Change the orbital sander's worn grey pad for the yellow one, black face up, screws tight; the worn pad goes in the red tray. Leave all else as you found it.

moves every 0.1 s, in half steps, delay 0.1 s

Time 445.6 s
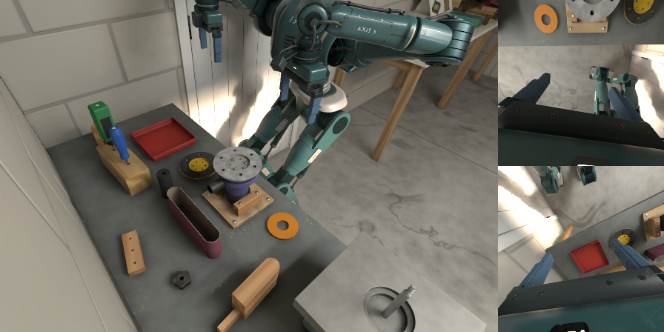C545 R474591470500600500545500411110e463548544 L534598402500600499455501589110e608554403

hold
R500496500 L500494500
R500482500e500482500 L500482500e500482500
R500466500e500464500 L500466500e500466500
R500452500e500456500 L500454500e500456500
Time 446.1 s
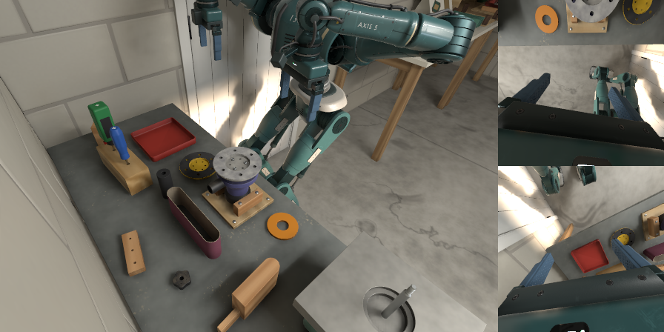C545 R474587470500600500545500411110e463544544 L534594402500600499455501589110e608550403

R500450500e502454499 L500450500e499452502
R500454500e502456499 L500454500e501454502
R500456500e500458500 L500456500e500458500
R500460500e500460500 L500460500e500460500
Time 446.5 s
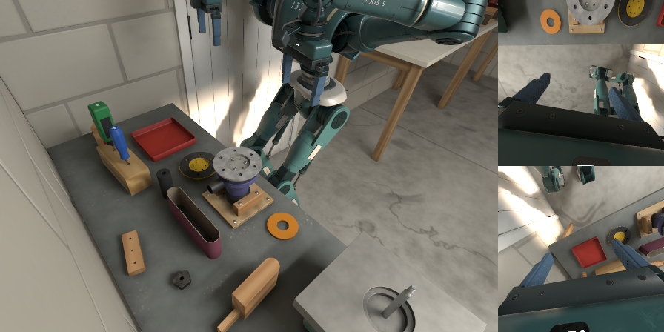C545 R474576470500600500545500411110e463534544 L534583402500600499455501589110e608540403

R500464500e500462500 L500464500e500462500
R500474500e496466501 L500476500e501470496
L500490500
hold
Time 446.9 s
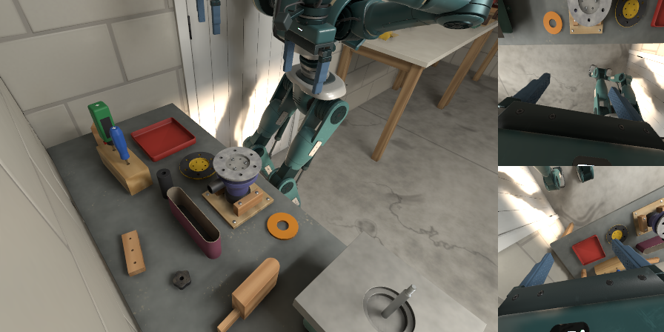C545 R474570470500600499545500411110e462527544 L534578402500600499455501589110e609534402

hold
R500498500
hold
hold
B502503501
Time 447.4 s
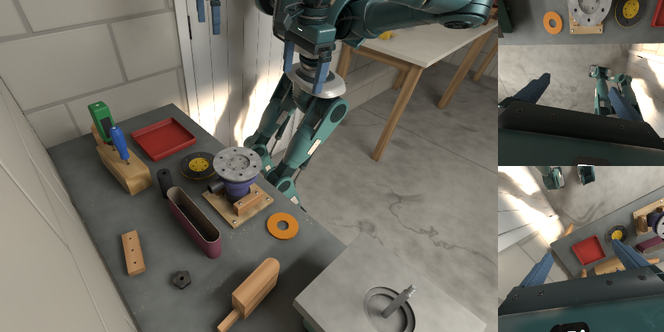C545 R474571470500600500545500411110e463528544 L534578402500600499455501589110e609534402

B504507503
B506511505
B508514506
B511518508
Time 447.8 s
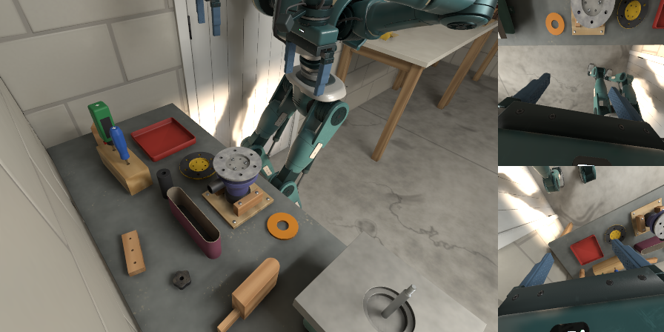C545 R475571465500600500546500411110e462528538 L535578398500600499454501589110e610534398

B513522509
B515526511
B516529512
B518531513
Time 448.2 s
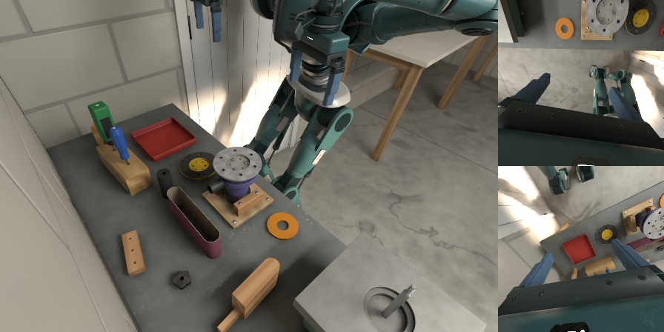C545 R476571451500600500548500413110e461528522 L538578385500600499451501587110e613534387

B519533514
B520535515
B521537515
B522538516
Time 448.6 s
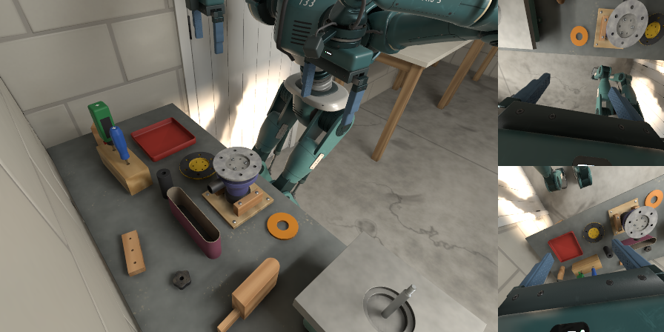C545 R478571430500600500552500415110e460528500 L544578367500600499447501585110e618534372

B522538516
B521537516
B521538516
B521538516
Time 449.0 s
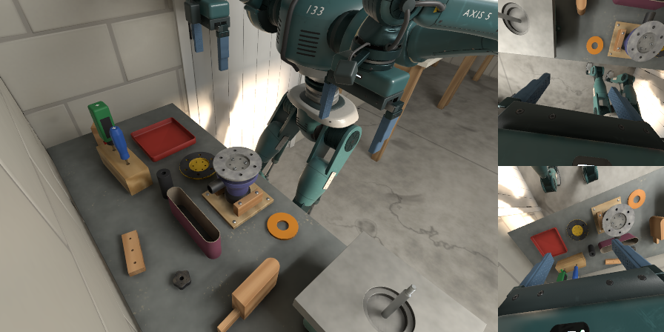C545 R482571407500600500556500417110e461528475 L551578347500600499443501582110e625534356

B521536515
B520533514
L499498502 B519532514
B517529513
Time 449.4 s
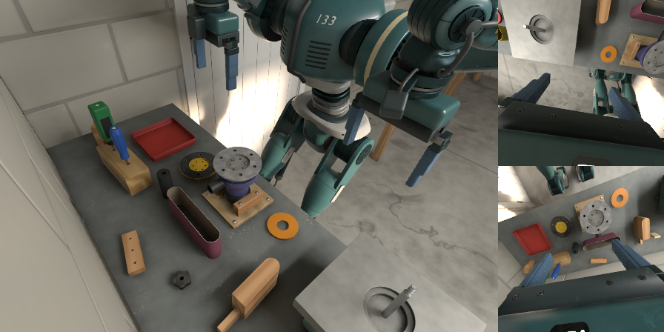C545 R487571385500600500560500420110e462528453 L558578329500600499440501580110e632534341

B515526511
B513523509
B512521508
B510517507
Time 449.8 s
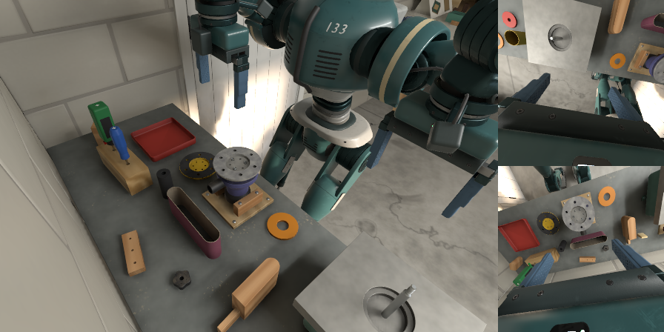C545 R491571370500600500563500422110e464528438 L564578316500600499437501578110e637534331

B507512506
B505508504
B502504502
hold
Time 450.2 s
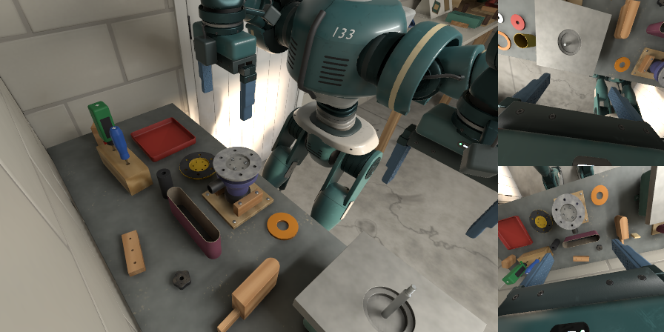C545 R493571363500600500564500423110e465528432 L566578310500600499436501577110e639534327

hold
hold
hold
hold
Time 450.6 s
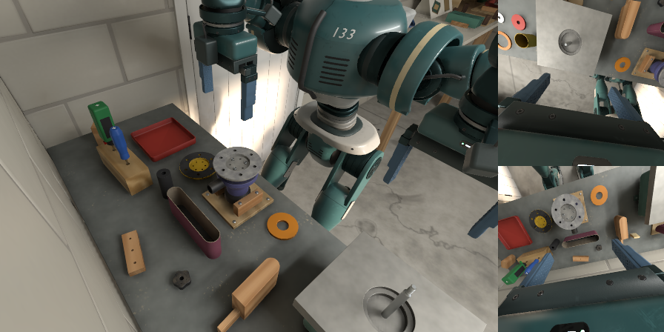C545 R493571363500600500564500423110e465528432 L567578310500600499436501577110e639534328

hold
hold
R466510518500500500465
R432520537500498500500
R412526549
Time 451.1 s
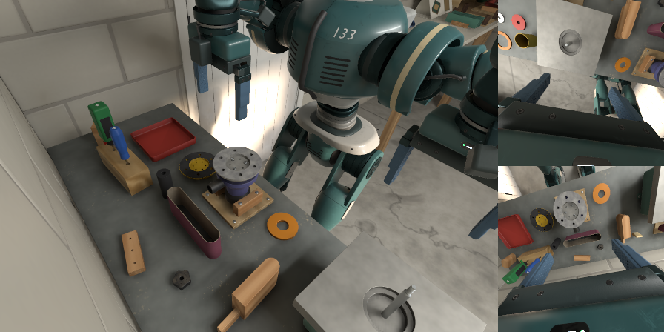C545 R486573367500600499564500423101e460530437 L567578310500600499436501577110e639534328

R407528552500498500500
R406528550
R408528550502498499500e469522563
R409528552e474520562
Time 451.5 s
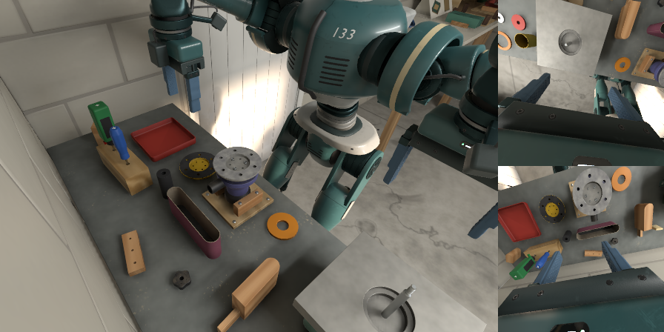C545 R465579378500600500565500424075e451535452 L567578310500600499436501577110e639534328

R405528553500498500500e476524561
R406528550e481524556
R406528550501498502500
R406528550
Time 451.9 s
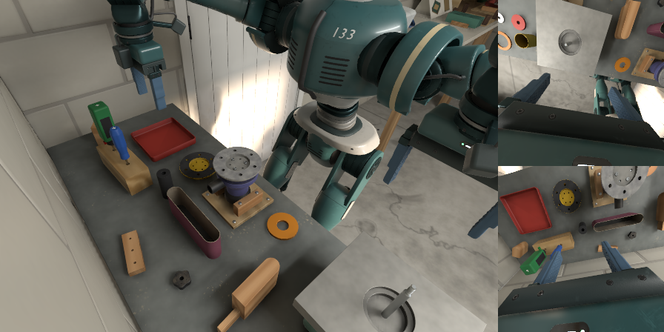C545 R445585389500600499567500425075e447541464 L567578310500600499436501577110e639534328

R405528551500498500500
R408528550500496500500
R407526552
R407528552
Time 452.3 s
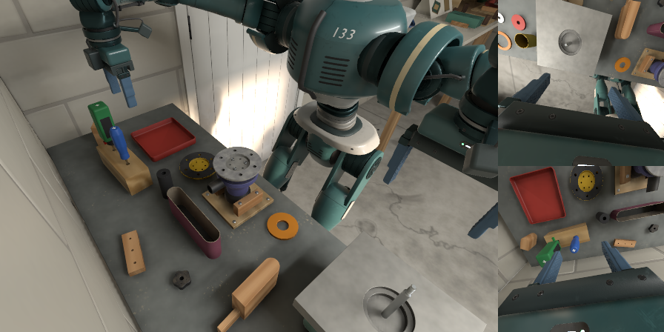C545 R424591401500600499568499427075e445546473 L567578310500600499436501577110e639534328

R406528550502498499500
R414526546
R428520540501498502500e499506504
R457512525e502498506
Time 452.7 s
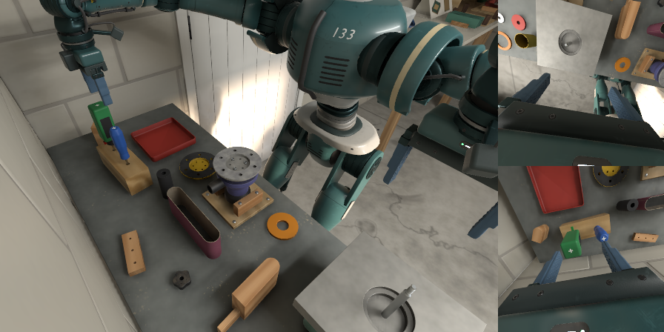C545 R406597411501600500569500428075e445550475 L566578310500600499436501577110e639534328

R487502506e500498500
hold
hold
R495522497
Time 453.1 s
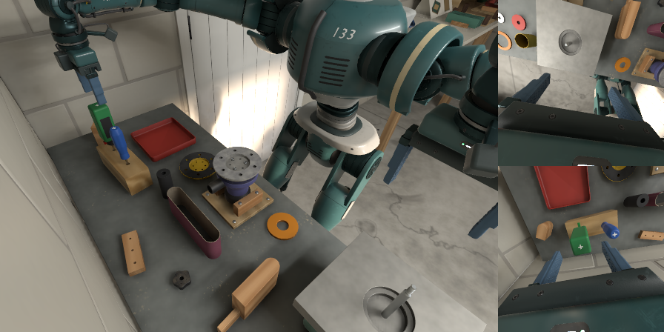C545 R404597412500600500569500428075e445550475 L567578310500600499436501577110e639534328

R493546496
R494560495
R497562497
R498560501
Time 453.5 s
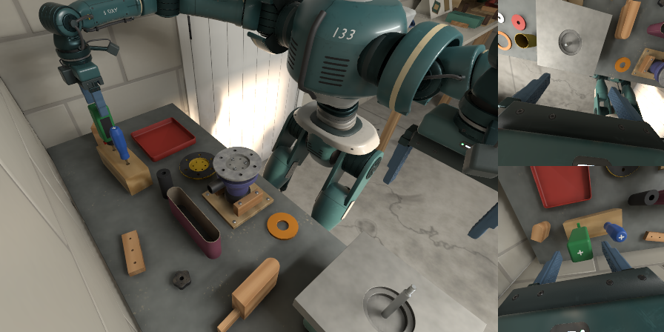C545 R403609411500600500569500428075e444554474 L567578310500600499436501577110e639534328

R500560500
R500556500
R500550500
R500530500
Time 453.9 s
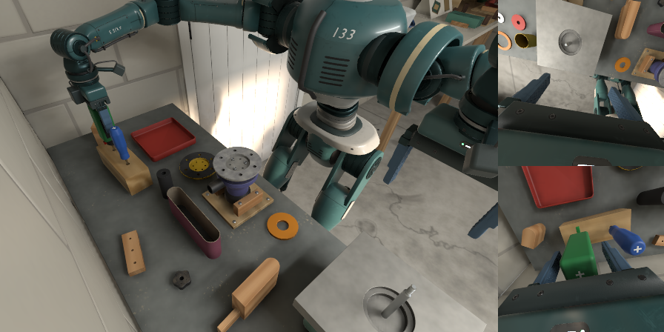C545 R402621411500600500569500428075e443560474 L567578310500600499436501577110e639534328

hold
hold
R501498502500500500460
R501500502500500500460
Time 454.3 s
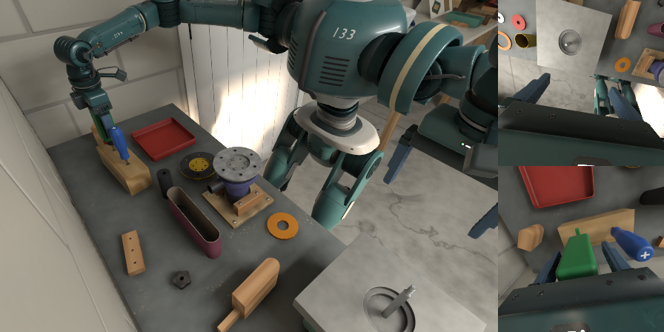C545 R403622411500600500569500428073e443560474 L567578310500600499436501577110e639534328

R500500500500500500460
R500500500500500500467
hold
hold
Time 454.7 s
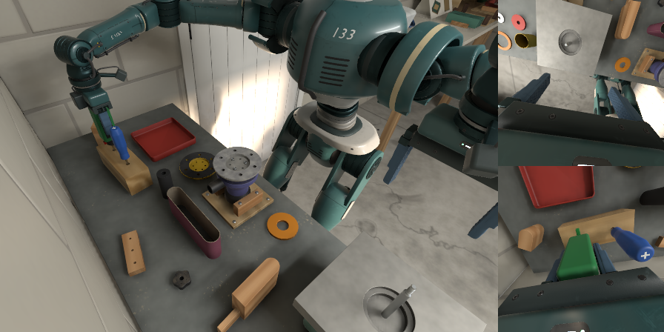C545 R403622411500600500569500428042e443560474 L567578310500600499436501577110e639534328

hold
hold
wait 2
R499468498
R499436498
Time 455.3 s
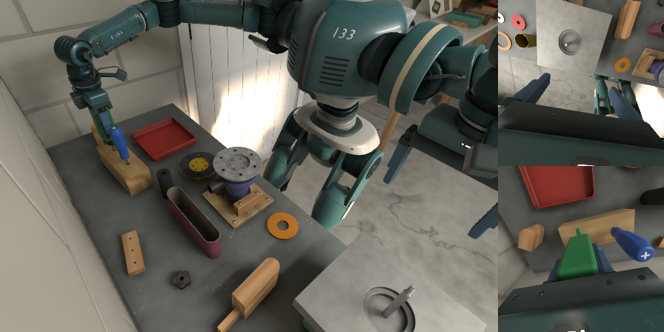C545 R402620411500600500569500428042e443559474 L566578310500600499436501577110e639534328

R500416500
R500414500
R498420501
R499432498e504468491
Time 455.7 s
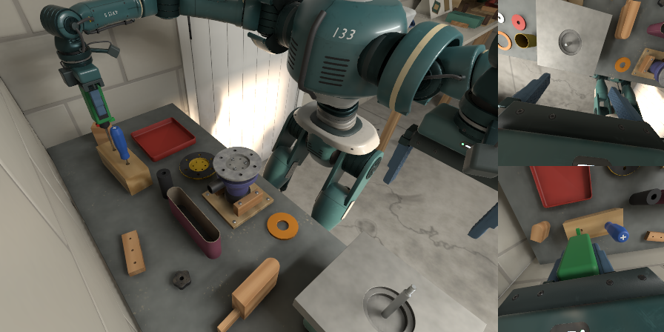C545 R402602411500600500569500428042e444553474 L566578310500600499436501577110e639534328

R502460499e503478497
R500486500e502492499
Re502498501
hold
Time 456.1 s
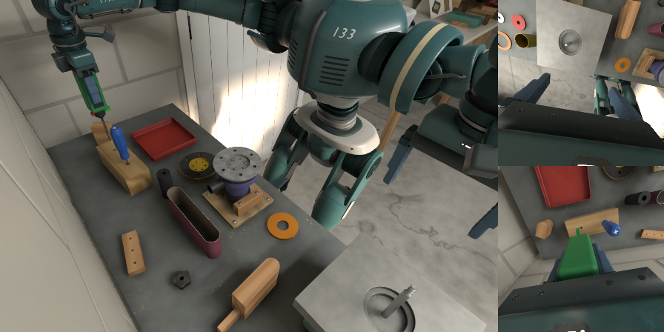C545 R402597411500600500569500428042e445550473 L566578310500600499436501577110e639534327

hold
R502464499500508500500
R504428499500516500500
R515406494500520500500
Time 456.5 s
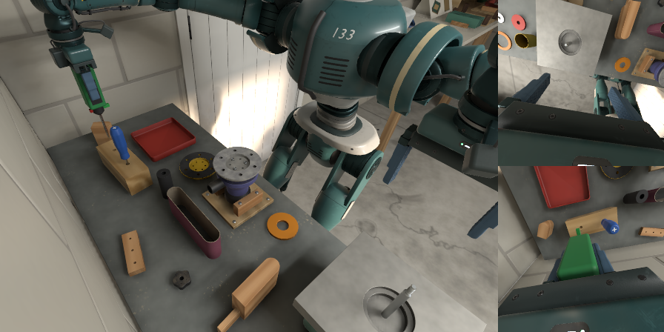C545 R403590411500600500565500424042e445547472 L566578310500600499436501577110e639534328

R530404489500526500500
R555420482500528500500
R579438477500528500500
R594464472500528500500
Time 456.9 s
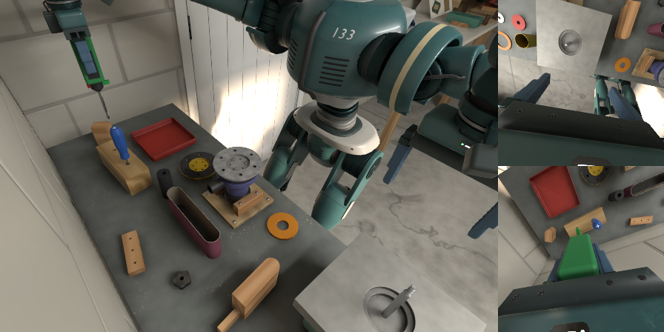C545 R414573407500600500548500412042e447539472 L566578310500600499436501577110e639534328

R599484469500524500500
R603494468500522500500e505484503
R603498468499522498500e507480494
R603500468499522498500
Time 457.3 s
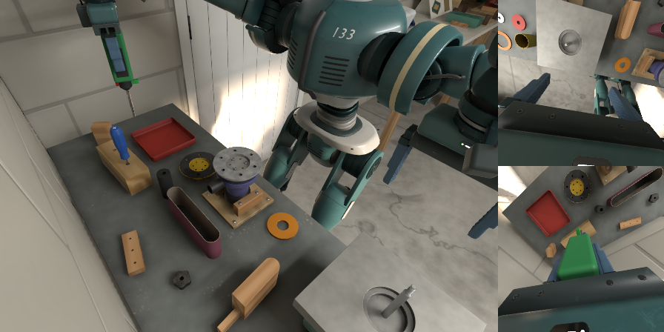C545 R436571401499600500532500405042e448536473 L566578310500600499436501577110e639534328

R603500468499522498500
R603498468499522498500
R605498467502522499500
R605498467500522500500e516472462
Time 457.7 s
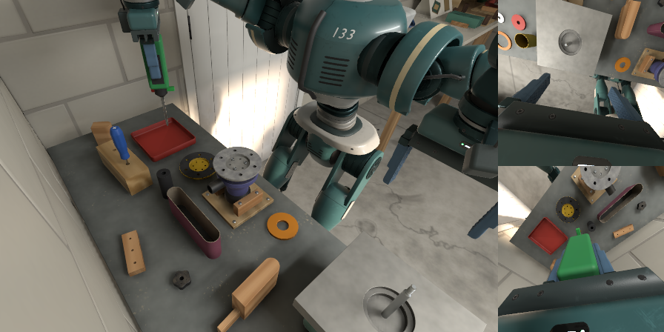C545 R459571394499600500515500401042e450532467 L566578310500600499436501577110e639534328

R603498468499522498500e517472459
R603498468499522498500e522472454
R603502468500522500500e525472449
R599516469500524500500e525478449
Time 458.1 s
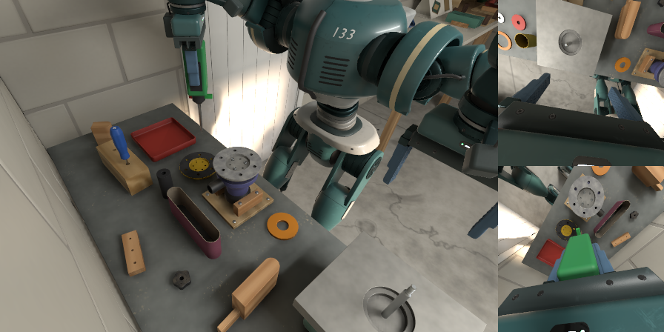C545 R481571387499600500498500400042e455526457 L566578310500600499436501577110e639534328

R590532472499526498500e523486450
R558548483499524498500
R525552493500518500500
R506536498
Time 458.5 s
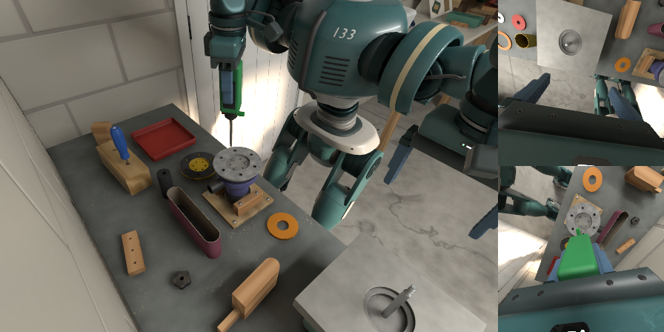C545 R495581383500600500481500402042e458525448 L567578310500600499436501577110e639534327

hold
hold
hold
R502506499
R502514499
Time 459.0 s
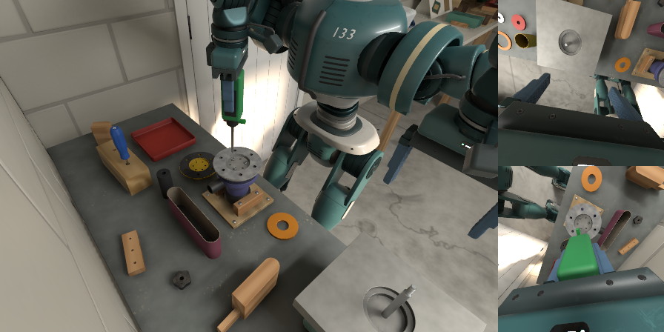C545 R495583382500600500481500402042e457526448 L567578310500600499436501577110e639534327

R502518501
R502516501
R502518499
R500518500
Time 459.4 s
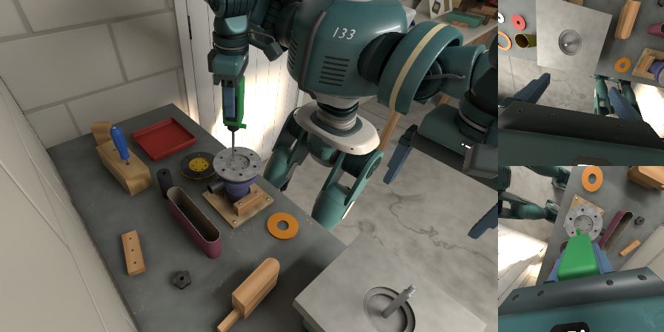C545 R495587383500600500481500402042e457528447 L567578310500600499436501577110e639534327

R500510500
hold
hold
R502510499
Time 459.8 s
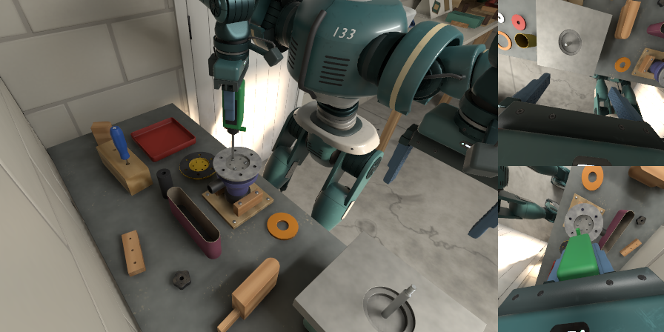C545 R495588383499600501481501402042e457528447 L567578310500600499436501577110e639534327

R502512499
R500514500
hold
hold
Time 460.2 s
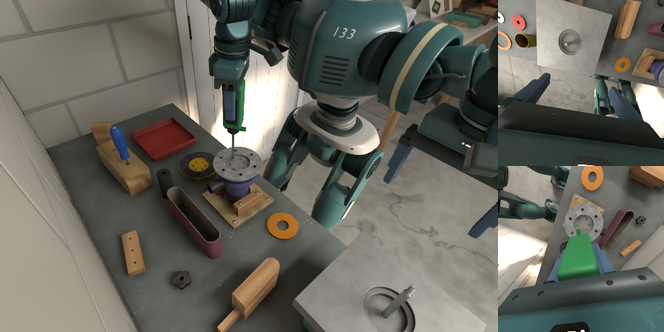C545 R495588383499600501481500402042e457528447 L567578310500600499436501577110e639534327

hold
hold
hold
hold
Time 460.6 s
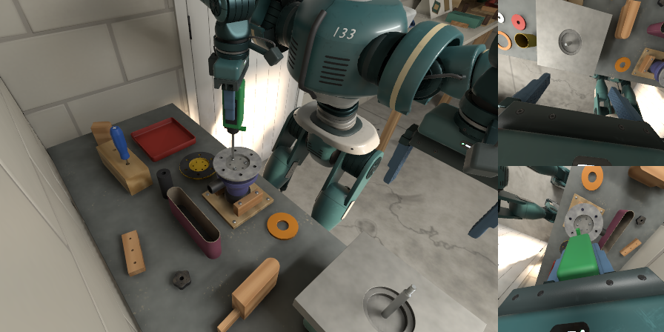C545 R495588383499600501481500402042e457528447 L567578310500600499436501577110e639534327

hold
hold
hold
hold
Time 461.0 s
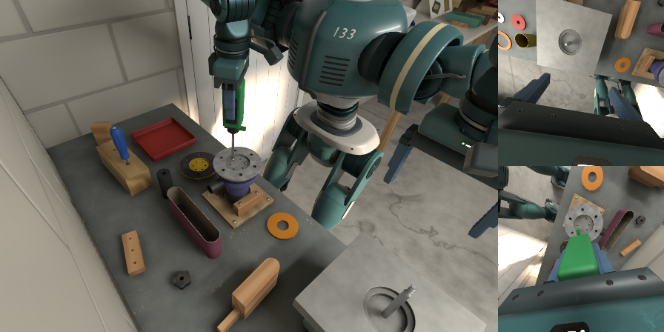C545 R495587383499600501481500402042e457528447 L567578310500600499436501577110e639534327

hold
hold
hold
hold
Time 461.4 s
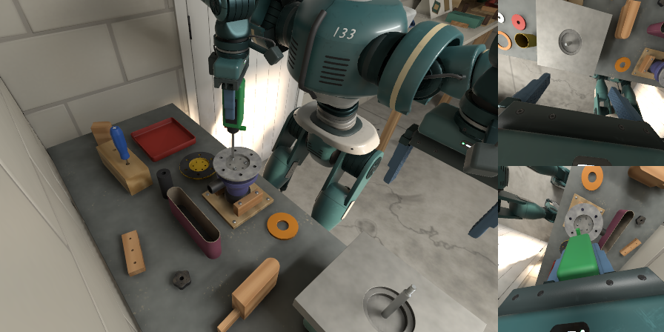C545 R495587383499600501481500402042e457528447 L567578310500600499436501577110e639534327

hold
hold
hold
hold
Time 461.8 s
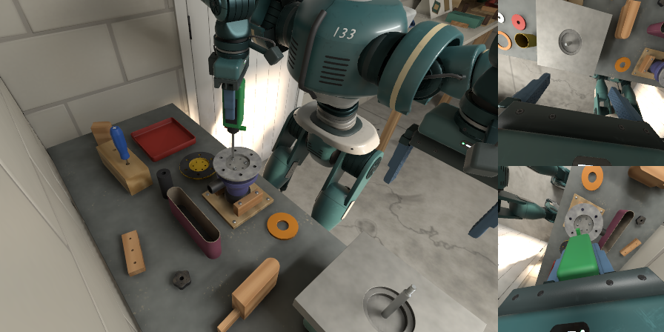C545 R495587383499600501481500402042e457528447 L567578310500600499436501577110e639534327

hold
R500500500
R501484496
R503478482
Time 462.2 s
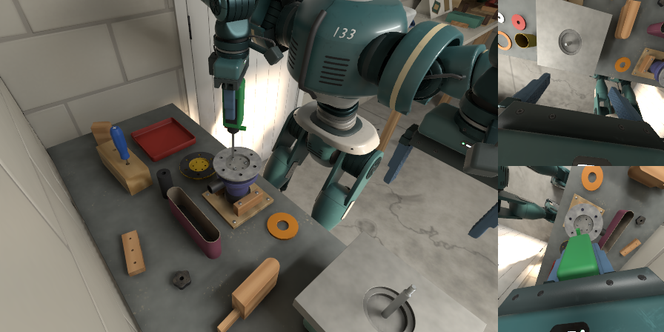C545 R495587383499600501481500402042e457528447 L567578310500600499436501577110e639534328

R506486469498500499500
R506498463e513496473
R504504465
R502504479
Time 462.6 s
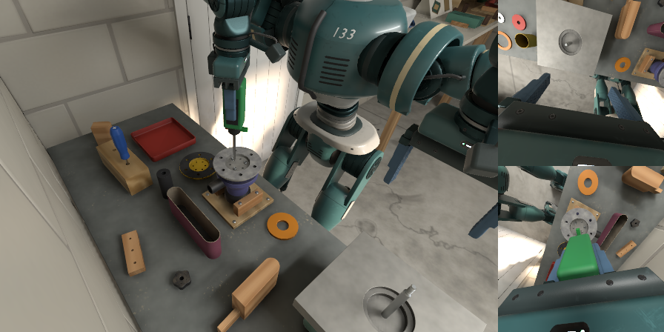C545 R496585376500600500481500402042e459527441 L567578310500600499436501577110e639534328

hold
hold
hold
R500506500
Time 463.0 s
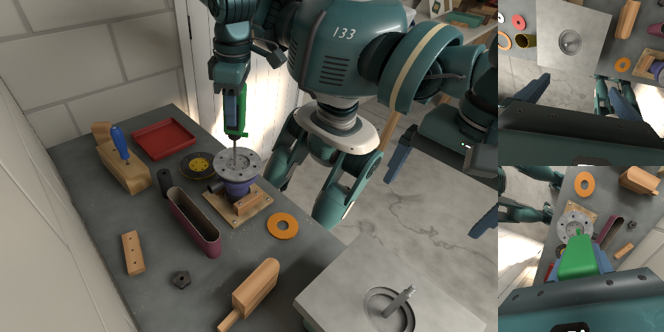C545 R496586374500600500481500402042e460527441 L566578310500600499436501577110e639534327

R501516502
R501520502
R501518502
hold
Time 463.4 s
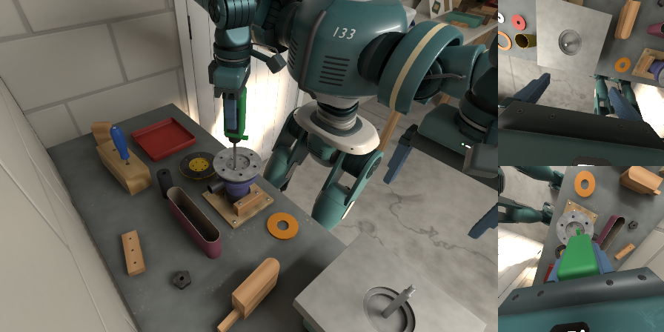C545 R496588375500600500481500402042e459528440 L567578310500600499436501577110e639534327

R500518500
hold
hold
hold
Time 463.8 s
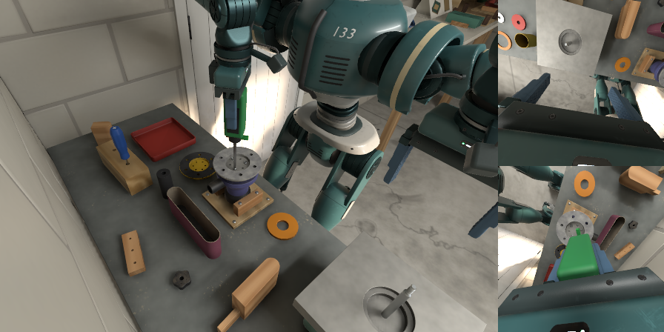C545 R496588375500600499480499402042e459528440 L567578310500600499436501577110e639534327

R500516500
R500514500
hold
hold
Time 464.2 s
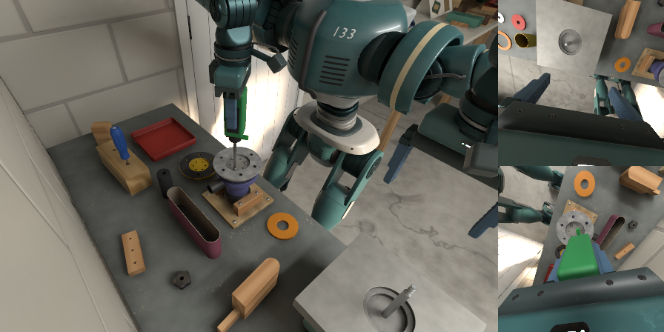C545 R496588375500600499481499402042e459528440 L567578310500600499436501577110e639534327

hold
hold
hold
hold
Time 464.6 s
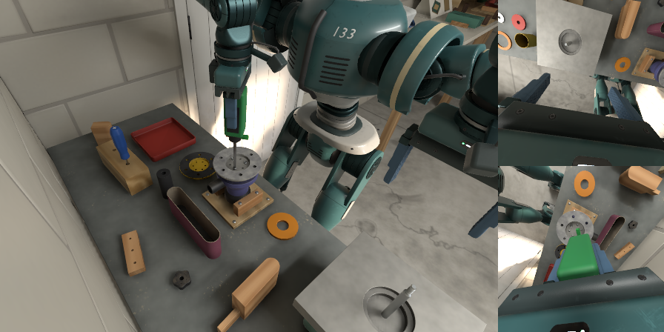C545 R496587375500600499481499402042e459528440 L567578310500600499436501577110e639534327

hold
hold
hold
hold
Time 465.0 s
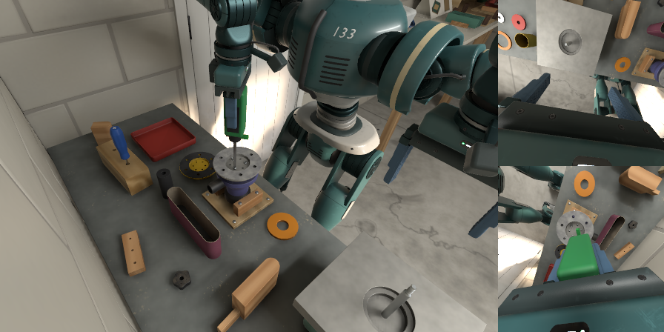C545 R496587375500600499481499402042e459528440 L567578310500600499436501577110e639534327

hold
hold
hold
hold
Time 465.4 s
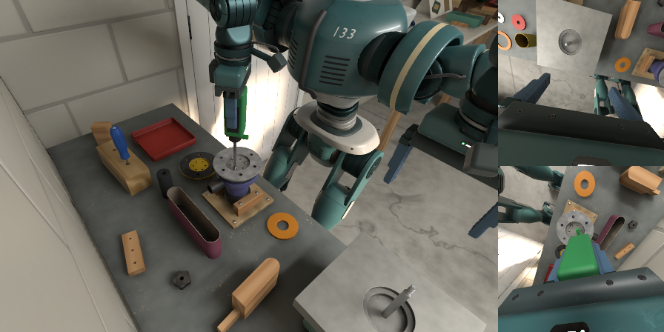C545 R496587375500600500481499402042e459528440 L567578310500600499436501577110e639534327

hold
hold
hold
hold
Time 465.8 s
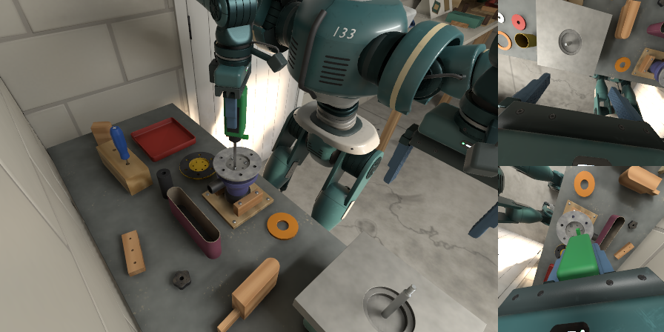C545 R496587375500600499481499402042e459528440 L567578310500600499436501577110e639534327

hold
hold
hold
hold
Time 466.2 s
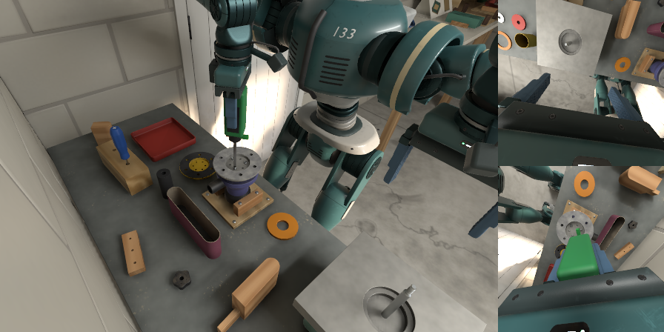C545 R496587375500600499481499402042e459528440 L567578310500600499436501577110e639534327

hold
hold
hold
hold
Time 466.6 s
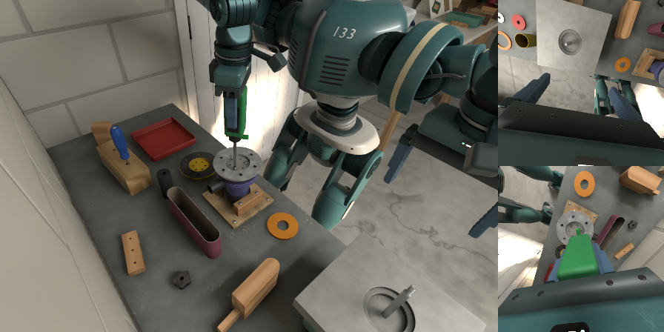C545 R496587375500600499481499402042e459528440 L567578310500600499436501577110e639534327

hold
hold
hold
hold
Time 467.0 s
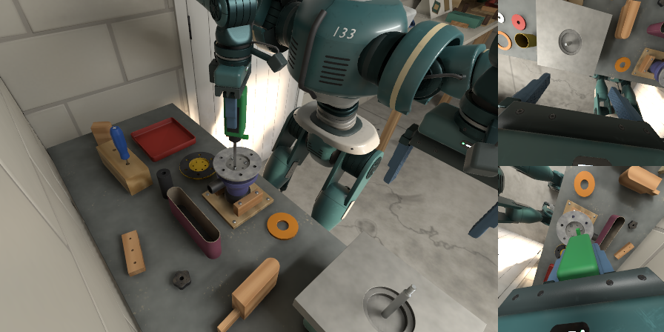C545 R496587375500600499481499402042e459528440 L567578310500600499436501577110e639534327

hold
hold
hold
hold
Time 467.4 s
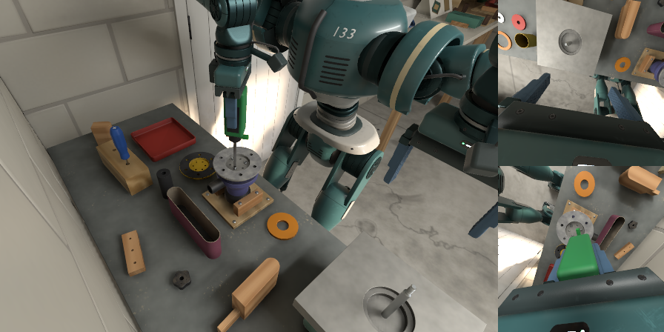C545 R496587375500600499481499402042e459528440 L567578310500600499436501577110e639534327

hold
hold
hold
hold
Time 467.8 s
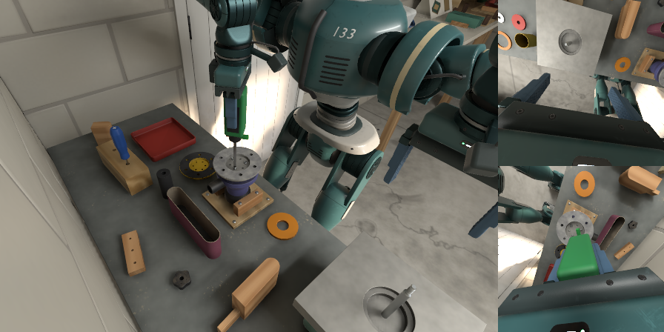C545 R496587375500600499481499402042e459528440 L567578310500600499436501577110e639534327

hold
hold
hold
hold
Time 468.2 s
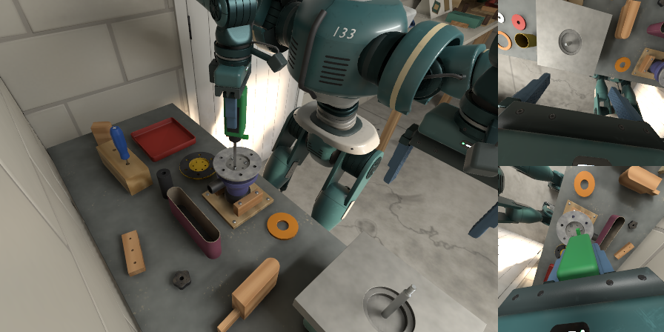C545 R496587375500600499481499402042e459528440 L567578310500600499436501577110e639534327

hold
hold
hold
hold
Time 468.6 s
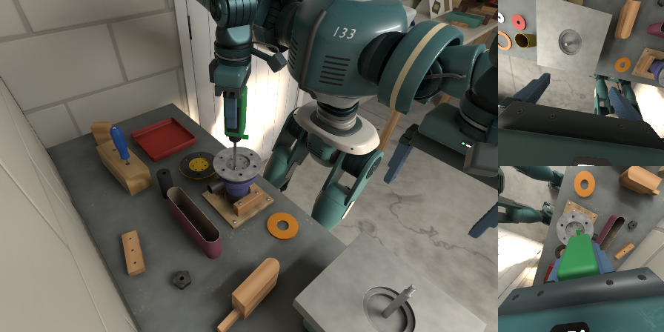C545 R496587375500600499481499402042e459528440 L567578310500600499436501577110e639534327

hold
hold
hold
hold
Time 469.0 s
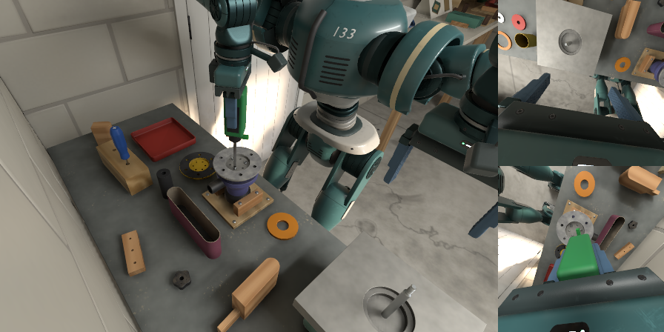C545 R496587375500600499481499402042e459528440 L567578310500600499436501577110e639534327

hold
hold
hold
hold
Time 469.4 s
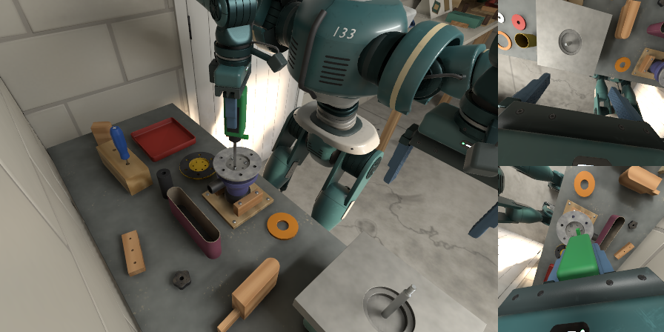C545 R496587375500600499481499402042e459528440 L567578310500600499436501577110e639534327

hold
hold
hold
hold
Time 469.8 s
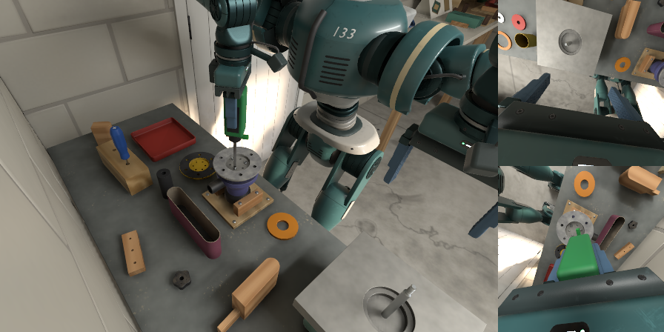C545 R496587375500600499481499402042e459528440 L567578310500600499436501577110e639534327

hold
hold
hold
hold
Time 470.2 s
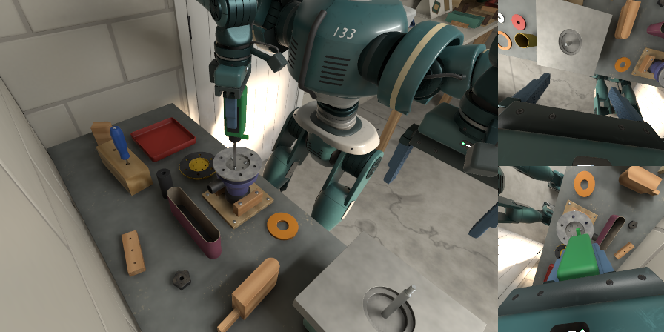C545 R496587375500600499481499402042e459528440 L567578310500600499436501577110e639534327

hold
hold
hold
hold
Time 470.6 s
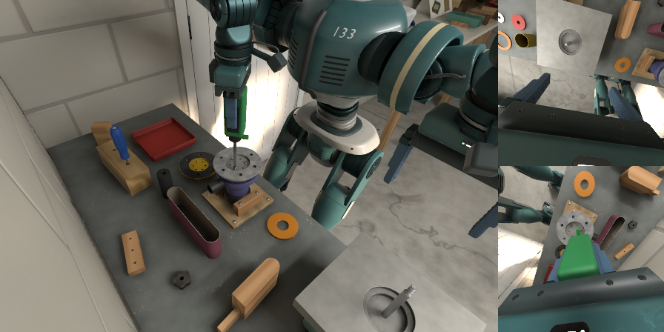C545 R496587375500600499481499402042e459528440 L567578310500600499436501577110e639534327

hold
hold
hold
hold
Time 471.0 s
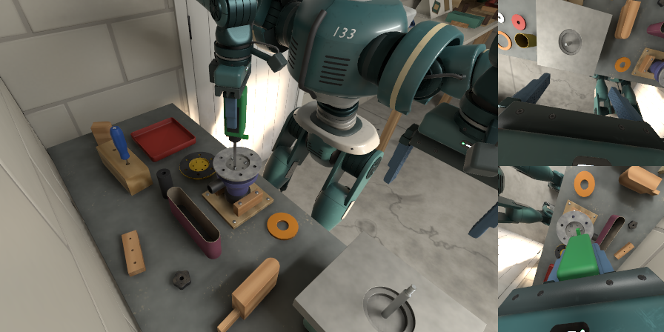C545 R496587375500600499481499402042e459528440 L567578310500600499436501577110e639534327

hold
R498498501
R501482502
R514480511
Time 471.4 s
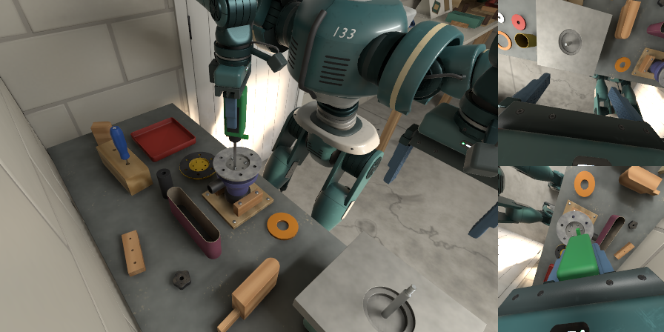C545 R496587375500600500481500402042e459528441 L567578310500600499436501577110e639534328

R527488521
R530500524
R527504521500502500500
R517504514
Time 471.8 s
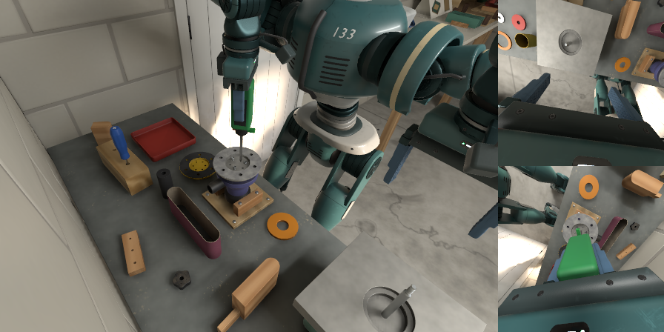C545 R501585379500600500481500402042e460526442 L567578310500600499436501577110e639534328

hold
hold
hold
R500506500e502498501
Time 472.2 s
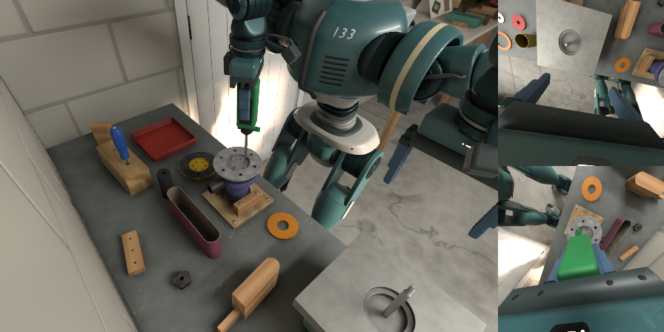C545 R503586380500600500480500402042e460526442 L567578310500600499436501577110e639534327

R501514502
R501518502
R500518500
R500516500
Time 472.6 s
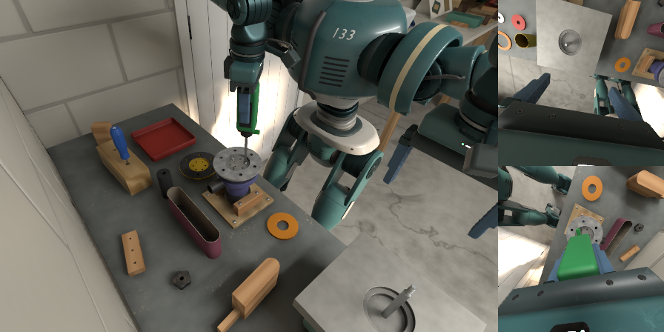C545 R503588380500600500480499402042e460526442 L567578310500600499436501577110e639534328

hold
hold
hold
hold
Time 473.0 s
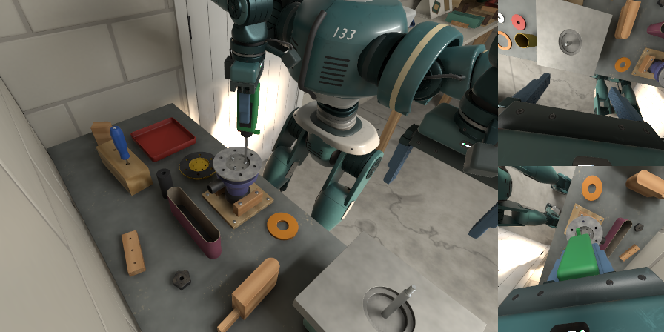C545 R503588380500600500480499402042e460526442 L567578310500600499436501577110e639534328

hold
hold
hold
hold
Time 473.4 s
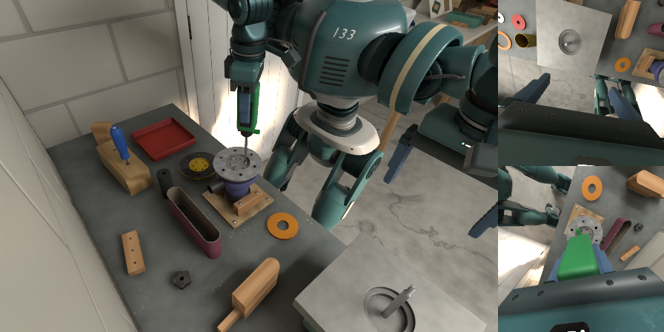C545 R503588380500600499480499402042e460526442 L567578310500600499436501577110e639534328

hold
hold
hold
hold
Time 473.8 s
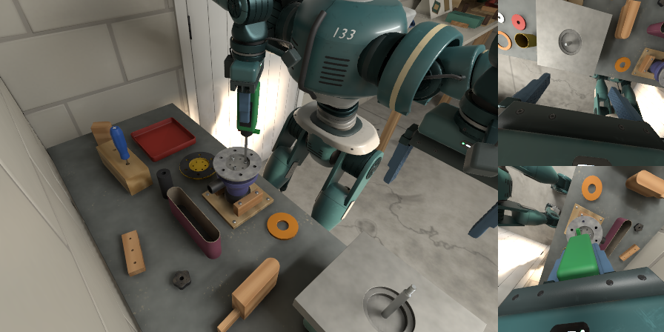C545 R503588380500600499480499402042e460526442 L567578310500600499436501577110e639534328

hold
hold
hold
hold
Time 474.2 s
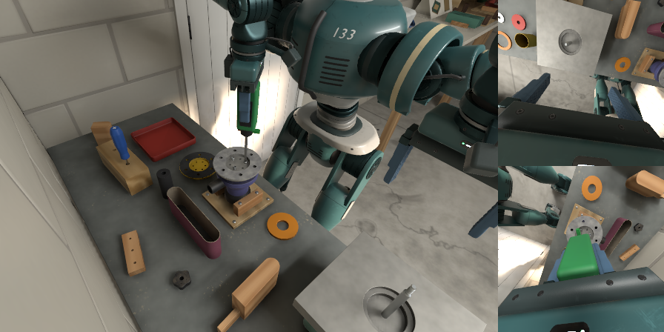C545 R503587380500600499480499402042e460526442 L567578310500600499436501577110e639534328

hold
hold
hold
hold
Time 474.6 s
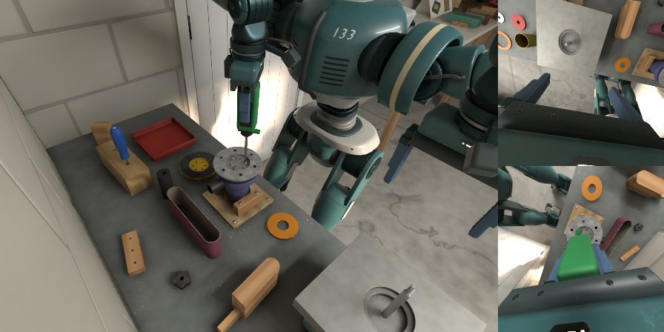C545 R503588380500600500480499402042e460526442 L567578310500600499436501577110e639534328

hold
hold
hold
hold
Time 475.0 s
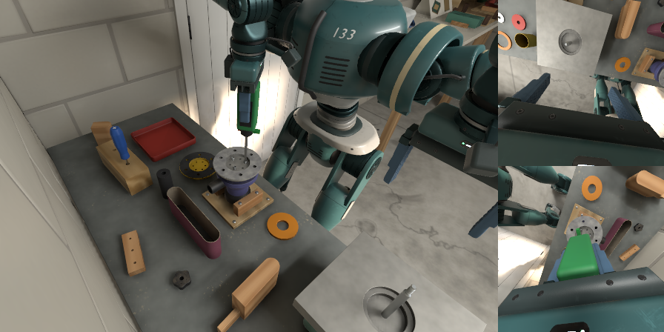C545 R503588380500600499480499402042e460526442 L567578310500600499436501577110e639534328

hold
hold
hold
hold
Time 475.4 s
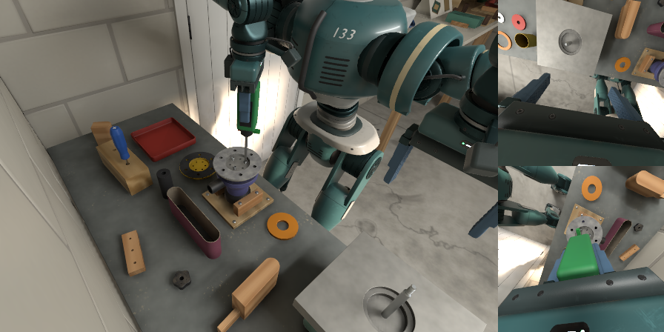C545 R503588380500600499480499402042e460526442 L567578310500600499436501577110e639534328

hold
hold
R498500501
R496478501
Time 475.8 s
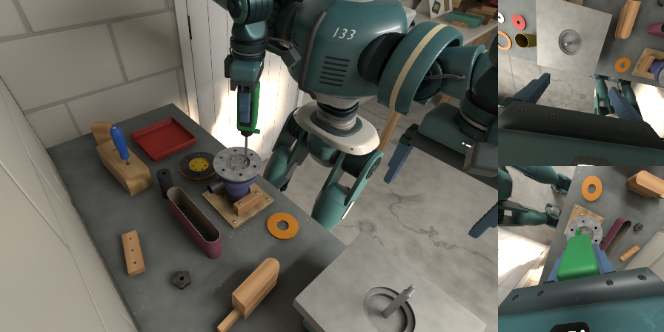C545 R503588380500600499480499402042e460526442 L567578310500600499436501577110e639534328

R487462506500496500500
R475460514500490500500
R445478527500484500500
R418494539500478500500e465518565
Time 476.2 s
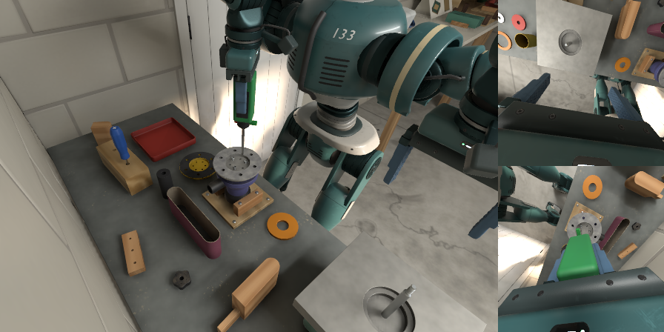C545 R499581382500600500485500401042e457526448 L567578310500600499436501577110e639534328

R407502546500474500500e465524573
R407502546500472500500e470526574
R409502544502472499500e476528567
R409502544502472499500e480528566
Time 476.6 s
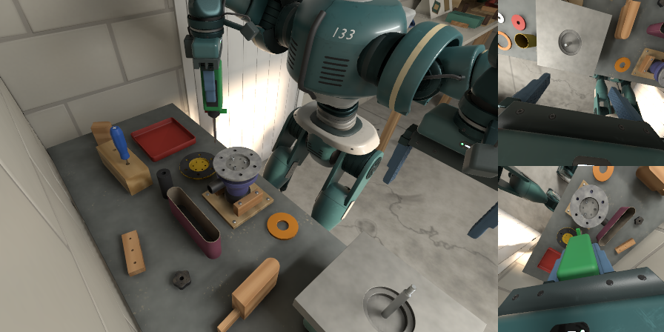C545 R478581392500600499505499400042e450532464 L566578310500600499436501577110e639534328

R407502544501472502500
R407500546501472502500
R409500545500474500500
R407500544500474500500
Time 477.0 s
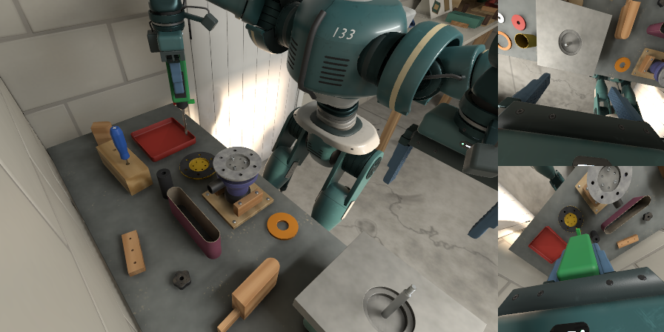C545 R458582402500600500526500403042e448539478 L567578310500600499436501577110e639534328

R407502544500472500500
R409502544500472500500e501514537
R409500544501474502500e503510530
R409500544501472502500e501514525
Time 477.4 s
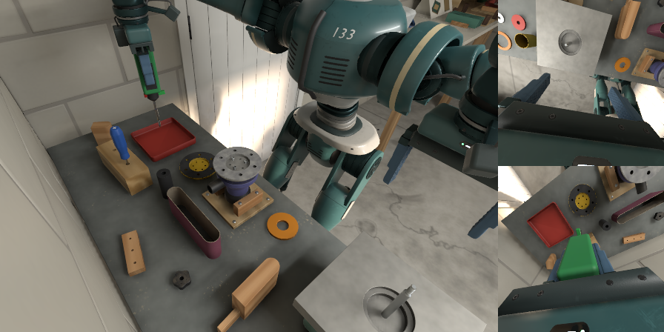C545 R437582412501600500545500411042e447543486 L566578310500600499436501577110e639534328

R407506544500470500500e499516517
R411514539500472500500e499512511
R428536519501474502500e498514499
R450556494501478502500
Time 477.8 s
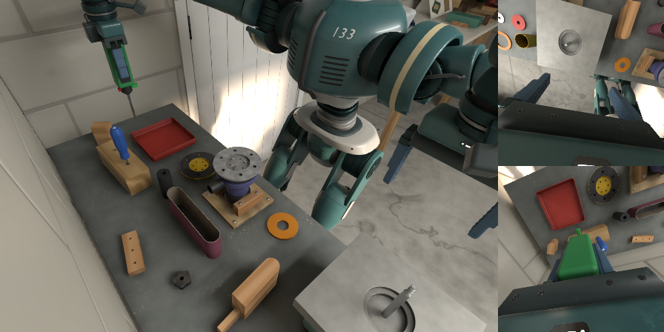C545 R417585421501600500563499422042e447546488 L566578310500600499436501577110e639534328

R456552471501486502500
R453536460
R454522457
R463516465
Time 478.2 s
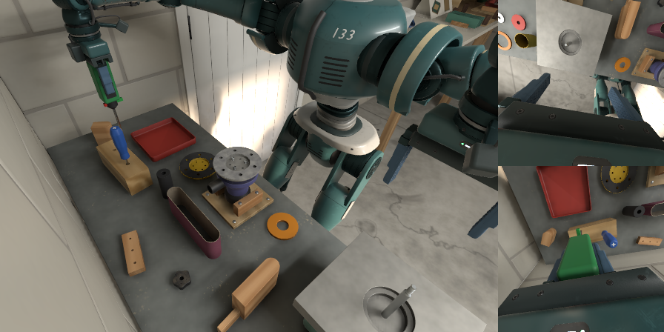C545 R407595415501600501569500428042e445549478 L566578310500600499436501577110e639534328

R479508479
hold
R501496498
hold
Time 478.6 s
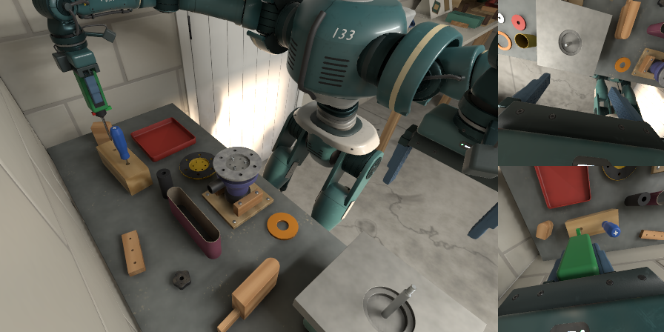C545 R403597412500600501569500428042e445550474 L566578310500600499436501577110e639534328

hold
hold
R499516498
R498534499
R498542501
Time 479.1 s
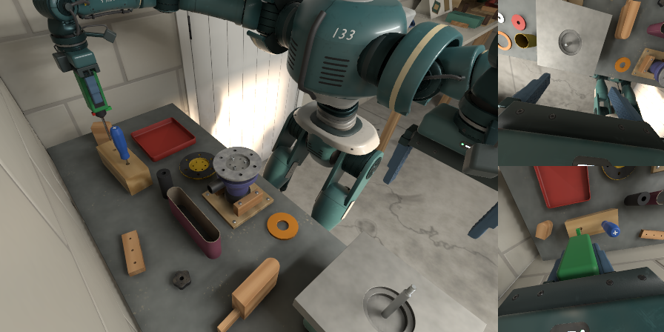C545 R403600411500600500569500428042e444552474 L567578310500600499436501577110e639534328

R498536501
R500534500
R500536500
R500544500
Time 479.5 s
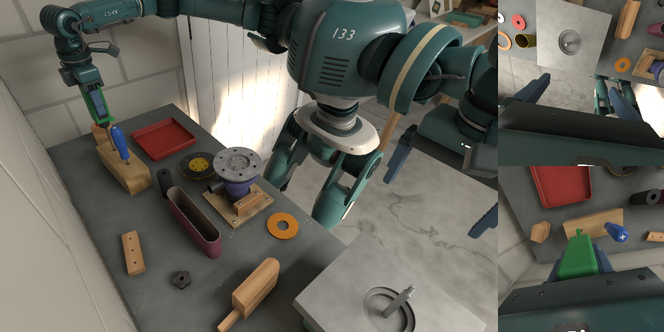C545 R403608411500600500569500428042e444555474 L567578310500600499436501577110e639534328

R502552499
R502550499
R502542499
R500524500
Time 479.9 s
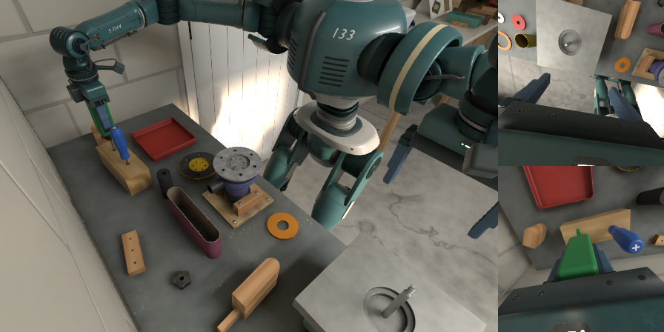C545 R403619411500600500569500428042e443560474 L566578310500600499436501577110e639534328

hold
hold
hold
hold
R502500499500500500528
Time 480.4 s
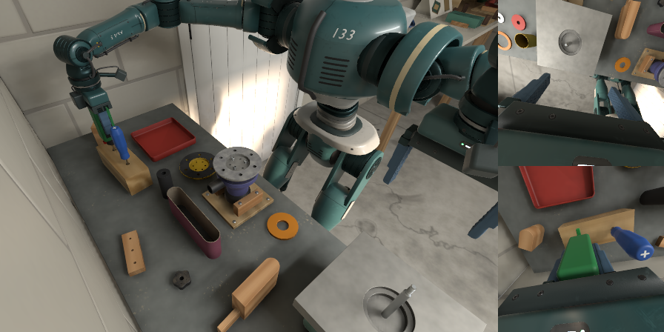C545 R402622411500600500569500428042e443560474 L566578310500600499436501577110e639534328

hold
R501500502
hold
hold
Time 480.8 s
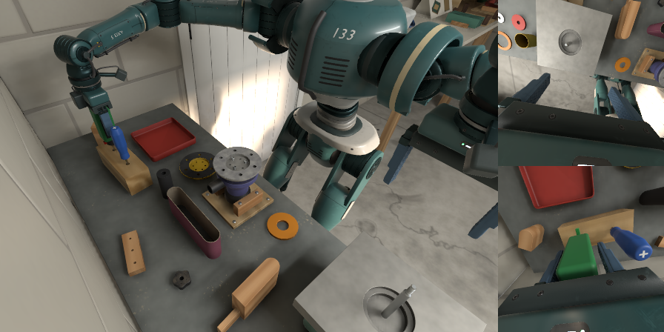C545 R403622411500600500569500428069e443560474 L567578310500600499436501577110e639534328

hold
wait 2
R500466500
R500430500e502464501
R500406500
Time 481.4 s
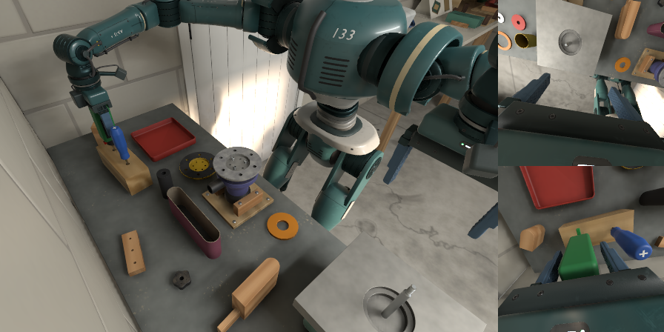C545 R403617411500600500569500428070e444557475 L566578310500600499436501577110e639534328

R508402498500500500472
R539430491500510500500
R575462484500522500500
R594486481500526500500
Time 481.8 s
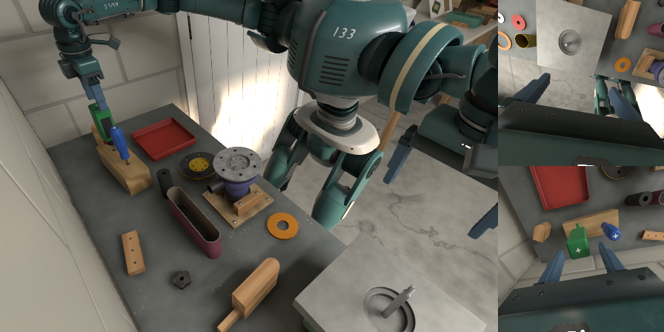C545 R409599410500600500565500424055e445550477 L567578310500600499436501577110e639534327

R602496478499528498500
R606504477499530498500
R605504480500530500500e502488501
R606502479501530498500e503486495
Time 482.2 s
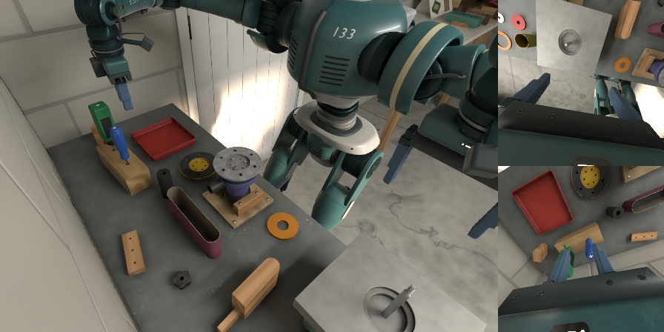C545 R431599405499600500547500412042e445548480 L567578310500600499436501577110e639534327

R606502477499530498500e502486485
R605504475499530498500
R606504477499530498500
R606502477500530500500
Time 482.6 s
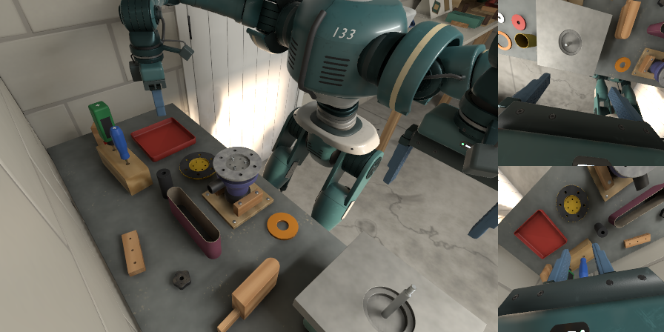C545 R454599400500600500526500403042e445545475 L567578310500600499436501577110e639534328

R606502477500530500500
R606502477499530498500e509476447
R604502478499530498500
R604506478499530498500
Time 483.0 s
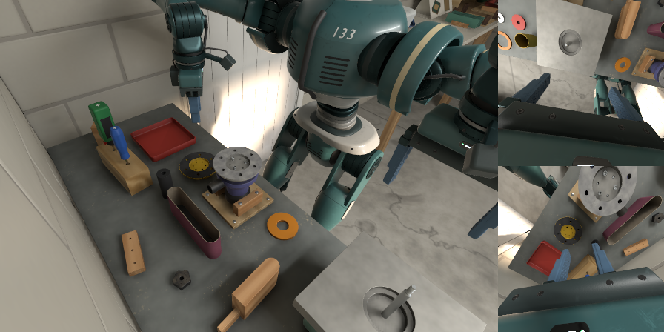C545 R477600396499600500504500400042e447541463 L567578310500600499436501577110e639534328

R602514478499532498500
R589536482500534500500
R569556486500534500500
R541566492499530498500
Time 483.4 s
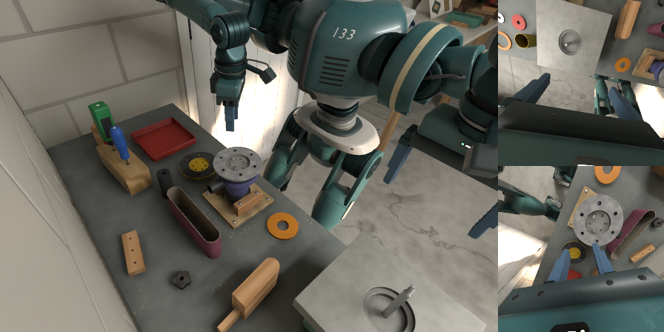C545 R498606391499600500480500402042e451540448 L567578310500600499436501577110e639534328

R518562497499522498500e503520474
R504538499499512498500
hold
hold
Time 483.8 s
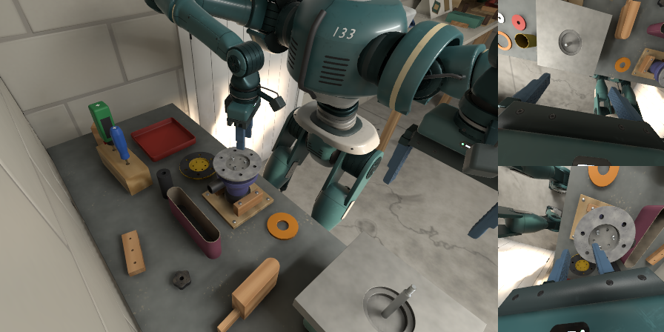C545 R502616391500600500466500406042e451543444 L567578310500600499436501577110e639534327

hold
R500500500
R500504500
R500520500
R499536498
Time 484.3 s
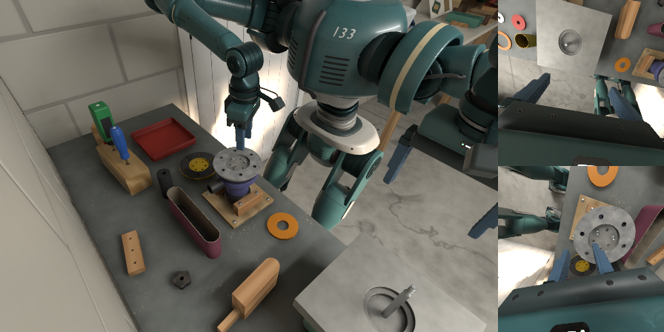C545 R502617390501600500466500406042e451544444 L567578310500600499436501577110e639534327

R499538498
R498528501
R500516500
hold
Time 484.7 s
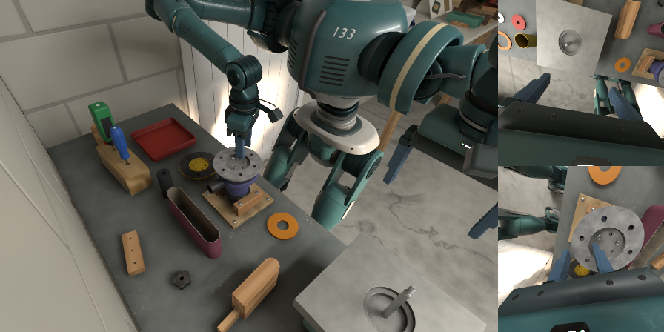C545 R501624390501600500466500406042e451547442 L567578310500600499436501577110e639534327

hold
R500500500500500500478
hold
hold
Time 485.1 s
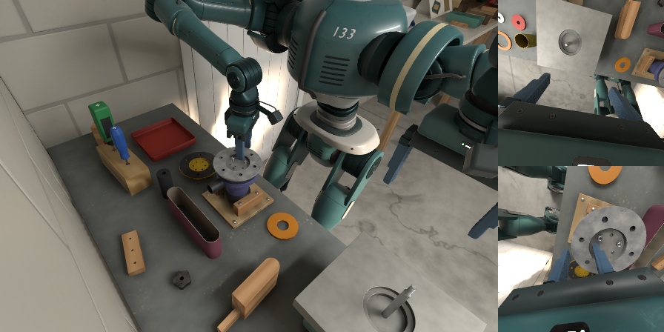C545 R501624390501600500466500406034e451547442 L567578310500600499436501577110e639534327

hold
hold
hold
R500488500
R500480500
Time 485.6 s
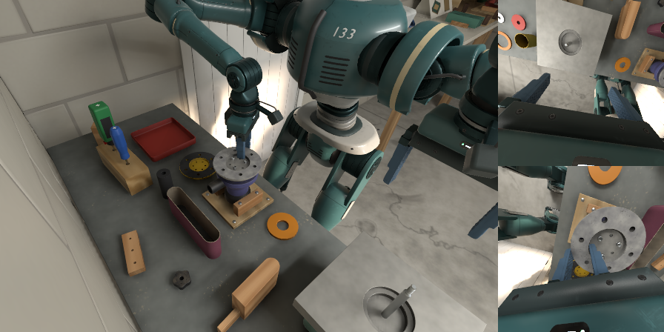C545 R501624390501600500467500406031e451547442 L567578310500600499436501577110e639534327

R501484502
hold
R500498500
hold
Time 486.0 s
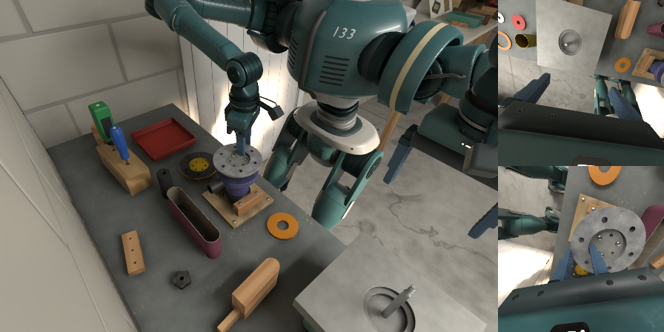C545 R502621390501600500466500406031e451546443 L567578310500600499436501577110e639534327

R499494498501502502500
R498470499501508502500
R498444499500516500500
R493438504498524501500
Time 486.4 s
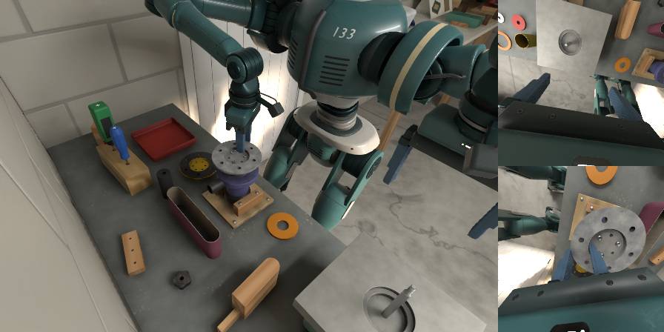C545 R501615390500600500460500408031e451543444 L567578310500600499436501577110e639534327

R485446513500532500500
R475458522500536500500e496472543
R465470529500536500500e492480552
R454482536500536500500e488490564
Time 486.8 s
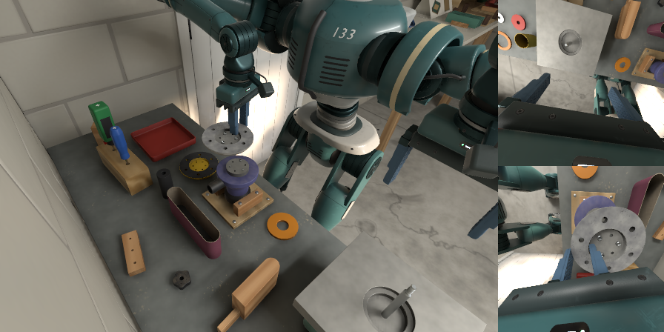C545 R496605395500600500438500421031e450537454 L567578310500600499436501577110e639534328

R450490542500536500500
R446496545500536500500
R441500549501536502500
R441500549501536502500
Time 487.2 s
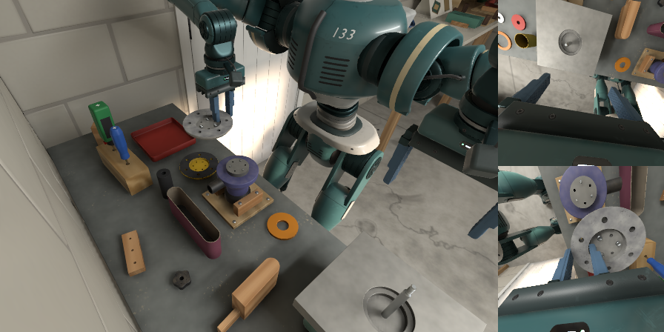C545 R484604404500600499419500441031e448538470 L567578310500600499436501577110e639534328

R443500548500536500500
R443500548500536500500e503512574
R443500548502536501500e506510571
R443498548501536502500e510514568
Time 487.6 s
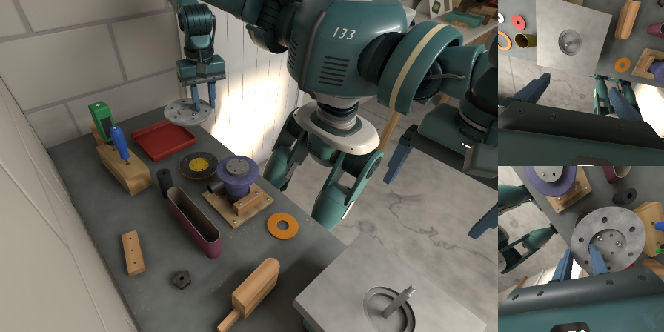C545 R471604415500600500406500466031e448541487 L567578310500600499436501577110e639534328

R443500548500536500500e512518569
R441500549500536500500
R441500549502536501500
R443500548502536501500
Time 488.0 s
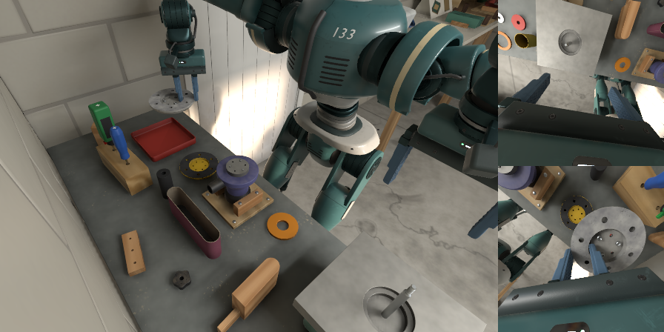C545 R459604426500600500400500493031e451546501 L567578310500600499436501577110e639534327

R443504546501536502500
R441516549500538500500
R445532547500536500500
R452556541501530502500
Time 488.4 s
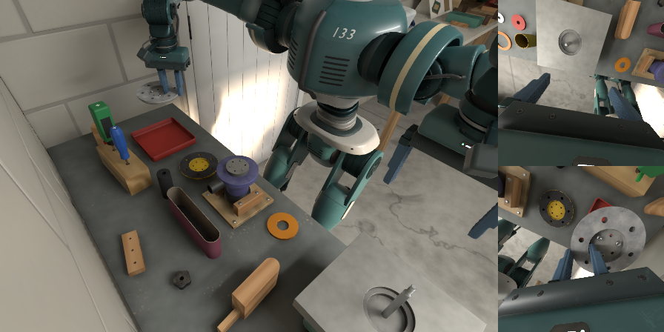C545 R446608436500600499402501521031e455552512 L567578310500600499436501577110e639534328

R460578533501526502500
R477594519501516502500e502518506
R490598509501508502500
R498586501
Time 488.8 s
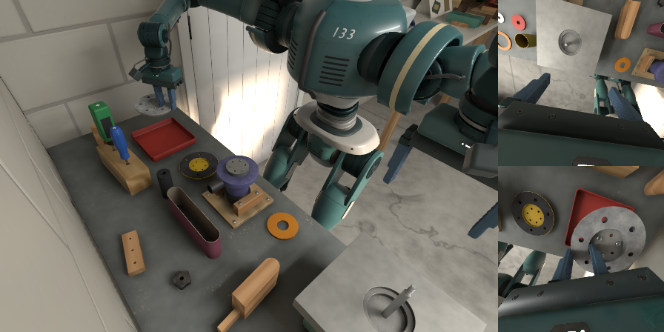C545 R440627441500600500406500534031e456557513 L567578310500600499436501577110e639534328

R500566500
R500536500
hold
R502500499
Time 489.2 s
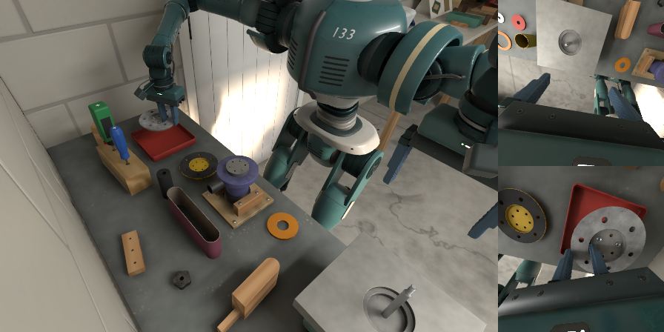C545 R440637441499600500406500534031e454559512 L567578310500600499436501577110e639534328

hold
hold
R498526501
R494552502
R495564504
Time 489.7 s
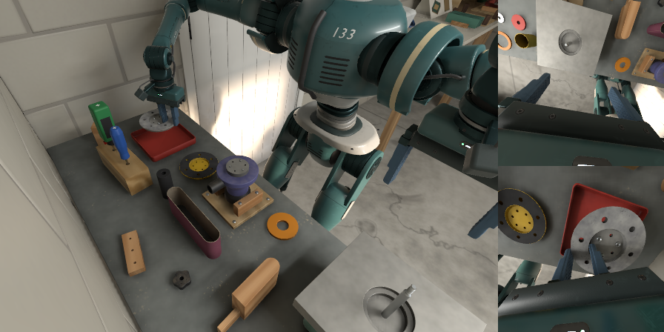C545 R440641441500600500406500534031e453560510 L567578310500600499436501577110e639534328

R497562503
R498550501
R500540500
R500528500
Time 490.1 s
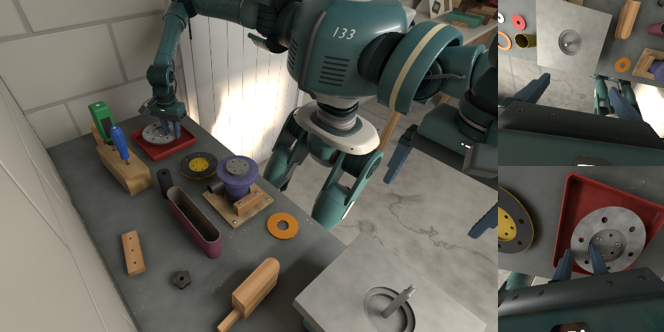C545 R439653441500600500406500534031e452563507 L567578310500600499436501577110e639534328

R500518500
hold
R500502500500500500510
R500500500500500500509
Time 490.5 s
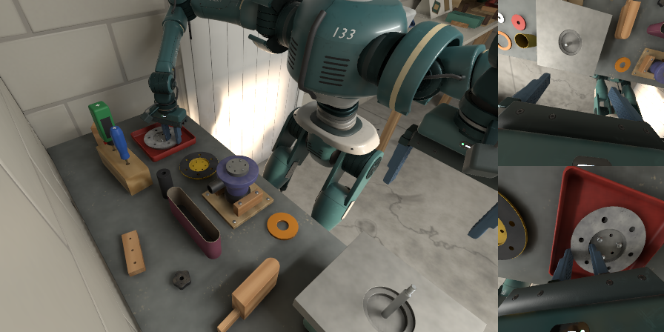C545 R439657442500600500406500534031e451564506 L567578310500600499436501577110e639534328

hold
hold
hold
hold
R500478500
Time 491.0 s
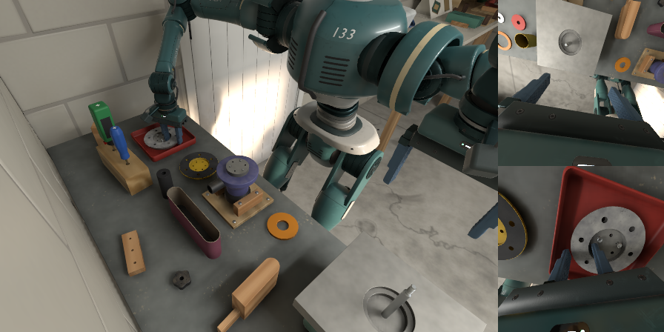C545 R439657442500600500406500534040e451564506 L567578310500600499436501577110e639534327

R498452501500502500503
R499430498500506500500
R503418495500510500500
R513414486500518500500
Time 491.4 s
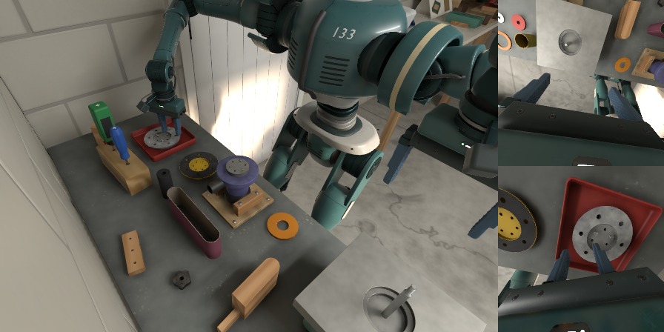C545 R439642441499600499408499538043e454561511 L567578310500600499436501577110e639534327

R525420472502524499500
R543440454502528499500
R555466440501532498500
R560496434499532498500
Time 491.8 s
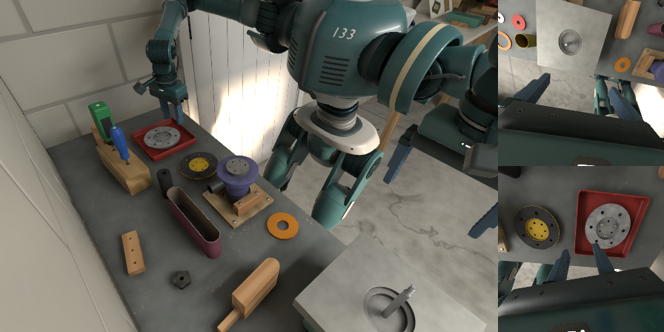C545 R448629432500600500417500556043e451557506 L567578310500600499436501577110e639534328

R559524437500532500500e471490423
R546554451500530500500
R532574466500526500500
R516572485500518500500
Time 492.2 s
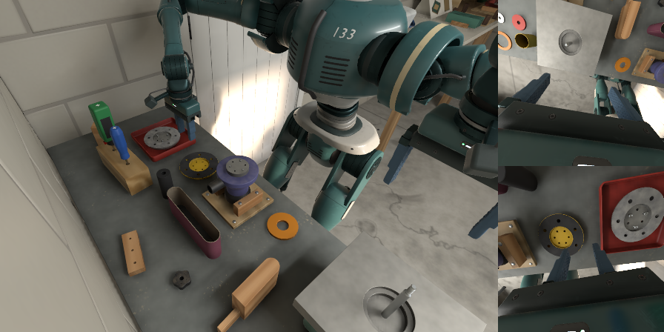C545 R458640421500600501432499573043e446559490 L567578310500600499436501577110e639534327

R505556496500512500500
R500532500
R500510500
hold
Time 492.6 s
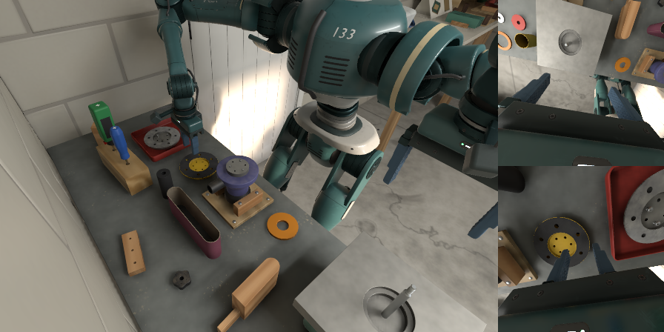C545 R459647420500600501436499577043e445562488 L567578310500600499436501577110e639534327

R500500500
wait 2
R498518501
R497534503
R495538504
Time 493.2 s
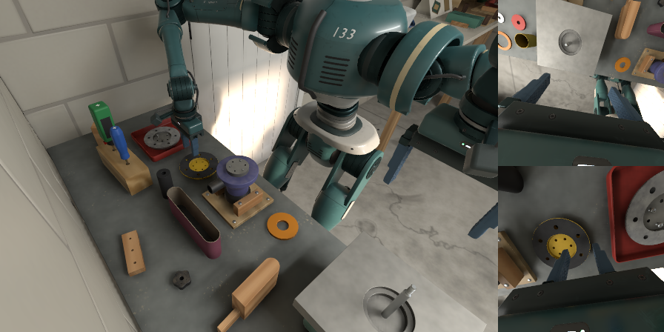C545 R458651421500600501436499577043e445564487 L567578310500600499436501577110e639534328

R496534501
R499528502
R498520501
R500512500
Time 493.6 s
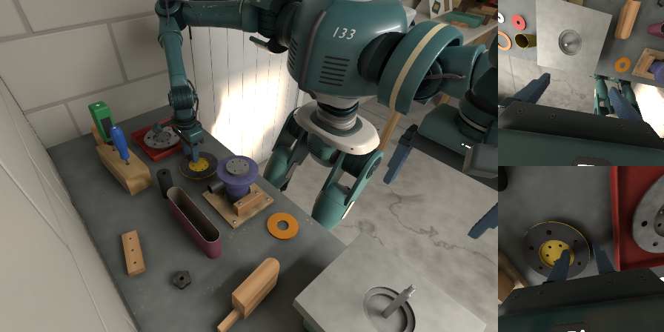C545 R458657421500600501436499577043e445567486 L567578310500600499436501577110e639534327

hold
hold
R500500500500500500477
hold
hold
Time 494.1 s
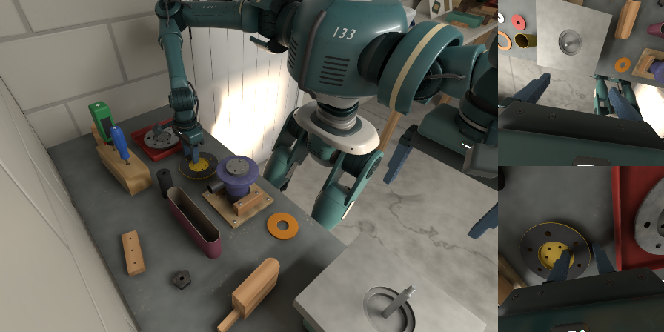C545 R458658421500600500436500577038e445567486 L567578310500600499436501577110e639534327

hold
hold
hold
R500472500e500482506
R500442500e501470516
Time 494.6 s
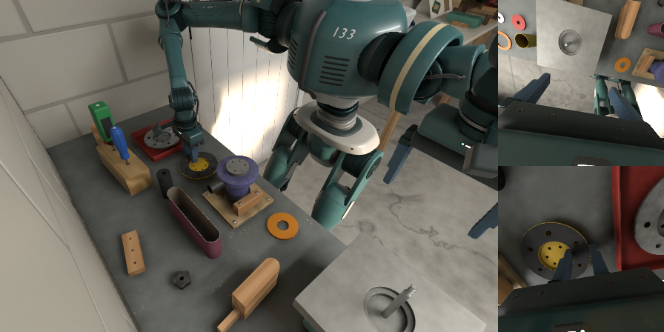C545 R458657421500600501436500577032e445566486 L567578310500600499436501577110e639534328

R500418500e505462524
R500406500e507462523
R501400498e507460525
R508400493499500498500e507460517
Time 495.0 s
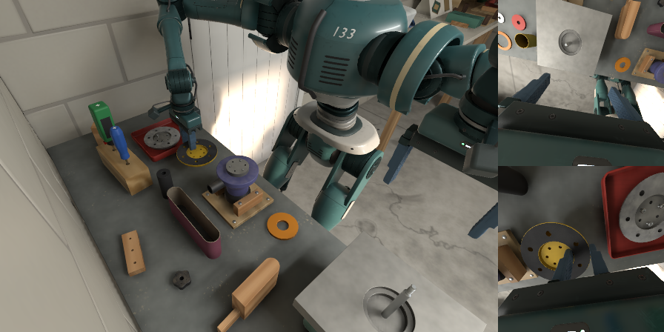C545 R458639421500600500436499577032e446557491 L567578310500600499436501577110e639534328

R522406483
R540418472500498500500
R557440458500496500500
R572460448500494500500
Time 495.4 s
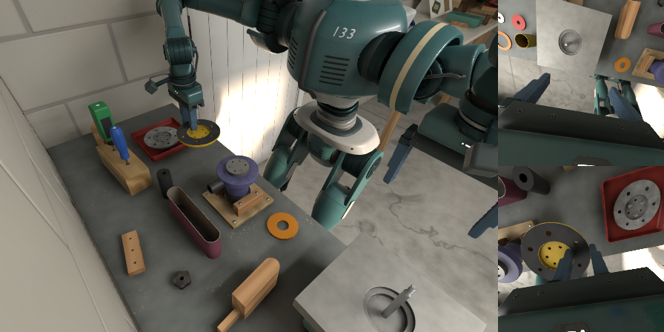C545 R464620416500600500435500576032e446550487 L567578310500600499436501577110e639534327

R577482442500494500500e496474409
R581494441e501478404
R583498440499496498500e506484400
R583498440499494498500e512488400
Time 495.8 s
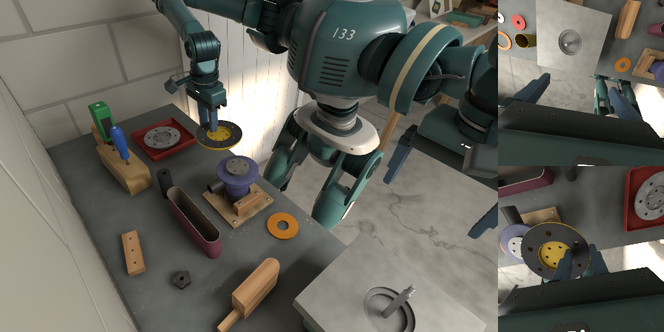C545 R482616404499600500432499574032e446545465 L567578310501600499436501577110e639534328

R581500441499494498500e521492400
R577500444
R564506454498496499500
R545514468498496501500
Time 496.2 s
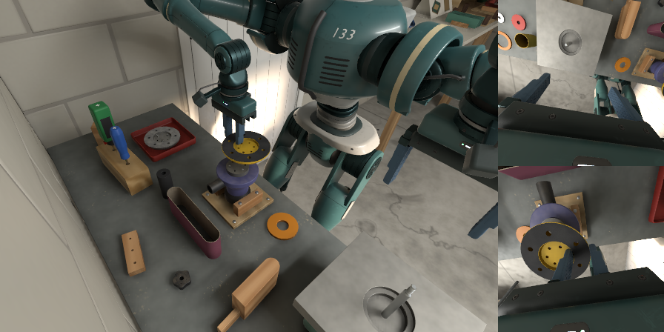C545 R499616391500600500430500571032e451544445 L567578310500600499436501577110e639534328

R522510483
hold
hold
hold
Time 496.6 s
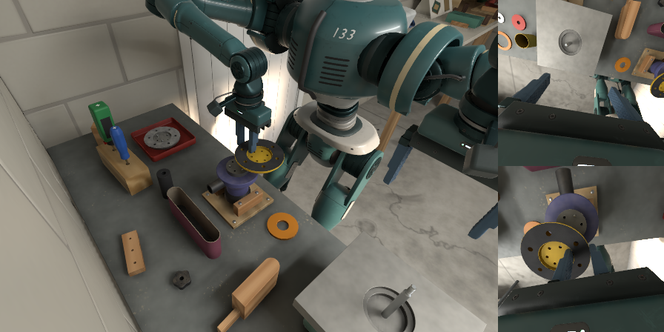C545 R503618388500600500429500570032e452544441 L567578310500600499436501577110e639534328

hold
hold
R479504500
R460510497499498498500
R451512496501498498500
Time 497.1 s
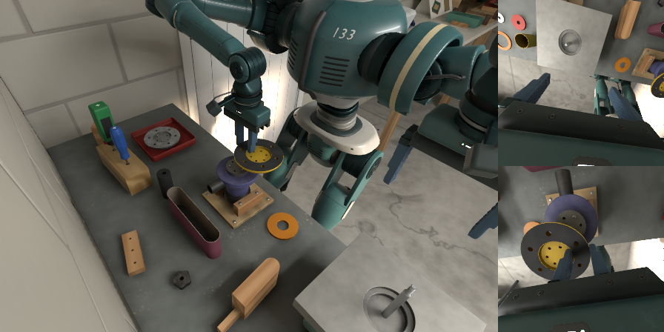C545 R500618388500600500429500570032e451546444 L567578310500600499436501577110e639534328

R453512495
R460514497
R470514498
R483508499
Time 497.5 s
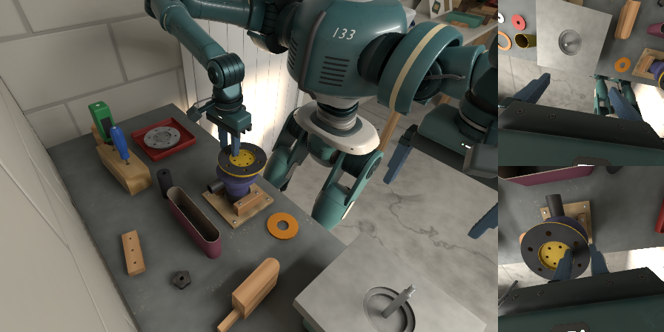C545 R491621387501600501428500569032e449548448 L567578310500600499436501577110e639534328

hold
R500504500
R502508499
R502510499
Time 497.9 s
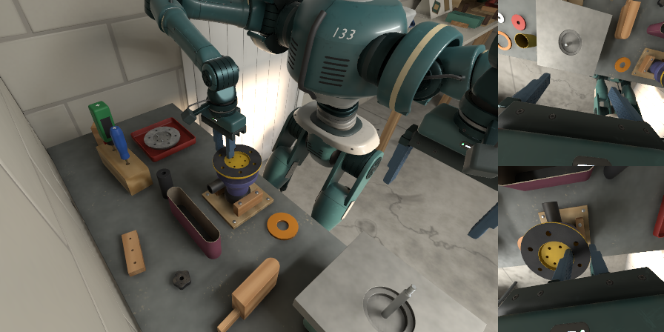C545 R489623387501600500428500569032e449549448 L567578310500600499436501577110e639534328

R500510500
R500506500
hold
hold
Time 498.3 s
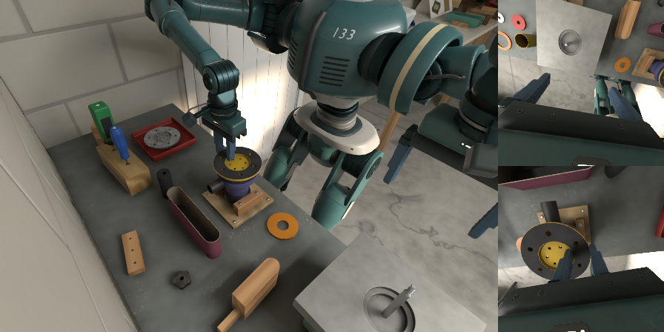C545 R489624387501600500428500569032e448550448 L567578310500600499436501577110e639534328

R500502500502498499510
hold
R500502500500500500500
hold
hold
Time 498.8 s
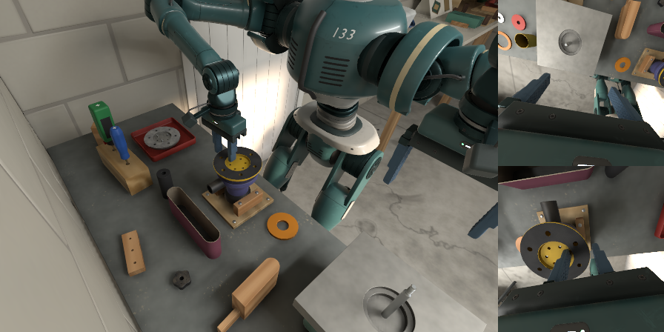C545 R489624387501600500428500569041e448550448 L567578310500600499436501577110e639534328

hold
R500476500
R493454506500498500474
R469460530500488500500
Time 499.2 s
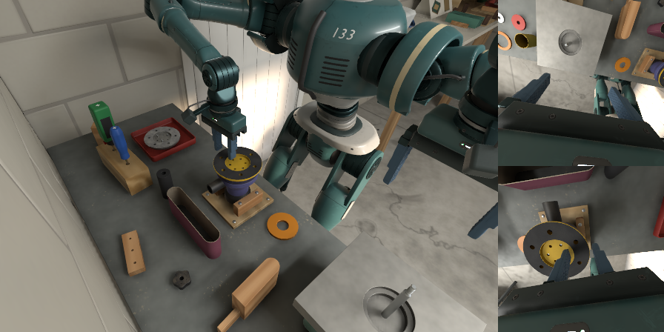C545 R489619388501600500427500569041e448547450 L567578310500600499436501577110e639534328

R441478555500478500500e483492578
R425494570500472500500e482498601
R421502573500470500500
R418506574502468499500
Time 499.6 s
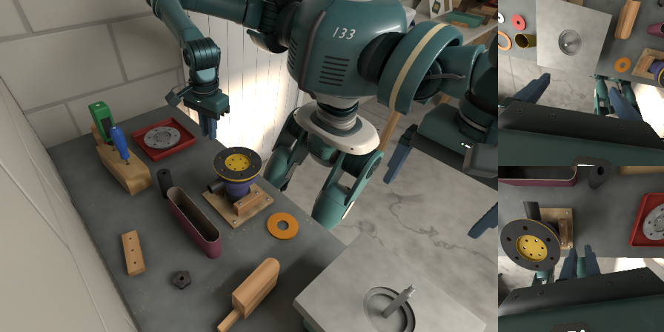C545 R474617401501600500415500553015e445547470 L567578310500600499436501577110e639534327

R416506575502468499500
R418508576500470500500
R420508576500468500500
R420506574501468502500e520514584
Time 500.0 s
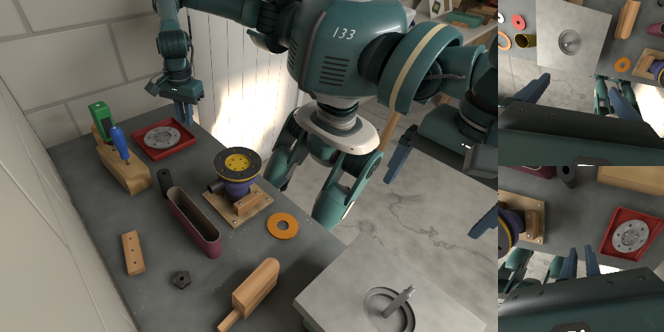C545 R456618418501600500405501532015e447552492 L567578310500600499436501577110e639534328

R418506574501468502500e524512574
R420512574500468500500
R421522571500468500500
R431546564501468502500
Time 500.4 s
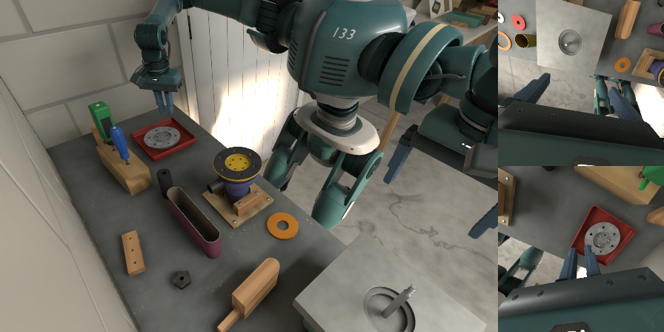C545 R438621434501600500400501509015e452556507 L567578310500600499436501577110e639534328

R444570552501470502500
R462590534500474500500
R478600519500478500500
R493590506501484502500e491516482
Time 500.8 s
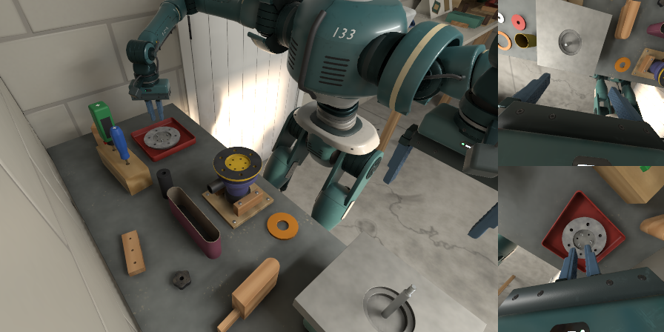C545 R429639442501600501401501489015e453562510 L567578310500600499436501577110e639534328

R500570500501488502500e491510482
R500538500e493506490
R500514500
hold
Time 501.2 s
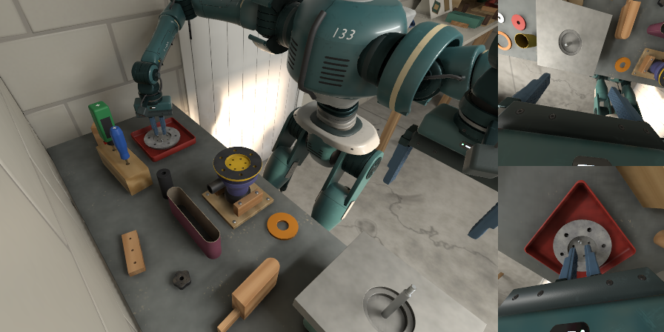C545 R429649442500600501401500483015e452563507 L567578310500600499436501577110e639534328

hold
R502516499
R502532501
R501532502
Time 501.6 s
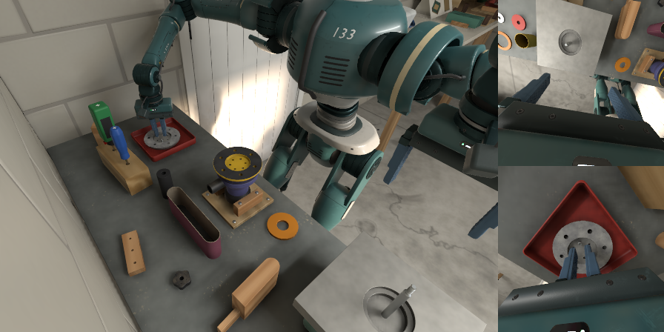C545 R429653442500600501401500483015e451564506 L567578310500600499436501577110e639534328

R500522500
R502514499
R500504500
hold
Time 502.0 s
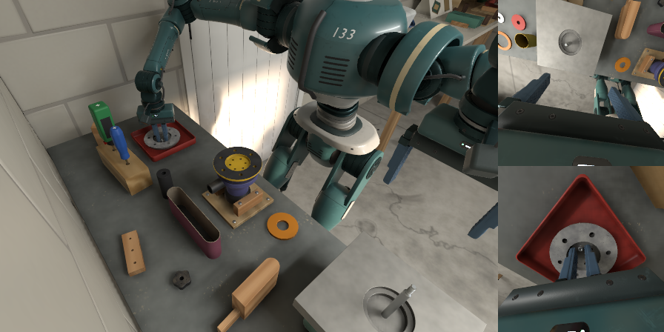C545 R429656442500600501401500483015e451566505 L567578310500600499436501577110e639534328

R500498500498500501492
R500500500
R500500500500500500500
hold
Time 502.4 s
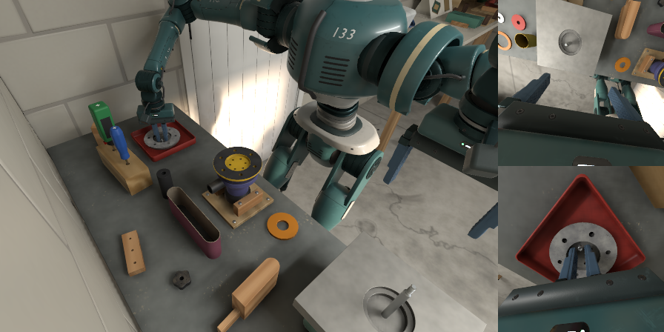C545 R429656443500600500401500483014e451566505 L567578310500600499436501577110e639534328

hold
R499500498500500500497
hold
R500500500
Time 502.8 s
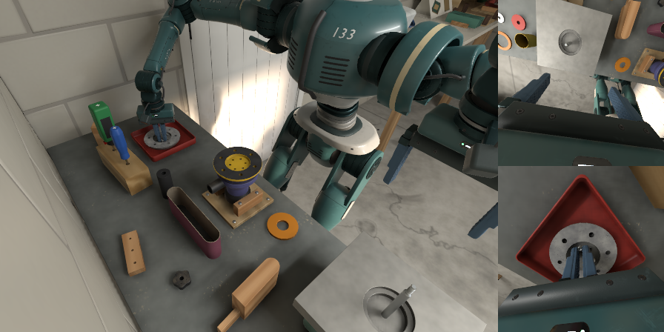C545 R429656442500600500401500483008e451565505 L567578310500600499436501577110e639534328

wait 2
R500480500
R498458501
R498432501500502500500
R500414500500506500500
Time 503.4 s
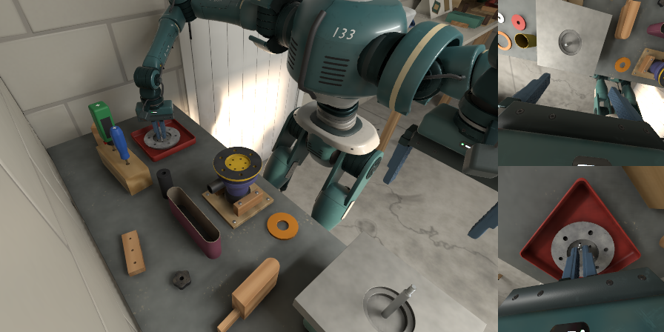C545 R429650443500600500401500483008e452564508 L567578310500600499436501577110e639534328

R503402495500508500500
R508402491499508498500e507476510
R521408479501510498500e502470499
R537418462502512499500e493472483
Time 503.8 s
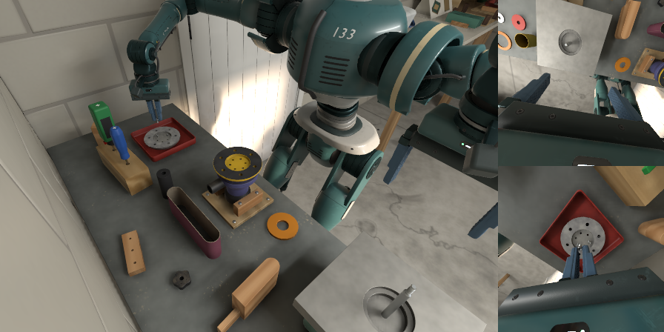C545 R430629441500600500401500489008e454558511 L567578310500600499436501577110e639534328

R553442447502514499500
R564466435500514500500
R571486429500514500500
R572496427500514500500
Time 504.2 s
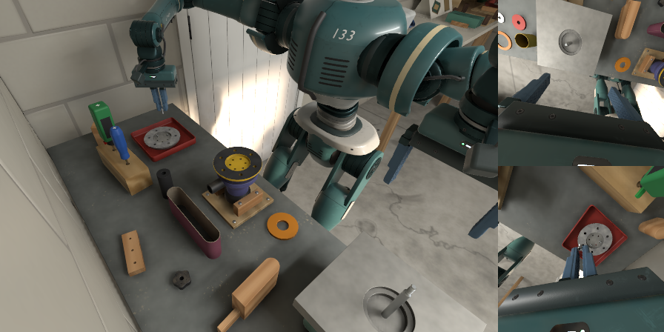C545 R443618429499600500400499500008e450554501 L567578310500600499436501577110e639534328

R573500429499514498500
R575502428499514498500
R573502429500512500500e484482411
R575500428500512500500e489478407
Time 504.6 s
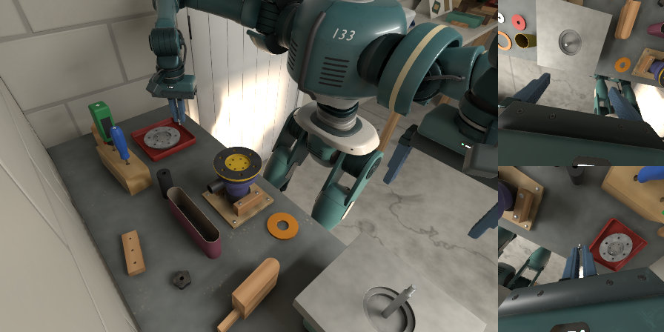C545 R459618413500600501401500510008e445551483 L567578310500600499436501577110e639534328

R573500429498514501500e497484405
R572502427498514501500e503490403
R573500429499514498500e509490404
R573500429499514498500
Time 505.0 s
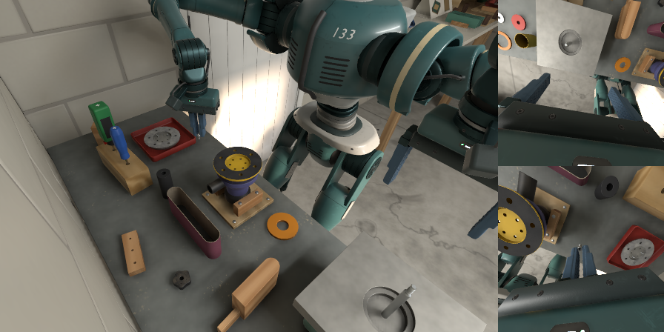C545 R475618397500600501402499520008e446547462 L567578310500600499436501577110e639534328

R574500426498514501500
R571500429498514501500
R564500435500512500500
R554502449500508500500
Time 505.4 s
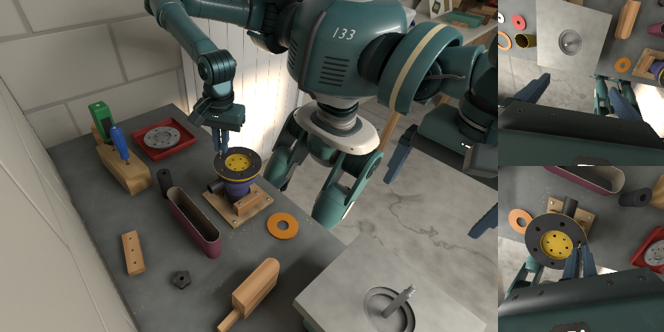C545 R491618382500600500405500530008e452547441 L567578310500600499436501577110e639534328

R531500470
R510500491498502499500
hold
R498500501
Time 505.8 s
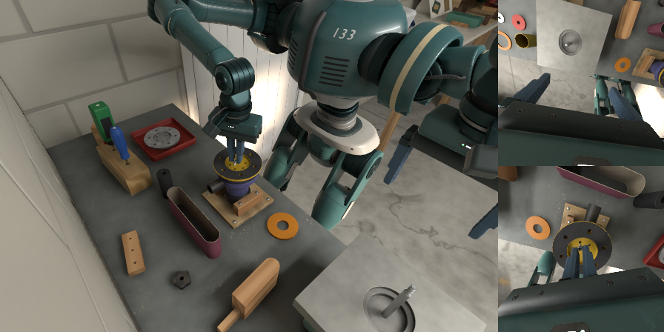C545 R497618376500600500406500533008e454547437 L567578310500600499436501577110e639534328

R499500498
R499510498
R500518500
R500520500
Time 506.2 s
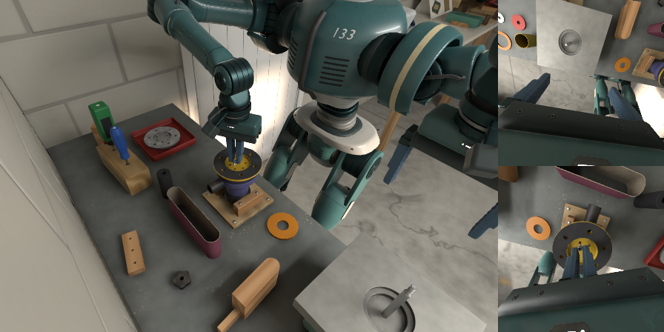C545 R496620376500600500406500533008e454548436 L567578310500600499436501577110e639534328

R502516499
R500514500
R500514500
R500516500
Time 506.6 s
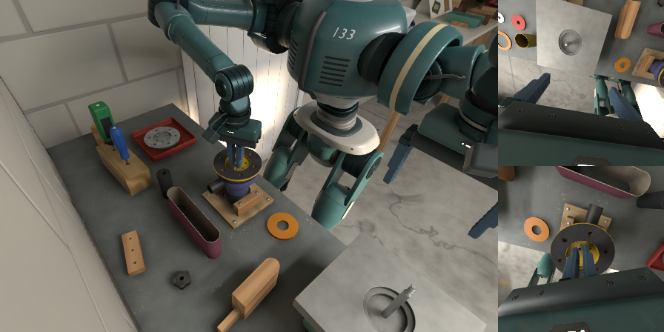C545 R497622376500600499406500533008e454549436 L567578310500600499436501577110e639534328

hold
hold
hold
R499506502
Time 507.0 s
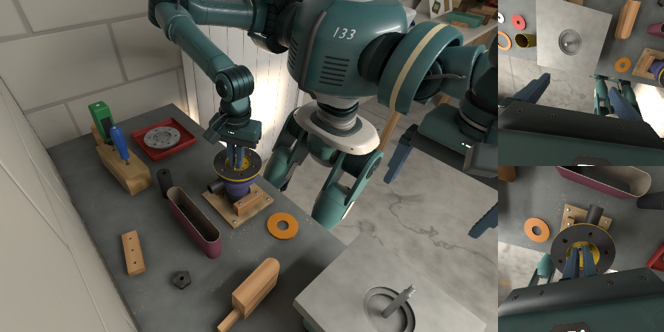C545 R497622376500600499406500533008e454550436 L567578310500600499436501577110e639534328

R499500502
R501496502
R501492502
hold
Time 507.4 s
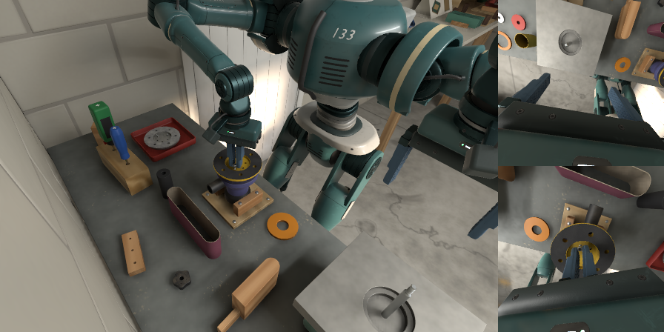C545 R497621376500600500406500533008e454549436 L567578310500600499436501577110e639534328

hold
hold
R502504499
R502510499
R500514500
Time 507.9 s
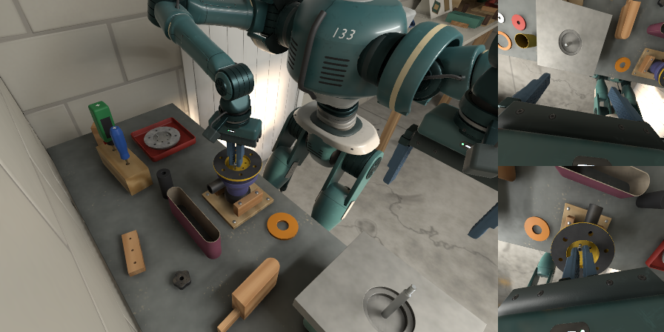C545 R497622376500600500406500533008e454550436 L567578310500600499436501577110e639534328

R500512500
R500508500
hold
hold
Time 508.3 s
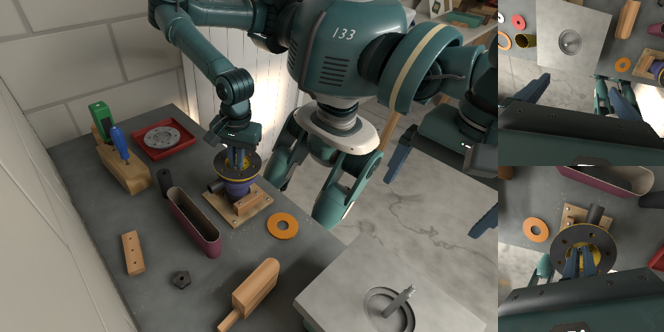C545 R497624376500600500406500533008e454550436 L567578310500600499436501577110e639534328

hold
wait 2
R502500499500500500507
hold
hold
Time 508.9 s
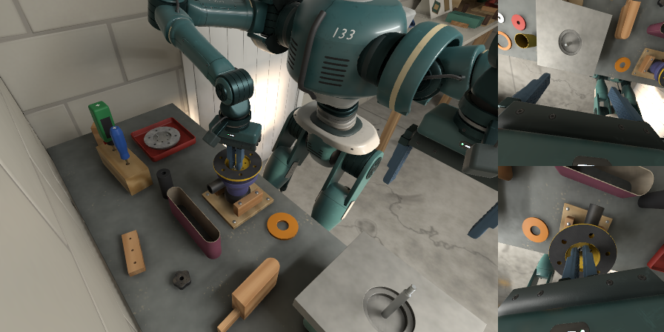C545 R497624376500600500406500533015e454550435 L567578310500600499436501577110e639534328

R500500500
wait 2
R497478503500498500500
R489460512500494500500
R466468533500482500500e484476544
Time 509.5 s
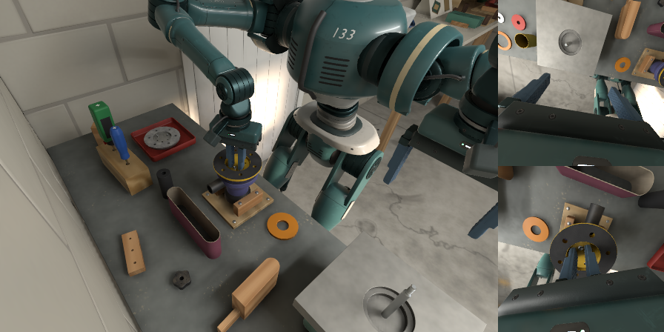C545 R496621376500600500405500532015e453548437 L567578310500600499436501577110e639534328

R445488554500470500500e471490571
R436500565500466500500e468506582
R432504568502464499500e472508588
R434502567502464499500
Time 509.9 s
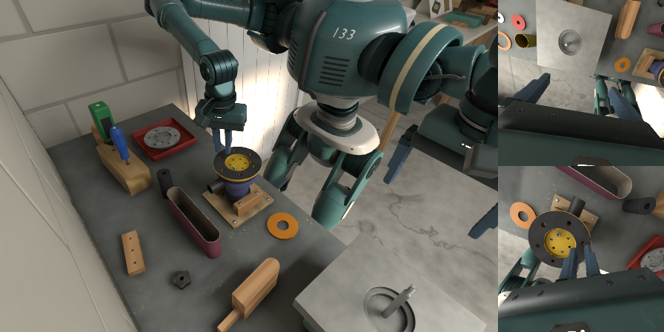C545 R485618388500600500401500511015e447548455 L566578310500600499436501577110e639534328

R434502565500464500500
R434502565500462500500
R436502565500462500500
R434502565500464500500
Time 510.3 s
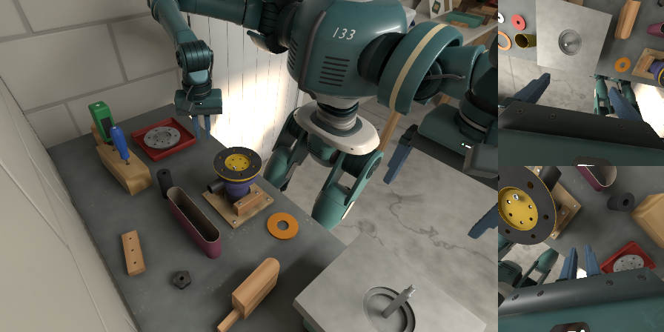C545 R470618402500600500401500483015e444551475 L567578310500600499436501577110e639534328

R434502565500464500500e508508583
R434502565502464501500
R436502565501464502500
R434502565500462500500
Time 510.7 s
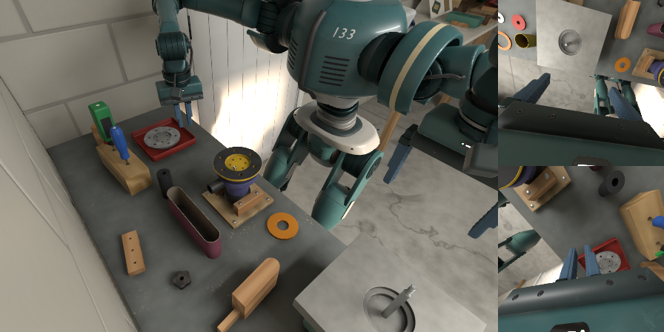C545 R456619417500600500410500457015e447553493 L567578310500600499436501577110e639534327

R432502566500462500500
R434502565500464500500
R435504563502464499500
R436510560502462499500
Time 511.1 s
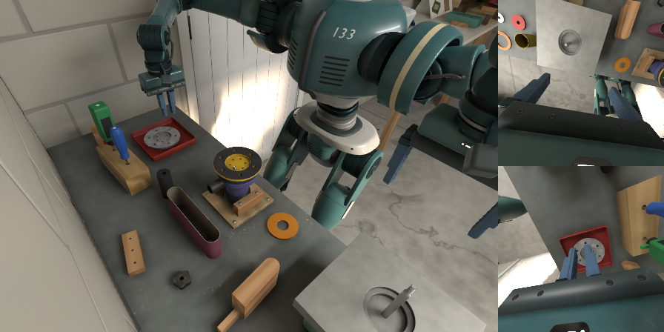C545 R441619431500600500425500434015e452557507 L567578310500600499436501577110e639534327

R442520559501464502500
R449540553501464502500
R457560544500464500500e508512514
R469580530500466500500e504510505
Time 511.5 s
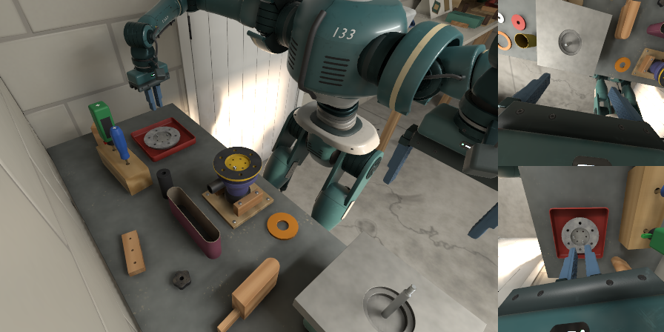C545 R429626443500600500446500416015e455560513 L567578310500600499436501577110e639534327

R480592518500472500500e494516493
R492584509501478502500e492516486
R499566502501486502500
R500536500500492500500
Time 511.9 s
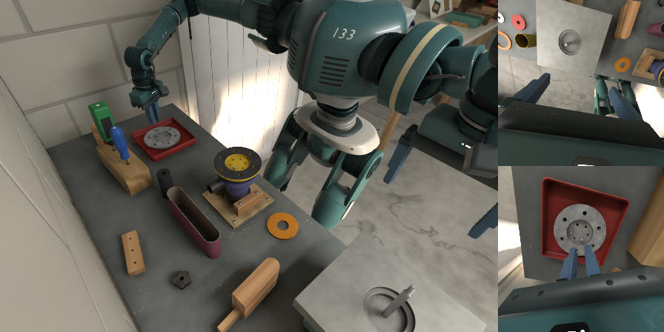C545 R425644447500600501463501407015e454563511 L566578310500600499436501577110e639534328

hold
hold
hold
hold
R500516500
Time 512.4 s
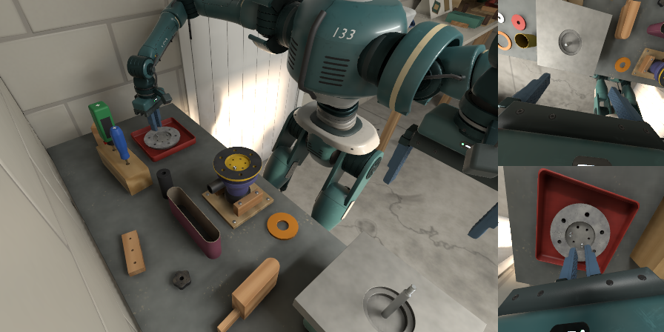C545 R425647447500600501465501406015e454563511 L567578310500600499436501577110e639534328

R500530500
R500534500
R500530500
R500526500
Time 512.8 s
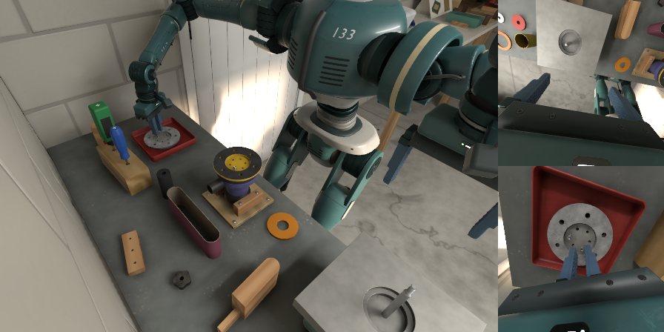C545 R425653447500600501465501406015e452565509 L567578310500600499436501577110e639534328

R500520500
hold
hold
R500500500500500500492
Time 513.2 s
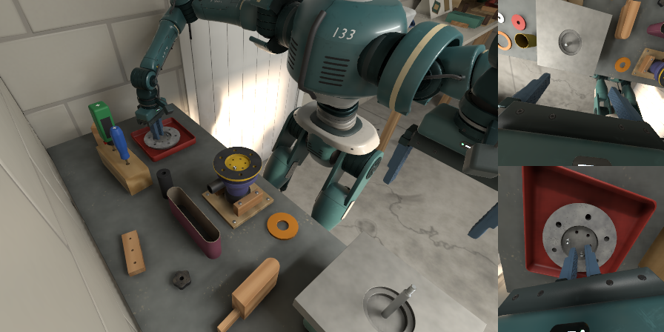C545 R425656447500600501465501406015e452566508 L567578310500600499436501577110e639534328

hold
hold
R500500500500500500497
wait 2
R502482499
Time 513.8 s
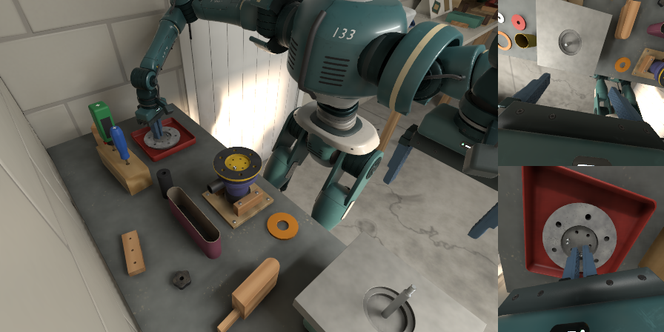C545 R425656447500600501465501406008e452566508 L567578310500600499436501577110e639534328

R502458499
R500432500498504501500
R500414500500506500500
R503402497500506500500
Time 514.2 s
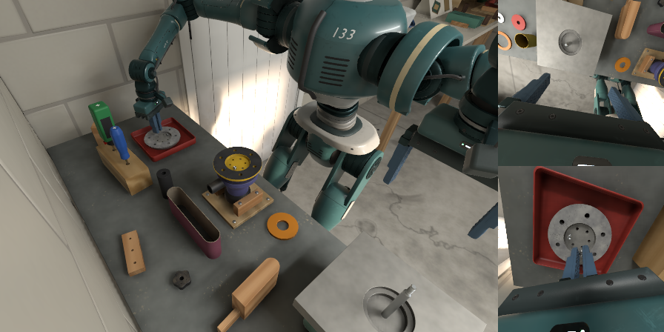C545 R425645447500600500463500407008e455563512 L567578310500600499436501577110e639534328

R508402491500508500500
R521408479500510500500e502478499
R539418463500512500500e494474487
R558440448502514499500
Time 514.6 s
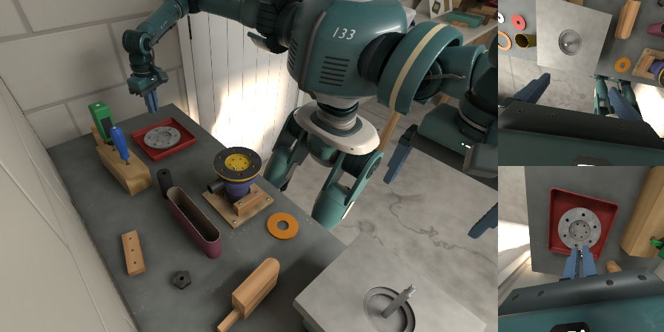C545 R429624444499600500457499410008e455559514 L567578310500600499436501577110e639534328

R567468437502514499500
R573486430500514500500
R575498430499514498500
R577500429499514498500e474480433
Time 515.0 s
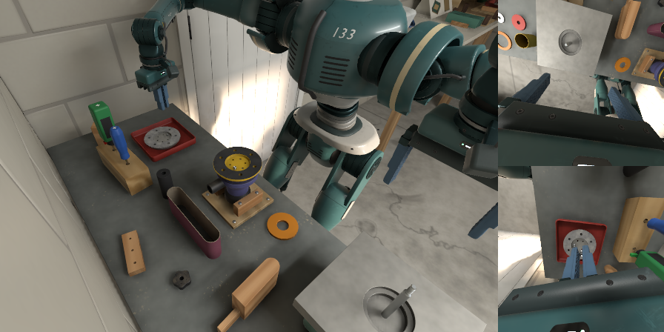C545 R444617430499600500448500415008e450555503 L567578310500600499436501577110e639534328

R577502429500514500500e476480424
R577500429498514501500e480482418
R575502430498514499500e485482413
R573500430498514499500e489486407
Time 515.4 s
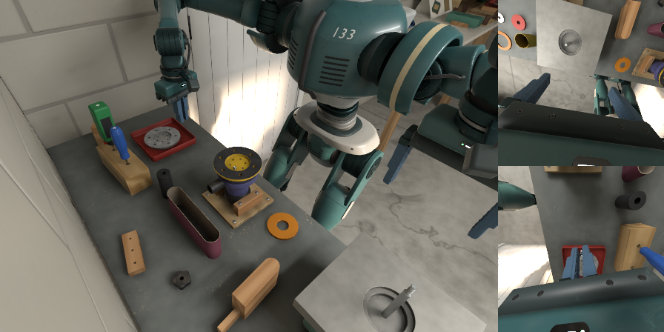C545 R461618414499600500439500421008e445551485 L567578310500600499436501577110e639534328

R575502430500514500500
R577502427500514500500
R577500427500514500500
R575500430498514499500
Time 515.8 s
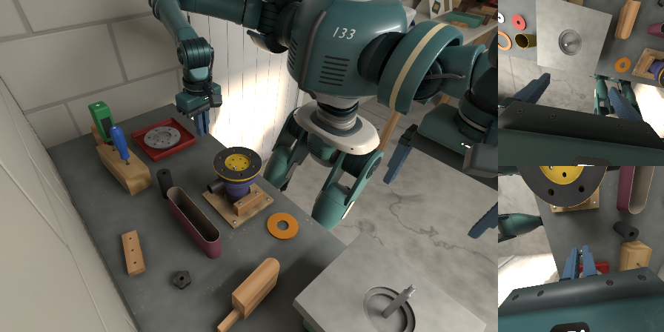C545 R478618399499600501431500427008e445549462 L567578310500600499436501577110e639534328

R573500430498512499500e524490403
R567500438500512500500
R558500448500510500500
R535500469
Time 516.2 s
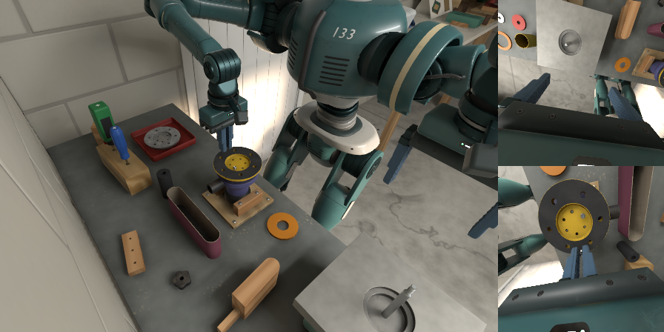C545 R493618385499600501425500434008e451548443 L567578310500600499436501577110e639534328

R510500491
hold
hold
hold
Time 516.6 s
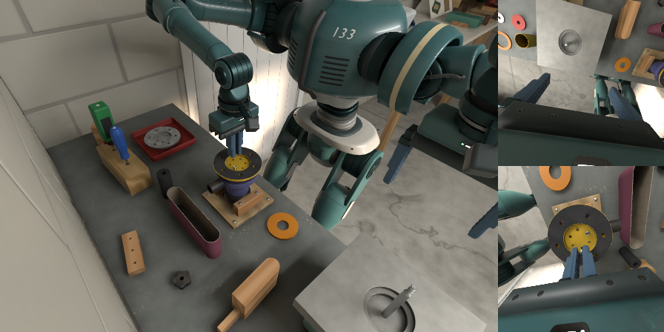C545 R496618382500600500424500435008e451548441 L567578310500600499436501577110e639534328

hold
R498510501
R498520501
R498520499
R498516499
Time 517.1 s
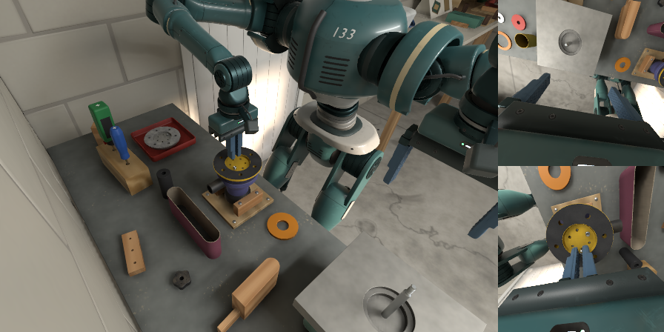C545 R495621382500600500424500435008e451549441 L567578310500600499436501577110e639534327

R500514500
R500514500
hold
hold
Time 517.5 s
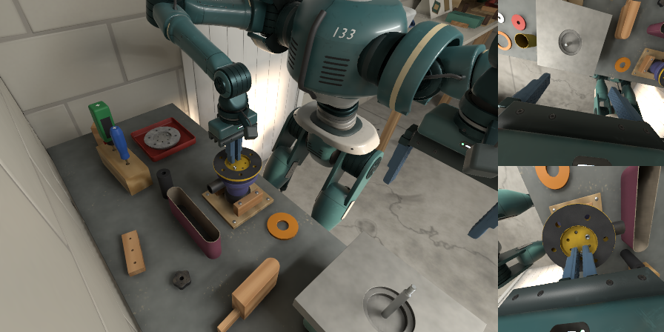C545 R495624382500600500424500435008e451551440 L567578310500600499436501577110e639534327

R500500500
hold
R500500500500500500507
hold
hold
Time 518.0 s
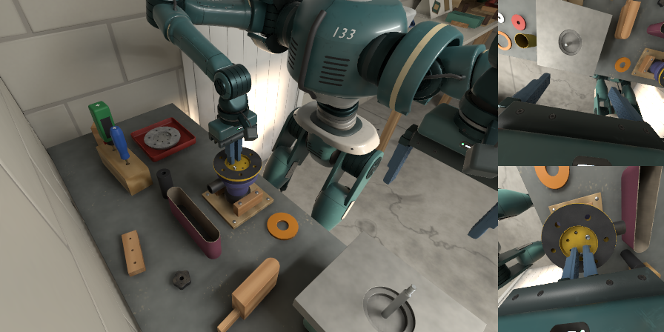C545 R495624382500600500424500435015e451551440 L567578310500600499436501577110e639534327

hold
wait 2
R497478503500502500500
R491460511500506500500
R472468531498518501500
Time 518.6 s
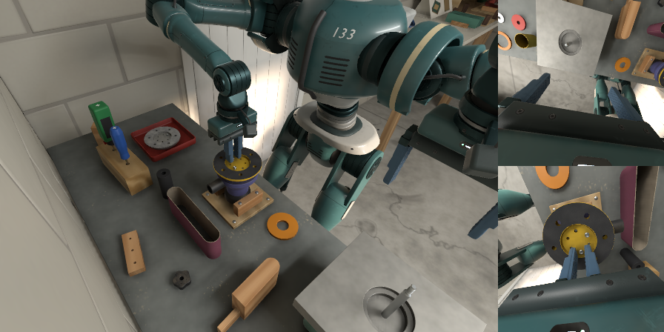C545 R494620383500600500423500437015e451549443 L567578310500600499436501577110e639534327

R452488550500532500500
R441500561500536500500
R441504561500536500500
R443502561502536499500e487498583
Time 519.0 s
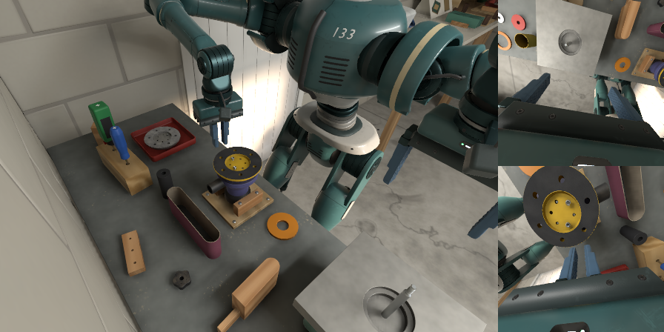C545 R483618395500600499409499458015e446548460 L566578310500600499436501577110e639534327

R441502561502538499500e492496586
R441502561500536500500
R440502559501536502500
R441502561502536501500
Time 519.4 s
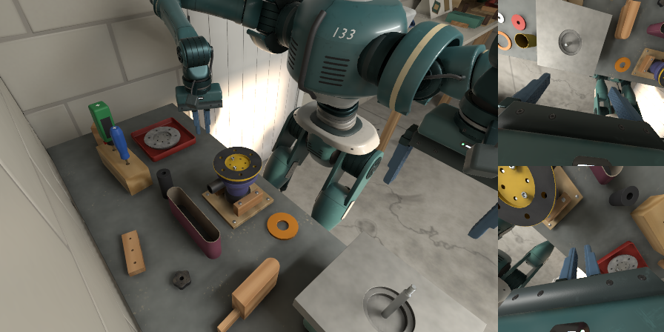C545 R470619408500600499401500485015e445549479 L567578310500600499436501577110e639534328

R443502561502536499500
R441502561500538500500
R441502561500536500500
R441502561500536500500
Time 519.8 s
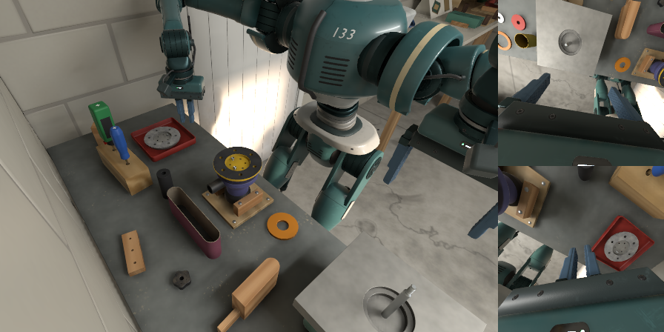C545 R457619422500600499401500513015e448553496 L567578310500600499436501577110e639534328

R440502559501536502500e524512566
R442504559502536501500e524506553
R442506559502538499500
R445512556500536500500
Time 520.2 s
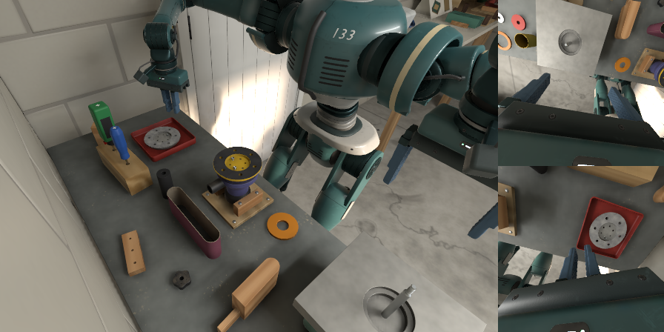C545 R444620435500600500408500540015e454556510 L567578310500600500436501577110e639535328

R449522553500536500500
R456540548502536499500
R462556540502536501500
R473576529501534502500
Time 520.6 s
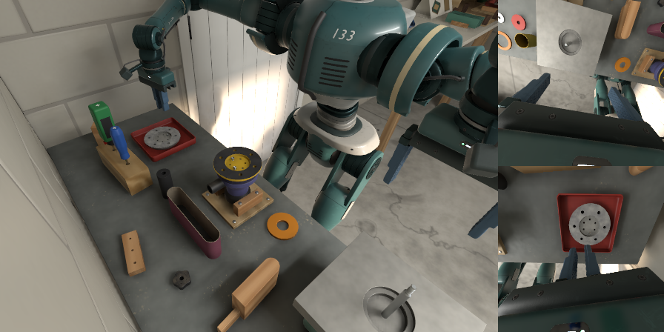C545 R434628446500600500423500564015e457560516 L567578310500600499436501577110e639534328

R482590518500530500500
R492586509500522500500
R498566501499514502500e489506483
R500536500499508502500
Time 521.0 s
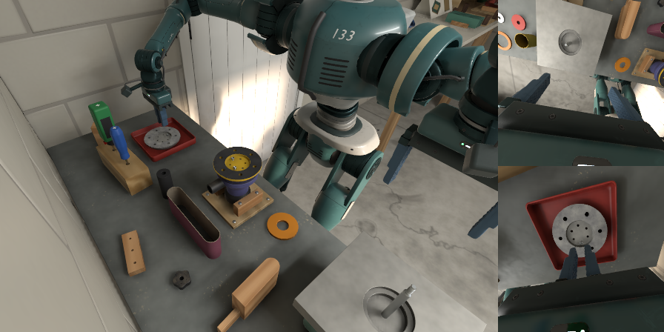C545 R431646448500600500435500576015e456563514 L566578310500600499436501577110e639534328

R500510500
R500500500500500500500
hold
R500502500
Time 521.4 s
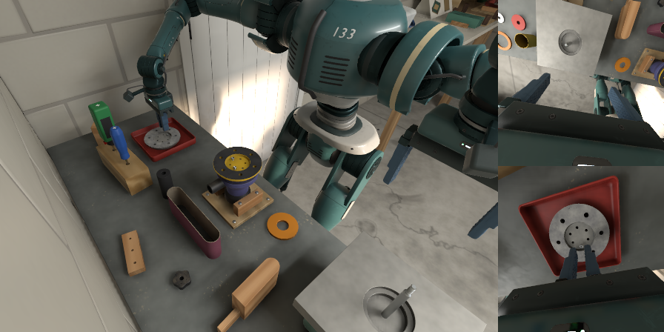C545 R431647448500600499436500577015e455563513 L567578310500600499436501577110e639534327

R500516500
R500528500
R500530500
R500528500
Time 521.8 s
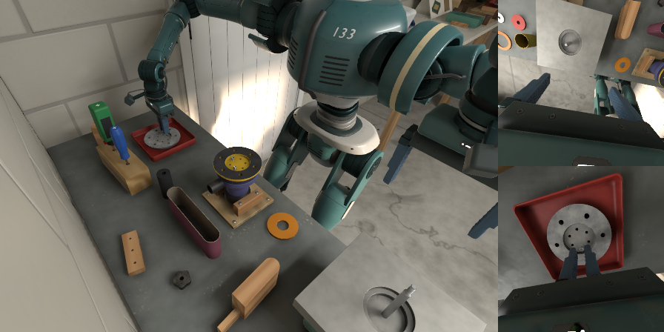C545 R431652448500600500436500577015e454564512 L567578310500600499436501577110e639534327

R500524500
R500518500
hold
R500502500
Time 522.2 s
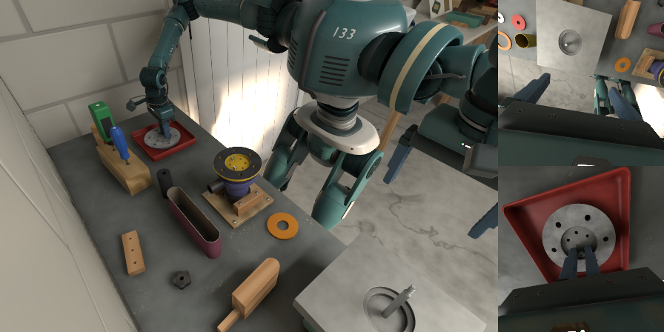C545 R431656448500600499436500577015e453565511 L567578310500600499436501577110e639534327

R500500500500500500492
hold
hold
hold
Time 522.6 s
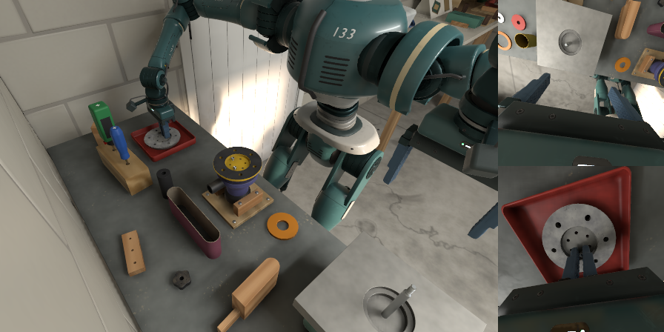C545 R431656448500600499436500577008e453565511 L567578310500600499436501577110e639534327

hold
R500500500500500500497
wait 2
R501480502
R501456502500502500500
R500430500500504500500
R499412498500506500500
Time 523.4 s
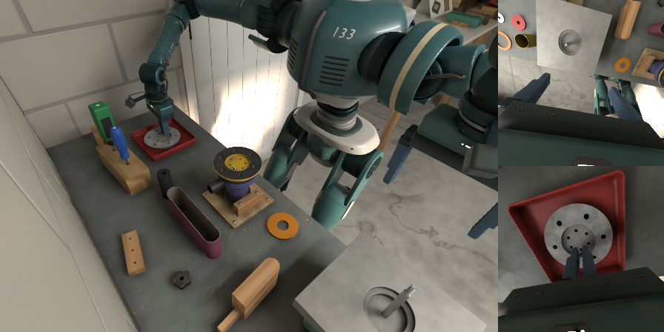C545 R431649448500600499437500578008e456563514 L567578310500600499436501577110e639534327

R503402495500506500500
R510400491502508499500
R524408476502510499500e499478496
R540418459500512500500e491472482
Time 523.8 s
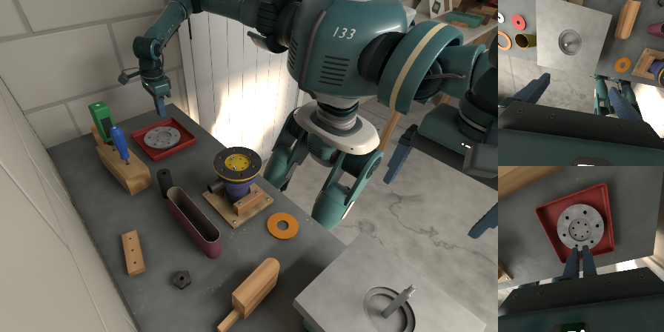C545 R433628447499600500442500581008e458560517 L567578310500600499436501577110e639534327

R556446444500514500500
R566470435501514498500
R571488429501514498500
R574498426500514500500
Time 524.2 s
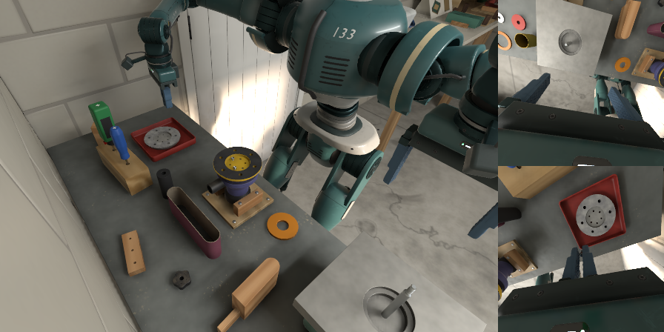C545 R446618434500600500450500587008e452554507 L567578310500600499436501577110e639534328

R576502426500514500500e470474419
R576502426500514500500e473472410
R572500427500514500500e479478406
R576500426499514498500e485482400
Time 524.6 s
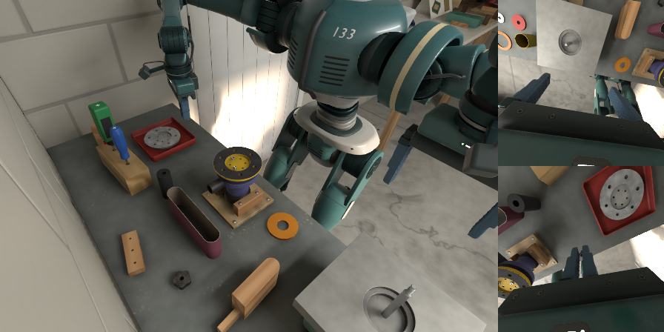C545 R462618418499600501460499591008e446549487 L567578310500600499436501577110e639534328

R574500426499514498500e492486396
R572500427498514501500e499486398
R574502426498514501500e508486393
R574502426499514498500
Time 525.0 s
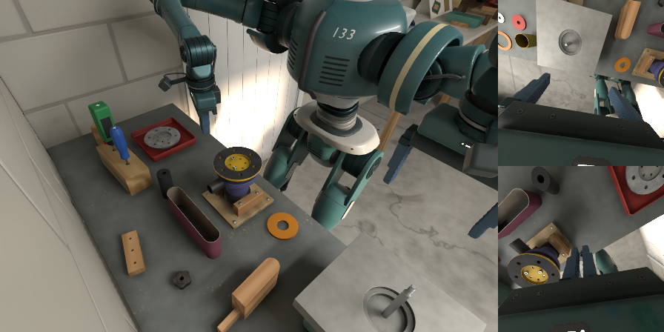C545 R479618401499600500470499595008e446546464 L567578310500600499436501577110e639534328

R574500426499514498500
R573500429500514500500
R568500434500512500500
R556500444498510501500
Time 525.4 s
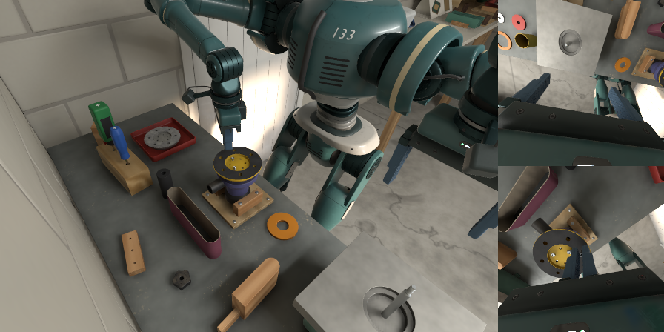C545 R495618386500600501480499598008e452545442 L567578310500600499436501577110e639534328

R532500468
hold
R500500500499500498500
hold
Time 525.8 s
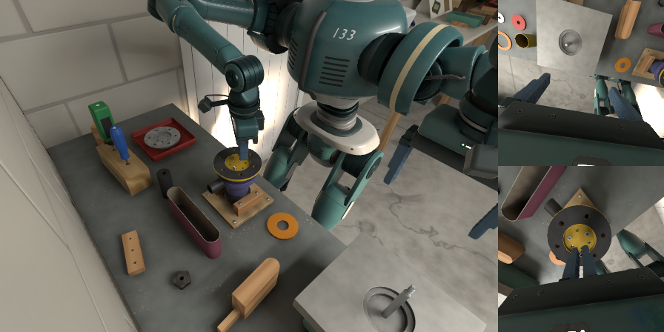C545 R501618380499600500483500599008e454545436 L567578310500600499436501577110e639534328

R500502500
R500510500
R500518500
R500520500
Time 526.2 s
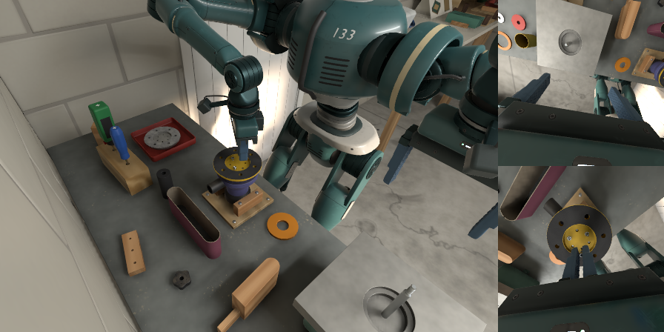C545 R501620380500600500483500599008e454547436 L567578310500600499436501577110e639534328

R500516500
R502514499
R502512499
R500508500
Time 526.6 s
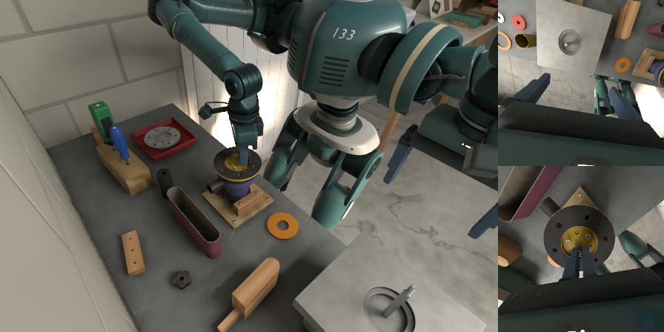C545 R501623380500600500483500599008e454548435 L567578310500600499436501577110e639534328

hold
hold
R500500500500500500507
hold
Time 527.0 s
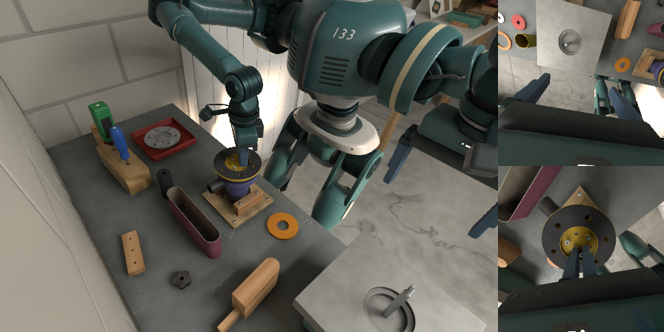C545 R501624380500600500483500599009e454548435 L567578310500600499436501577110e639534328

hold
hold
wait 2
R500476500500500500540
R498448501500498500540
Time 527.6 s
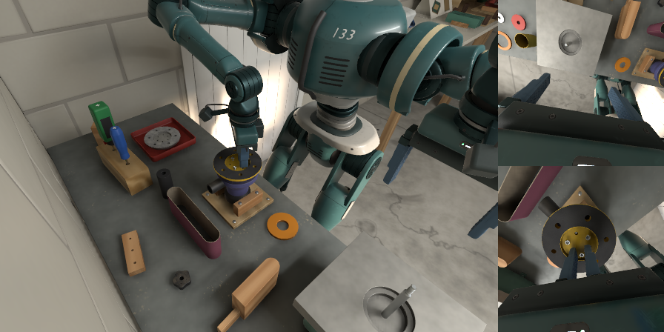C545 R501623380500600500483500599016e454547436 L567578310500600499436501577110e639534328

R492422502500492500540
R479410506500486500540
R452420514500482500537
R425440522500482500500
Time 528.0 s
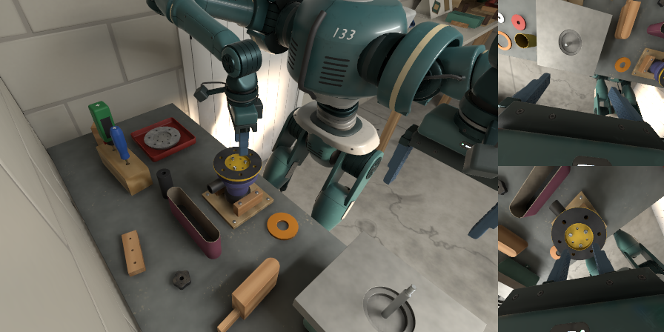C545 R498606381500600500476500597052e453540443 L567578310500600499436501577110e639534328

R407466530500482500500e475496572
R401486531500484500500e477504571
R399496532500484500500
R395498533500484500500
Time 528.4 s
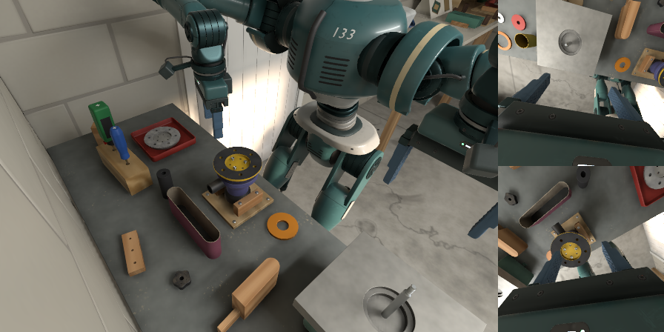C545 R478600387500600500463500593075e448541459 L567578310500600499436501577110e639534328

R397498532501486502500
R397498532501486502500
R399496532500484500500
R399496532500484500500
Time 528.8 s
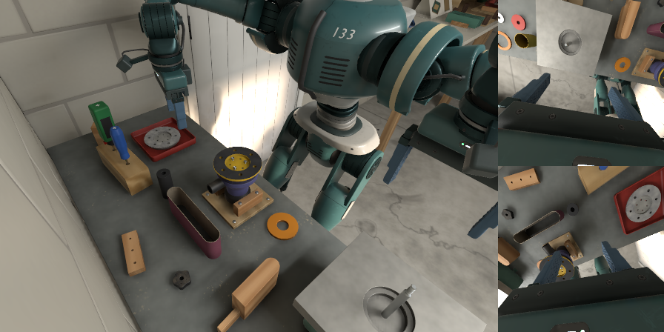C545 R455599394500600500453500588075e446545471 L567578310500600499436501577110e639534328

R399498532501484502500
R397498532501486502500
R397496532500486500500e500500515
R397496532500484500500e500500508
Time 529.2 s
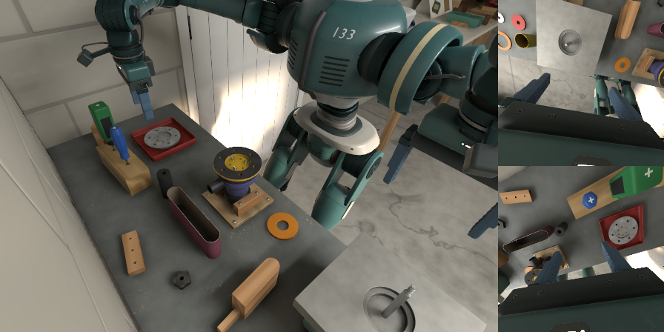C545 R432598402500600500443500582075e445547476 L567578310500600499436501577110e639534328

R399496532501484502500
R401498531501486502500
R408498527501486502500
R423498523501488502500
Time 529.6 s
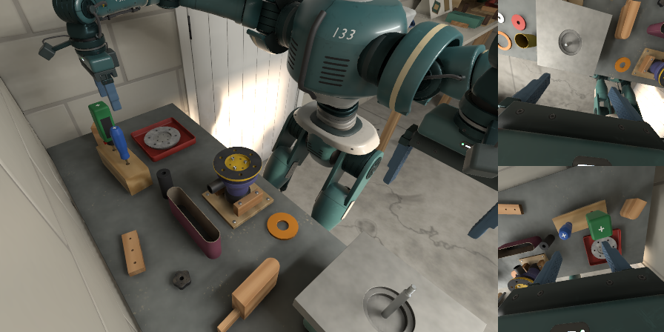C545 R410597409500600500434500575075e445549475 L567578310500600499436501577110e639534328

R455498511
R486498502498498501500
hold
hold
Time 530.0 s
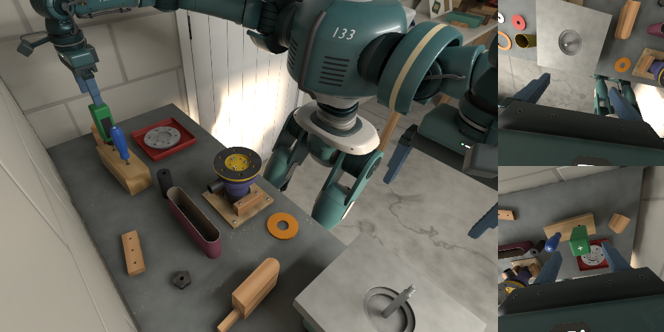C545 R402597411500600500431501572075e445549473 L567578310500600499436501577110e639534328

hold
hold
R505522503499500504500
R509544504498500509500
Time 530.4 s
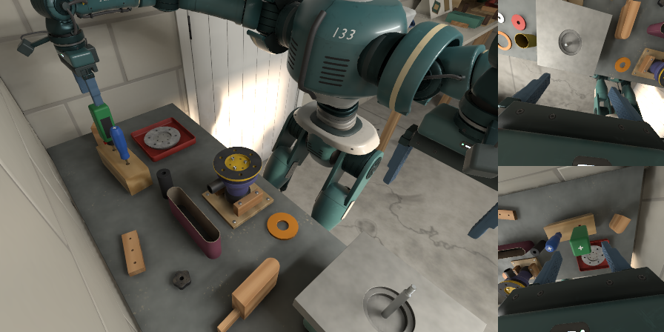C545 R402599411499600499431500572075e445550474 L567578310500600499436501577110e639534328

R507558504
R502558501
R498562501
R498560501
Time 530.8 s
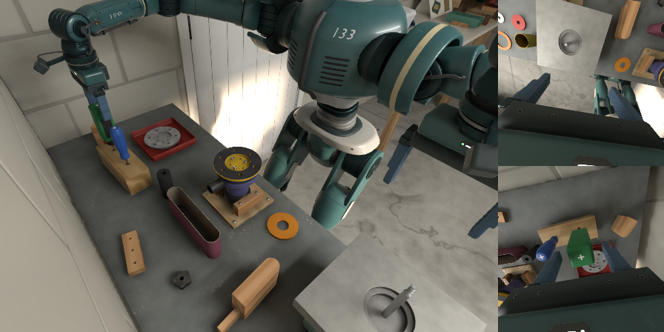C545 R403612412496600499431498572075e444555477 L567578310500600499436501577110e639534328

R498558501
R498550501
R499528498
hold
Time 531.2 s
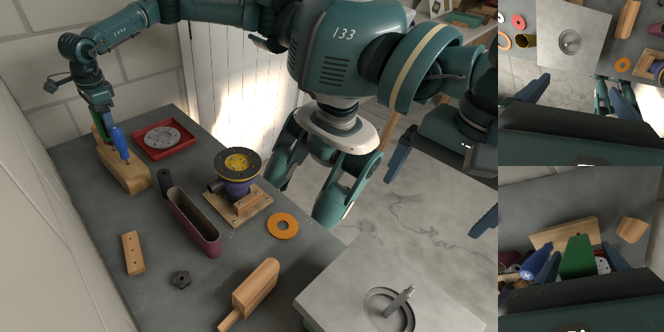C545 R403622412496600499431498572075e444559476 L566578310500600499436501577110e639534328

hold
R500500500500500500460
R500500500500500500460
R500500500500500500460
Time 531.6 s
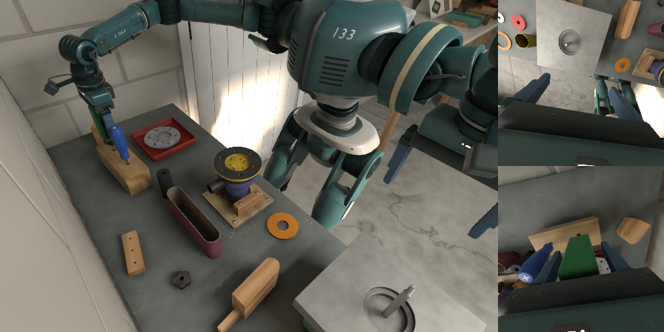C545 R403622411496600499431498572065e444559476 L567578310500600499436501577110e639534328

R500500500500500500466
hold
hold
hold
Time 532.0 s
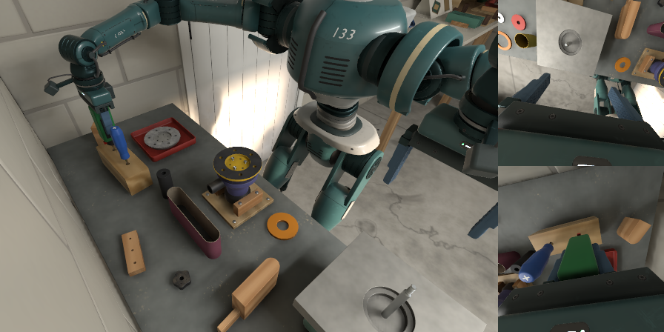C545 R403622411497600499431498572042e444559476 L567578310500600499436501577110e639534328

hold
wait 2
R501468502
R502436501
R504414501e506458505
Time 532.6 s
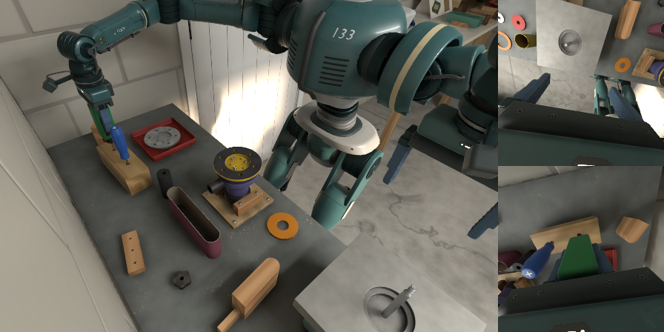C545 R403615412497600499431499572042e444557477 L566578310500600499436501577110e639534328

R504412501
R504418501
R502434501
R502462501
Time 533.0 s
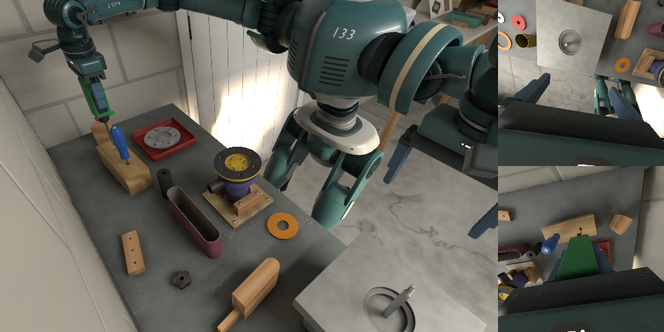C545 R404599412496600499431498572042e445549477 L567578310500600499436501577110e639534328

R502486499
hold
hold
R500466500 L484502511501510510480
R502430499 L471504521502522522500
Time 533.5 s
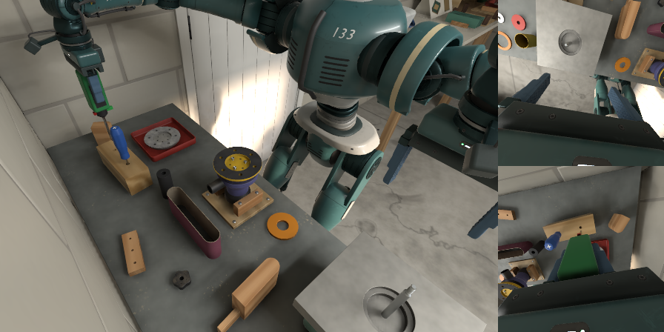C545 R404597412497600499431498572042e445548477 L566578310500600499436500577109e639535327

R513408494 L466504525502526527500
R528408488500502500500 L466504525502526527500
R550416479 L464504527503526526500
R573436470501502498500 L466506527503526526500
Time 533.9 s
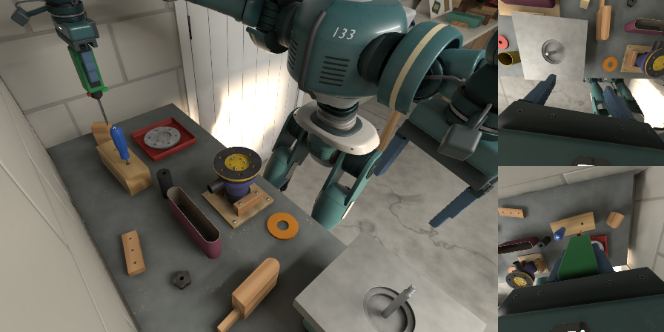C545 R408578410496600499432499573042e447540475 L558579316480598503454488588090e641546325

R587464464 L466504525502526527500
R595482462500502500500 L466504527503526524500
R596494464e506484492 L466502527503524524500
R597498461499502498500e506482486 L466502527503524526500
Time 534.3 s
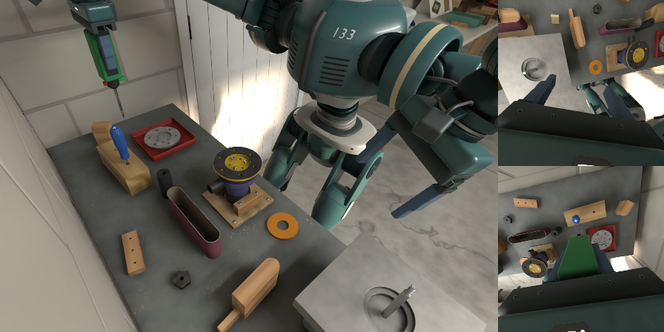C545 R428571403496600499433498574042e448536473 L551580322464593511475479595090e641557322

R598498459e506484477 L466502527502526527500
R596498459499502498500e506486471 L466502527502526527500
R597500461e509486466 L467502529503526524500
R597498461499502498500e511482459 L466502527503526524500
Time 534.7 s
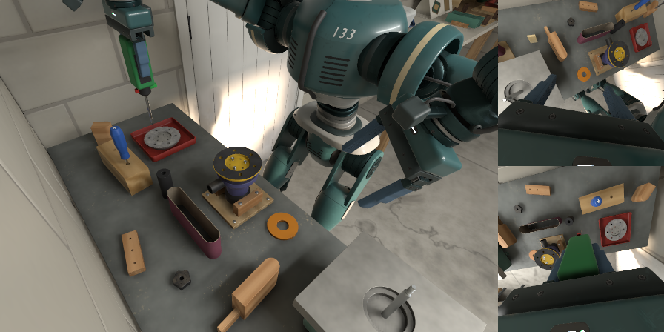C545 R449571394497600499434499575042e450533467 L543581328449584521499475597090e639566321

R597498461e514480454 L468502526503526526500
R598498459e516482449 L469502528503524526500
R598498459501502498500e522480446 L469502528502524527500
R597498461 L469500528502526527500
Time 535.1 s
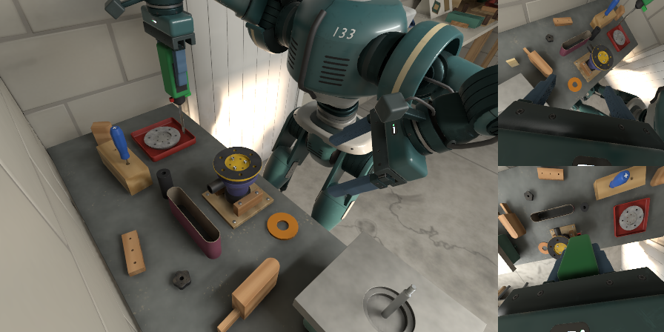C545 R470571385498600499434499575042e453529456 L536581334440573533522475594090e637573320

R597498461 L469498530503526526500
R596498459 L469500528503526526500e477542494
R596498459499502498500 L469500528503526526500
R591502463 L471500527502524527500
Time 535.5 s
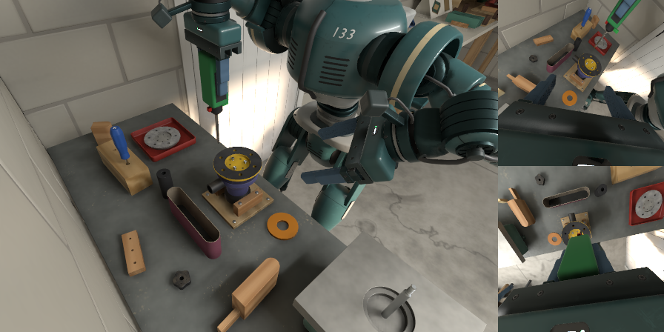C545 R492571376499600500435499576042e461525442 L529581340435559547545480587090e632582319

R567518474 L469502530502524527500
R541532484 L468504532503526524500
R515526494499502498500 L463504538503526524500
L460506541501524525500
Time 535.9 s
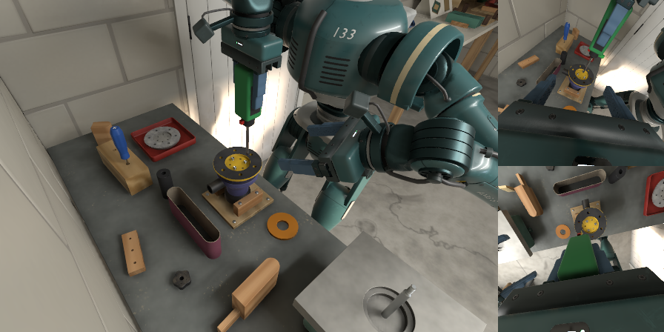C545 R505576371500600500436500577042e464525435 L522582347436546561564489576090e621595318

L456512550502522522500
L452516556502518520500
R500498500 L455518551501512512500
L464518542
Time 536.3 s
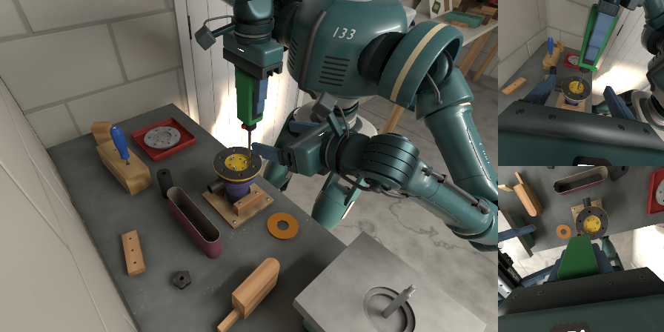C545 R504576371500600500436500577042e464525435 L512585358440535572576500565090e608606320

L482510524501500502500
hold
hold
hold
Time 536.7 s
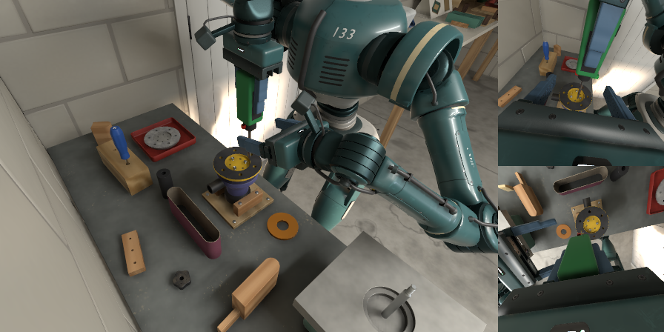C545 R504576371500600500436500577042e464525435 L508587363440534572577500564090e606607321

L484508517
L468514534
L461514538
L463514530
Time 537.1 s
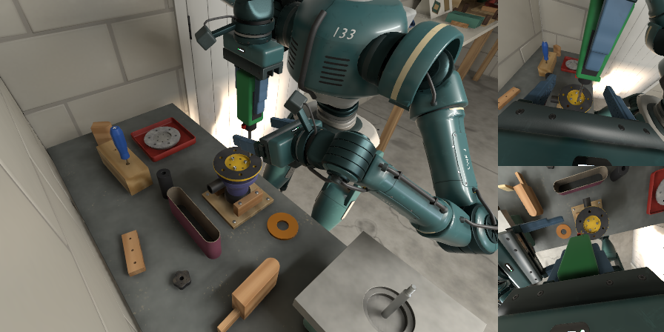C545 R504577371500600500436500577042e464525435 L504589367440534572577500564090e600610322

L469508509
L479502492
L488500489
hold
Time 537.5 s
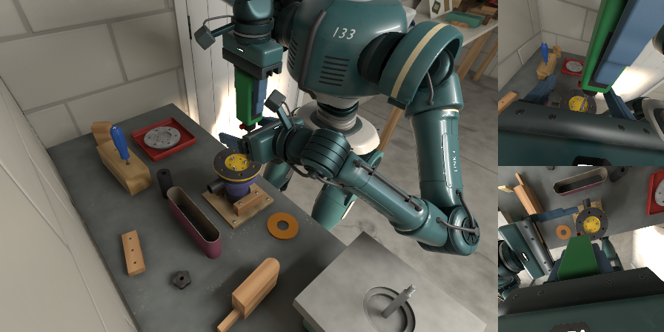C545 R504576371500600500436500577042e464525435 L498590369440534572577500564090e595610322

hold
R497512520 L520492496
R495526539 L542484488
R493528546 L559476466
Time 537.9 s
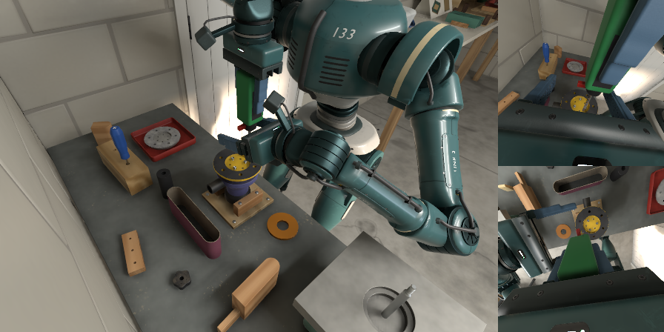C545 R504579374500600500436500577042e462526438 L501589368440534572577500564090e599609322

R495522539 L563470446
R498514521 L555472444
L543478456
L524488476
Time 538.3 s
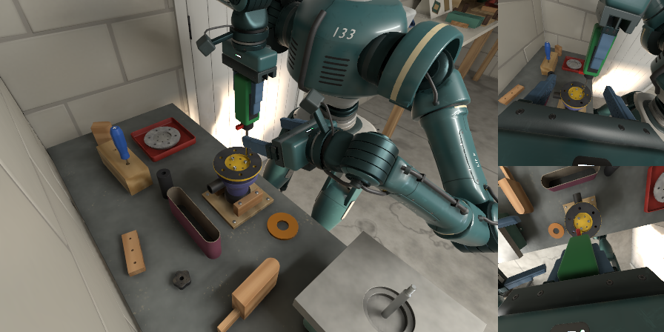C545 R503583380500600500436500577042e459527442 L513583357439534572577500564090e611604320

hold
hold
hold
R498506499
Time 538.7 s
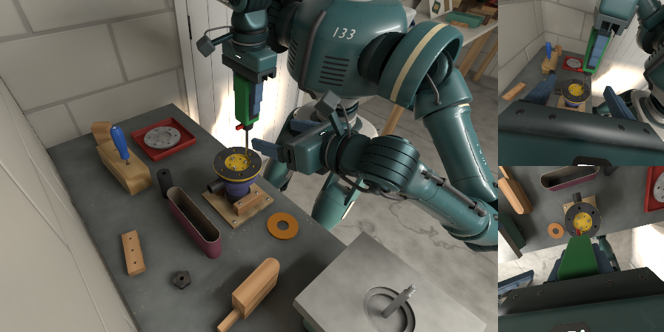C545 R503583380500600500436500577042e459527442 L515582356440534572577500564090e611604320

R495514497
R495518497
R498520499
R500522500
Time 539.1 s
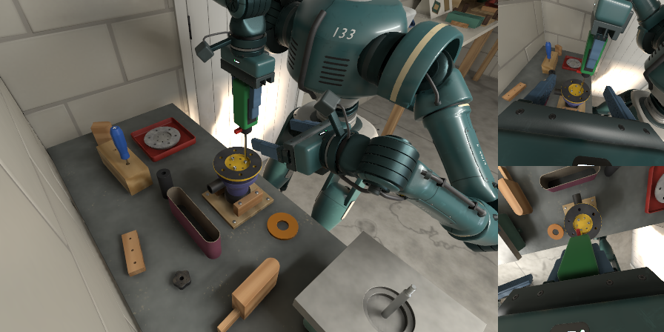C545 R502586380500600500436500577042e458529441 L515582356440534572577500564090e611604320

R500520500
R500522500
hold
hold
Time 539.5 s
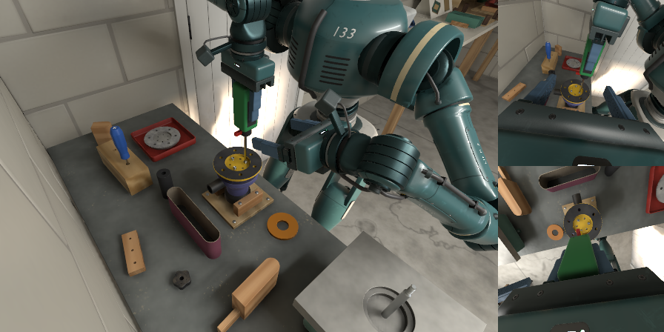C545 R502587380500600500436500577042e458529441 L515582356440534572577500564090e611604320

R500522500
hold
hold
R498518501
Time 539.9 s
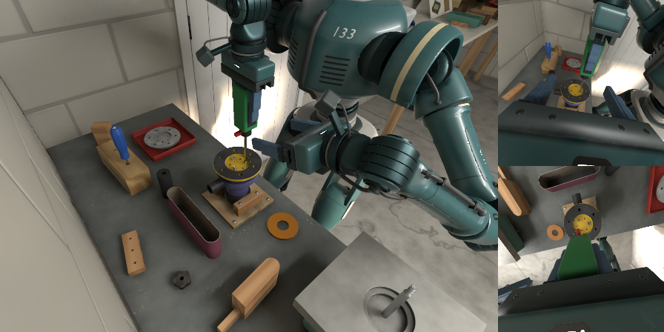C545 R502587380500600500436500577042e458529441 L515582356440534572577500564090e611604320

hold
hold
R500516500
L499500498
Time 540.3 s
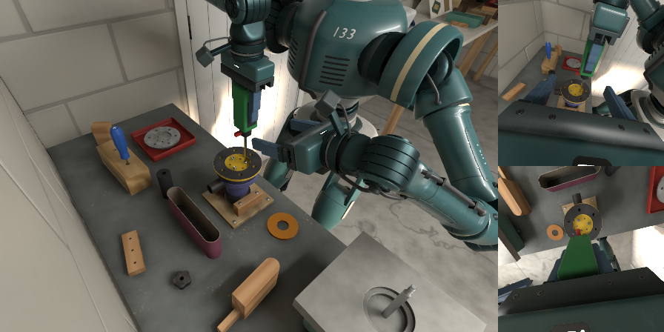C545 R502588380500600500436500577042e458529441 L515582356440534572577500564090e611604320

hold
hold
hold
hold
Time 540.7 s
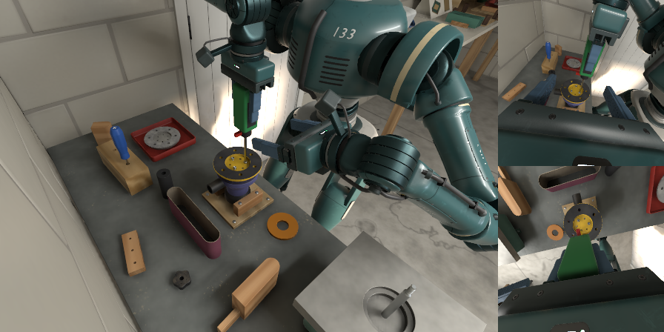C545 R502588380500600500436500577042e458530441 L515582356440534572577500564090e611604320

hold
hold
hold
hold
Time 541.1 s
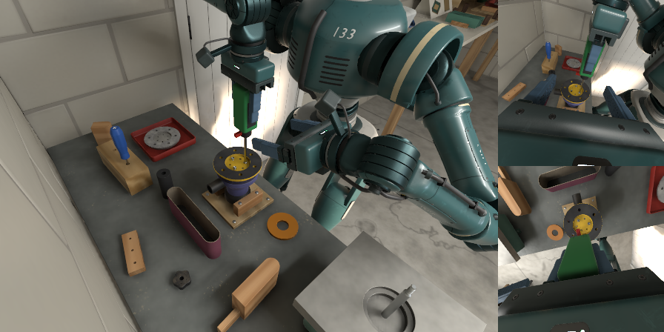C545 R502588380500600500436500577042e458530441 L515582356440534572577500564090e611604320

hold
hold
hold
hold
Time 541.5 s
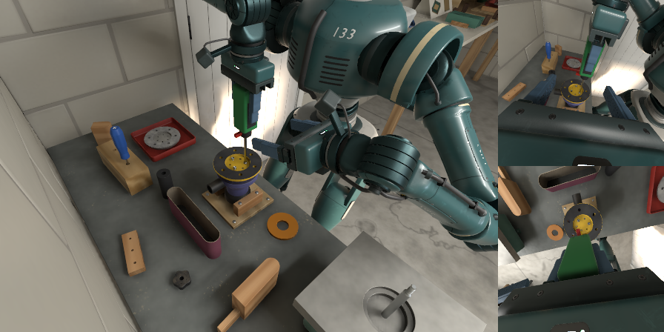C545 R502588380500600500436500577042e458530441 L515582356440534572577500564090e611604320

hold
hold
hold
hold
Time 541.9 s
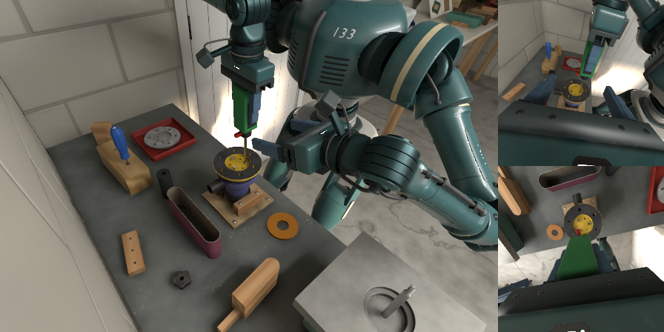C545 R502588380500600500436500576042e458530441 L515582356440534572577500564090e611604320

hold
hold
hold
hold
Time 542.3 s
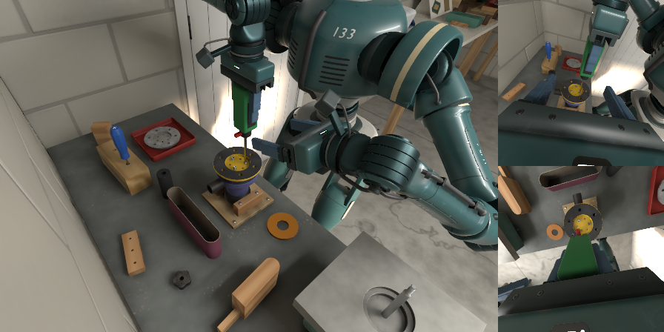C545 R502588380500600499434501575042e458530442 L515582356440534572577500564090e611604320

hold
hold
hold
hold
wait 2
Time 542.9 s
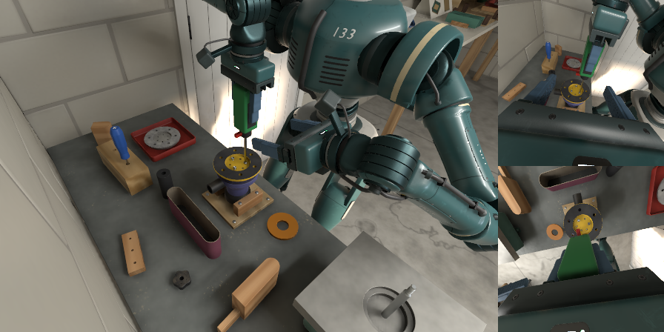C545 R502588380500600500435500576042e458530441 L515582356440534572577500564090e611604320

R500502500
R500492500500502500500
R500488500500498500500
R498484501500492500500
R496474501
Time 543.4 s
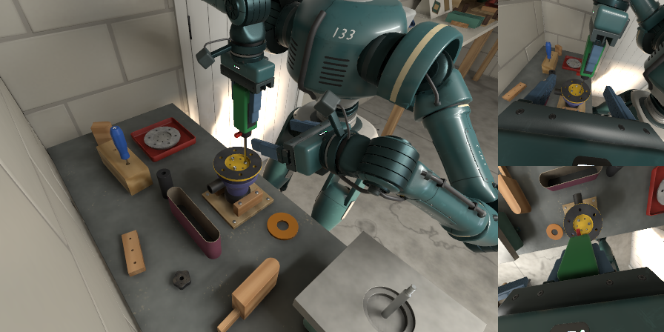C545 R502587380500600500433500574042e458529442 L515582356440534572577500564090e611604320

R490474503
R479484506500504500500
R470498511500506500500
R468506512500506500500
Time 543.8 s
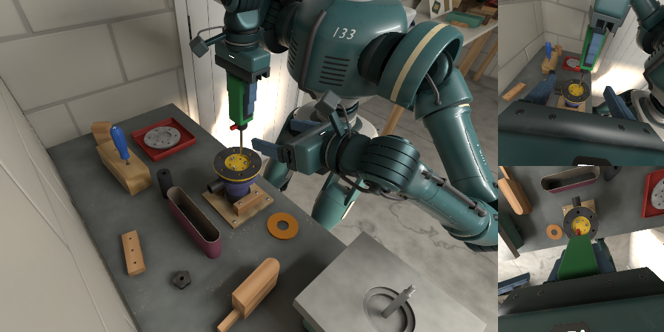C545 R498583381500600500434500575042e457529445 L515582356440534572577500564090e611604320

R472504510500506500500
R483502507
hold
hold
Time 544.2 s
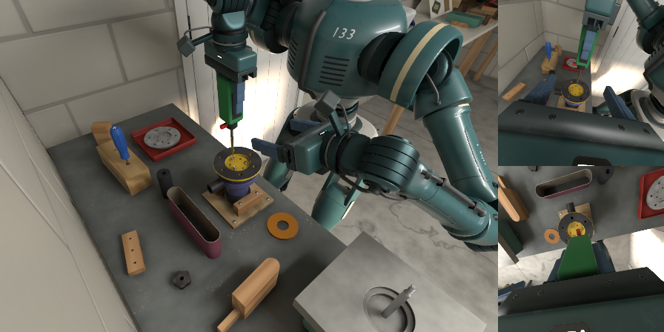C545 R494584383500600500436500577042e455530448 L515582356440534572577500564090e611604320

R500498500
R500500500
R500508500
R500518500e499502498
R500522500e499502498
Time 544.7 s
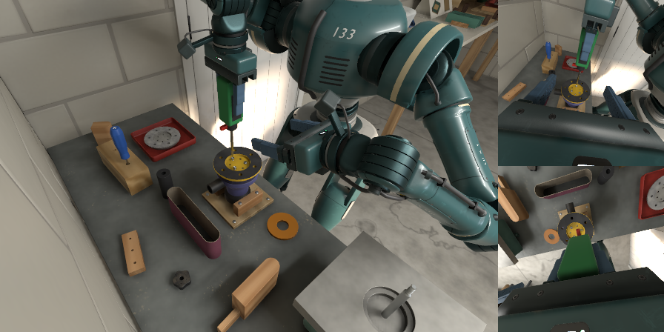C545 R494587383500600500436500577042e455530448 L515582356440534572577500564090e611604320

R500520500
R500518500
hold
hold
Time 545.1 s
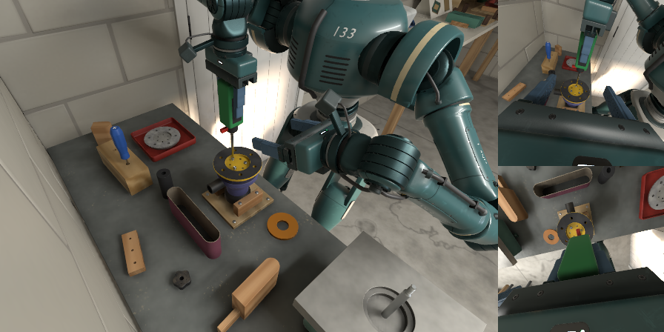C545 R494587383500600500436500577042e455530448 L515582356440534572577500564090e612604320

hold
hold
hold
hold
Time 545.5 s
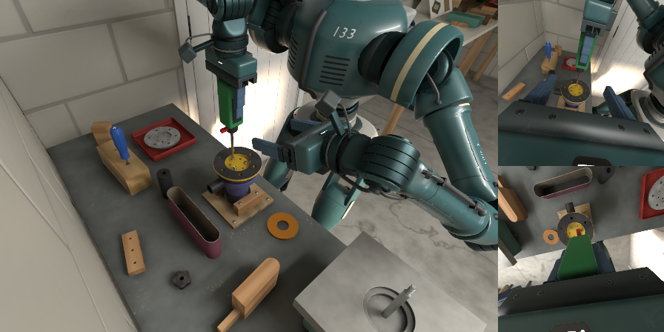C545 R494587383500600500436500577042e455530448 L515582356440534572577500564090e612604320

hold
hold
hold
hold
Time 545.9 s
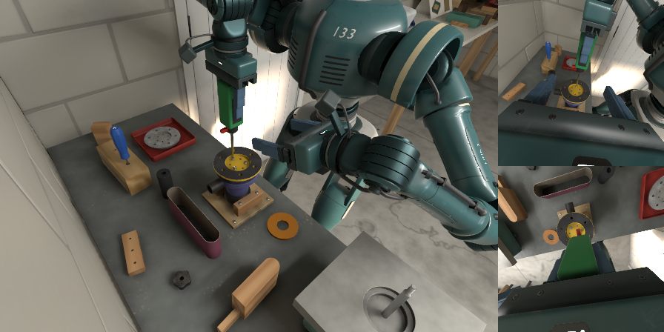C545 R494587383500600500436500577042e455530447 L515582356440534572577500564090e612604320

hold
hold
hold
hold
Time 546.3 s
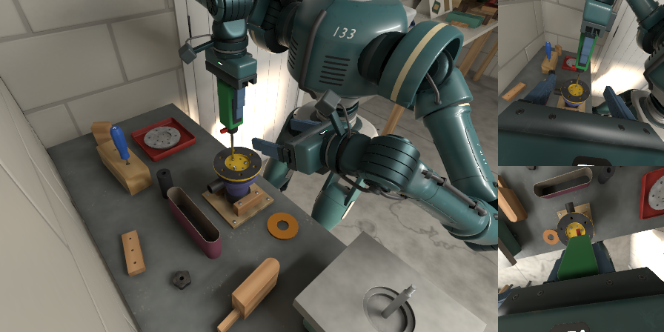C545 R494588383500600500436500577042e455530447 L515582356440534572577500564090e611604320

hold
hold
R500514500
hold
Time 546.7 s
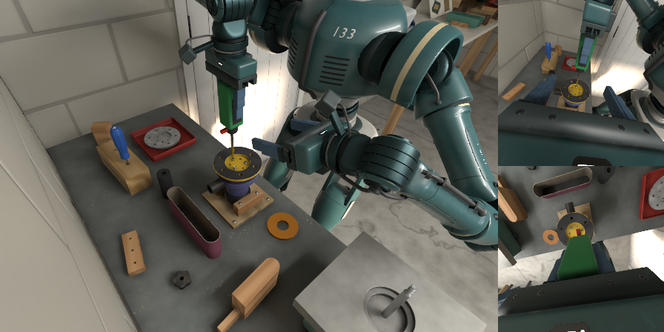C545 R494588383500600500436500577042e455531447 L515582356440534572577500564090e611604320

hold
hold
hold
hold
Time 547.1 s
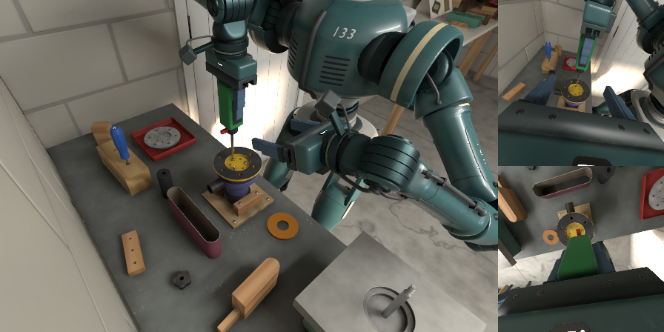C545 R494588383500600500436500577042e455531447 L515582356440534572577500564090e612604320

hold
hold
hold
hold
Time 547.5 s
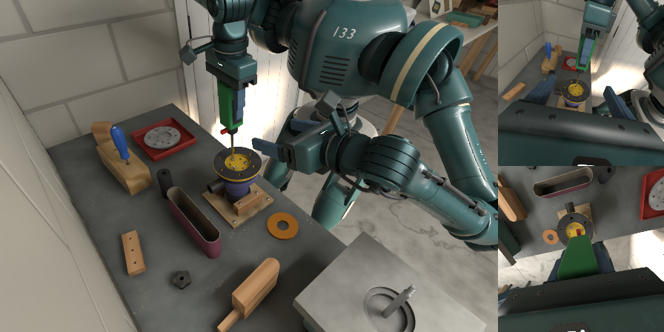C545 R494588383500600500435500576042e455531447 L515582356440534572577500564090e611604320

hold
hold
hold
hold
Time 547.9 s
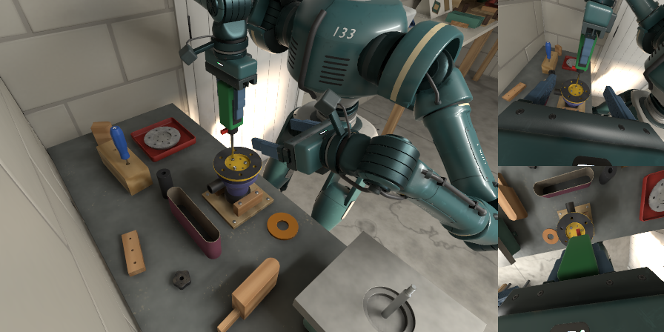C545 R494588383500600499434500575042e455531448 L515582356440534572577500564090e611604320

hold
hold
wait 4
R498502501
R498494501
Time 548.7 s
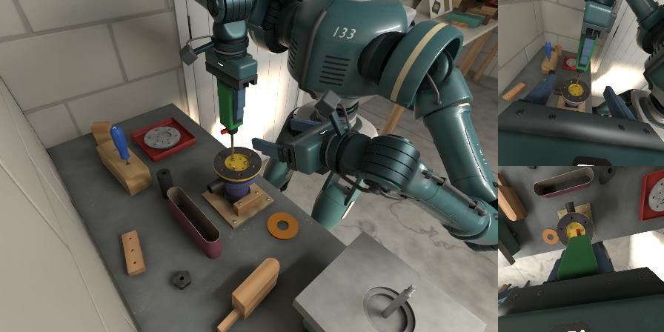C545 R494588383500600500435500576042e455531447 L515582356440534572577500564090e612604320

R498490501500498500500
R499484498500492500500
R501474496
R503474489
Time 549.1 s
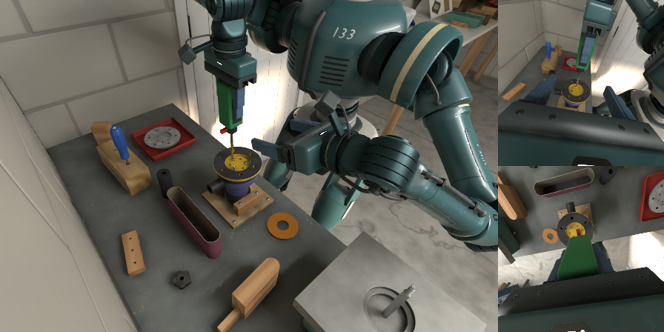C545 R494586383500600500432500574042e455530447 L515582356440534572577500564090e611604320

R504484478502504499500
R506498469502506499500
R506506465500506500500
R506506469500506500500
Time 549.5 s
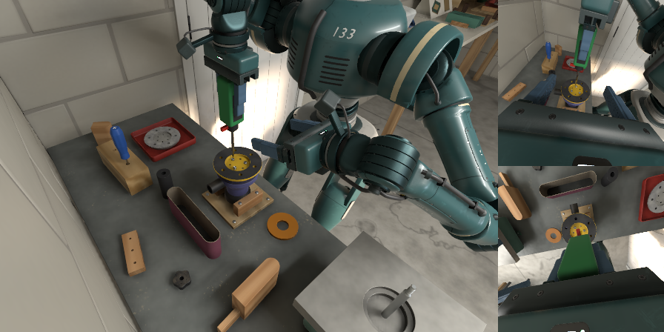C545 R495584377500600501434500575042e458529442 L515582356440534572577500564090e611604320

R503502482
R502498493
hold
R500498500
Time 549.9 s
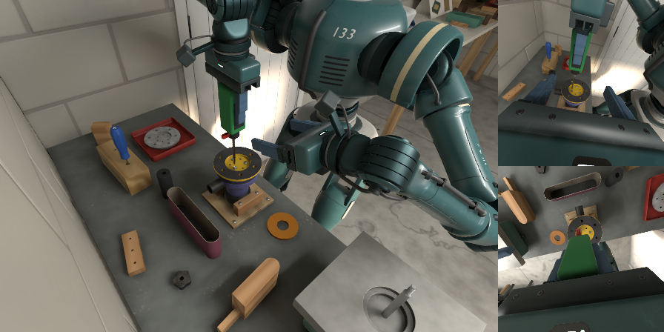C545 R495585374500600501436500577042e459530440 L515582356440534572577500564090e611604320

R500500500
R500508500
R500518500
R500522500
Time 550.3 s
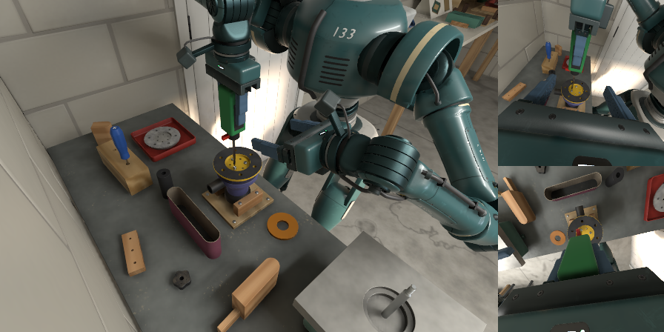C545 R495587374500600501436500577042e458531439 L515582356440534572577500564090e612604320

R500520500
R500520500
hold
hold
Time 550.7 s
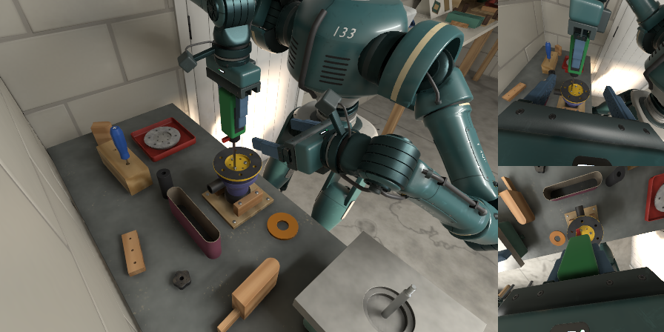C545 R496587374500600501436500577042e458531439 L515582356440534572577500564090e612604320

hold
hold
hold
hold
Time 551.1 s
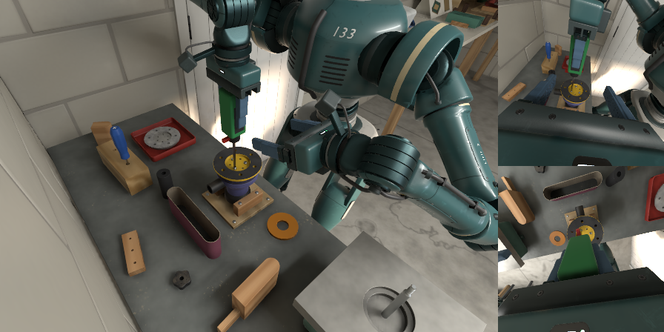C545 R496587374500600501436500577042e458531439 L515582356440534572577500564090e612604320

hold
hold
hold
hold
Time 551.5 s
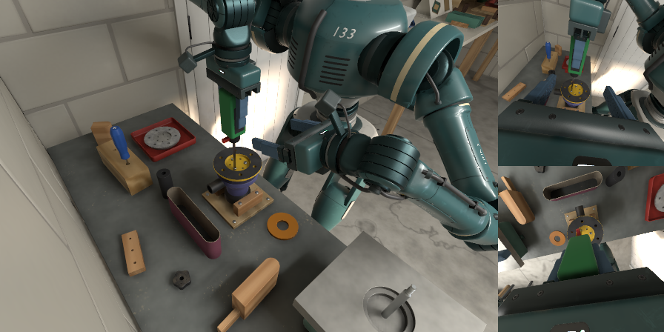C545 R496587374500600501436500577042e458531439 L515582356440534572577500564090e612604320

hold
hold
hold
hold
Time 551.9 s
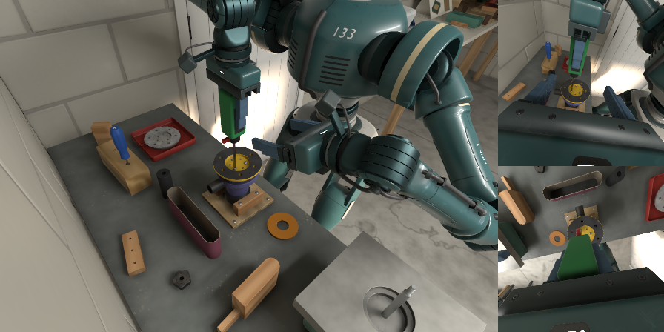C545 R496588374500600501436500577042e458531439 L515582356440534572577500564090e611604320

hold
hold
hold
hold
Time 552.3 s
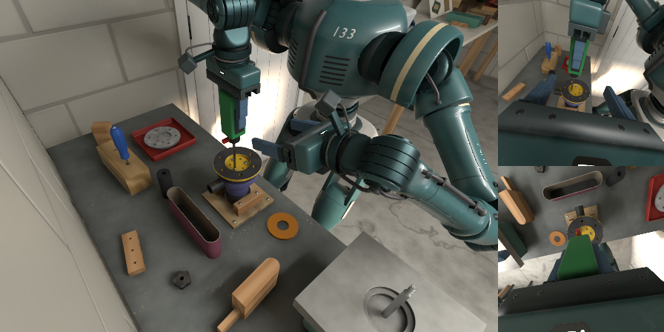C545 R496588374500600501436500577042e458531439 L515582356440534572577500564090e611604320

hold
hold
hold
hold
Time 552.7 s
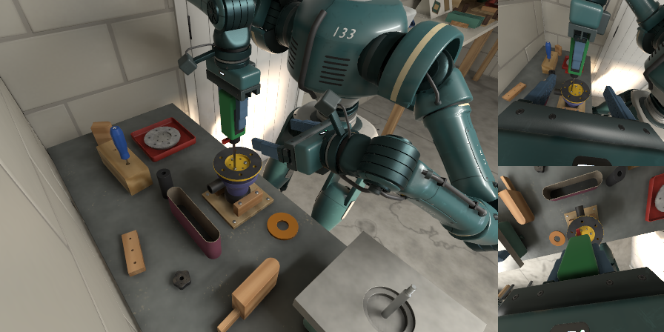C545 R496588374500600501436500577042e458531439 L515582356440534572577500564090e612604320

hold
hold
hold
hold
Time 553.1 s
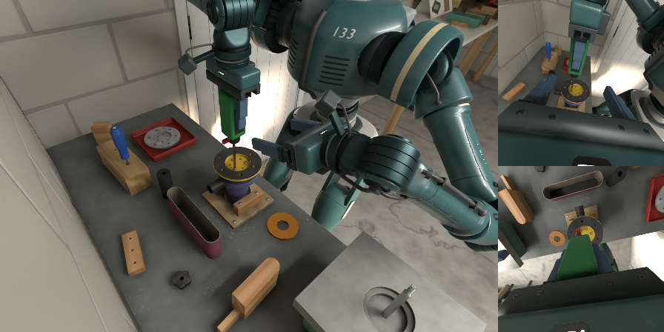C545 R496588374500600500435500576042e458531439 L515582356440534572577500564090e611604320

hold
hold
hold
hold
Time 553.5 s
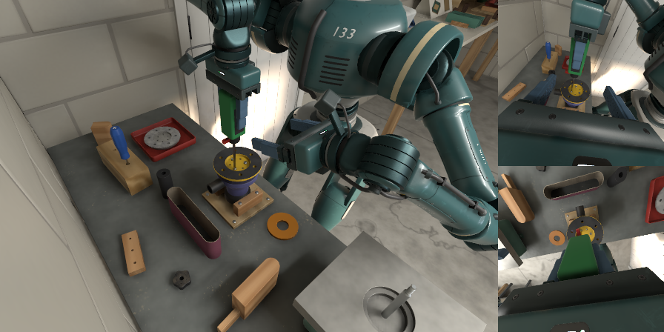C545 R496588374500600500434500575042e458531439 L515582356440534572577500564090e611604320

hold
R499512498500506500500
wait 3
R499502498
R499494498500504500500 L496500501501500498460
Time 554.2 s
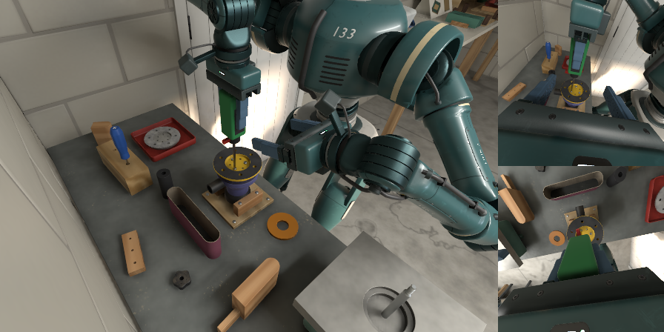C545 R496588374500600501435500576042e458531439 L515582356440534572577500564090e612604320

R499490498500498500500 L483500513509496487500
R498484501500494500500 L470500526519490478500
R500468500498494501500 L463500532523486472500
R497460505 L462500534523486472500
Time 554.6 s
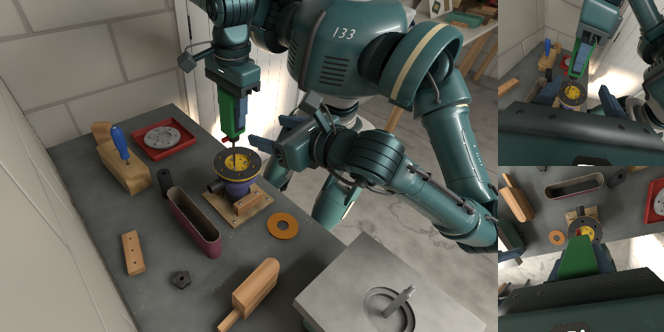C545 R495585374500600500432500574042e459530440 L509582360440534572571482568061e606603318

R483466526 L462500532523488472500
R467476549500502500500 L462500532523488472500
R453486568 L462500534521486473500
R447490576500502500500 L462498534523486472500
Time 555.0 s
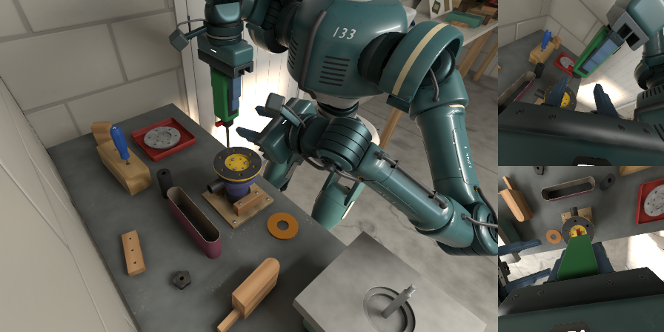C545 R489579383500600500433500574042e455529451 L501582368440534572558456569050e597603317

R446492578500502500500e477506590 L463498532523488472500
R446492580500502500500 L463500532523486472500
R446492580502504499500 L463500532523486472500
R446492578 L462500532523488472500
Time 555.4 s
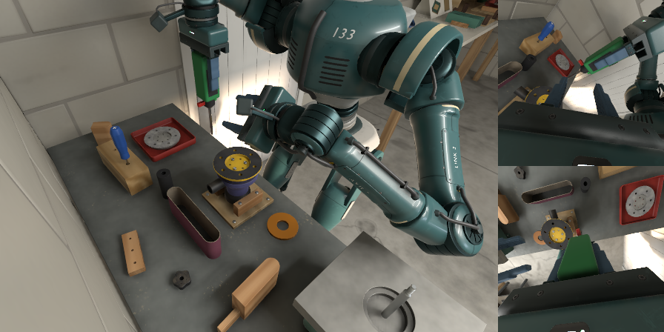C545 R477578401500600500435500576042e450532471 L493582375440534572539434564050e587603317

R446492578500502500500 L462500532523488472500
R446492578500502500500 L462500532523486472500
R453492568501502502500 L464500534523486472500
R462494555501502502500 L463500532523488470500
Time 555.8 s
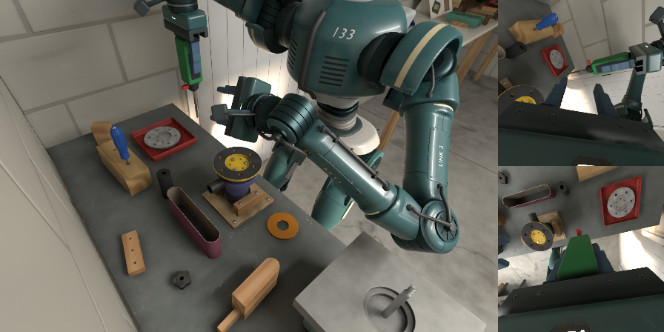C545 R466577417500600499436501577042e450538490 L484582382440534572518418554050e577602319

R480496531 L463500532523488472500
L462500532521486473500
R499498498 L459502537521486473500
L452506543523488472500
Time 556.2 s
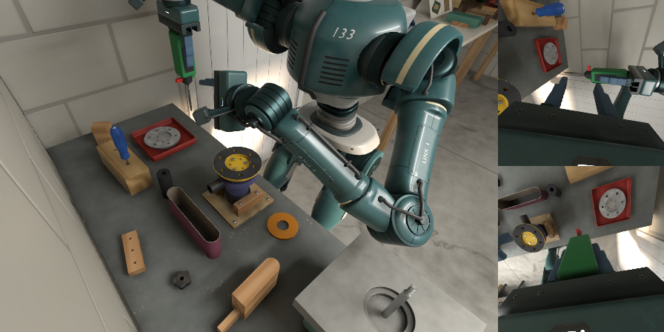C545 R463576421499600499436500577042e450539494 L475582390440535572494408540050e566601322

L447512553520488475500
L444516558515490481500
L450518556511494488500e451502533
L461518545e464502527
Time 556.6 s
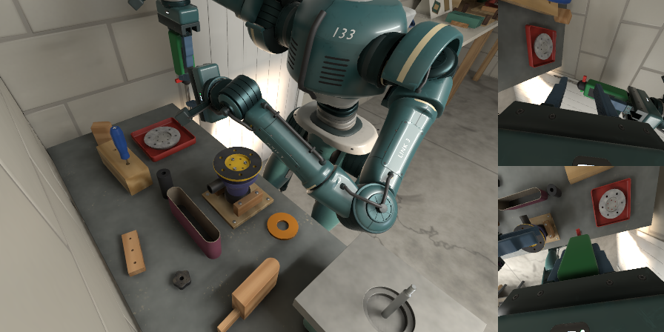C545 R463576421499600500436500577042e450539494 L464586402441535573478406527050e554601329

L478512525
hold
hold
L502500499
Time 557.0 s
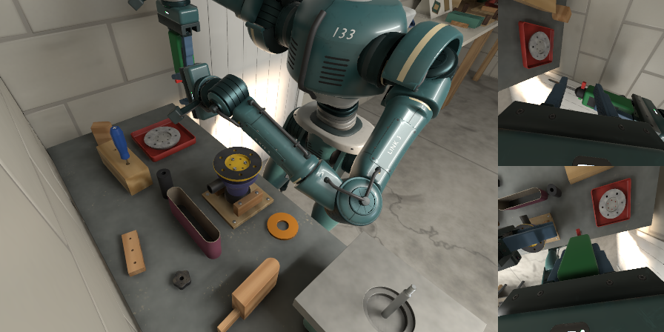C545 R463576421499600500436500577042e450540494 L461587405440535573478406527050e552602331

L499502502
L489514512
L480524523
L476530530
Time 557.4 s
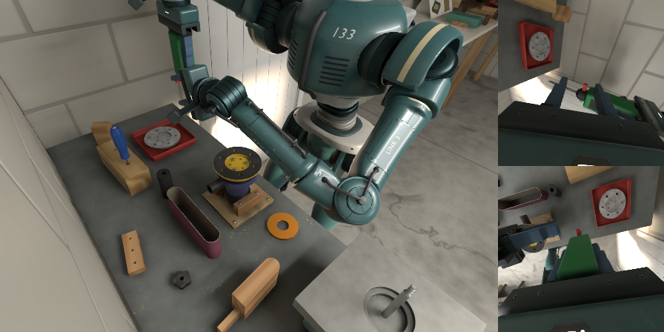C545 R463576421499600500436500577042e450540494 L458590408440535573478406527050e550603334

L474532531
L481526528
L491518526
L504512522
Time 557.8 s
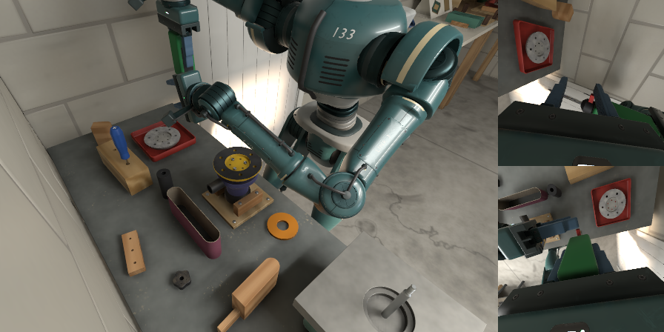C545 R463576421499600500436500577042e450540494 L454596414441535573478406527050e547605339

L513504515
L511500509
hold
hold
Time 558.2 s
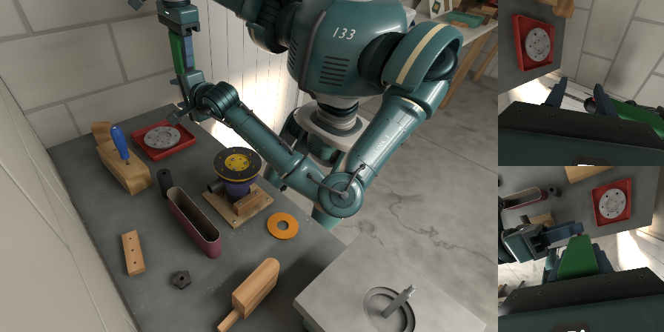C545 R463576421499600499436500577042e450540494 L456596416440535572478406527050e547606339

hold
R465508496e501502502 L502492479
R426520488500498500500e496512499 L507484454
R398528486e491520492 L530474439
R383534484503502510500e492514486 L553460432
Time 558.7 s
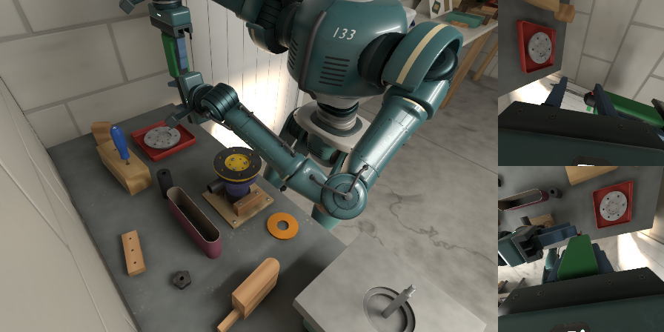C545 R453579419502600499435502576042e449542493 L457595410440536572477407527050e551604334

R395530483501496502500e491510478 L549470433
R395530483 L537476449
R391532484501496502500 L519488472
R393530484501496502500
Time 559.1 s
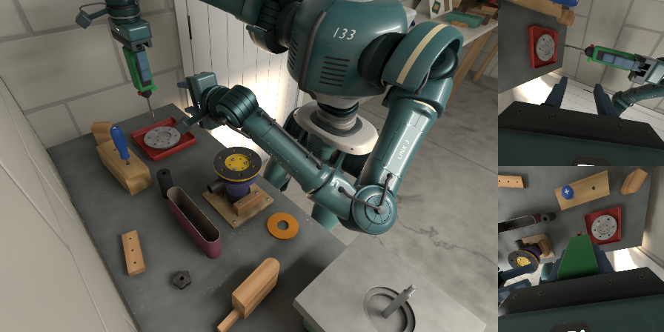C545 R429586416501600500434501575042e447545487 L466589397440535572478406527050e559603327

R395528483500496500500
R397530484500496500500
R418534484
R442534488499498502500
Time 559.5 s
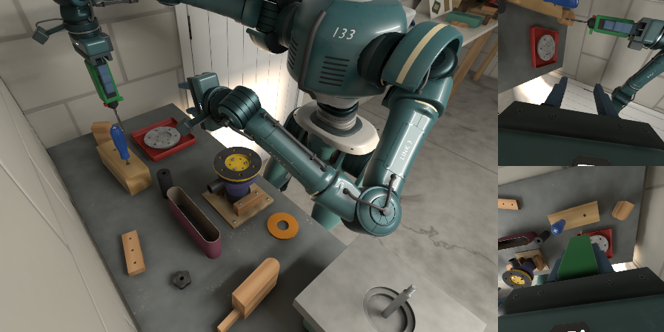C545 R407593412501600500432500573042e445548475 L466589397440535572478406527050e559603327

R471520492
R489504497
hold
hold
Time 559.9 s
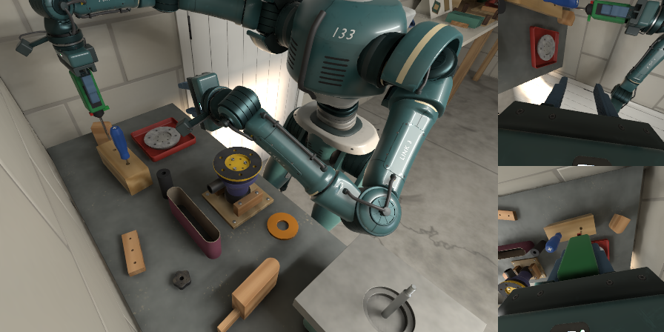C545 R401597411500600500431500573042e445549473 L466589397440535572478406527050e559603327

R502518499
R502536499
R502540499
R502534499
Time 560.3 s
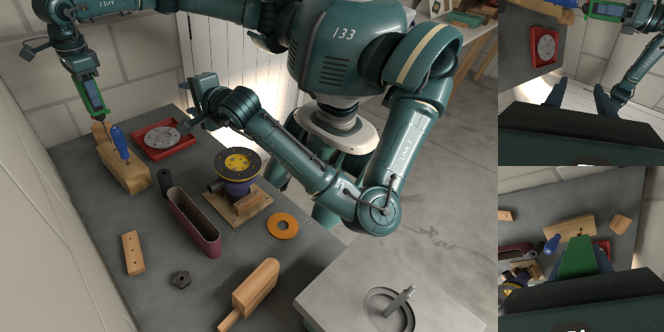C545 R402602411500600500431500573042e444552473 L466589397440535573478406527050e559603327

R502534499
R501536502
R501544502
R501550502
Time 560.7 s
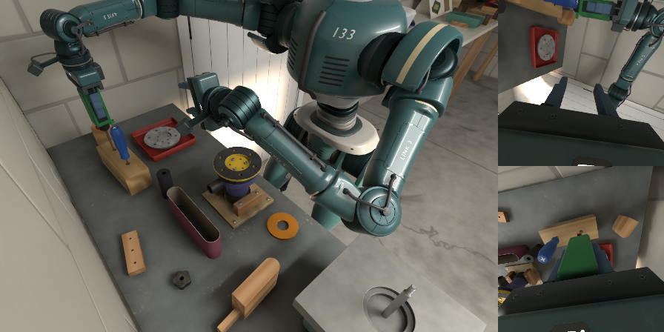C545 R402610411500600500431500573042e444556474 L466589397440535573478406527050e559603327

R500552500
R500542500
R500524500
hold
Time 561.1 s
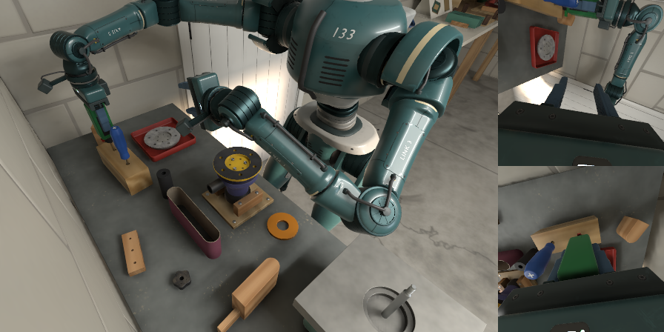C545 R402621411500600500431500573042e443560474 L466589397440535573478406527050e559603327

hold
R499500498500500500528
Re502490499
hold
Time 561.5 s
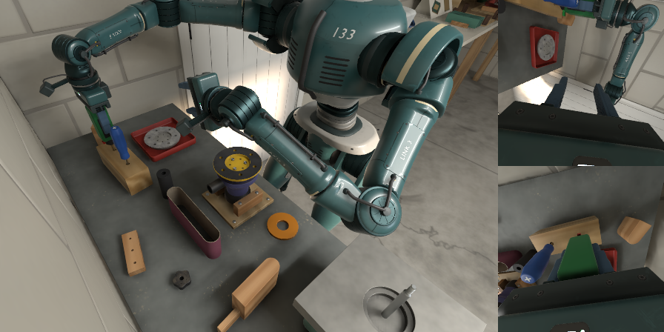C545 R402621411501600500431501573050e443559473 L466589397440535573478406527050e559603327

hold
hold
hold
hold
hold
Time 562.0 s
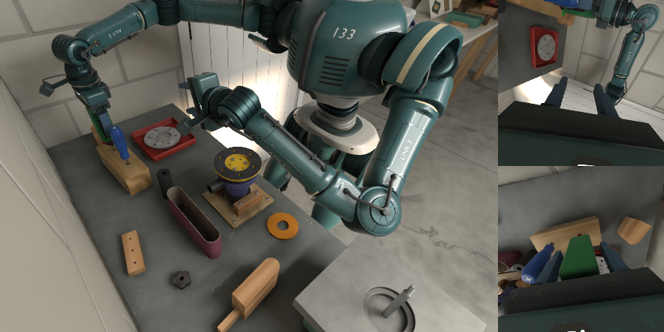C545 R402621411500600500431500573070e443558473 L466589397440535573478406527050e559603327

R500472500 L500472500500500500540
R500442500 L502444499500500500540
R500420500 L502424501500500500540
R503414503500500500540 L501420502500500500540
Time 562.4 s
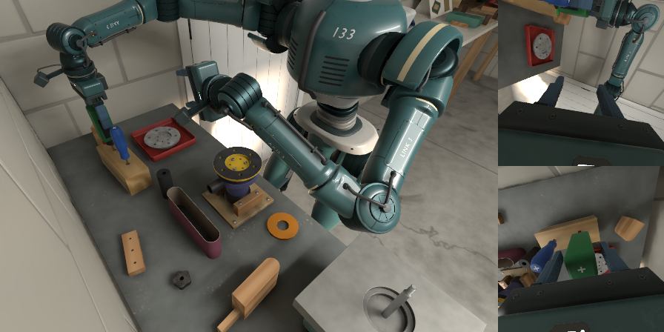C545 R402611411500600500431500573070e444554474 L466578397440534572478406527071e555598326

R517418516 L500426500500500500538
R536436531 L500446500
R555458544 L501470502
R566476554
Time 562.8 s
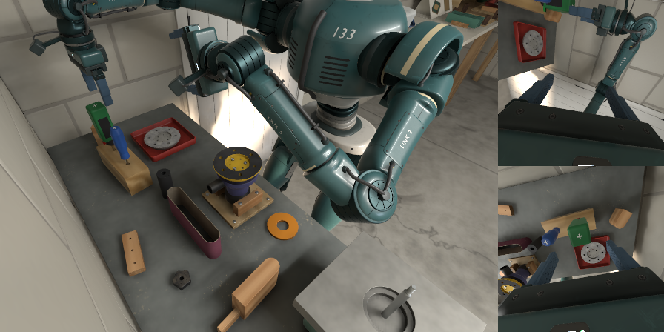C545 R409596417500600499431500573101e445549483 L466566397440535572478406527107e551591325

R569484559
R569486557
R560490549
R547492538
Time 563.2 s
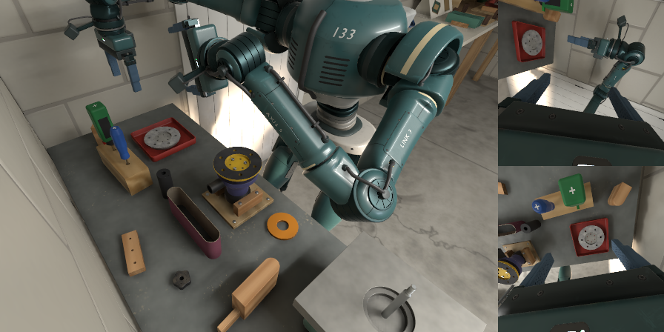C545 R423593429499600499431500573110e449550499 L466566397440534572478406526109e551591325

R525496520
R508500506
L499500498
hold
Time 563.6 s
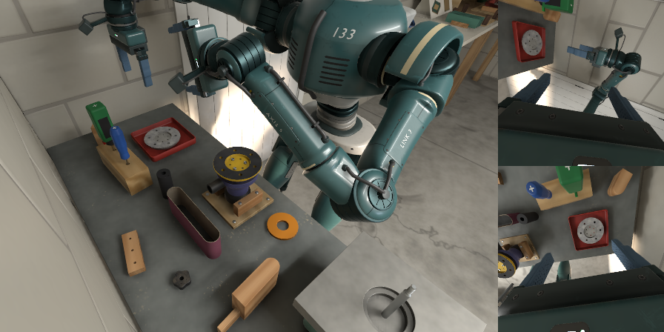C545 R427593432500600500431500573110e451551502 L466566397440534572478406526109e551591325

hold
hold
hold
hold
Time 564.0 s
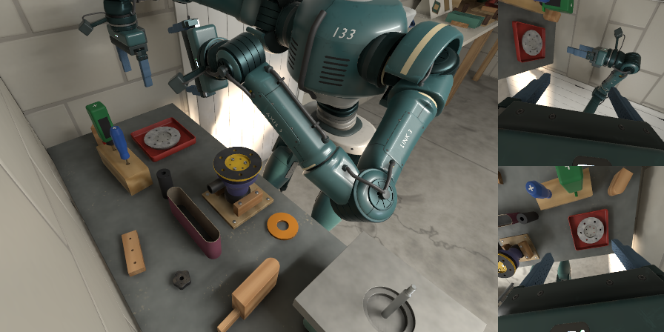C545 R427593432500600500431500573110e451551502 L466566397440534572478406526109e551591325

hold
hold
hold
hold
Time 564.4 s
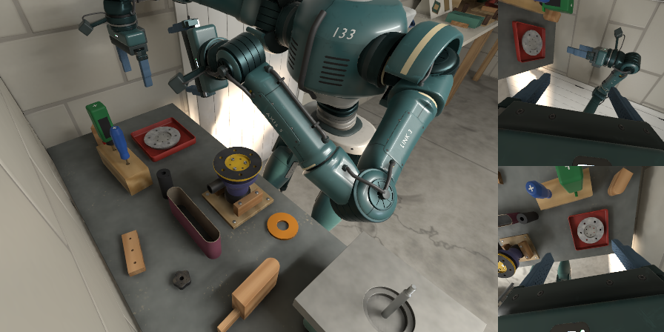C545 R427593432500600500431500573110e451551502 L466566397440534572478406526109e551591325

done
